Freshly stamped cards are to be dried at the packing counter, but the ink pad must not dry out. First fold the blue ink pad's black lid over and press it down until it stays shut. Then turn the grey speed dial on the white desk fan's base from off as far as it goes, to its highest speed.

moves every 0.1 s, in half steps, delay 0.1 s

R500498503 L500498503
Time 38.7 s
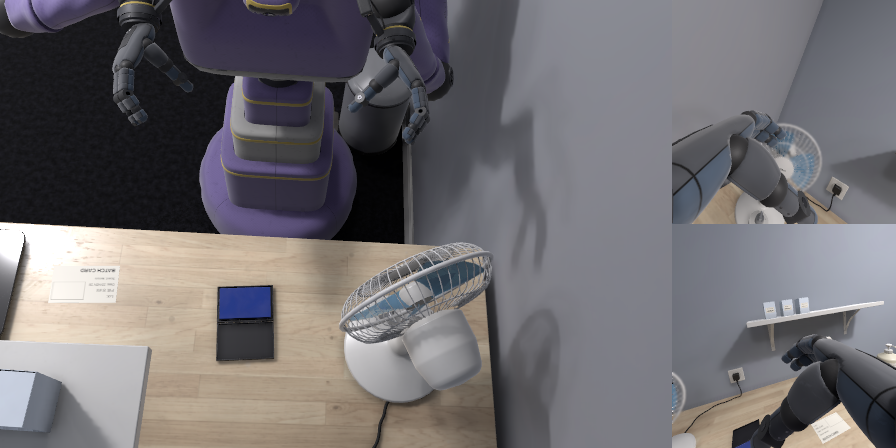C567 R453696382553558439440475424083t517489604i526592607m507592607e379714438 L537688373452538421422521559083t517511604i526408607m507408607e572743435

Rt509506502i500503499m500503499
Rt536528499i500511497m500511497
Rt550554486i500527488m500527488
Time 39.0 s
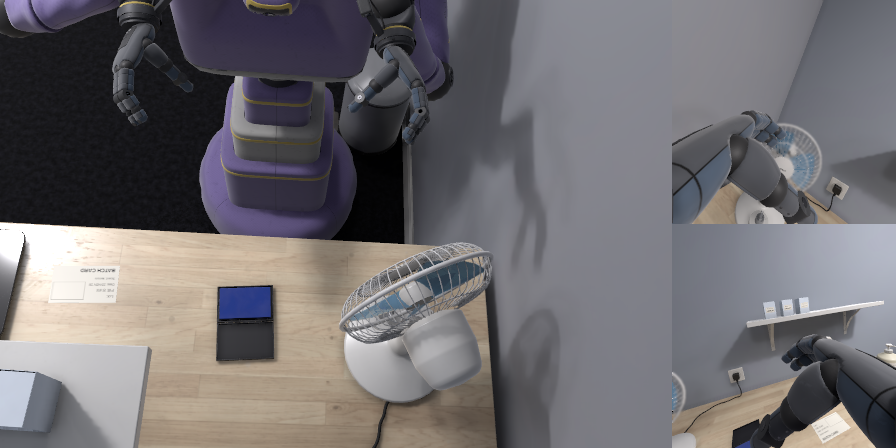C567 R453696382553558439440475424083t518490605i526592606m507592606e379714438 L537688373452538421422521559083t517511604i526408607m507408607e572743435

Rt539573469i500527486m500527486
Rt503575459i500522486m500522486
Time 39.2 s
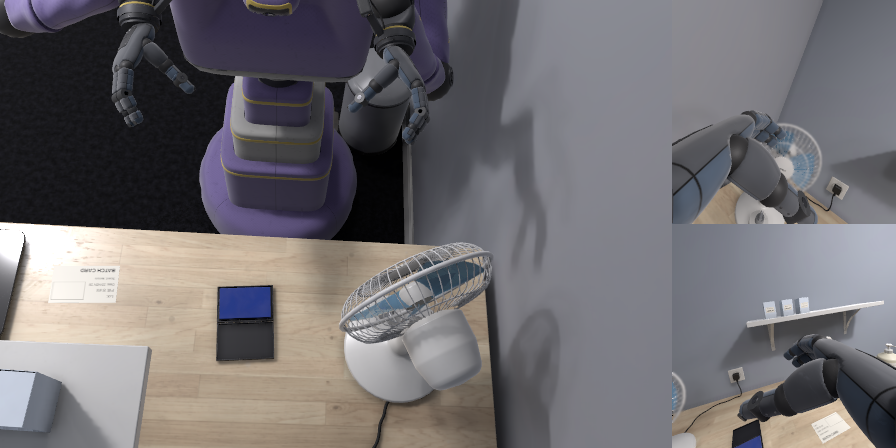C567 R453696382553558439440475424076t550513604i526604603m507604603e379714438 L537688373452538421422521559083t517511604i526408607m507408607e572743435

Rt484552469i500511491m500511491
Rt483523487i500507493m500507493
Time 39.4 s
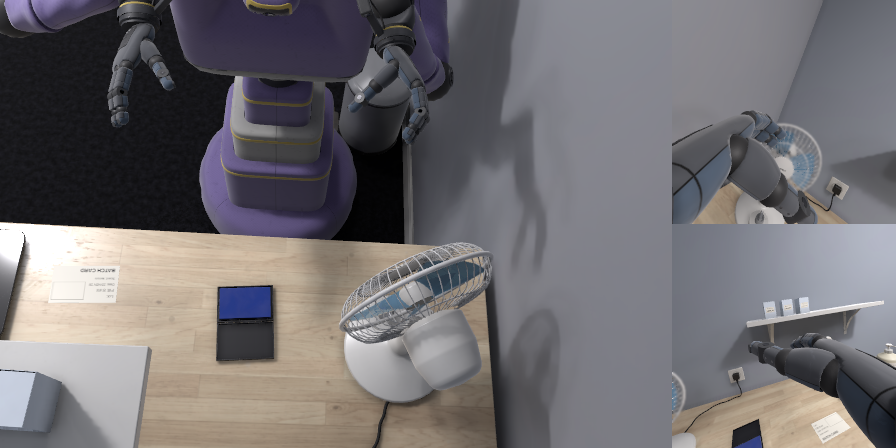C567 R453696382553558439440475424043t572562578i526621593m507621593e379714438 L537688373452538421422521559083t517511604i526408607m507408607e572743435

Rt489506499i500501500m500501500
Rt494501502i500479516m500479516
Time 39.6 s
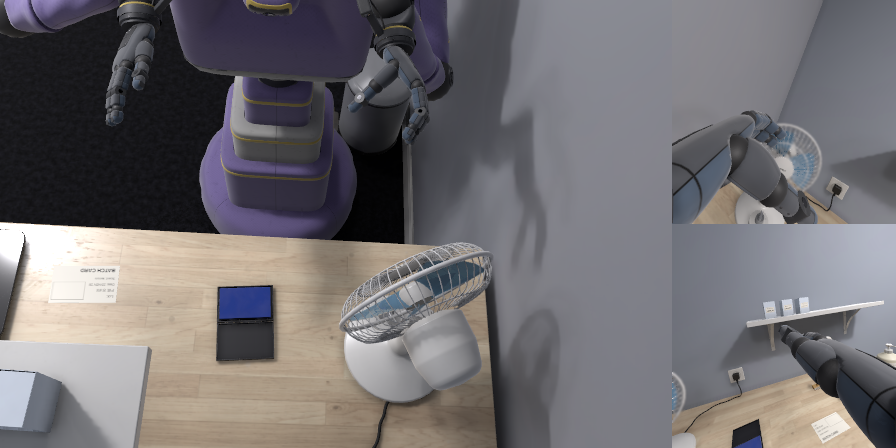C567 R453696382553558439440475424025t557585564i526626589m507626589e379714438 L537688373452538421422521559083t517511604i526408607m507408607e572743435

Rt493500502i500448526m500448526
Rt495498502i500427517m500427517
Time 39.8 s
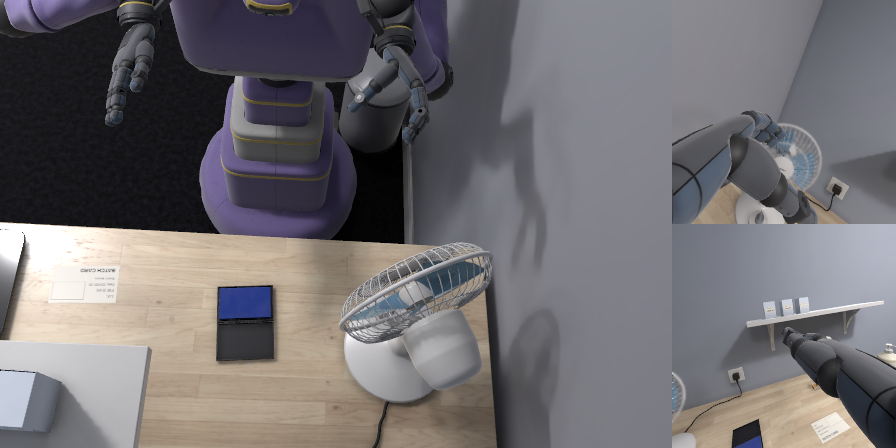C567 R453696382553558439440475424021t553586565i526622593m507622593e379714438 L537688373452538421422521559083t517511604i526408607m507408607e572743435

Rt496498501i500436503m500436503
Rt496499500
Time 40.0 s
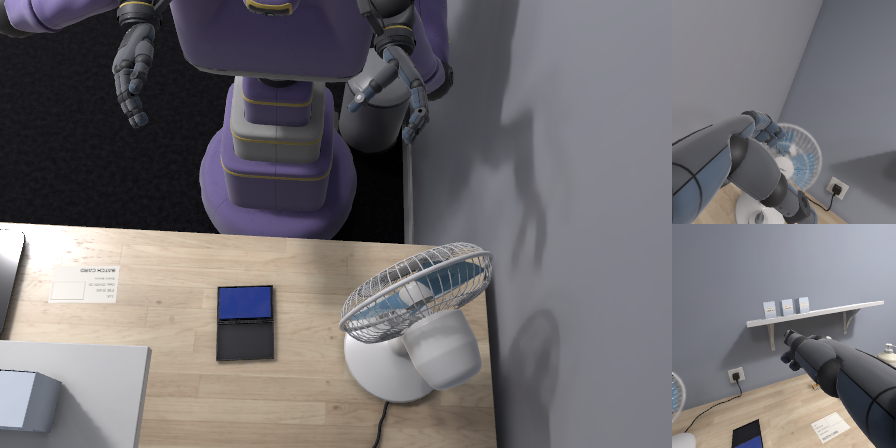C567 R453696382553558439440475424000t549586567i526580613m507580613e379714438 L537688373452538421422521559083t517511604i526408607m507408607e572743435

hold
Rt499500500i500494497m500494497
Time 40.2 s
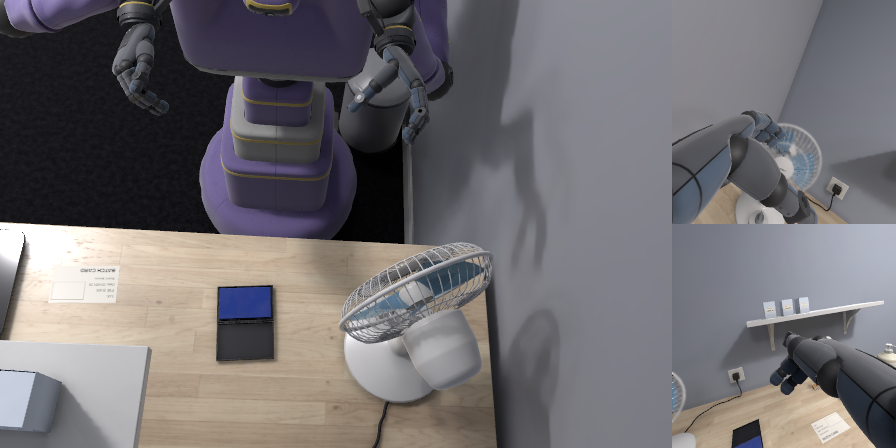C567 R453696382553558439440475424000t547585567i526547609m507547609e379714438 L537688373452538421422521559083t517511604i526408607m507408607e572743435

Rt499500500
Lt509494502i500497499m500497499
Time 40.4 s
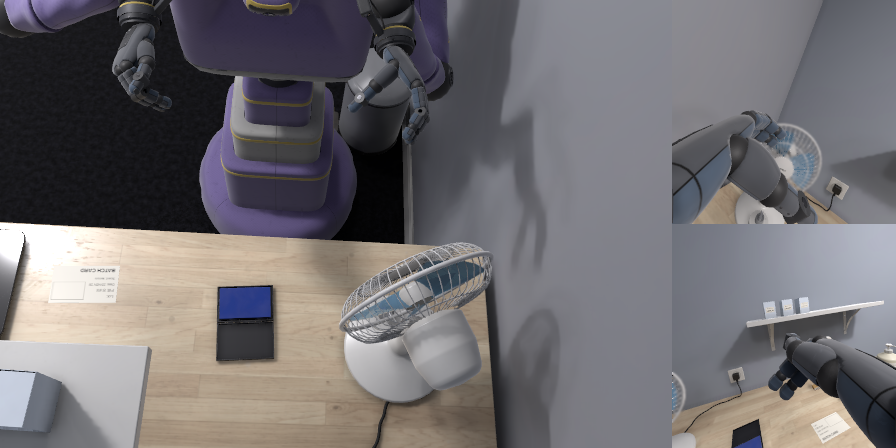C567 R453696382553558439440475424000t545585567i526542608m507542608e379714438 L537688373452538421422521559083t517511604i526408607m507408607e572743435

Lt536472499i500489497m500489497
Lt550446486i500473488m500473488
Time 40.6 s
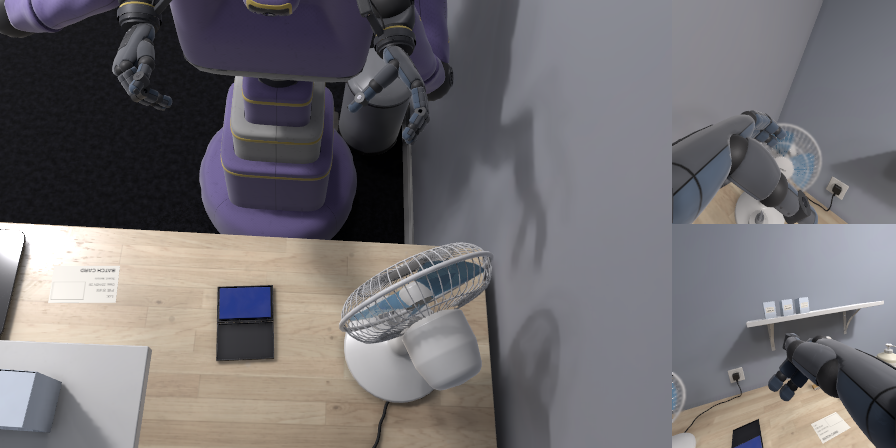C567 R453696382553558439440475424000t545585567i526541607m507541607e379714438 L537688373452538421422521559083t519510605i526408606m507408606e572743435

Lt539427469i500473486m500473486
Lt503425459i500478486m500478486
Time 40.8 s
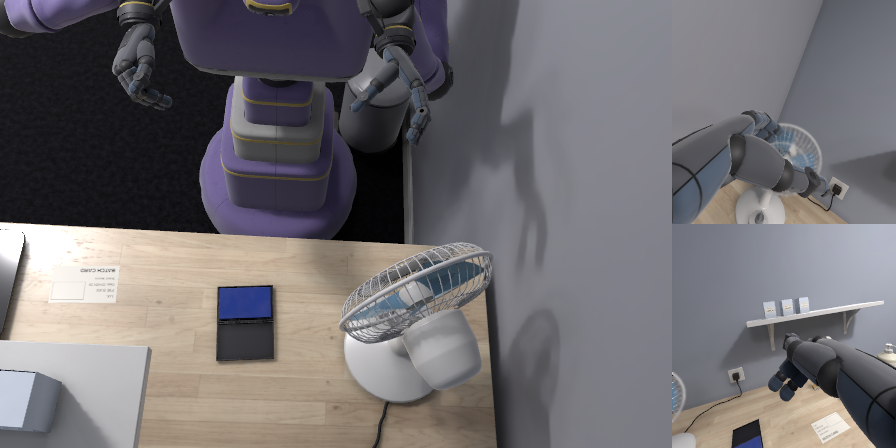C567 R453696382553558439440475424000t545585567i526541606m507541606e379714438 L537688373452538421422521559076t550487604i526396603m507396603e572743435

Lt483448470i500489491m500489491
Lt483477487i500493493m500493493
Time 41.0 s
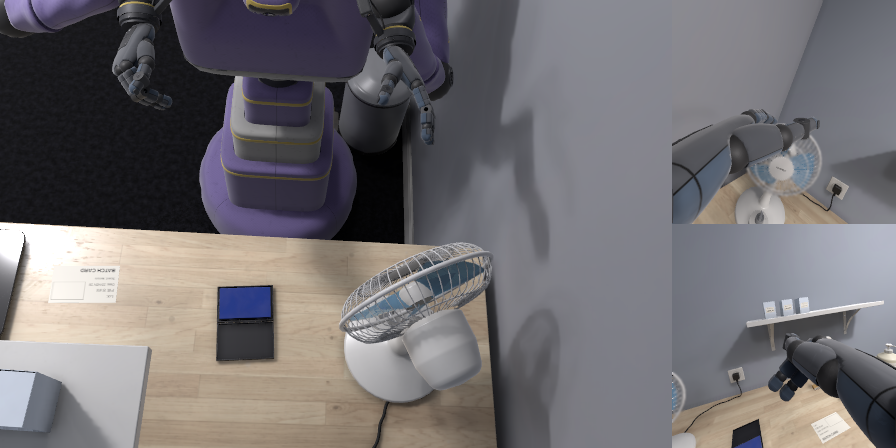C567 R453696382553558439440475424000t545585567i526541606m507541606e379714438 L537688373452538421422521559043t573438577i526379593m507379593e572743435

Lt490493498i500499500m500499500
Lt496500502i500521516m500521516
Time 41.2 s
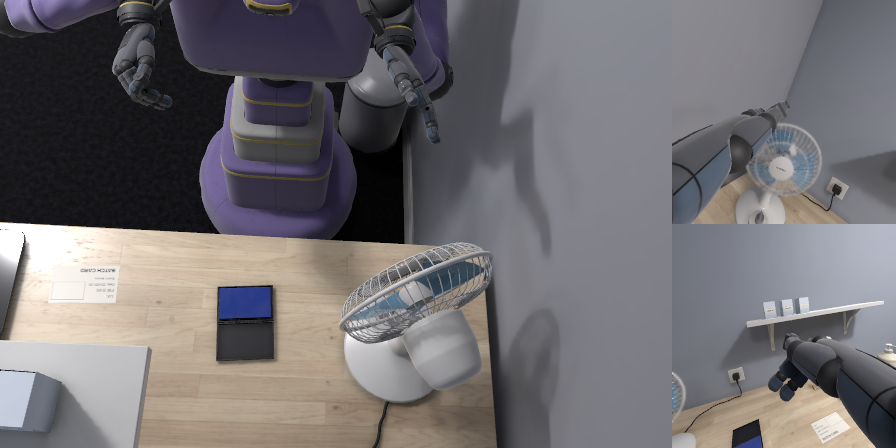C567 R453696382553558439440475424000t545585567i526541606m507541606e379714438 L537688373452538421422521559025t557415564i526374589m507374589e572743435

Lt495501502i500552526m500552526
Lt489500501i500573517m500573517
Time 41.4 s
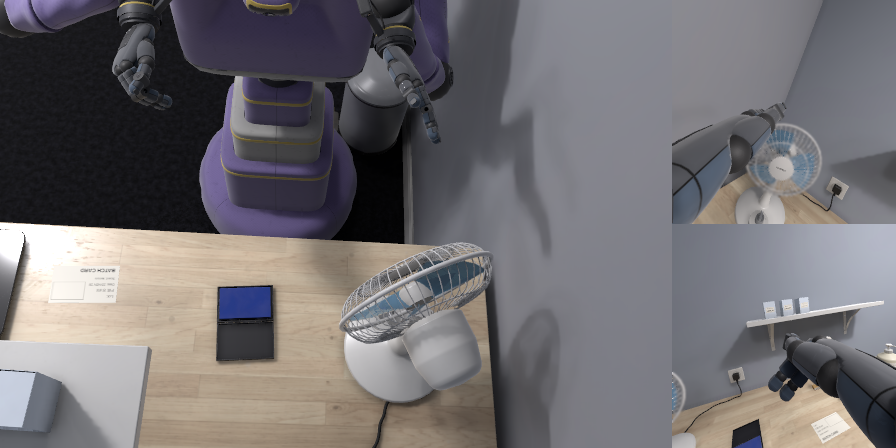C567 R453696382553558439440475424000t545585567i526541606m507541606e379714438 L537688373452538421422521559021t555414565i526378593m507378593e572743435

Lt488499501i500564503m500564503
Lt491501501
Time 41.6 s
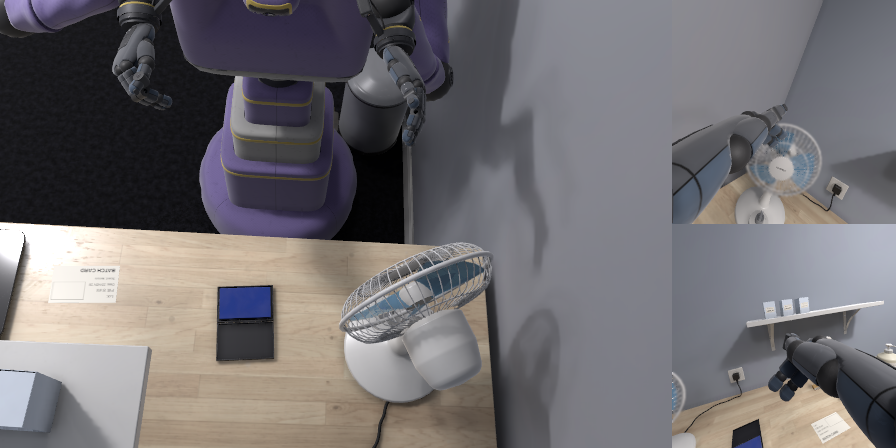C567 R453696382553558439440475424000t545585567i526541606m507541606e379714438 L537688373452538421422521559000t553415567i526419613m507419613e572743435

Lt494501499
Lt500501499i500506498m500506497
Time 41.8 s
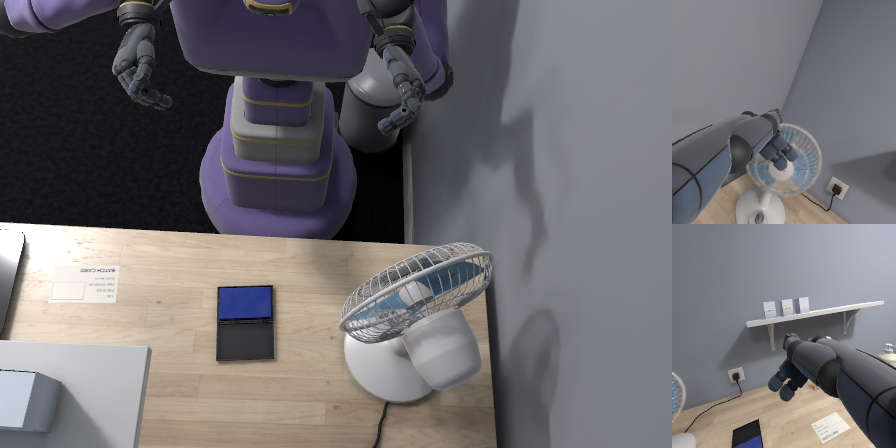C567 R453696382553558439440475424000t545585567i526541606m507541606e379714438 L537688373452538421422521559000t544414567i526453609m507453609e572743435

Lt502501500i500503499
R504498496500498503500 L499496501501504496500t503501500i500502499
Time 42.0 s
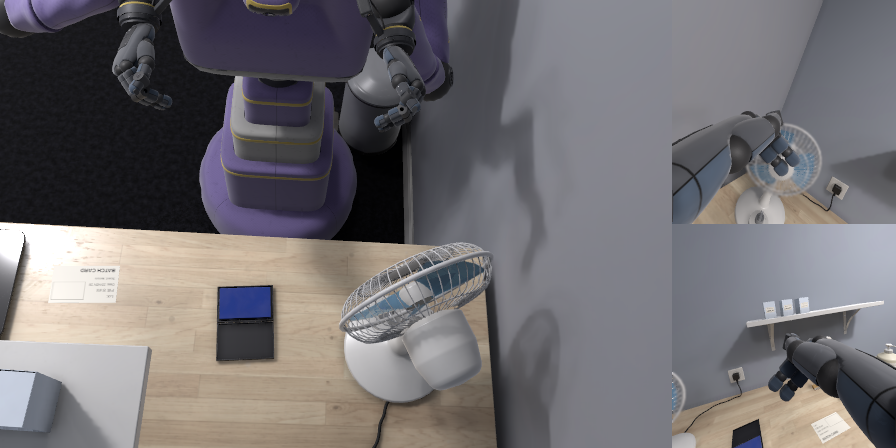C567 R453696382553558439440475424000t545585567i526541606m507541606e379714438 L537688373452538421422521559000t542415567i526458608m507458608e572743435

R507498484499494507500 L496496499504508490500t501501500
R508500472495490511500 L494494494508514483500
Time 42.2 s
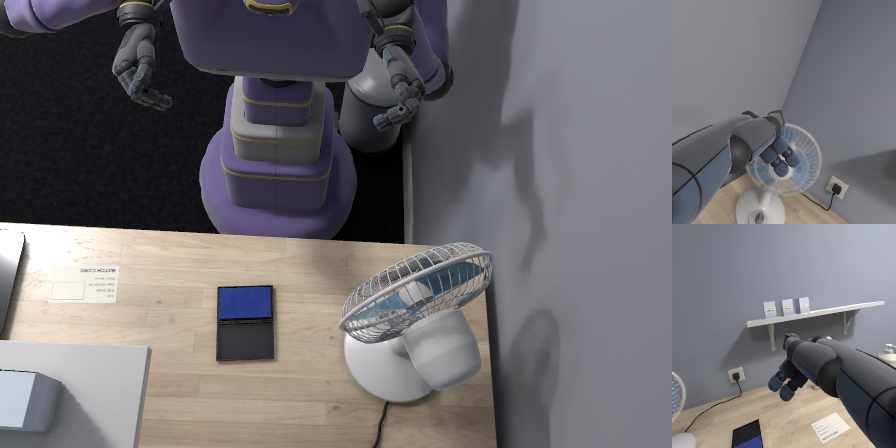C567 R453697381553559439440475424000t545585567i526541606m507541606e379714438 L536688373451539422423522560000t544415567i526459607m507459607e573743434

R509502462495486514500 L490494493512520479500
R512502459495484517500 L487494493512522476500
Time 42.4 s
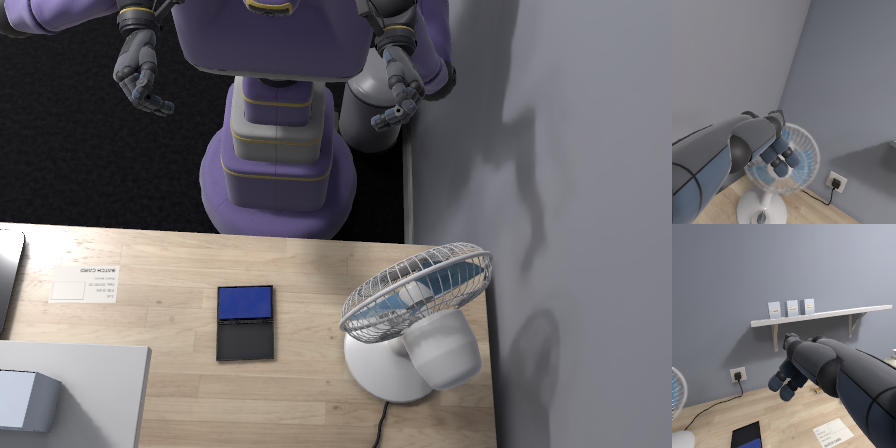C567 R454697378553560440444471422000t545585567i526541606m507541606e379714438 L535688372450545426427525564000t544416567i526459607m507459607e574741433

R512500459495484517500 L486494492512524476500
R512502459495484517500 L486494492511526477500
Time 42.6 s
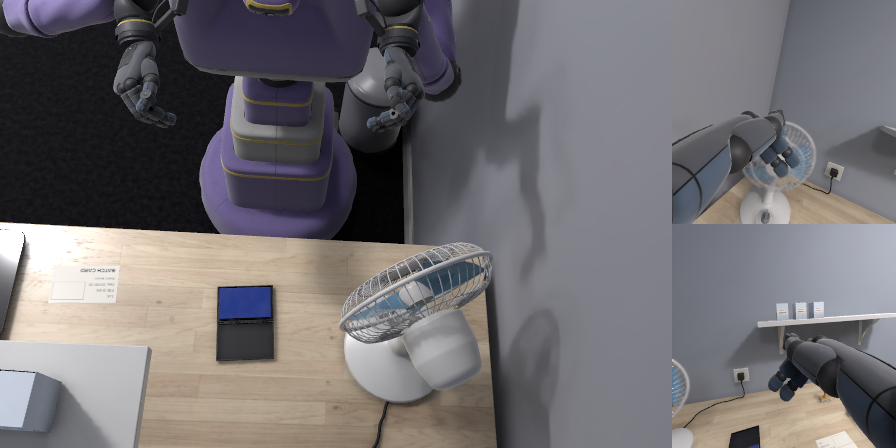C567 R455697373553562442451467420000t545585567i526541606m507541606e379713437 L534688371449553432435528571000t544416567i526459607m507459607e575738431

R513502457495484517500 L484496490511526477500
R513502457495484517500e505486489 L481496490509526479500
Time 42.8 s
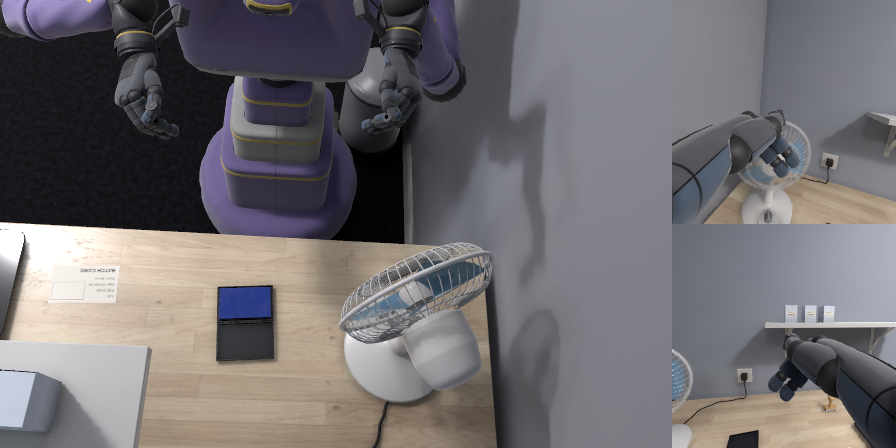C567 R457698369552565444458462417000t545585567i526541606m507541606e380713437 L532687370448560440445530578000t544416567i526459607m507459607e577735429

R512502459496484516500e505484489 L481496490509528479500
R510500457496484516500e508486489 L480498489508530480500
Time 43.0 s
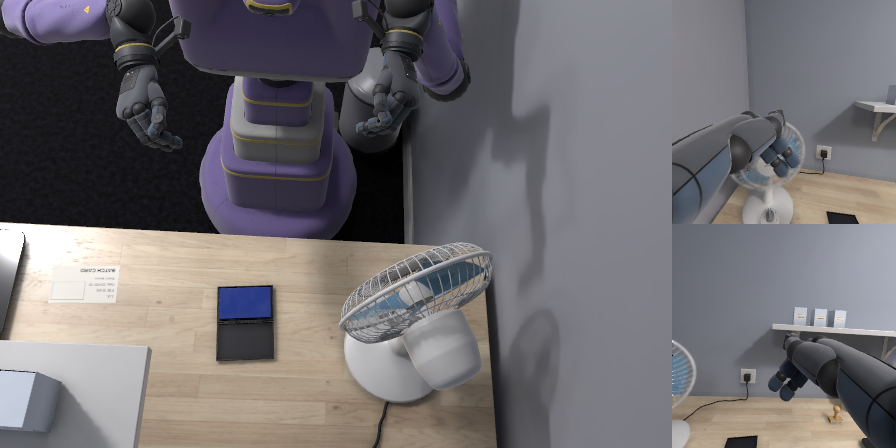C567 R458699364551567446466458416000t545585567i526541606m507541606e380711435 L530688368447567447455531584000t544416567i526459607m507459607e577732427

R513502457495484517500e512488487 L479498488507530481500
R513502457495484517500 L479500488505530483500
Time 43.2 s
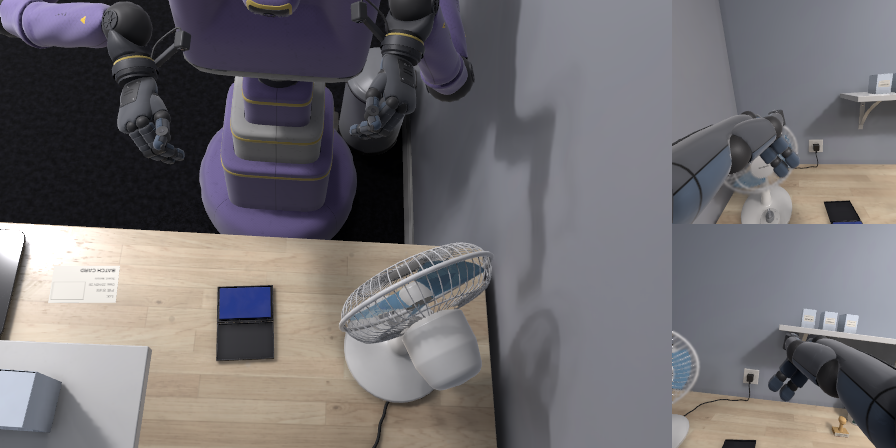C567 R459699359550569448473456414000t545585567i526541606m507541606e381710434 L528688367448573456467531589000t544416567i526459607m507459607e578729425

R512502459495484517500 L477500486505530483500
R512500459493484516500 L473502485502532483500
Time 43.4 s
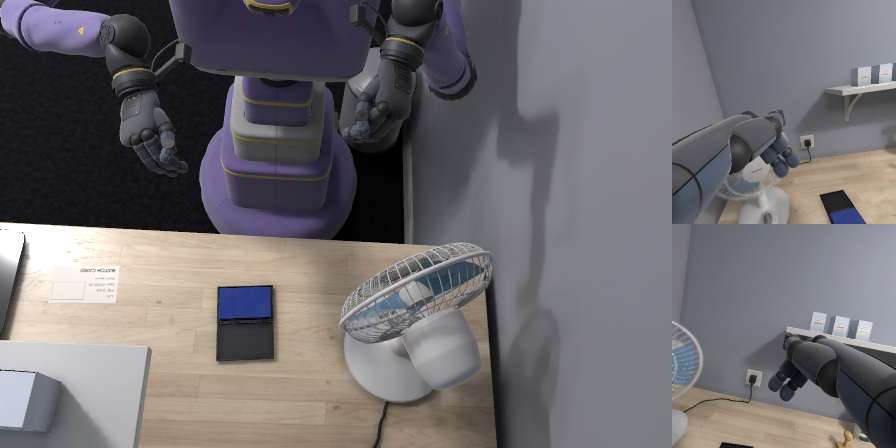C567 R461700354549572450482452414000t545585567i526541606m507541606e383708433 L525688366448577463480531593000t544416567i526459607m507459607e578726424

R512502459495484517500 L470504485500532486500
R512502459495484517500 L470506485498532487500
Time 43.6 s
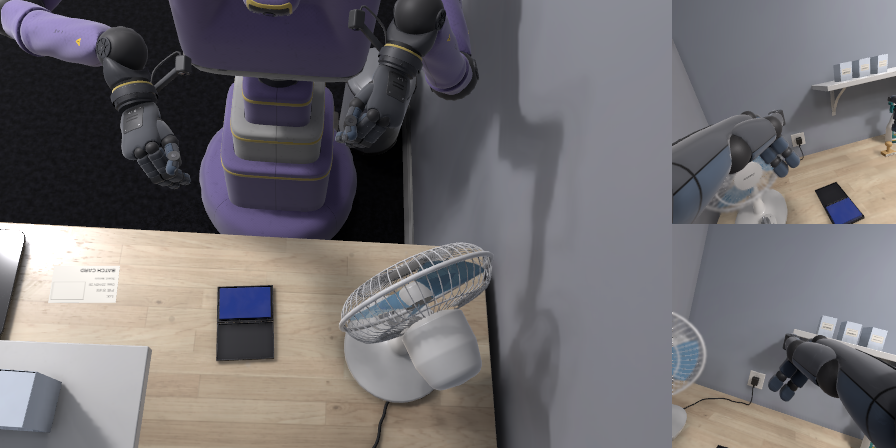C567 R462700349547573451490450414000t545585567i526541606m507541606e384707431 L523689364450581470493530595000t544416567i526459607m507459607e578724422

R513502457495484517500 L471506484495534487500
R513502457496484516500 L469508484493534487500
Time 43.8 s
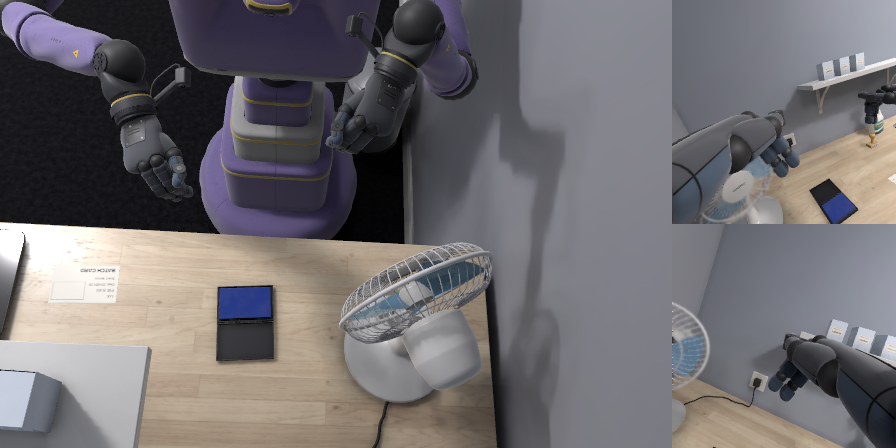C567 R463701344545576453499448415000t545585567i526541606m507541606e387705429 L519690362450584476506531595000t544416567i526459607m507459607e577722421

R515502459496484516500 L466512484491532489500
R512502459495486517500 L464514482487532490500
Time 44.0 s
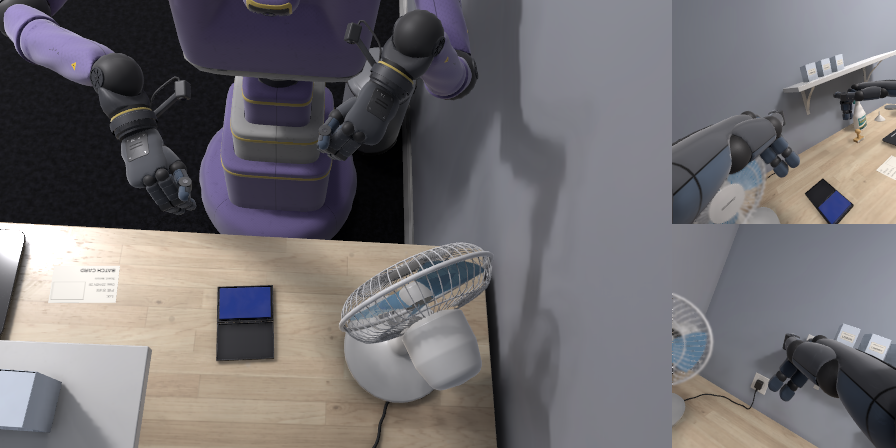C567 R465702339544578454507447416000t545585567i526541606m507541606e389702427 L516691360452586481520532593000t544416567i526459607m507459607e576721420

R512500459495486517500 L464514482484530490500
R513500460495484517500e535468478 L464518482480528492500
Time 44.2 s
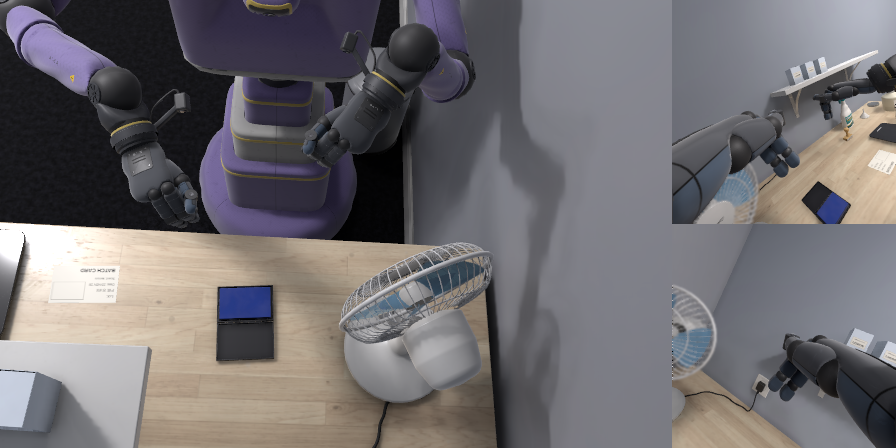C567 R466702334541580455515446417000t545585567i526541606m507541606e392700424 L512693358453587483532535588000t544416567i526459607m507459607e575720420

R512502459495484517500e539464477 L464520482479528493500
R512502459495484517500 L464522482476526493500
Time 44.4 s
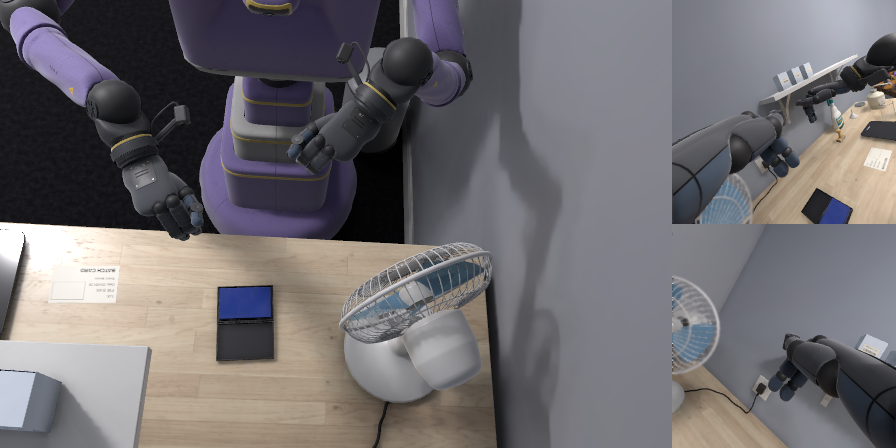C567 R467703330539581457524446419000t545585567i526541606m507541606e396697422 L508695356454587482543540581000t544416567i526459607m507459607e573720419

R512502459495484517500 L464522482473524494500
R512500459495484517500 L464526485473522494500
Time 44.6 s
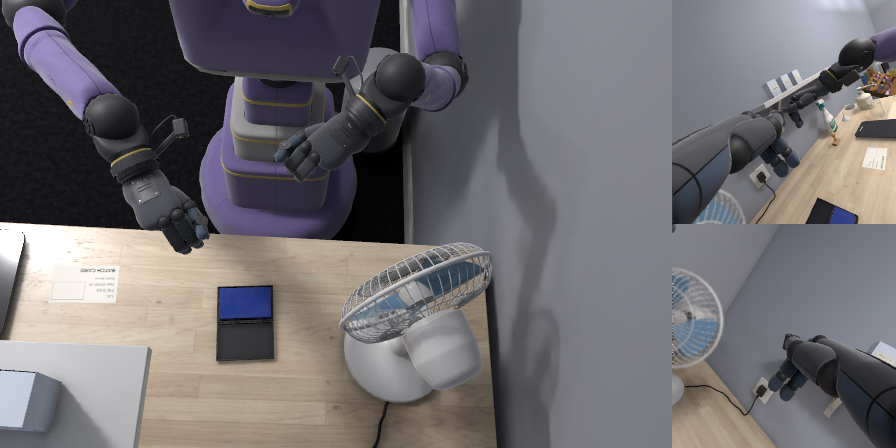C567 R468704325536583457532446422000t545585567i526541606m507541606e400693420 L504698353454587479552545573000t544416567i526459607m507459607e572722419

R512502459495486517500 L464528485470520494500
R512500467495488514500 L471522486473514496500
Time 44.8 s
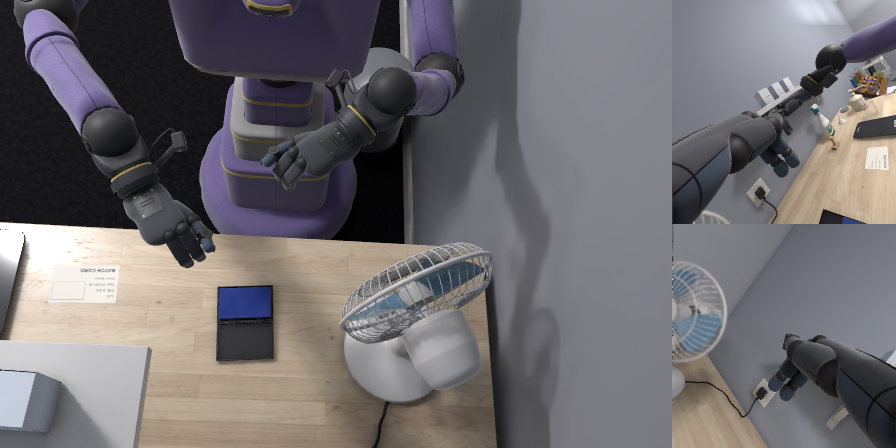C567 R470704320534584458540447425000t545585567i526541606m507541606e407691418 L500701351455585474559550563000t544416567i526459607m507459607e570723420

R509502479496490510500 L480516492480508498500
R505500491497494506500 L487508499489506497500
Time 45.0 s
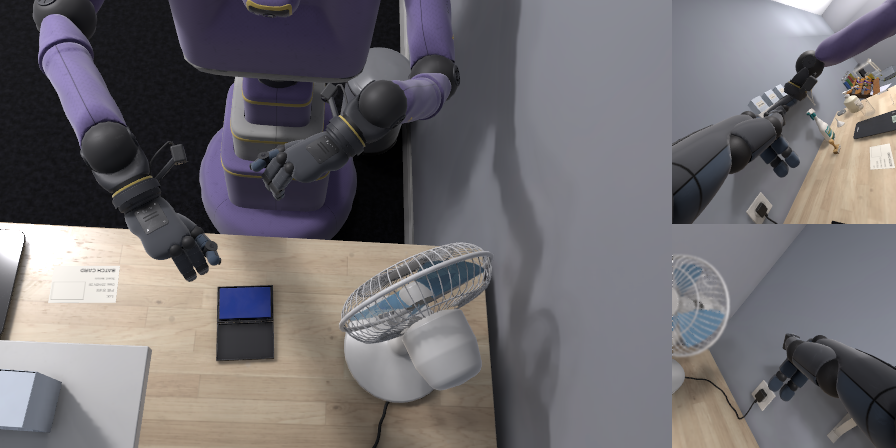C567 R471705315531585458546448428000t545585567i526541606m507541606e414691416 L497703349454583468563555554000t544416567i526459607m507459607e569725420

hold
R499496504499500501500
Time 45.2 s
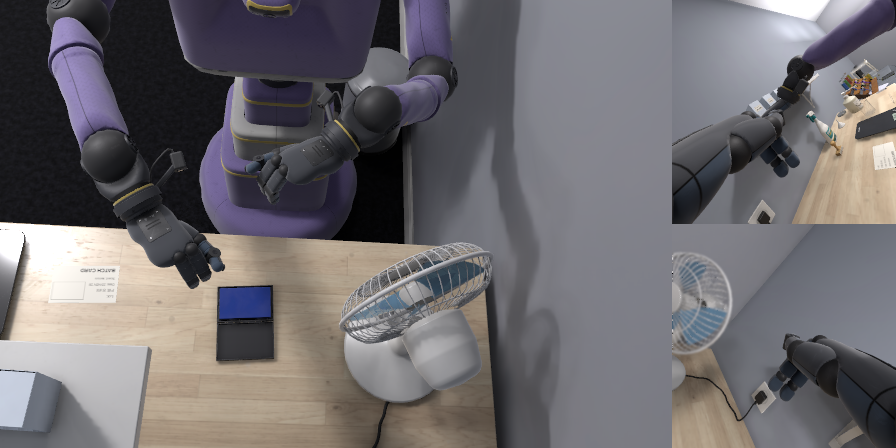C567 R472705313530586458549448430000t545585567i526541606m507541606e418690415 L495705348454582465565557550000t544416567i526459607m507459607e568725420

hold
hold
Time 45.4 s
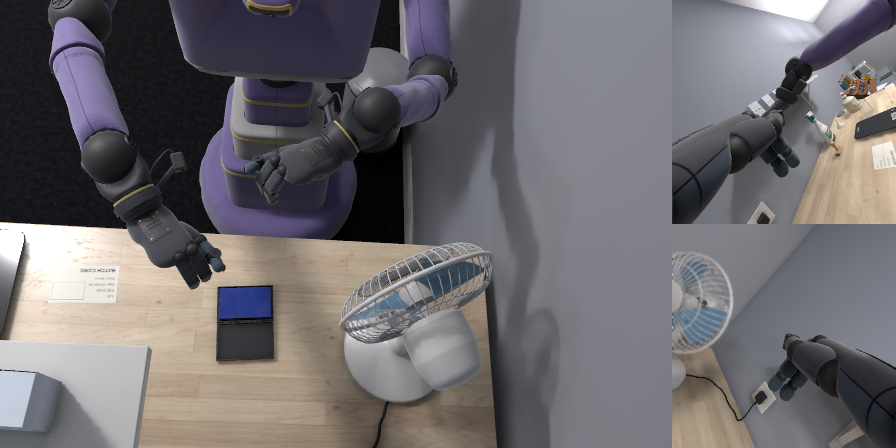C567 R472705313530586458550448430000t545585567i526541606m507541606e419690415 L495705348454582465565557549000t544416567i526459607m507459607e568725420

R500498506
hold
L500496503
R499496510 L500494506
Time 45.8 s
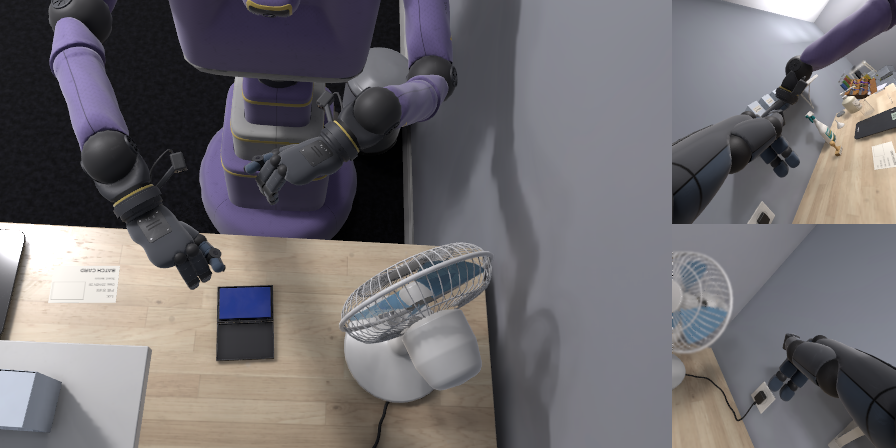C567 R472705313530586458550448430000t545585567i526541606m507541606e419690415 L495705348454582465565557550000t544416567i526459607m507459607e568725420

R500496511
hold
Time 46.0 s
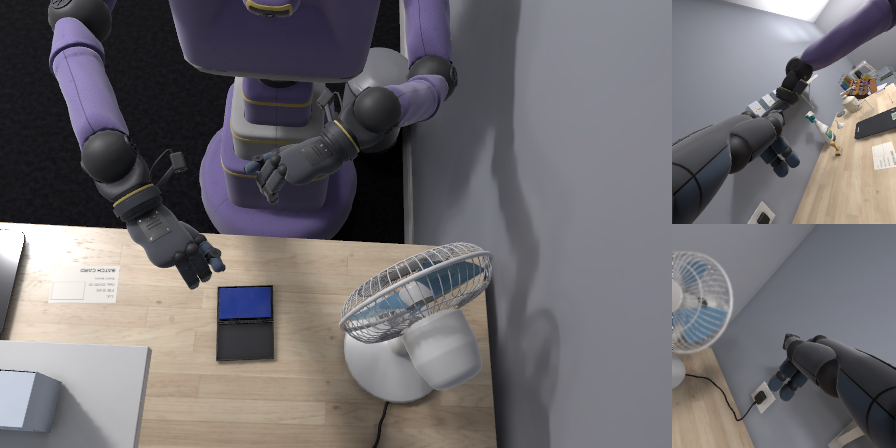C567 R472705314530586458550448430000t545585567i526541606m507541606e418690415 L495704349454582465565557550000t544416567i526459607m507459607e568725420

hold
hold
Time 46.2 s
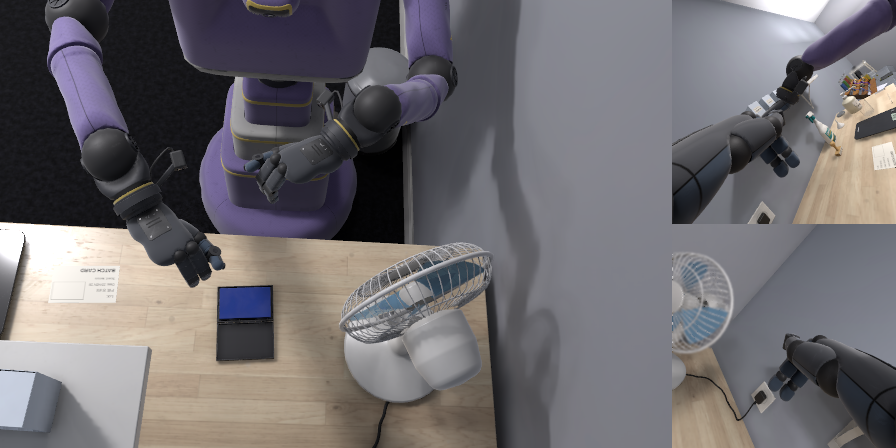C567 R471705314530586458550448430000t545585567i526541606m507541606e417690415 L495704349454582465565557550000t544416567i526459607m507459607e568725420

R500500506 L500500503
R500506506e507514498 L500506503e501506499
R500516506e507528496 L500516503e503516497
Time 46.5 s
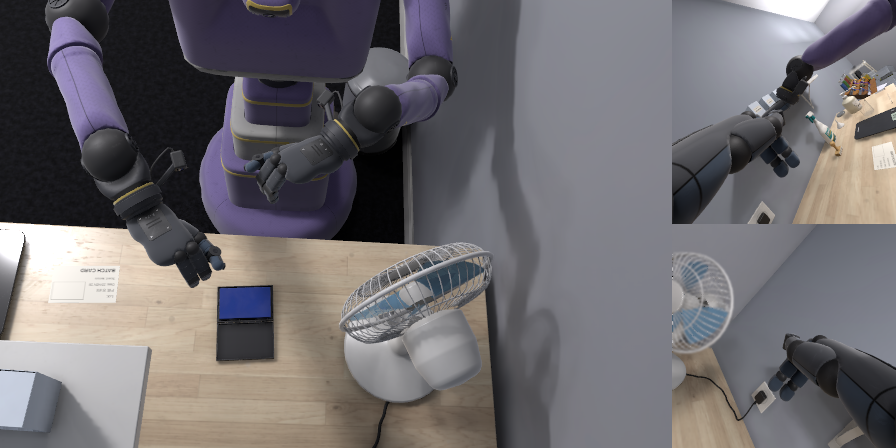C567 R472705314530586458550448430000t545585567i526541606m507541606e417690415 L495704349454582465565557550000t544416567i526459607m507459607e568725420

R502526504e507542496 L500526503e503526494
R500532503e506550494 L499532501e503536494
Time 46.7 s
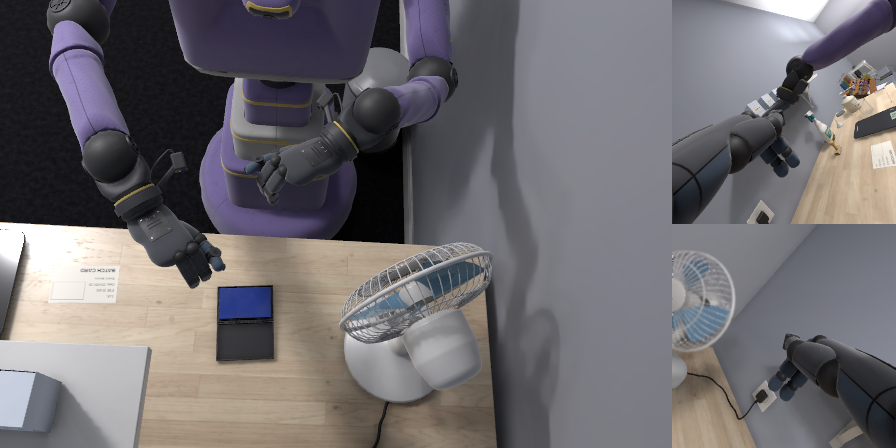C567 R471707314530586458550448430000t545585567i526541606m507541606e417693415 L495707349455582465565557550000t544416567i526459607m507459607e569727420

R499542504e501556493 L499538501e501542493
R499546504500500500500e500560494 L500546503e501548496
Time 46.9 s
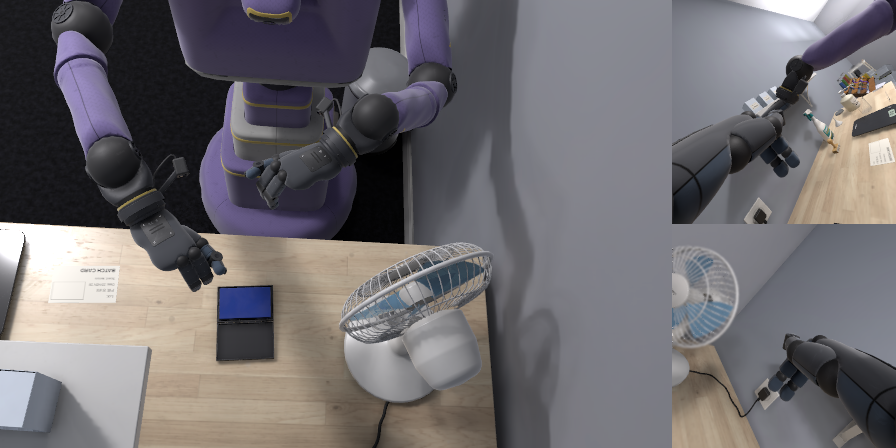C567 R472711314530586458550448430000t545585567i526541606m507541606e417699414 L495711349454582465565557550000t544416567i526459607m507459607e569731420

R500550506e501562493 L500550503e503550497
R503546506e501556493 L501546501e501546496
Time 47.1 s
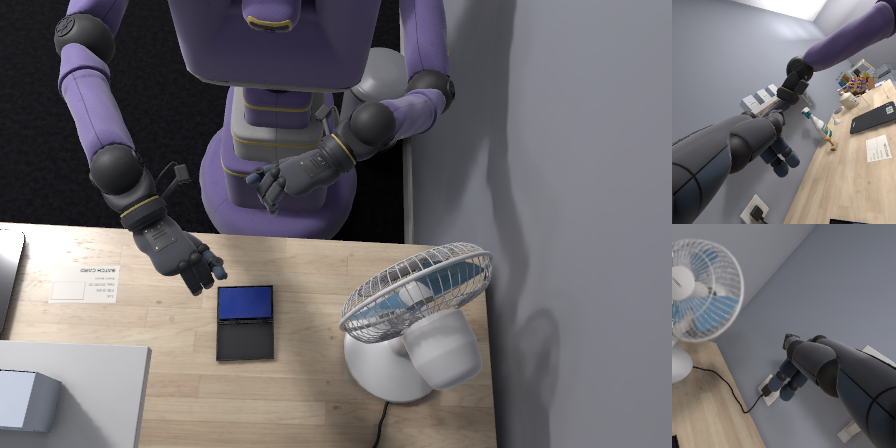C567 R471716314530586458550449430000t545585567i526541606m507541606e416705414 L495716348454582465565557550000t544416567i526459607m507459607e569736419

R502538504e500550492 L501540501e501542493
R499536504e500550492 L500538503e501542493
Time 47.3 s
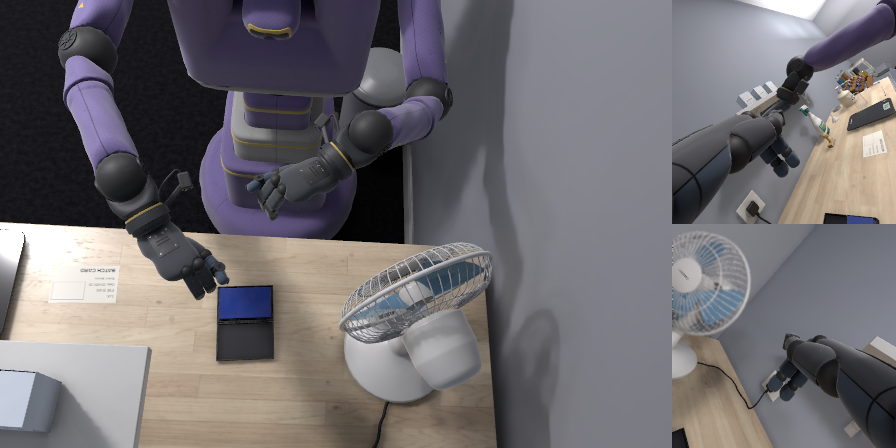C567 R472722314530586458550449430000t545585567i526541606m507541606e416712413 L495721348454582465565557550000t544416567i526459607m507459607e570741419

R499536504e500550492 L500536503e500542492
R499536504e500546492 L500534503e500540492
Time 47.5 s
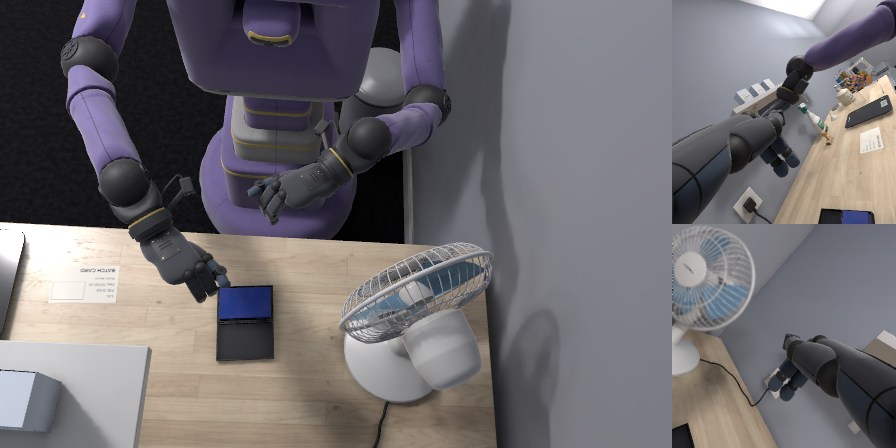C567 R472726314530586458550449430000t545585567i526541606m507541606e415717413 L495726348454582465565557550000t544416567i526459607m507459607e570746419

R500534503e500544492 L500532503e501540490
R502538504e498548490 L500538503e501542490
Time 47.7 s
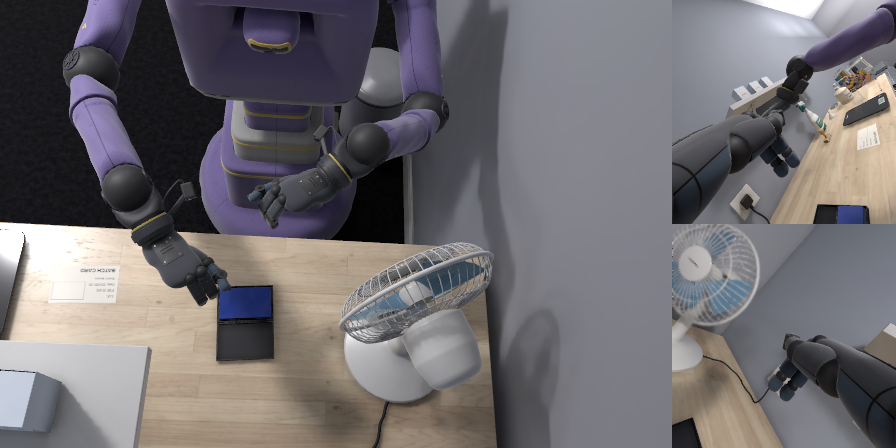C567 R471730314530586458550449430000t545585567i526541606m507541606e414723412 L495730348454582465565557550000t544416567i526459607m507459607e570751418

R502538504e498552490 L500540503e501544490
R500536503e498550490 L500536503e501544490
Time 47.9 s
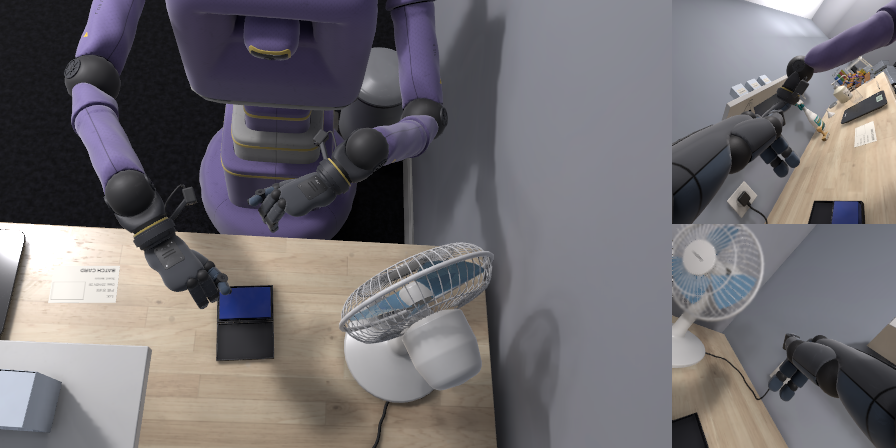C567 R471735314530586458550449430000t545585567i526541606m507541606e413728411 L495734348454582465565557550000t544416567i526459607m507459607e571756417

R500538503e498552490 L500538503e501544490
R499538504e498552490 L500538503e501544490
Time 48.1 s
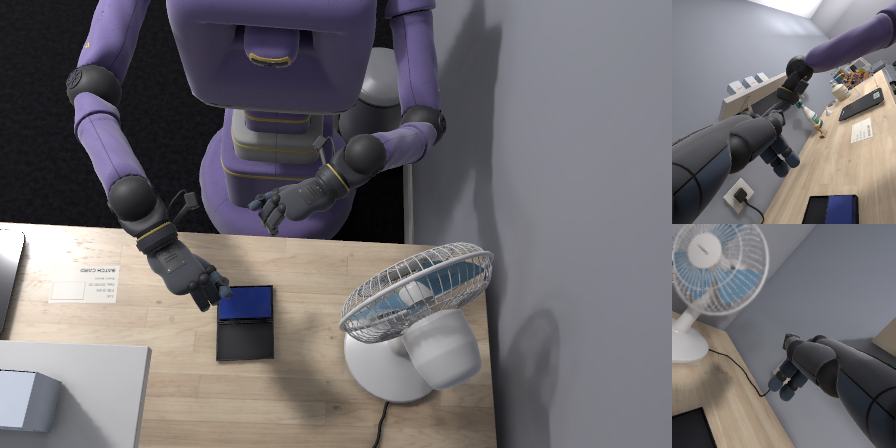C567 R472739314530586458550449430000t545585567i526541606m507541606e413734410 L495739348454582465565557550000t544416567i526459607m507459607e571761416

R500538506e498550490 L500538503e501542490
R500536503e498546490 L500536503e501540490
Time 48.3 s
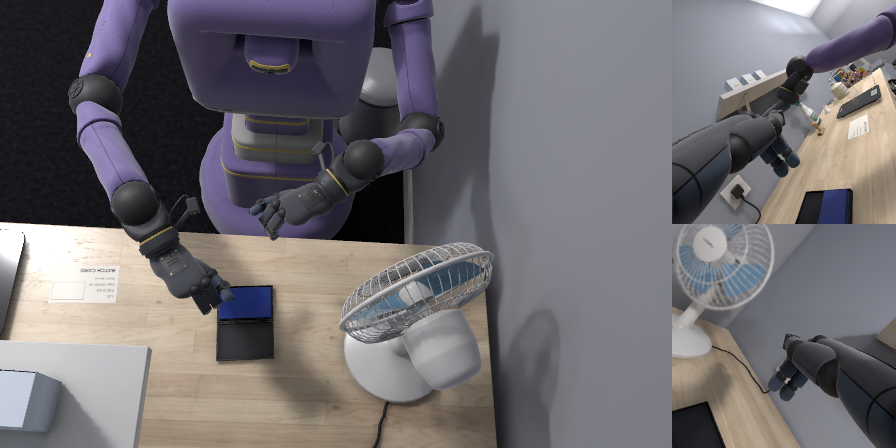C567 R471744314530586458550449430000t545585567i526541606m507541606e412740409 L495743348454582465565557550000t544416567i526459607m507459607e572766415

R500536503e500546489 L500534503e501542490
R502534504e500548489 L500534503e501542487
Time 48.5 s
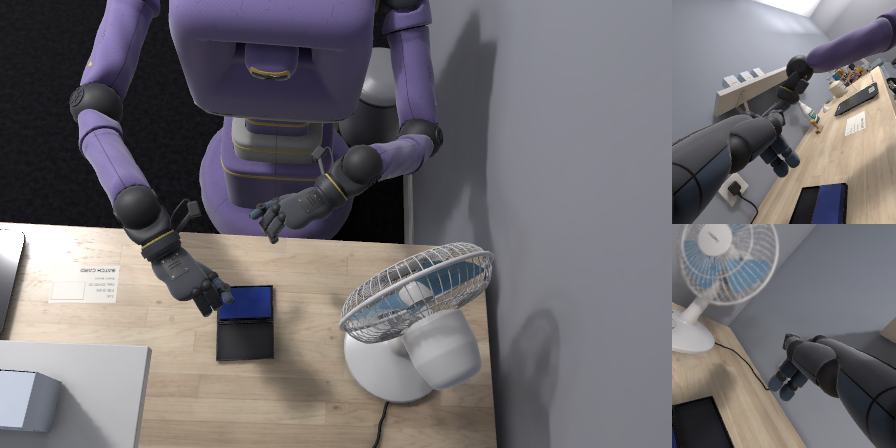C567 R471748314530586458550449430000t545585567i526541606m507541606e411745409 L495748348455582465565557550000t544416567i526459607m507459607e572770415

R502538504503500500500e498550487 L500536500e501544487
R500538503e498552487 L500538503e501546487
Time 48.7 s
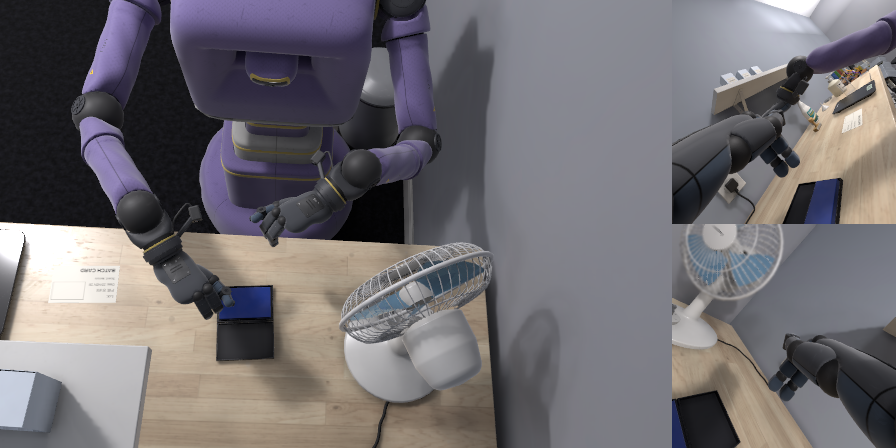C567 R471752314530586458550449430000t545585567i526541606m507541606e410750408 L495751348454582465565557550000t544416567i526459607m507459607e572775413

R500536503500500500500e497554489 L500538503e501546487
R500538503e497556489 L500538503e503546489
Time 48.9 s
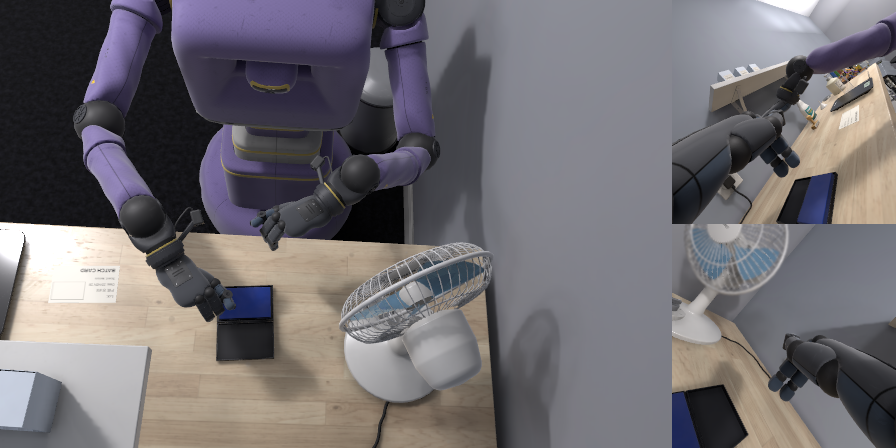C567 R471757314530586459550449430000t545585567i526541606m507541606e410756406 L495756348454582465565557550000t544416567i526459607m507459607e573780412

R502540504e497556489 L500538503e504546487
R502540504e497556489 L500540503e504546487
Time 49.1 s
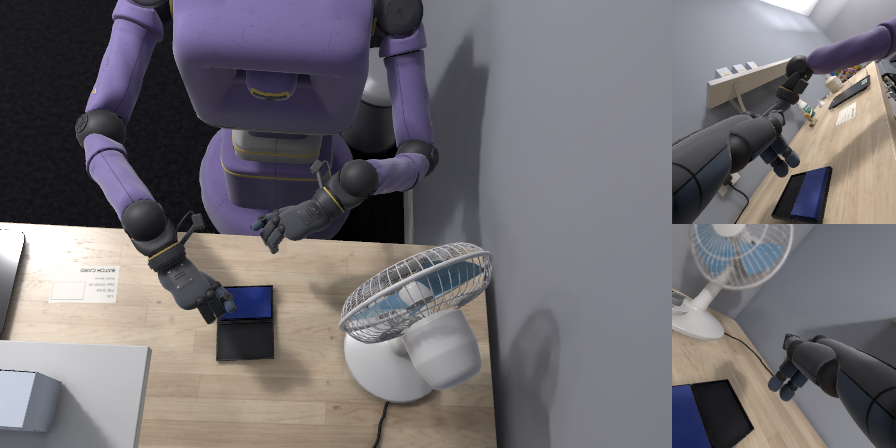C567 R471761314530586459550449430000t545585567i526541606m507541606e409762405 L495760348454582465565557550000t544416567i526459607m507459607e573785411

R499536504e497556489 L500540503e503546486
R499534504e498554487 L499536504e503544486
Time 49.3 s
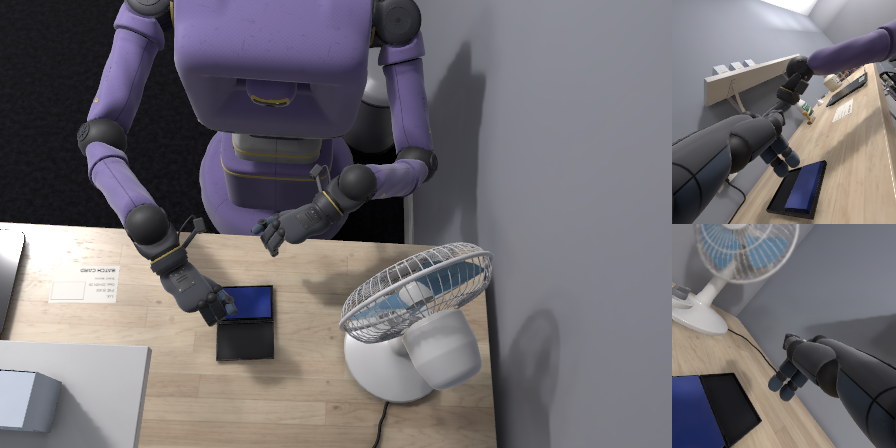C567 R472766314530586459550449430000t545585567i526541606m507541606e408768404 L495765348454582465565557550000t544416567i526459607m507459607e574790410

R502534504e498554487 L499532504e504542484
R502526504e500550486 L502526504e501540482
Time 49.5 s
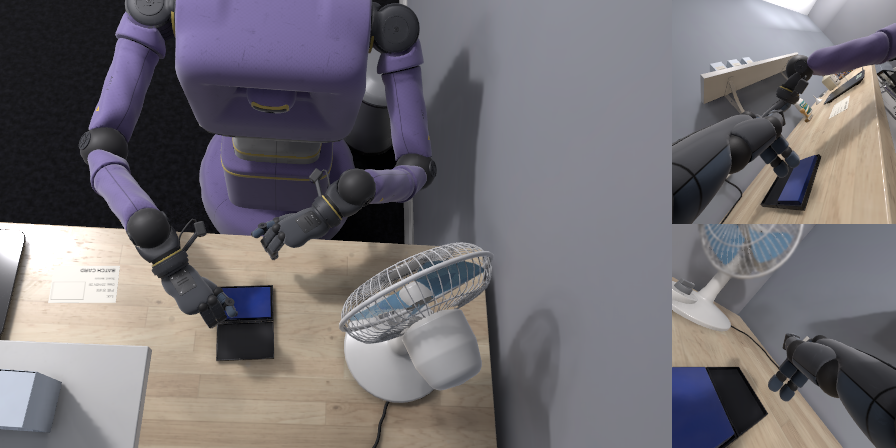C567 R471770314530586459550449430000t545585567i526541606m507541606e407775403 L495769348454582465565557550000t544416567i526459607m507459607e574795408

R502518504497500500500e500542486 L502520504e501532482
R500508506e503528491 L499510504e503520489
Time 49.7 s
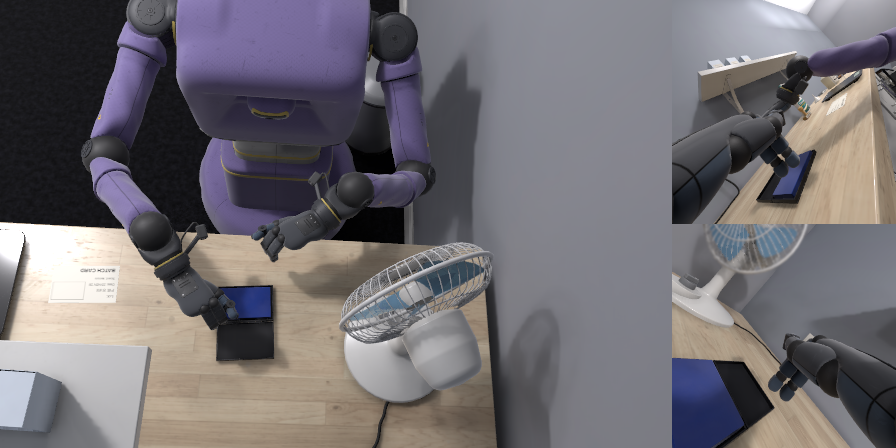C567 R471773314530586459550449430000t545585567i526541606m507541606e407780401 L495773348455582465565557550000t544416567i526459607m507459607e575800406

Re507512496
L500496506
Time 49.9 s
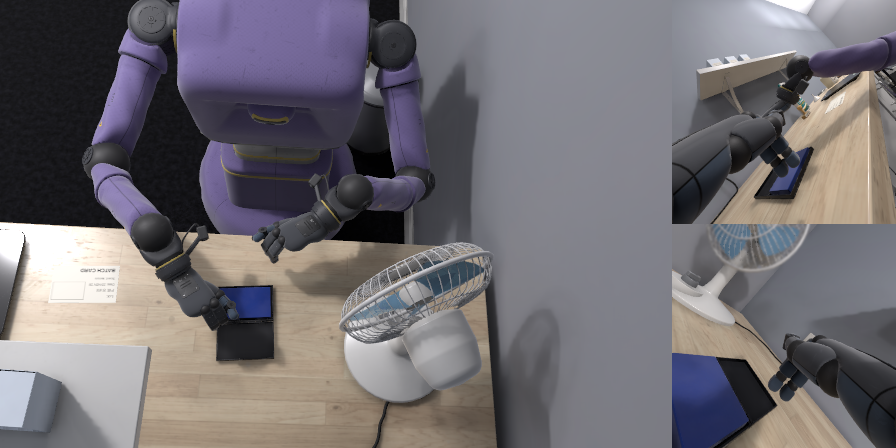C567 R471775314530586458549448430000t545585567i526541606m507541606e407784400 L495774348454582465565557550000t544416567i526459607m507459607e575802405

R500500503
hold
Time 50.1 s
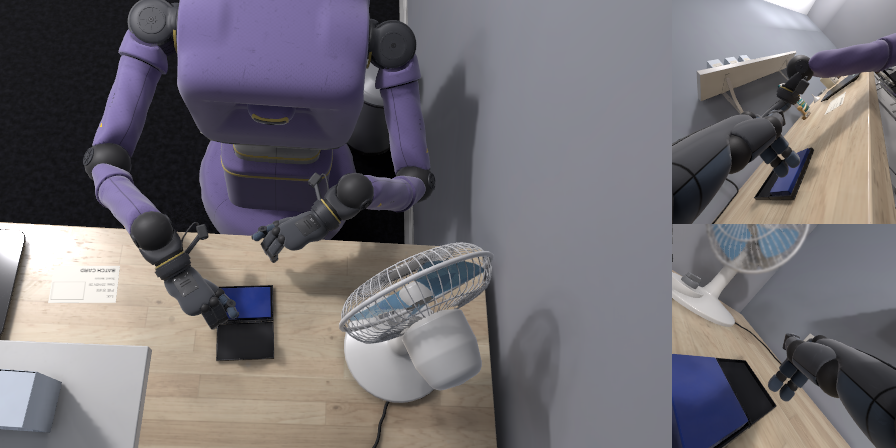C567 R471774315530585458550448430000t545585567i526541606m507541606e407784401 L495774349454582465565557550000t544416567i526459607m507459607e575802405

hold
R508510472 L490512490
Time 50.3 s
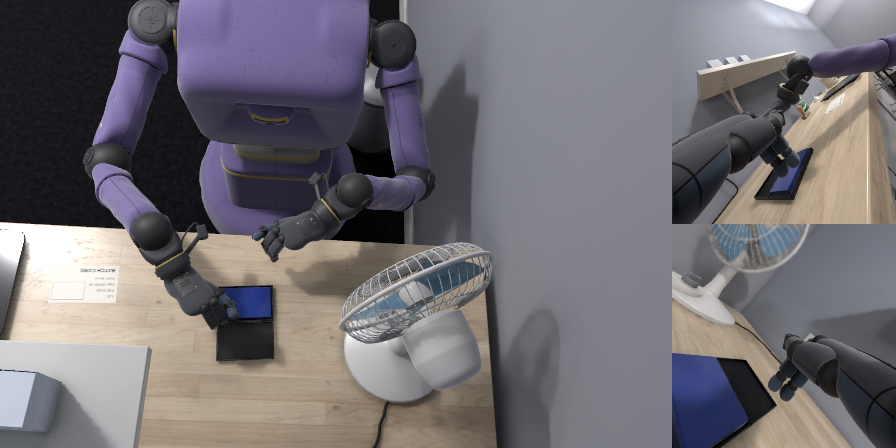C567 R471774314530586458550448430000t545585567i526541606m507541606e407784401 L495774349454582465565557550000t544416567i526459607m507459607e575802405

R514522439 L478524479500502500500
R518528426501498501500 L474530475500504500500
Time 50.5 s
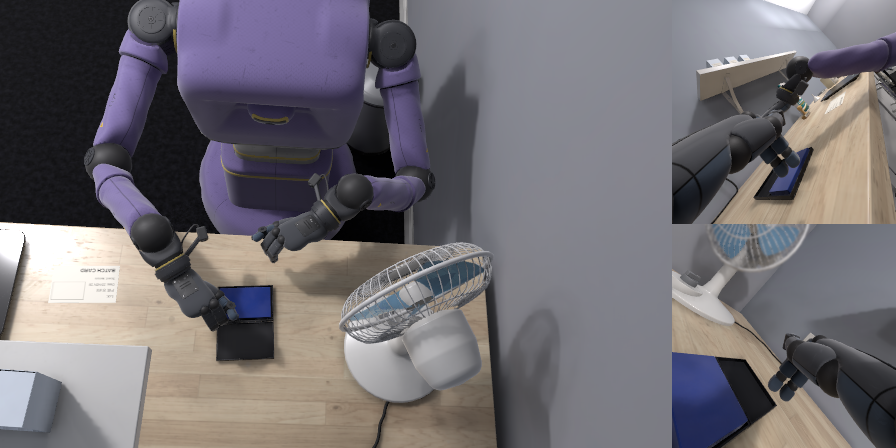C567 R472775312530586458549448430000t545585567i526541606m507541606e409783400 L494775348454582465565557550000t544416567i526459607m507459607e575802405

R517526430 L473528477
R523532444 L467530482
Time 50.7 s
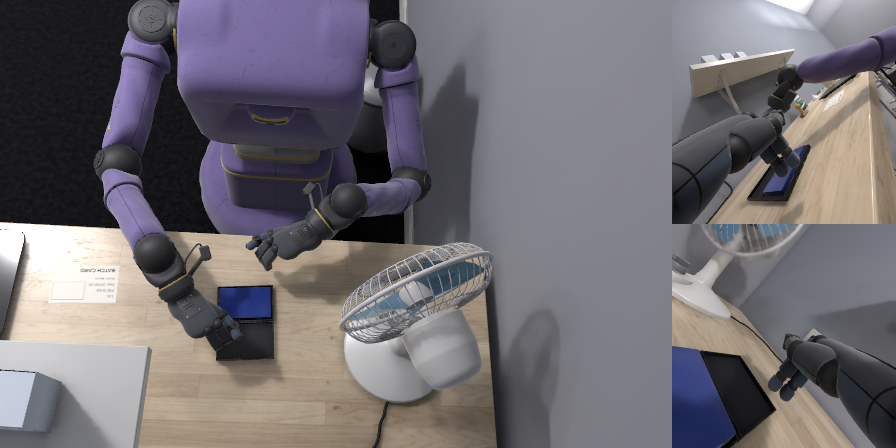C567 R474779304530586459550449430000t545585567i526541606m507541606e415780397 L492779345454582466566557549000t544416567i526459607m507459607e572803405

R526538461 L466534487
R517530485 L476528491
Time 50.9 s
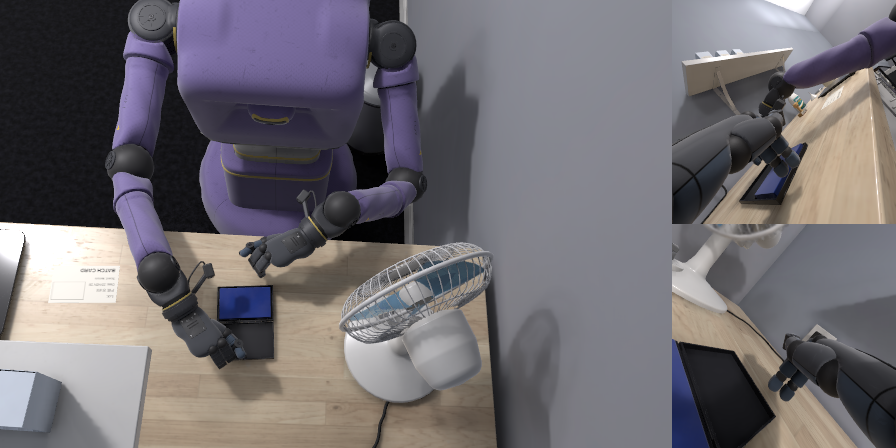C567 R476782297530586459550449430000t545585567i526541606m507541606e422776395 L488782343454582466566557549000t544416567i526459607m507459607e570804405

R506516506 L489516492
R499506516 L496504490
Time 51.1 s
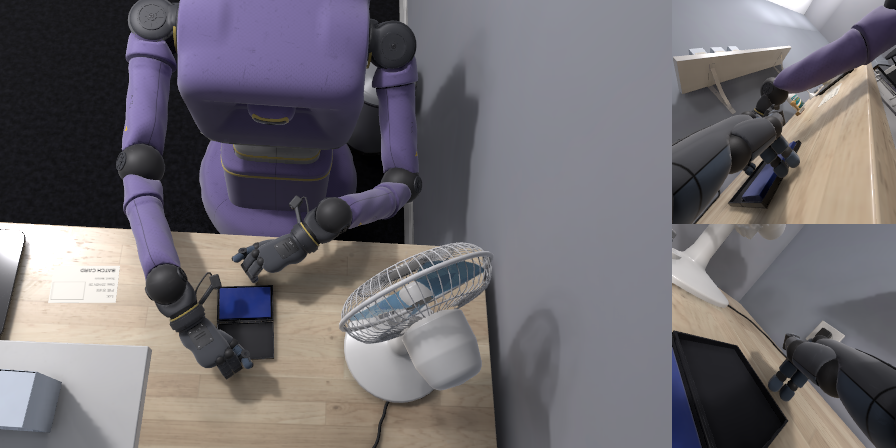C567 R479786294530586459550449430000t545585567i526541606m507541606e427775395 L485785341454582466566557549000t544416567i526459607m507459607e568805405

R499502518 L498500490
R499502516 L500500492
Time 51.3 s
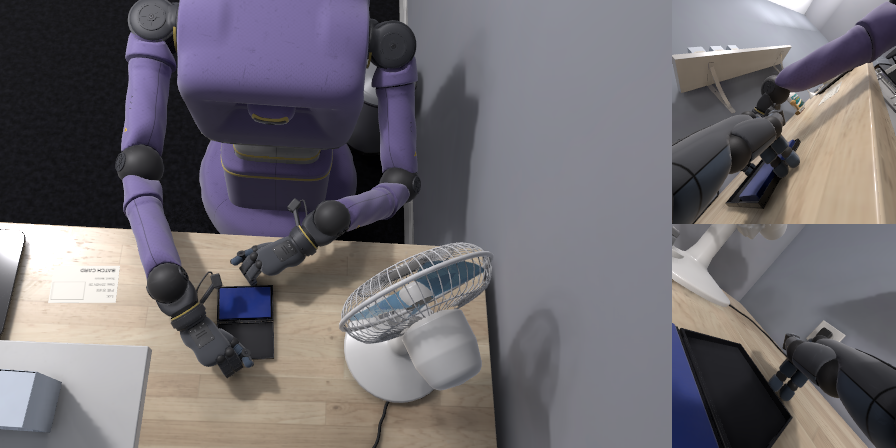C567 R479787295530586458550449430000t545585567i526541607m507541607e425777395 L485786340454582466566557548000t544416567i526459607m507459607e567805405

R499500513i500499500m500499500 L501500496
R502494510 L501500496i500499501m500499501
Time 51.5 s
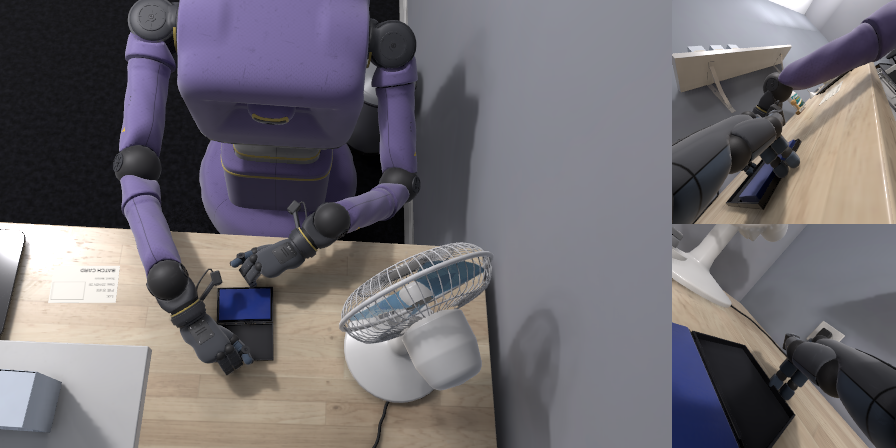C567 R478787297530586458550449430000t545585567i526543607m507543607e424778396 L484786339453582466566557548000t544416567i526460606m507460606e567804405

R503486508i500496499
R502474510i500495498 L503500497499500499500
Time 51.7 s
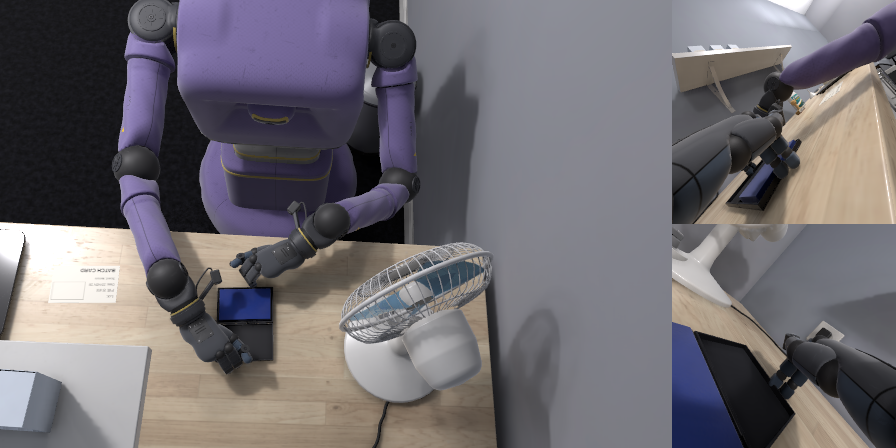C567 R478787297530586458550449430000t545585567i526544608m507544608e423779396 L484786339453582466566557548000t544416567i526461606m507461606e567804405

R502466513i500494498 Li500497502m500497502
R502462516i500493497 Li500496502m500496502
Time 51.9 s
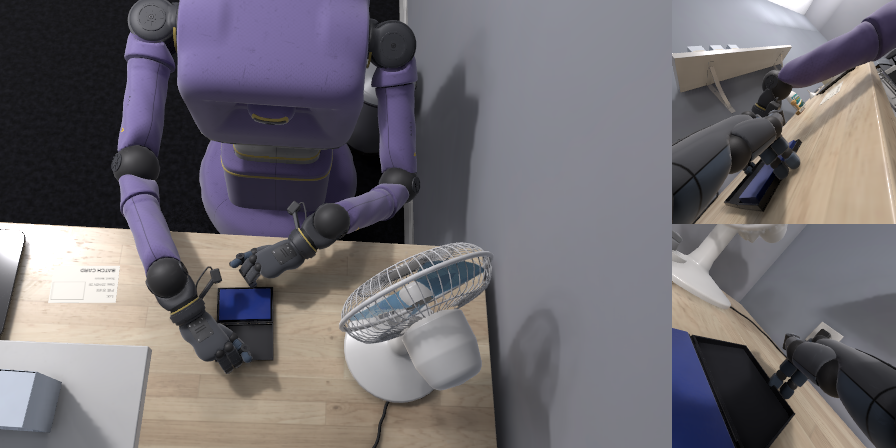C567 R478785297530586458550449430000t545585567i526544608m507544608e423778396 L484786339453582466566558548000t544416567i526462606m507462606e567804404

R503458520
R503456528i500492496 Lm500495502
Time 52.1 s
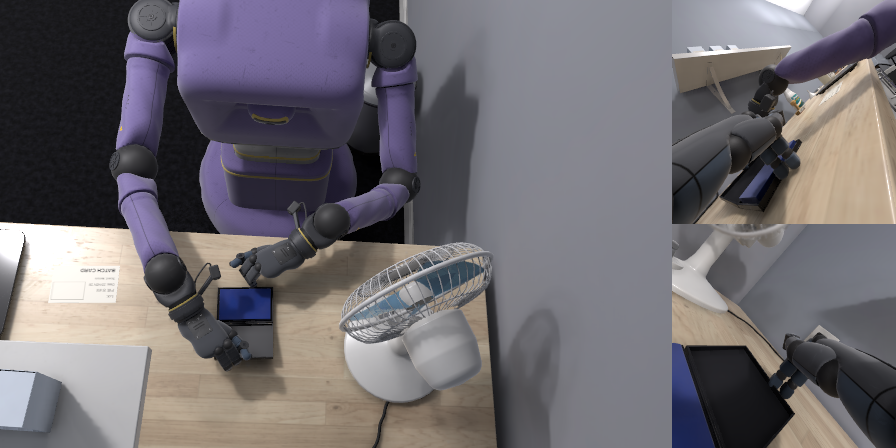C567 R478781298530586458550449430000t545585567i526545609m507545609e422777396 L484786339453582466566558548000t544416567i526462606m507462606e567804404

R502458535i500491496 Li500495502
R499464541 Lm500495502
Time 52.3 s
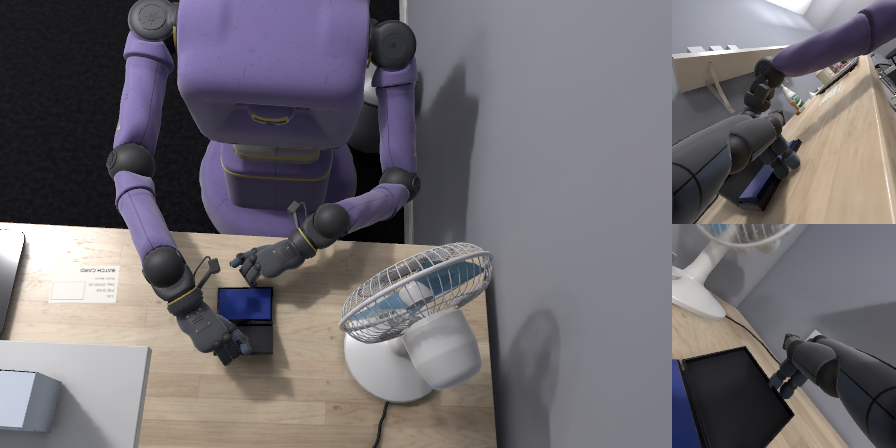C567 R478776300530586458550448430000t545585567i526544608m507544608e421776396 L484786339453582466566557548000t544416567i526461606m507461606e567804404

R500470544i500490495 Li500495502
R500478550i500490495 Lm500495502
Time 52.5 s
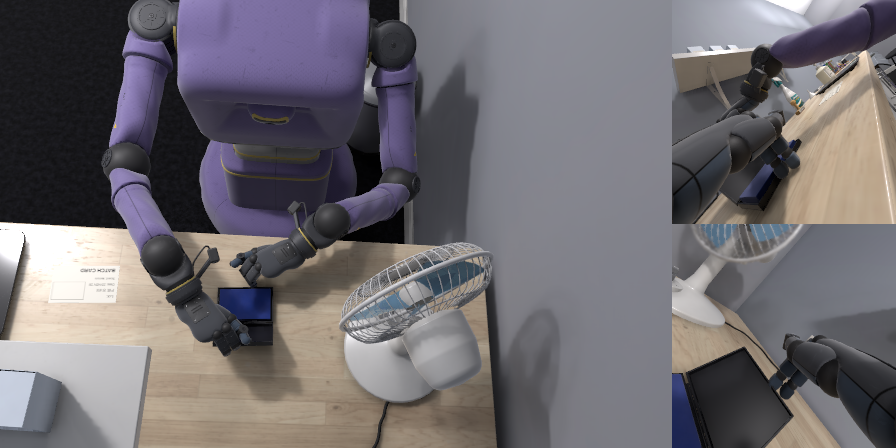C567 R478771304530585458550448431000t545585567i526544608m507544608e418776396 L485786339454582466566557548000t544416567i526461606m507461606e567804405

R500486552 Li500495502
R495496554i500492496 Lm500495502
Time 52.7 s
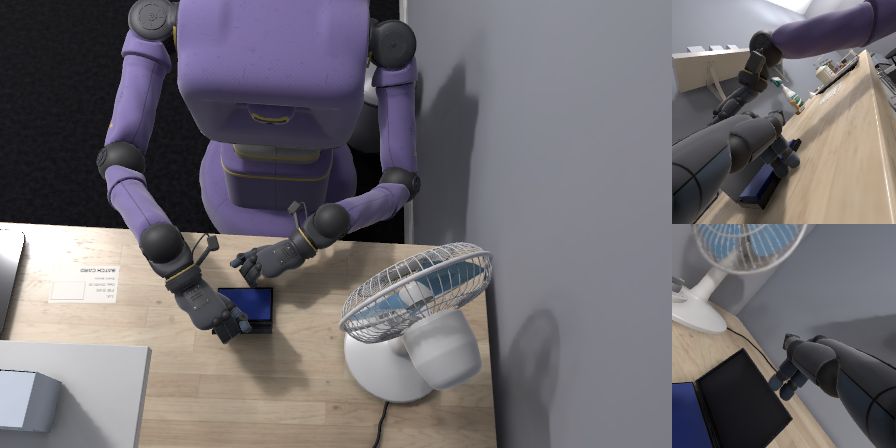C567 R478768308530585458550448431000t545585567i526541607m507541607e415777397 L485786339454582466566557548000t544416567i526460606m507460606e567804405

R497502552 Lm500496502
R495512548e471522513
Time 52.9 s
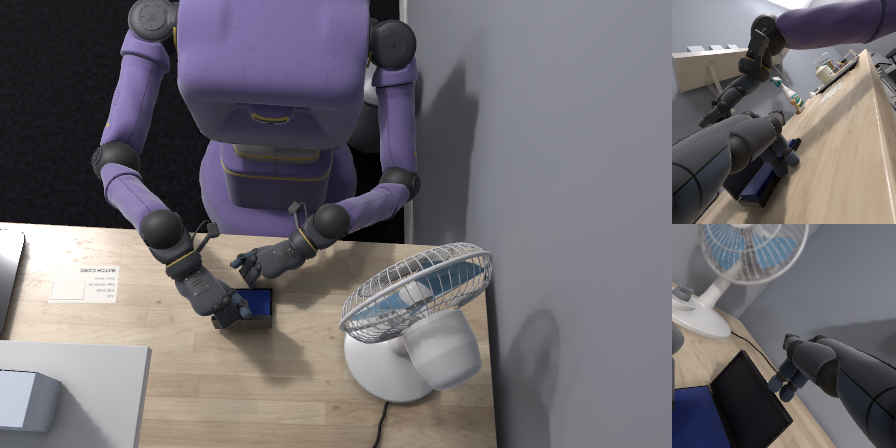C567 R477767314530585458550448431000t545585567i526539606m507539606e412779398 L485786339454582466566557548000t544416567i526458607m507458607e567804405

R497518544e472524515 L503496503499500501500i500499501m500499501
R498518542i500501500e478526515 L516490512493494504500
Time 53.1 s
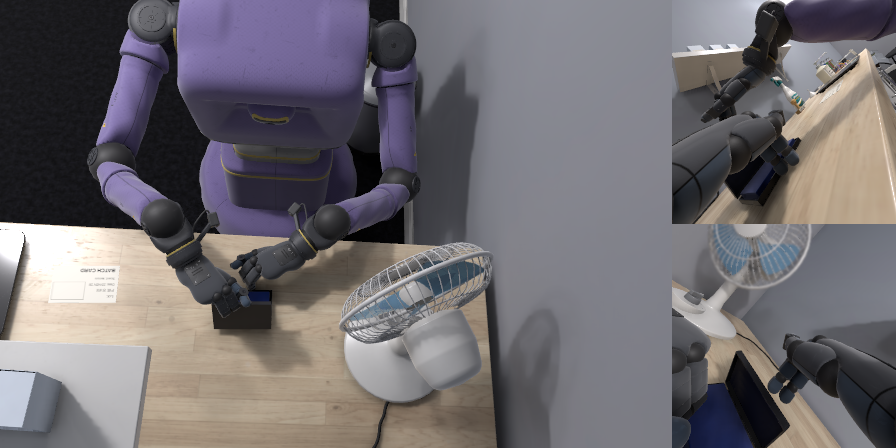C567 R477768319530586458550449430000t545585567i526537605m507537605e409781399 L485786338454582466566557548000t544416567i526456608m507456608e567804404

R499524541i500503501 L533482521487488507500i500502499m500502499
R499532535500500500500 L551472522482482510500i500504498m500504498
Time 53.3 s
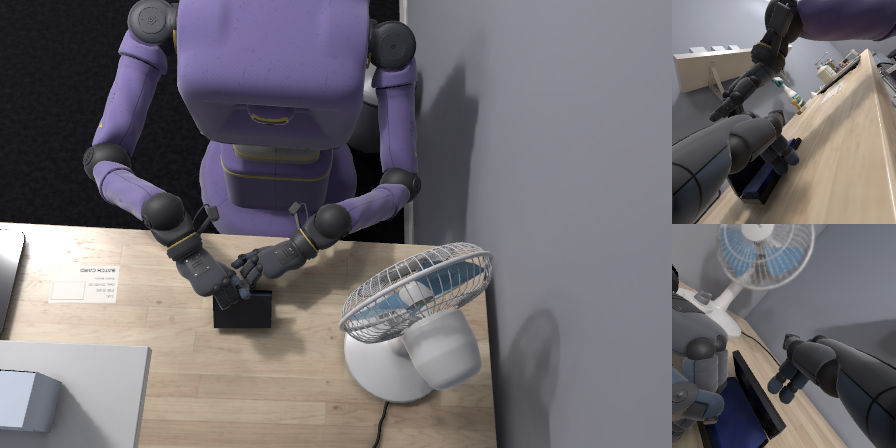C567 R477770323530586458550449430000t545585567i526537605m507537605e406784401 L486786339453581464565559548000t544416567i526455609m507455609e568805405

R499538527i500502501 L567468520479476513500
R499538518 L574466515480474512500
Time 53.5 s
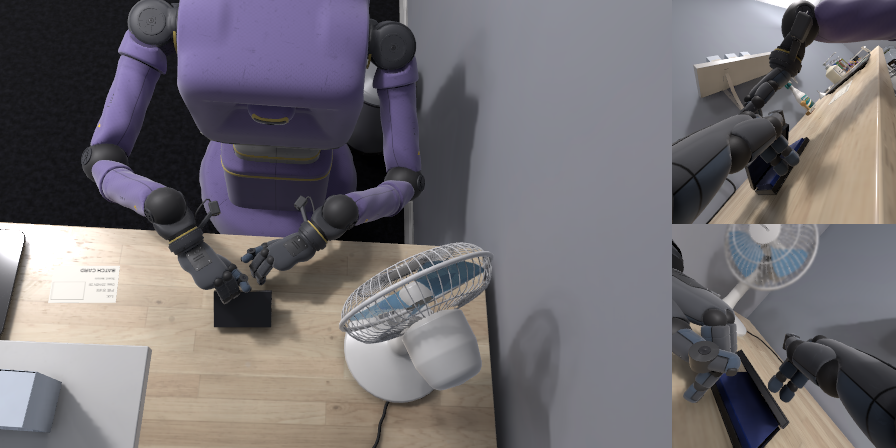C567 R476774327530586458550449430000t545585567i526540606m507540606e404788403 L491783341453576456559565548000t544416567i526457608m507457608e571809409

R499532513 L574466510483474512500
R502522507 L575468503486474512500
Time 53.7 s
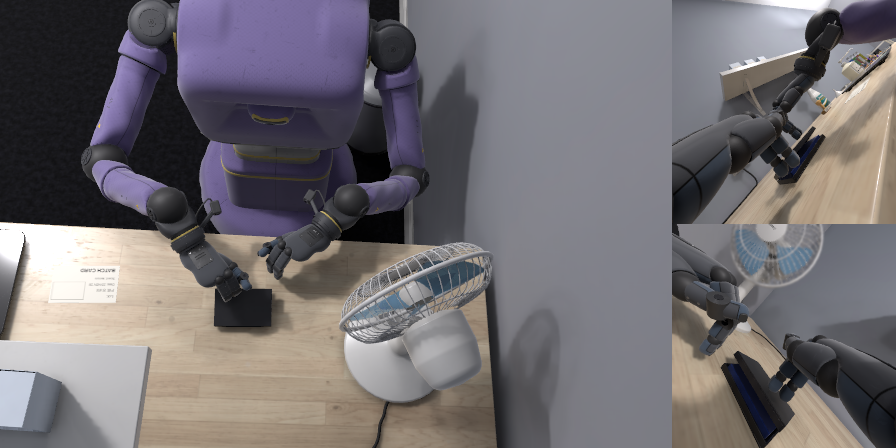C567 R476778329530586458550449430000t545585567i526540606m507540606e403791405 L499779342454570445551571548000t544416567i526459607m507459607e575812413

R500516503 L575470500489474512500
R500512503 L575470497493476510500
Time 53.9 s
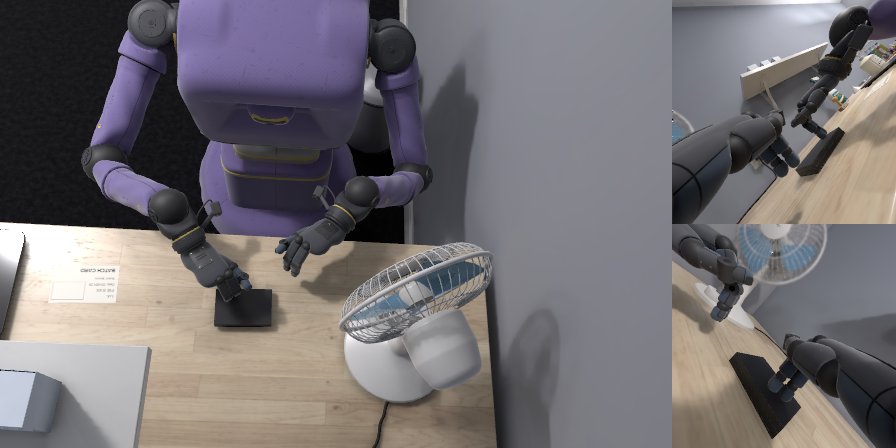C567 R476781330530586458550449430000t545585567i526540607m507540607e402793406 L507776342457565438543576549000t544416567i526459607m507459607e578815417

R499510501 L573470496496476507500
L575472491499474507500
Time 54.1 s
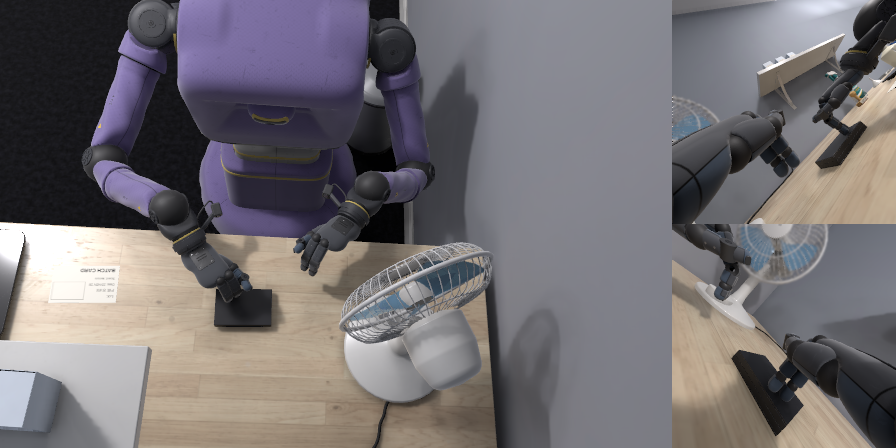C567 R476782330530586458550448431000t545585567i526541607m507541607e402794406 L516773342460562432536579550000t544416567i526459607m507459607e580816419

R500510500 L575472488500474506500
L575472486504474501500
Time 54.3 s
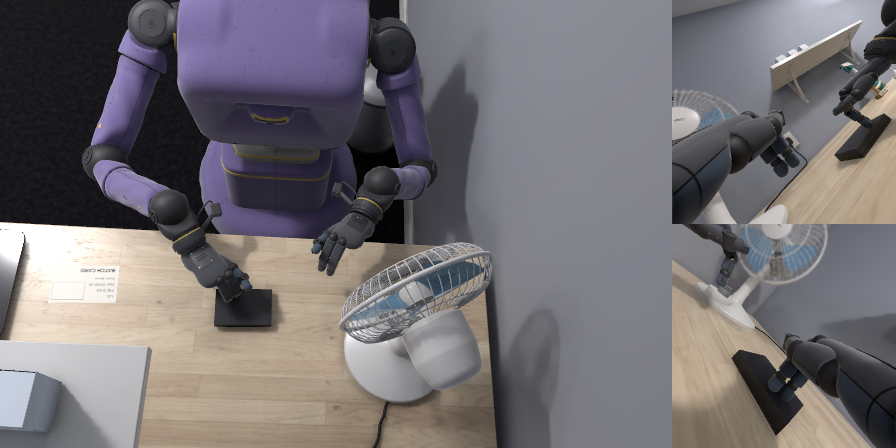C567 R476782330530585458550448431000t545585567i526541607m507541607e402794406 L524770341465560428528580553000t544416567i526459607m507459607e581817420

Ri500499500 L573472484507474501500
Rm500499500 L573474481511474500500
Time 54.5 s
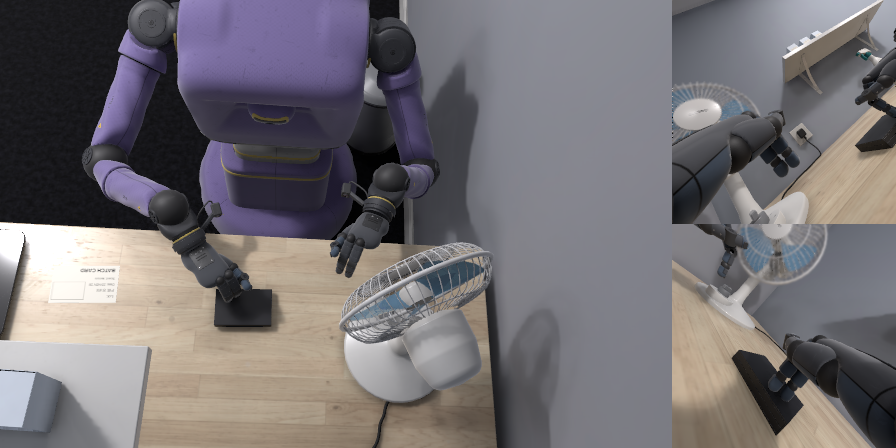C567 R476782330530585458550448431000t545585567i526541607m507541607e402794406 L532767339472561426523579556000t544416567i526459607m507459607e583815420

L570480479511474497500
L553488479508480497500
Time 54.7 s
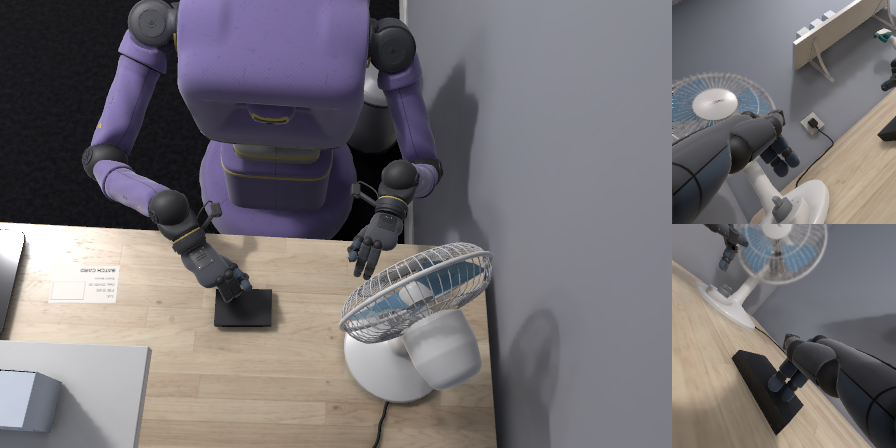C567 R476782330530585458550448431000t545585567i526541607m507541607e402794406 L541765337479564426517577561000t544416567i526459607m507459607e584813418

L532496481508488497500
L514498491504494498500
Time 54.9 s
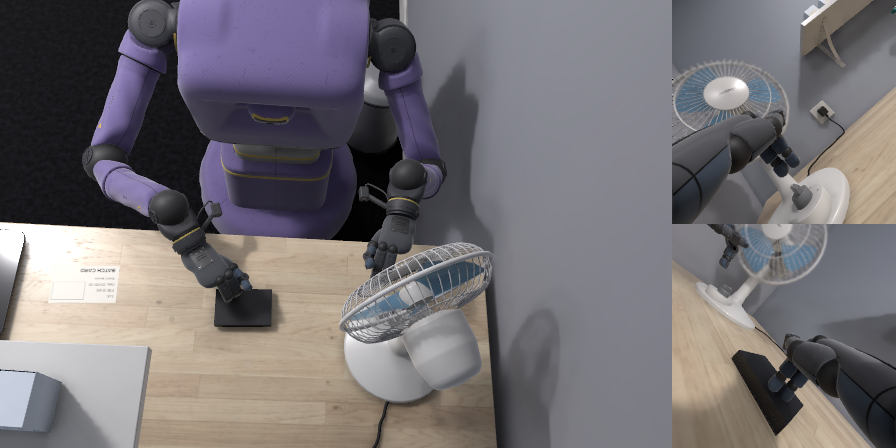C567 R476782330530585458550448431000t545585567i526541607m507541607e402794406 L547764335485566427512575565000t544416567i526459607m507459607e586811416

hold
hold
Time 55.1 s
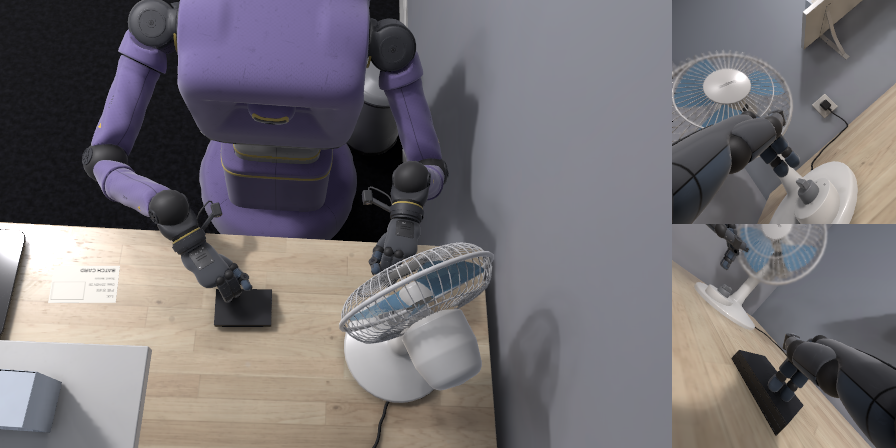C567 R476782330530585458550448431000t545585567i526541607m507541607e402794406 L549764333488568428511573567000t544416567i526459607m507459607e586810416

hold
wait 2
L497498500
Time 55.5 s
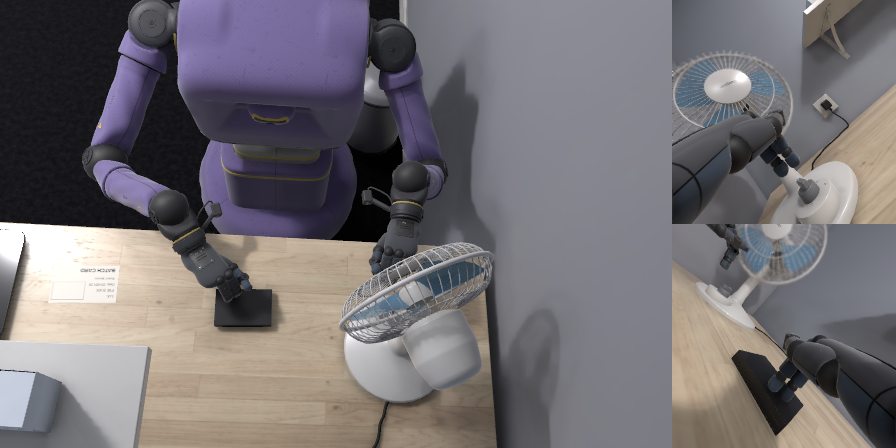C567 R476782330530585458550448431000t545585567i526541607m507541607e402794406 L549764333488568427511574567000t544416567i526459607m507459607e586810416

hold
hold
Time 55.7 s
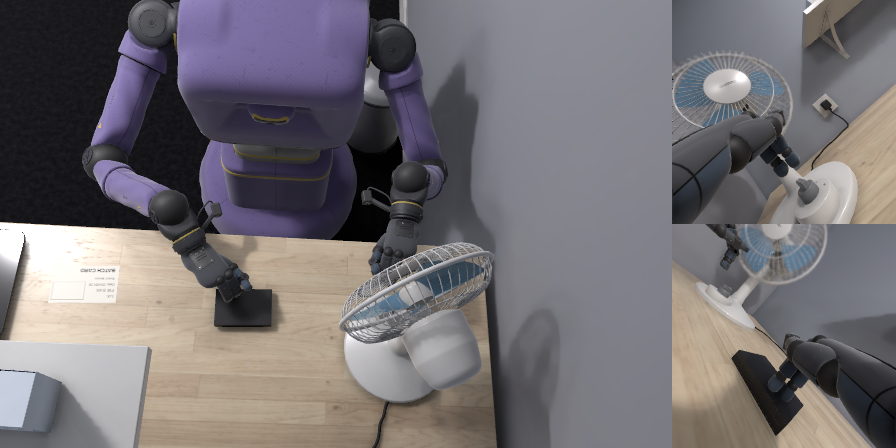C567 R476782330530585458550448431000t545585567i526541607m507541607e402794406 L549764333488568428511573567000t544416567i526459607m507459607e586810416

hold
R499492501 L483510486501500499500
R493472504 L464520471
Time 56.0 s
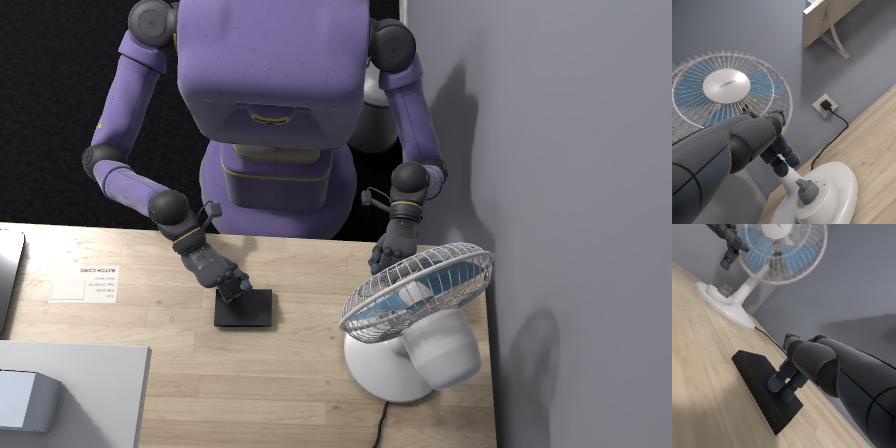C567 R476782330530585458550448431000t545585567i526541607m507541607e402794406 L549764333488568427511574567000t544416567i526459607m507459607e586810416

R483448512 L455524466
R471434519 L460524470500498500500
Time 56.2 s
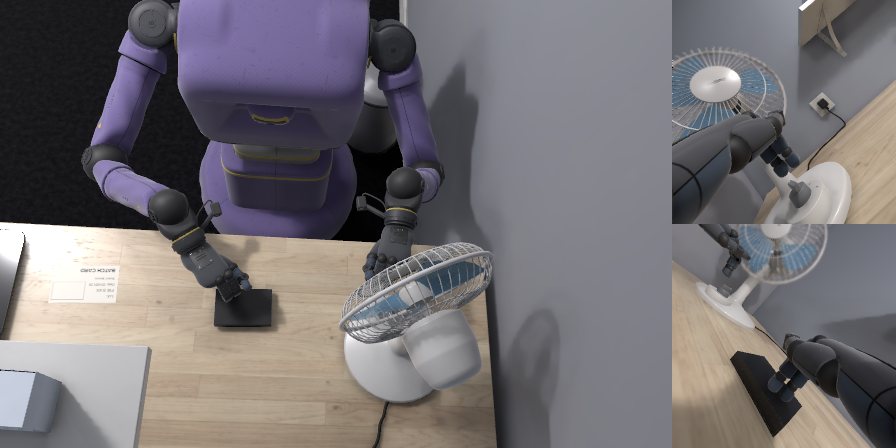C567 R476780330530586459550449430000t545585567i526540607m507540607e402792405 L545766329488569428511573568000t544416567i526459607m507459607e583810414

R460440525 L484524473
R450450529 L511522477
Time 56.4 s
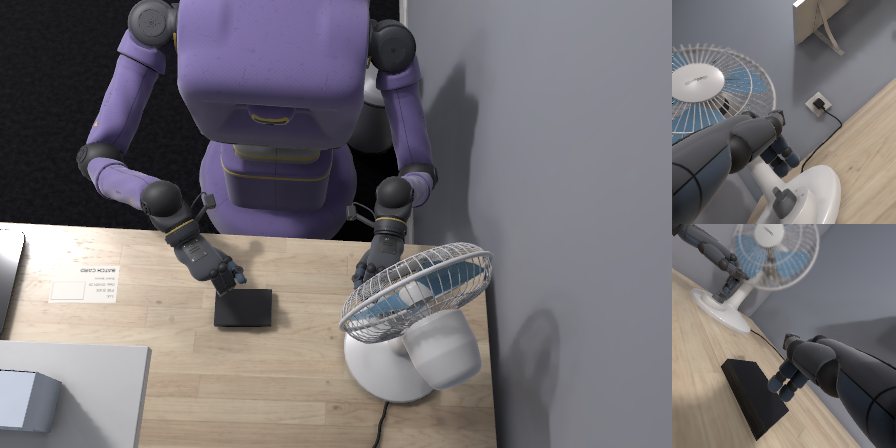C567 R473774331530586458550449430000t545585567i526540607m507540607e400789405 L541769326489569428511573568000t544416567i526459607m507459607e579811413

R444460532 L521514487
R443468534 L517506497
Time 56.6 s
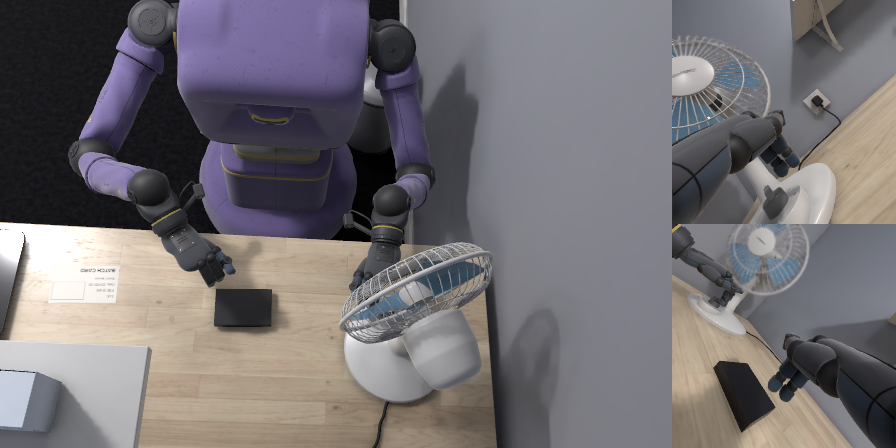C567 R467768334530586458550449430000t545585567i526540607m507540607e396787406 L541772323489569428511573568000t544416567i526459607m507459607e579812414

R453478529 L511500505
R466486521 L510498510
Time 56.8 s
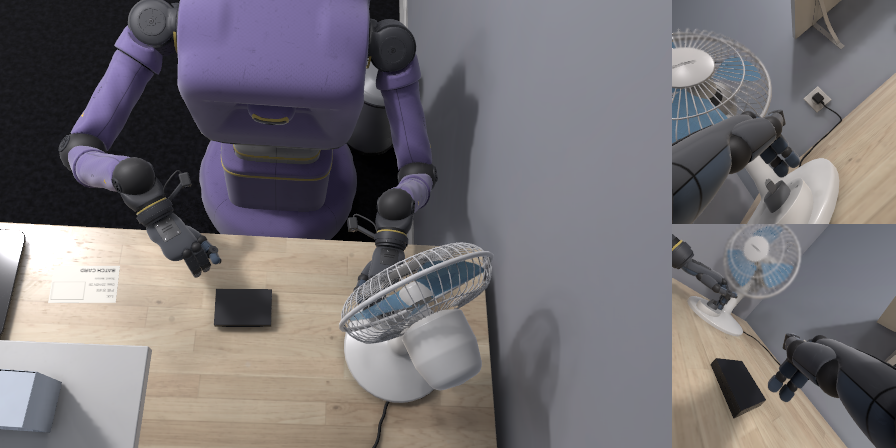C567 R461765338530586458550449430000t545585567i526540607m507540607e391786408 L543773322489569428511573568000t544416567i526459607m507459607e580812414

R485494510 L512498511
R496498504 L513498512
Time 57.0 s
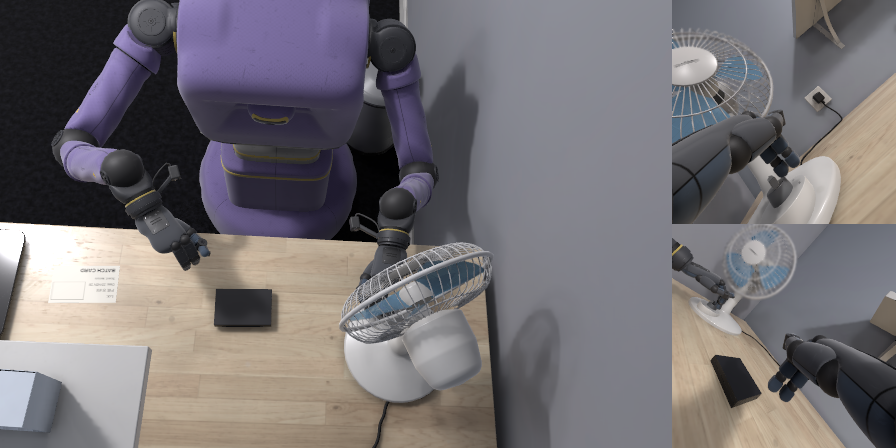C567 R457764340530586458550449430000t545585567i526540607m507540607e388785410 L544773323489569428511573568000t544416567i526459607m507459607e581812415

L513498512
L516496512
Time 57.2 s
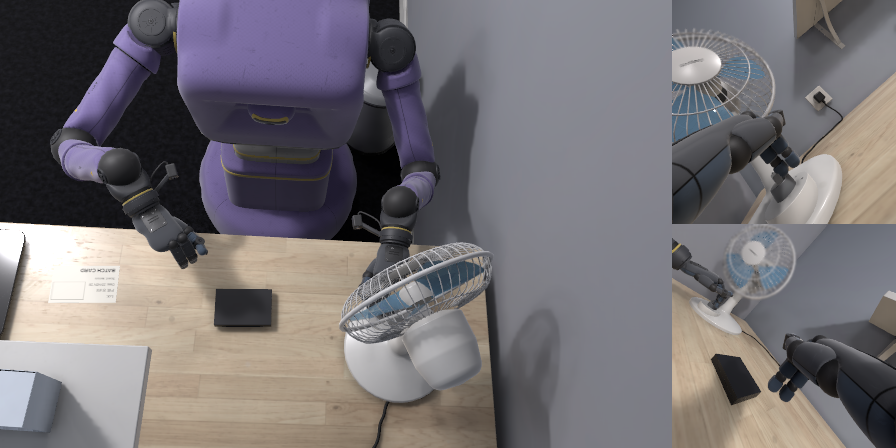C567 R457764340530586458550449430000t545585567i526540607m507540607e388786410 L546773324489569428511573568000t544416567i526459607m507459607e582812416

L517496508
L518498504m500501500
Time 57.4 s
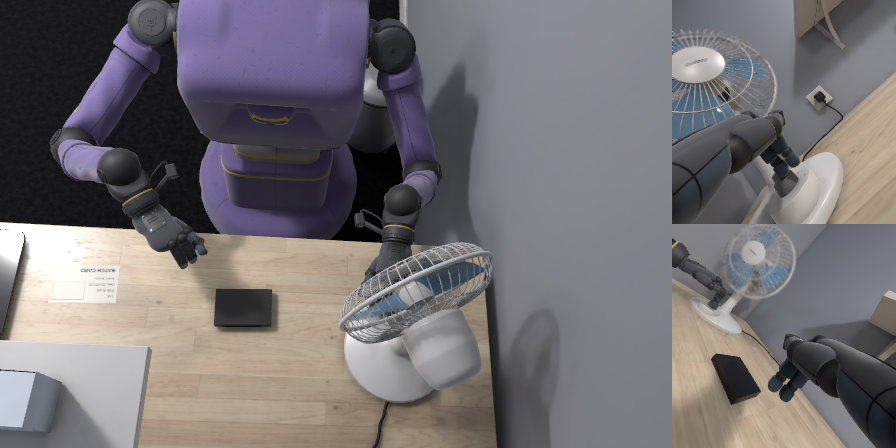C567 R457764340530586458550449430000t545585567i526540607m507540607e388786410 L547773325489569428511573568000t544416567i526459607m507459607e583813417

L518498498
L517498494
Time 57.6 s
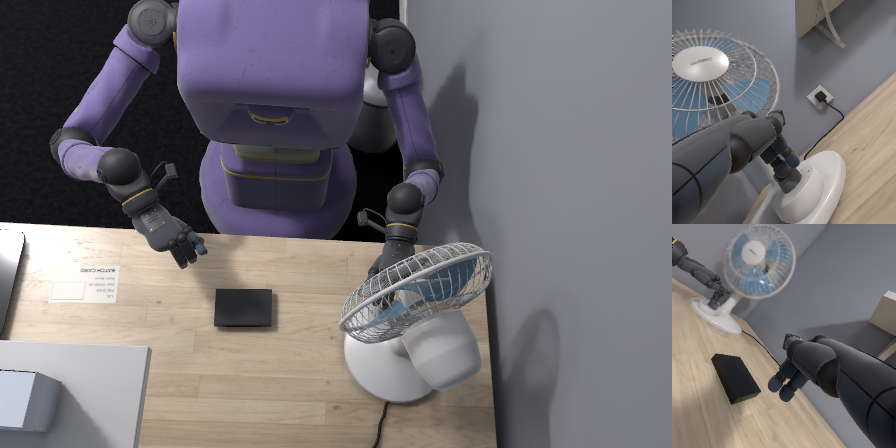C567 R457764340530586458550449430000t545585567i526540607m507540607e388786410 L548773326489569428511573568000t544416567i526460606m507460606e584813417

L511498494
R499496501 L507498496
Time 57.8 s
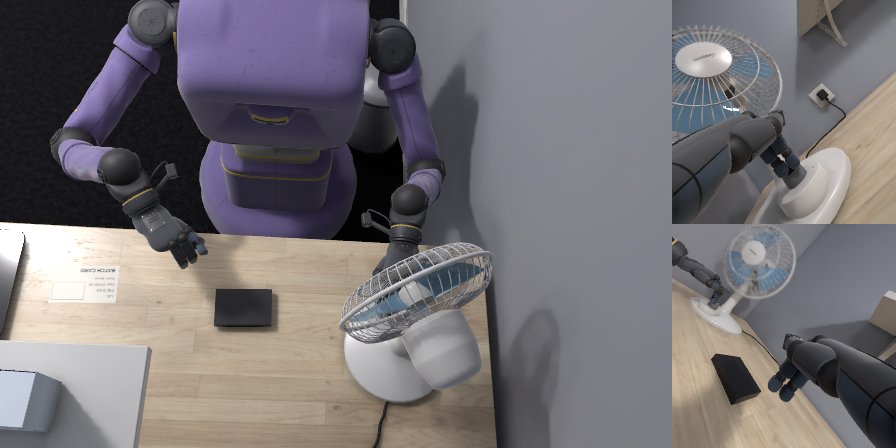C567 R457764340530586458550449430000t545585567i526540607m507540607e388786410 L550773325489569428511573568000t544416567i526460606m507460606e585812418

L506498494m500498501
L506498494
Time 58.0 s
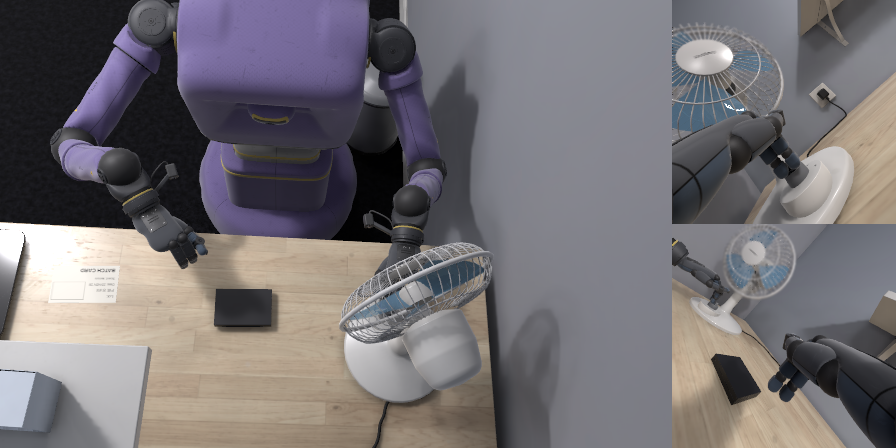C567 R457764340530586458550449430000t545585567i526540607m507540607e388785410 L551773325489569428511573568000t544416567i526461606m507462606e586812418

Lm500496502
L501498499m500495503
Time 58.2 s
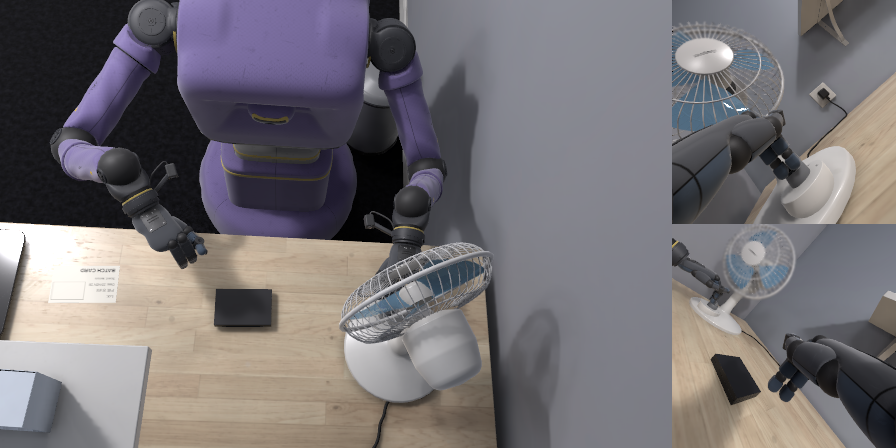C567 R457763340530586458550449430000t545585567i526540607m507540607e388785410 L551773324489569428511573568000t544416567i526463605m507463605e586812417

L503494506m500494503
L503486514
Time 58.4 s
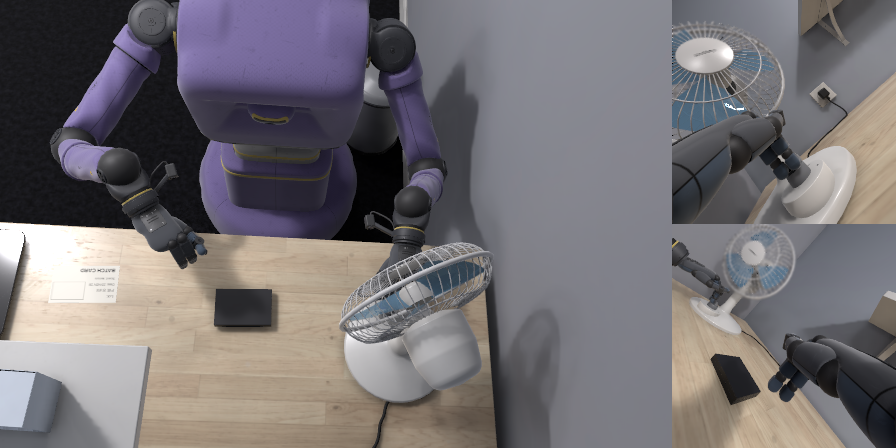C567 R457763340530586458550449430000t545585567i526540607m507540607e388785410 L552773324489569428511573568000t544416567i526463605m507463605e586812417

L496476524m500494503
L484468534m500498501
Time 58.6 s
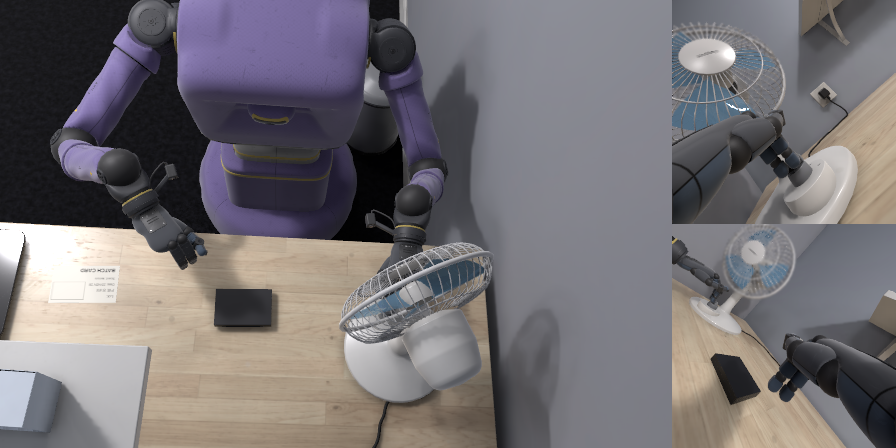C567 R457764340530586458550449430000t545585567i526540607m507540607e388785410 L552772325489569428511573568000t544416567i526459607m507459607e587812418

L468462545m500501500
L454460550
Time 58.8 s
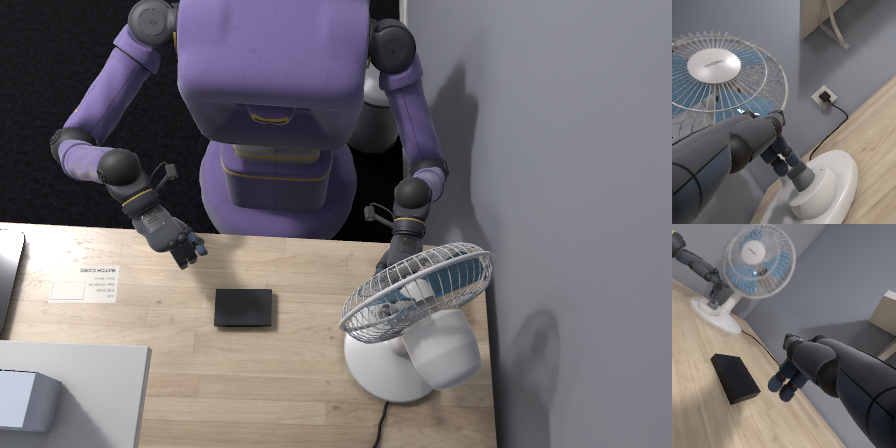C567 R457763340530586458550449430000t545585567i526540607m507540607e388785410 L551769328489569428511573568000t544416567i526458607m507458607e586811417

R500498503 L446462551
L443466548
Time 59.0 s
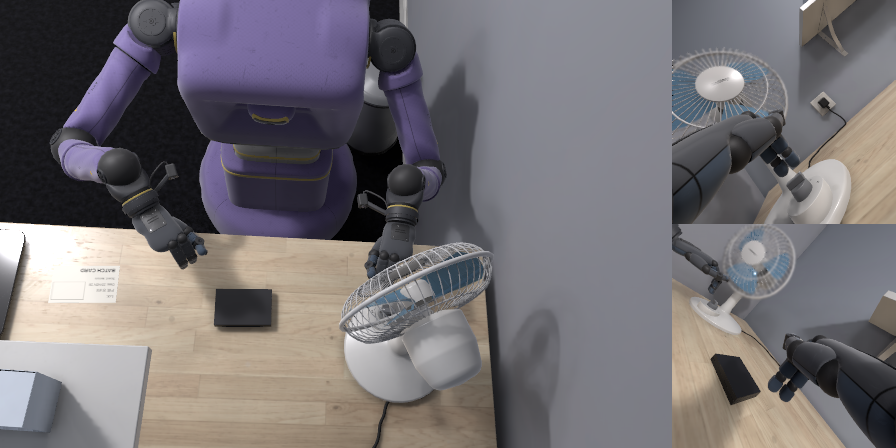C567 R457763340530586458550449430000t545585567i526540607m507540607e388785410 L546765334489569428511573568000t544416567i526459607m507459607e584810415

L453474538
L465480528
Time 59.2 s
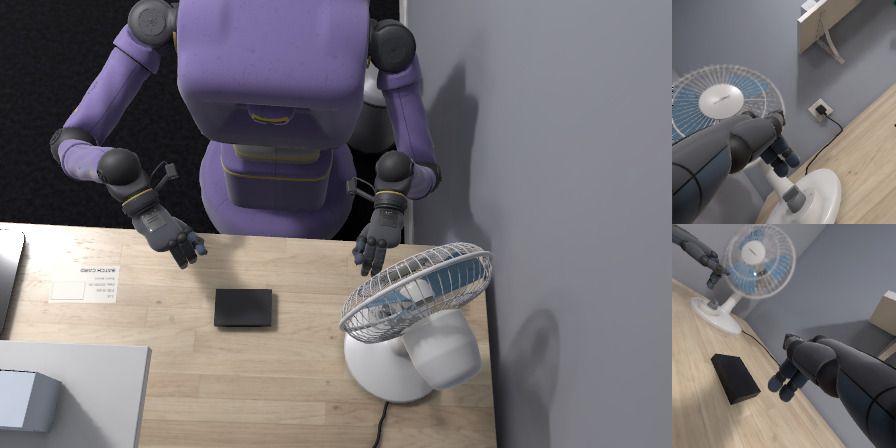C567 R457764340530586458550449430000t545585567i526540607m507540607e388785410 L540762339489568428511573568000t544416567i526459607m507459607e581810413

L482490516
L493494507
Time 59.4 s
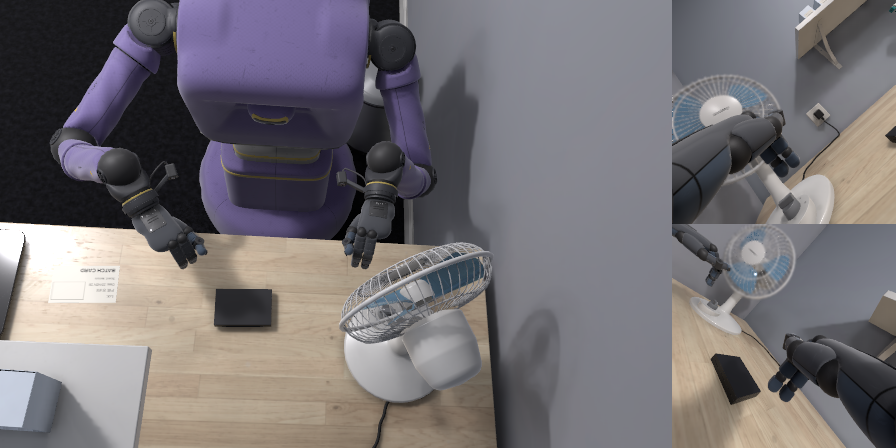C567 R457764340530586458550449430000t545585567i526540607m507540607e388785410 L536760342489569428511573568000t544416567i526459607m507459607e578809411

hold
hold
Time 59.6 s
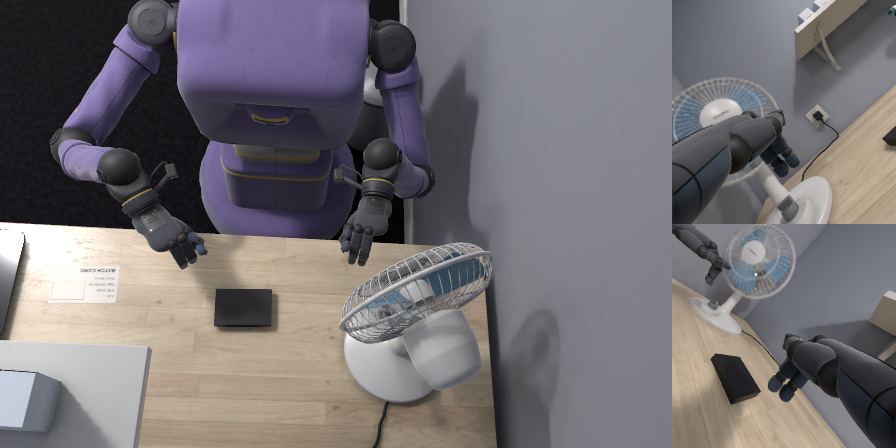C567 R457764340530586458550449430000t545585567i526540607m507540607e388785410 L535759342489568428511573568000t544416567i526459607m507459607e577809411

L501498501
hold
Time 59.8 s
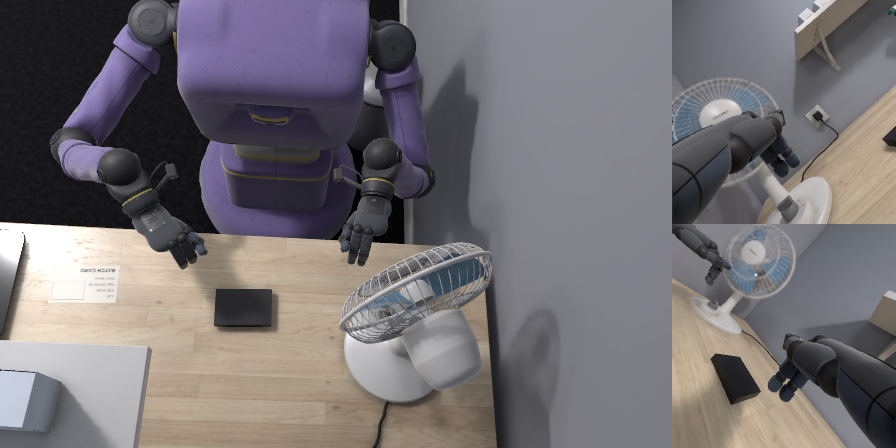C567 R457764340530586458550449430000t545585567i526540607m507540607e388785410 L535759342489569428511573568000t544416567i526459607m507459607e577809411

R500496500
R501496499 L503498503
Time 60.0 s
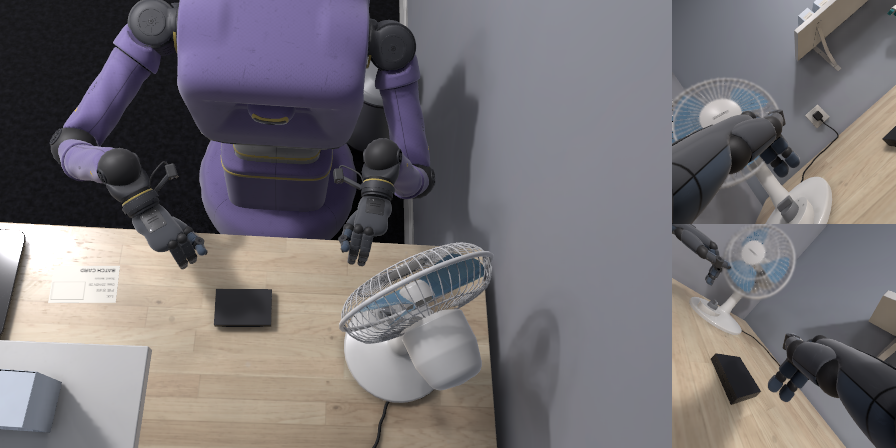C567 R457764340530586458550449430000t545585567i526540607m507540607e388785410 L535759342489569428511573568000t544416567i526459607m507459607e577809411

hold
hold
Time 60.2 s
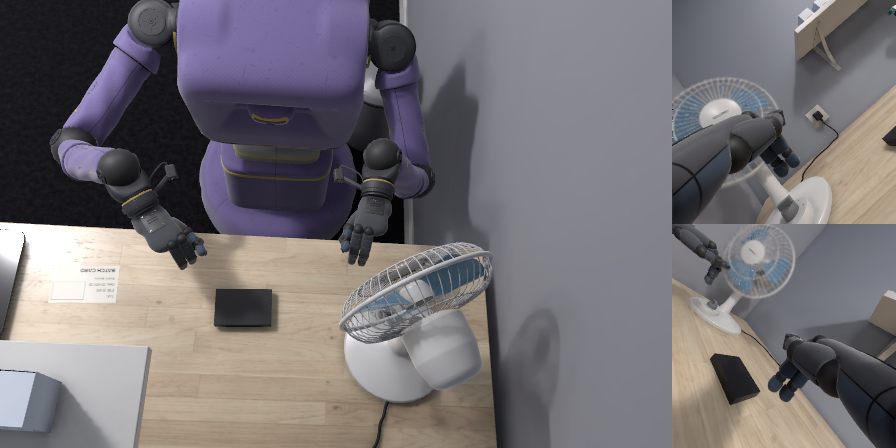C567 R457763340530586458550449430000t545585567i526540607m507540607e388785410 L535759342489569428511573568000t544416567i526459607m507459607e578809411

hold
hold
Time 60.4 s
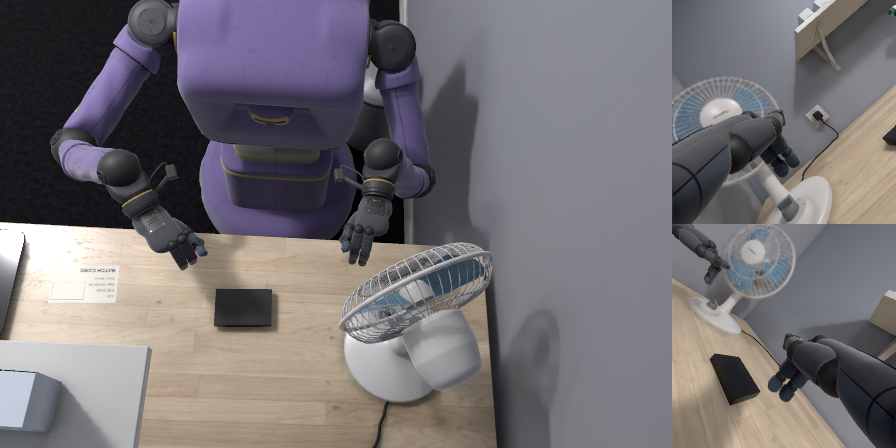C567 R457763339530586458550449430000t545585567i526540607m507540607e388785410 L535759342489569428511573568000t544416567i526459607m507459607e578809411

hold
hold
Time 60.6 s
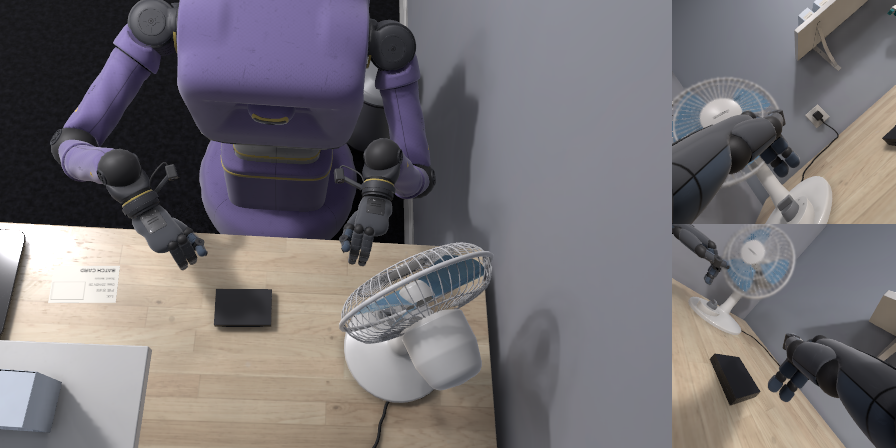C567 R457763339530586458550449430000t545585567i526540607m507540607e388785410 L535759342489569428511573568000t544416567i526459607m507459607e578809411

hold
hold
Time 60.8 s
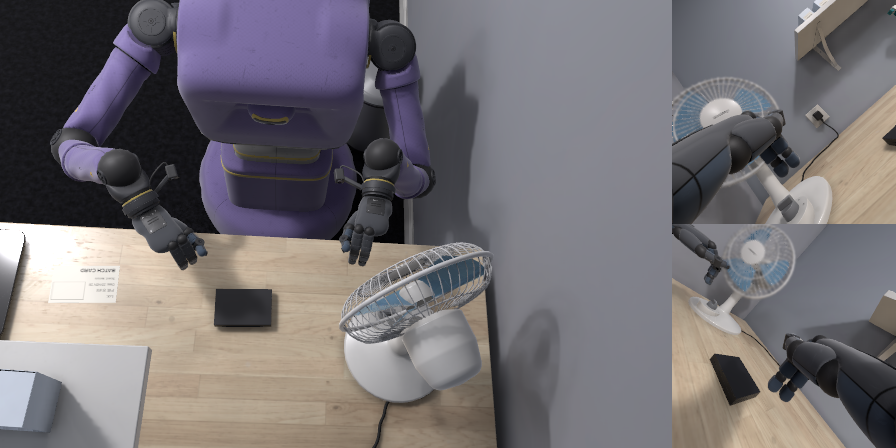C567 R457763339530586458550449430000t545585567i526540607m507540607e388785410 L535759342489569428511573568000t544416567i526459607m507459607e578809411

hold
hold
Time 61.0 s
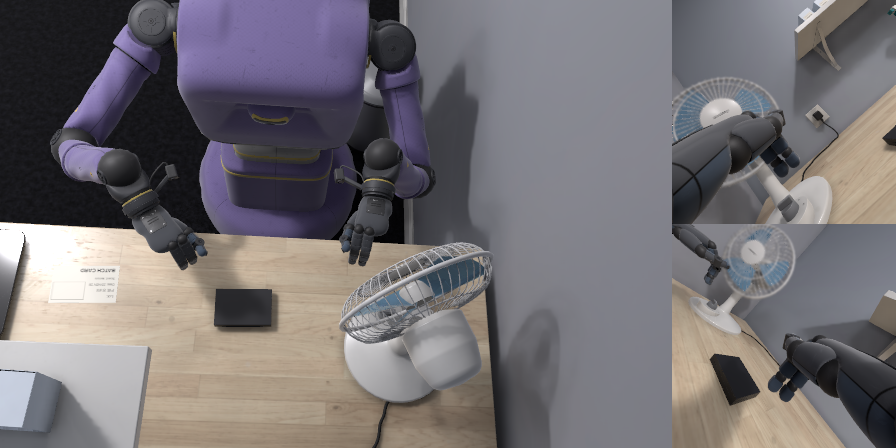C567 R457763339530586458550449430000t545585567i526540607m507540607e388785410 L535759342489569428511573568000t544416567i526459607m507459607e578809411

hold
hold
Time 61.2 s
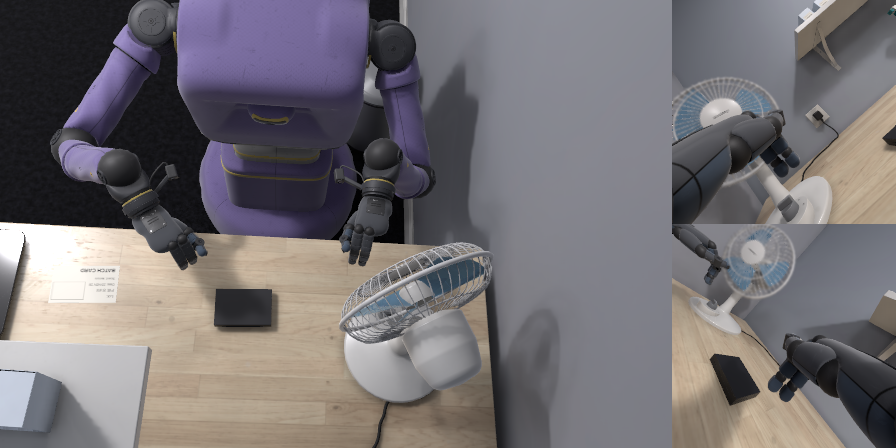C567 R457763339530586458550449430000t545585567i526540607m507540607e388785410 L535759342489569428511573568000t544416567i526459607m507459607e578809411

hold
hold
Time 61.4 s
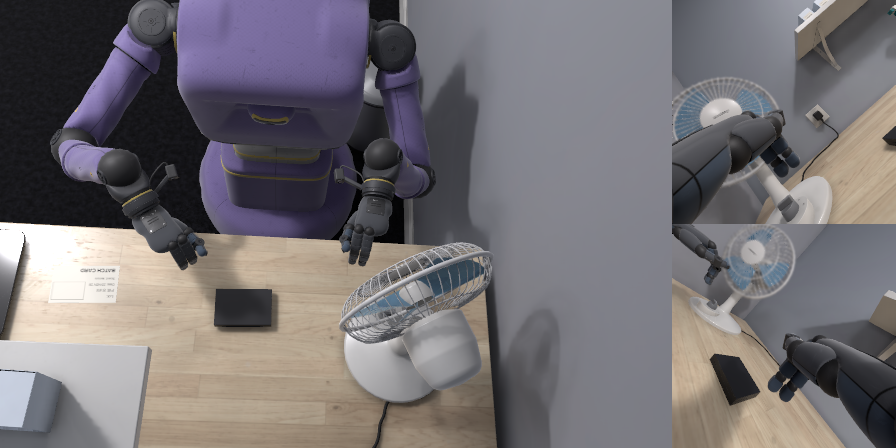C567 R457763339530586458550449430000t545585567i526540607m507540607e388785410 L535759342489569428511573568000t544416567i526459607m507459607e578809411

hold
hold
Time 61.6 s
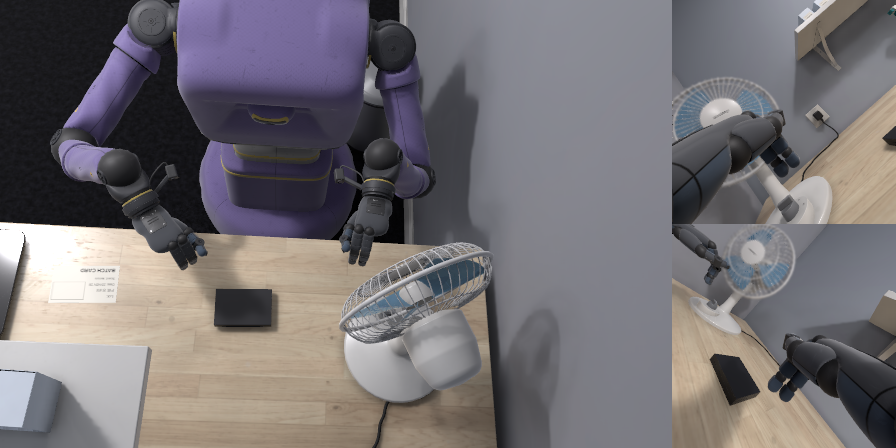C567 R457763339530586458550449430000t545585567i526540607m507540607e388785410 L535759342489569428511573568000t544416567i526459607m507459607e578809411

hold
hold
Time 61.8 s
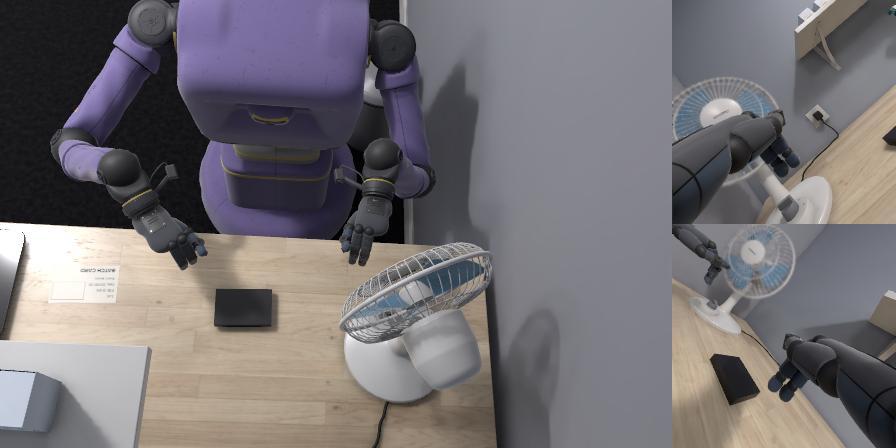C567 R457763339530586458550449430000t545585567i526540607m507540607e388785410 L535759342489569428511573568000t544416567i526459607m507459607e578809411

hold
hold
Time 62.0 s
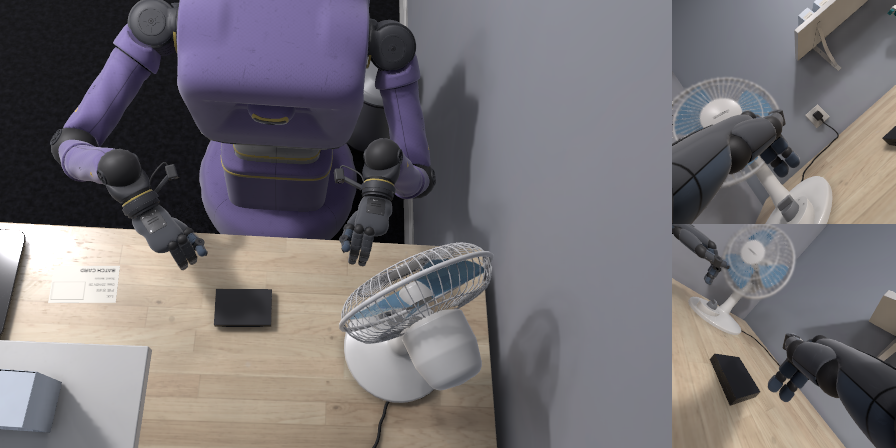C567 R457763339530586458550449430000t545585567i526540607m507540607e388785410 L535759342489569428511573568000t544416567i526459607m507459607e578809411

hold
hold
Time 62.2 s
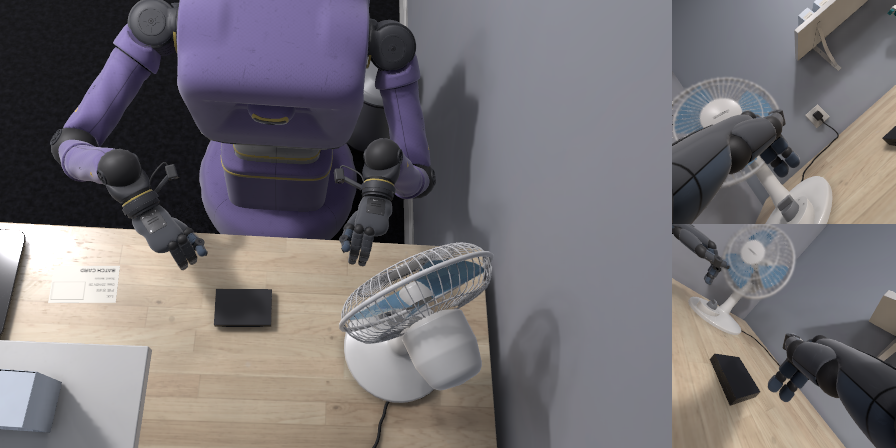C567 R457763339530586458550449430000t545585567i526540607m507540607e388785410 L535759342489569428511573568000t544416567i526459607m507459607e578809411

hold
hold
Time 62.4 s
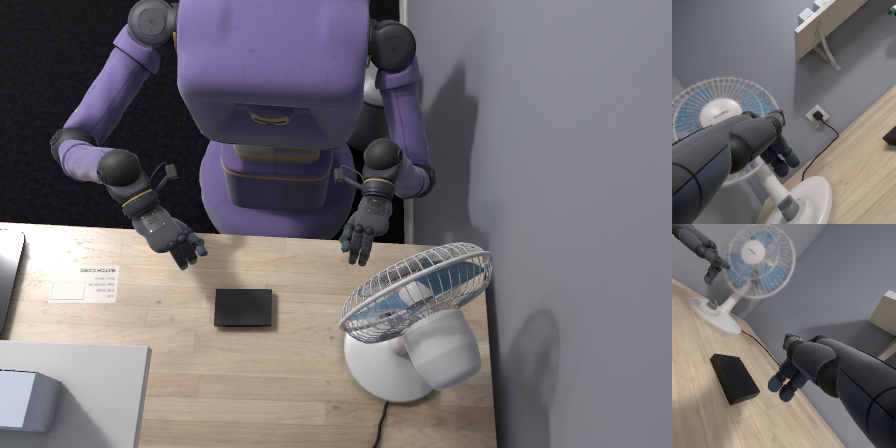C567 R457763339530586458550449430000t545585567i526540607m507540607e388785410 L535759342489569428511573568000t544416567i526459607m507459607e578809411

hold
hold
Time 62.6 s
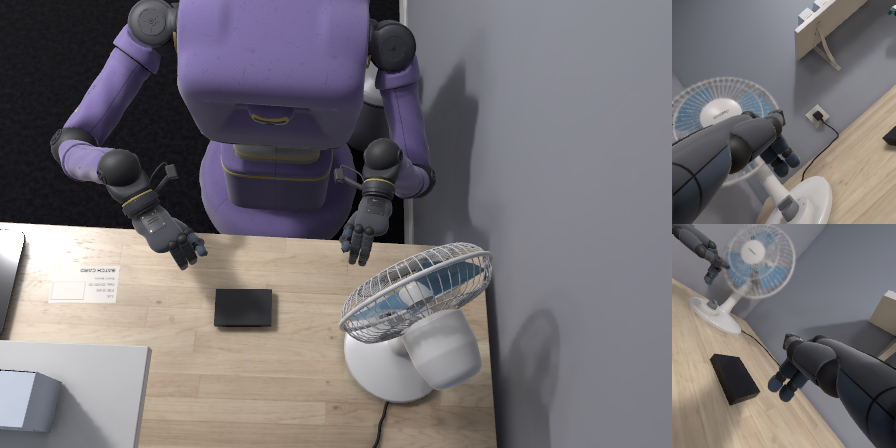C567 R457763339530586458550449430000t545585567i526540607m507540607e388785410 L535759342489569428511573568000t544416567i526459607m507459607e578809411

hold
hold
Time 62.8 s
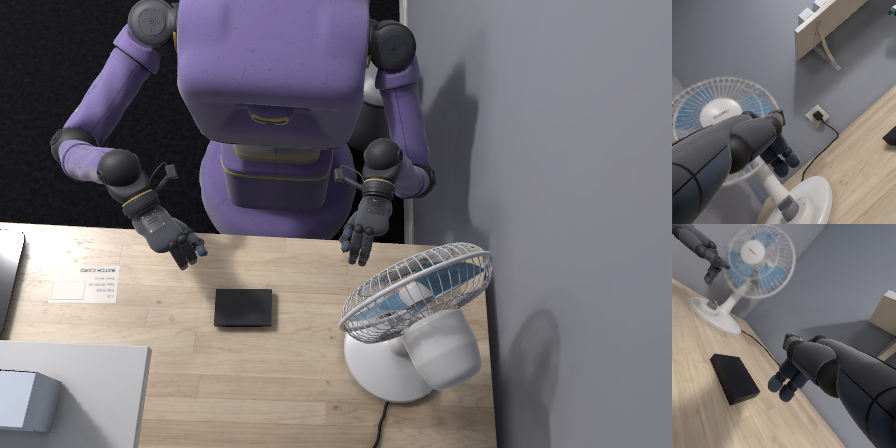C567 R457763339530586458550449430000t545585567i526540607m507540607e388785410 L535759342489569428511573568000t544416567i526459607m507459607e578809411

hold
hold
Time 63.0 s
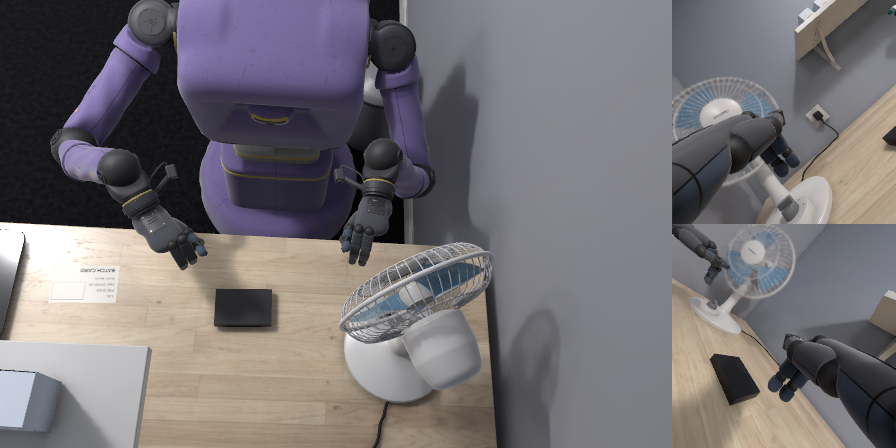C567 R457763339530586458550449430000t545585567i526540607m507540607e388785410 L535759342489569428511573568000t544416567i526459607m507459607e578809411

hold
hold
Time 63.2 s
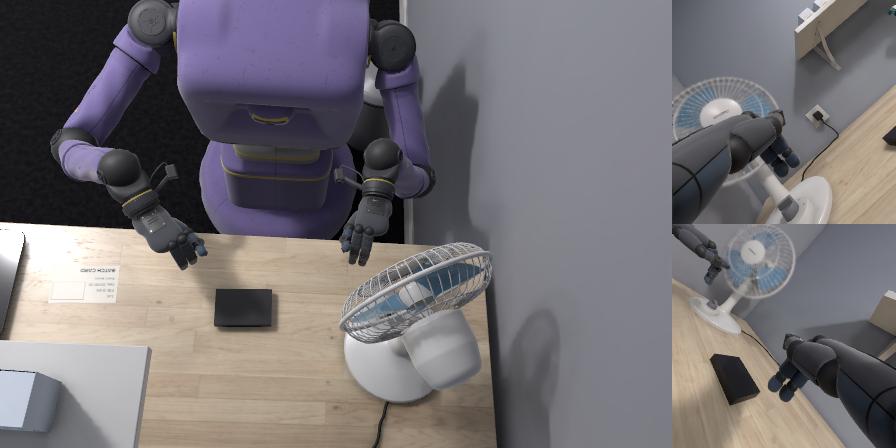C567 R457763339530586458550449430000t545585567i526540607m507540607e388785410 L535759342489569428511573568000t544416567i526459607m507459607e578809411

hold
hold
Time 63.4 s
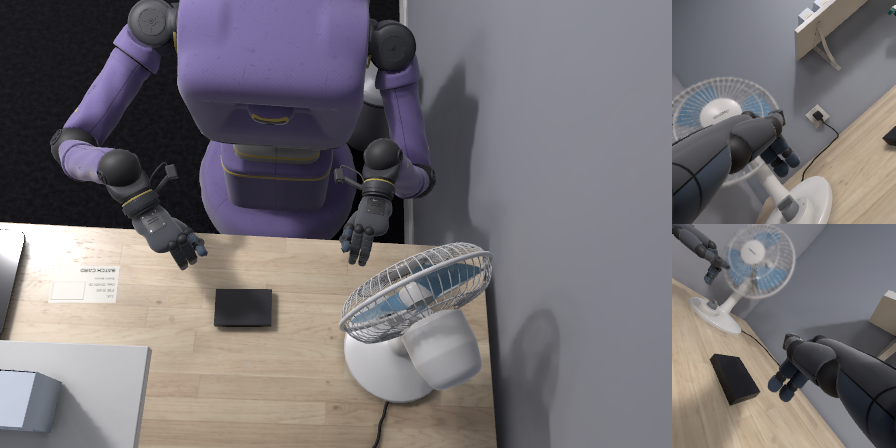C567 R457763339530586458550449430000t545585567i526540607m507540607e388785410 L535759342489569428511573568000t544416567i526459607m507459607e578809411

hold
hold
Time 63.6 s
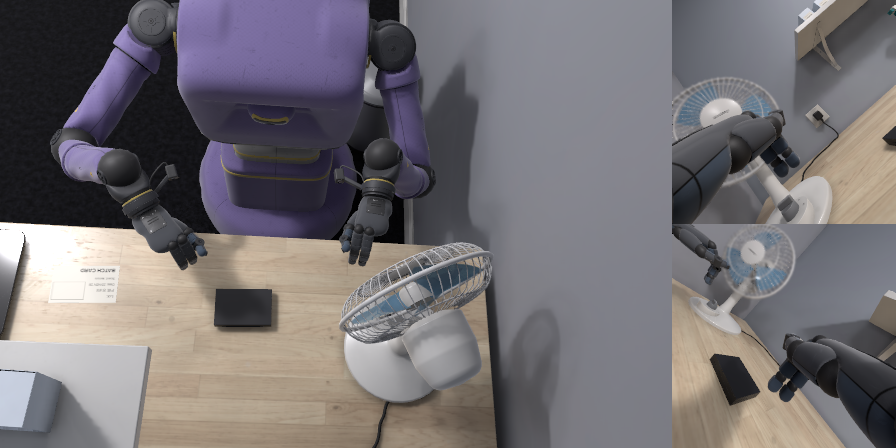C567 R457763339530586458550449430000t545585567i526540607m507540607e388785410 L535759342489569428511573568000t544416567i526459607m507459607e578809411

hold
hold
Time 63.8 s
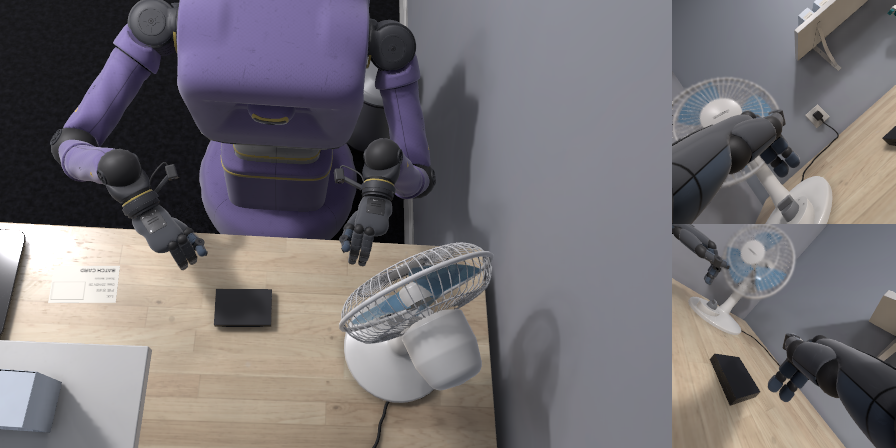C567 R457763339530586458550449430000t545585567i526540607m507540607e388785410 L535759342489569428511573568000t544416567i526459607m507459607e578809411

hold
hold
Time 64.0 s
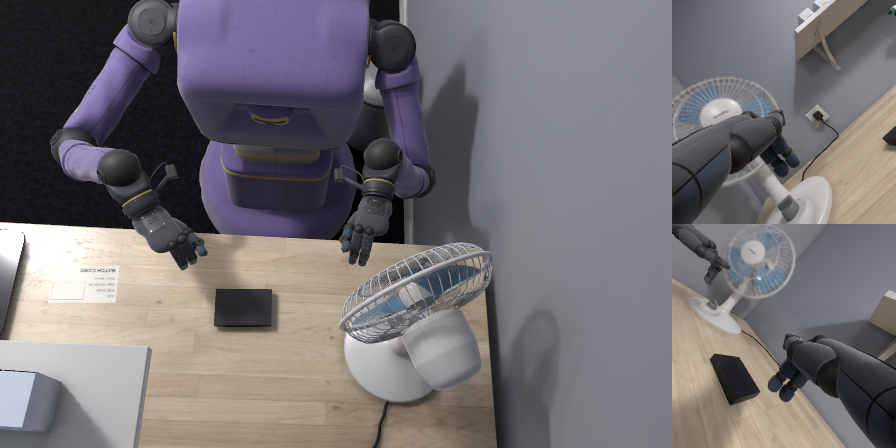C567 R457763339530586458550449430000t545585567i526540607m507540607e388785410 L535759342489569428511573568000t544416567i526459607m507459607e578809411

hold
hold
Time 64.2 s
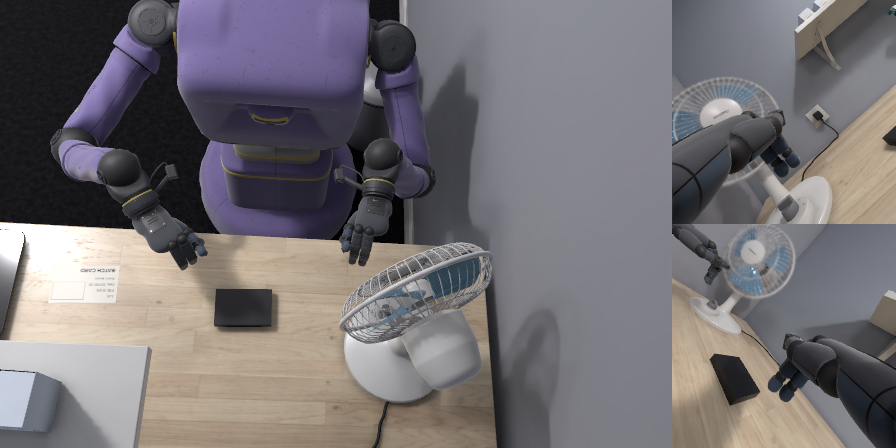C567 R457763339530586458550449430000t545585567i526540607m507540607e388785410 L535759342489569428511573568000t544416567i526459607m507459607e578809411

done
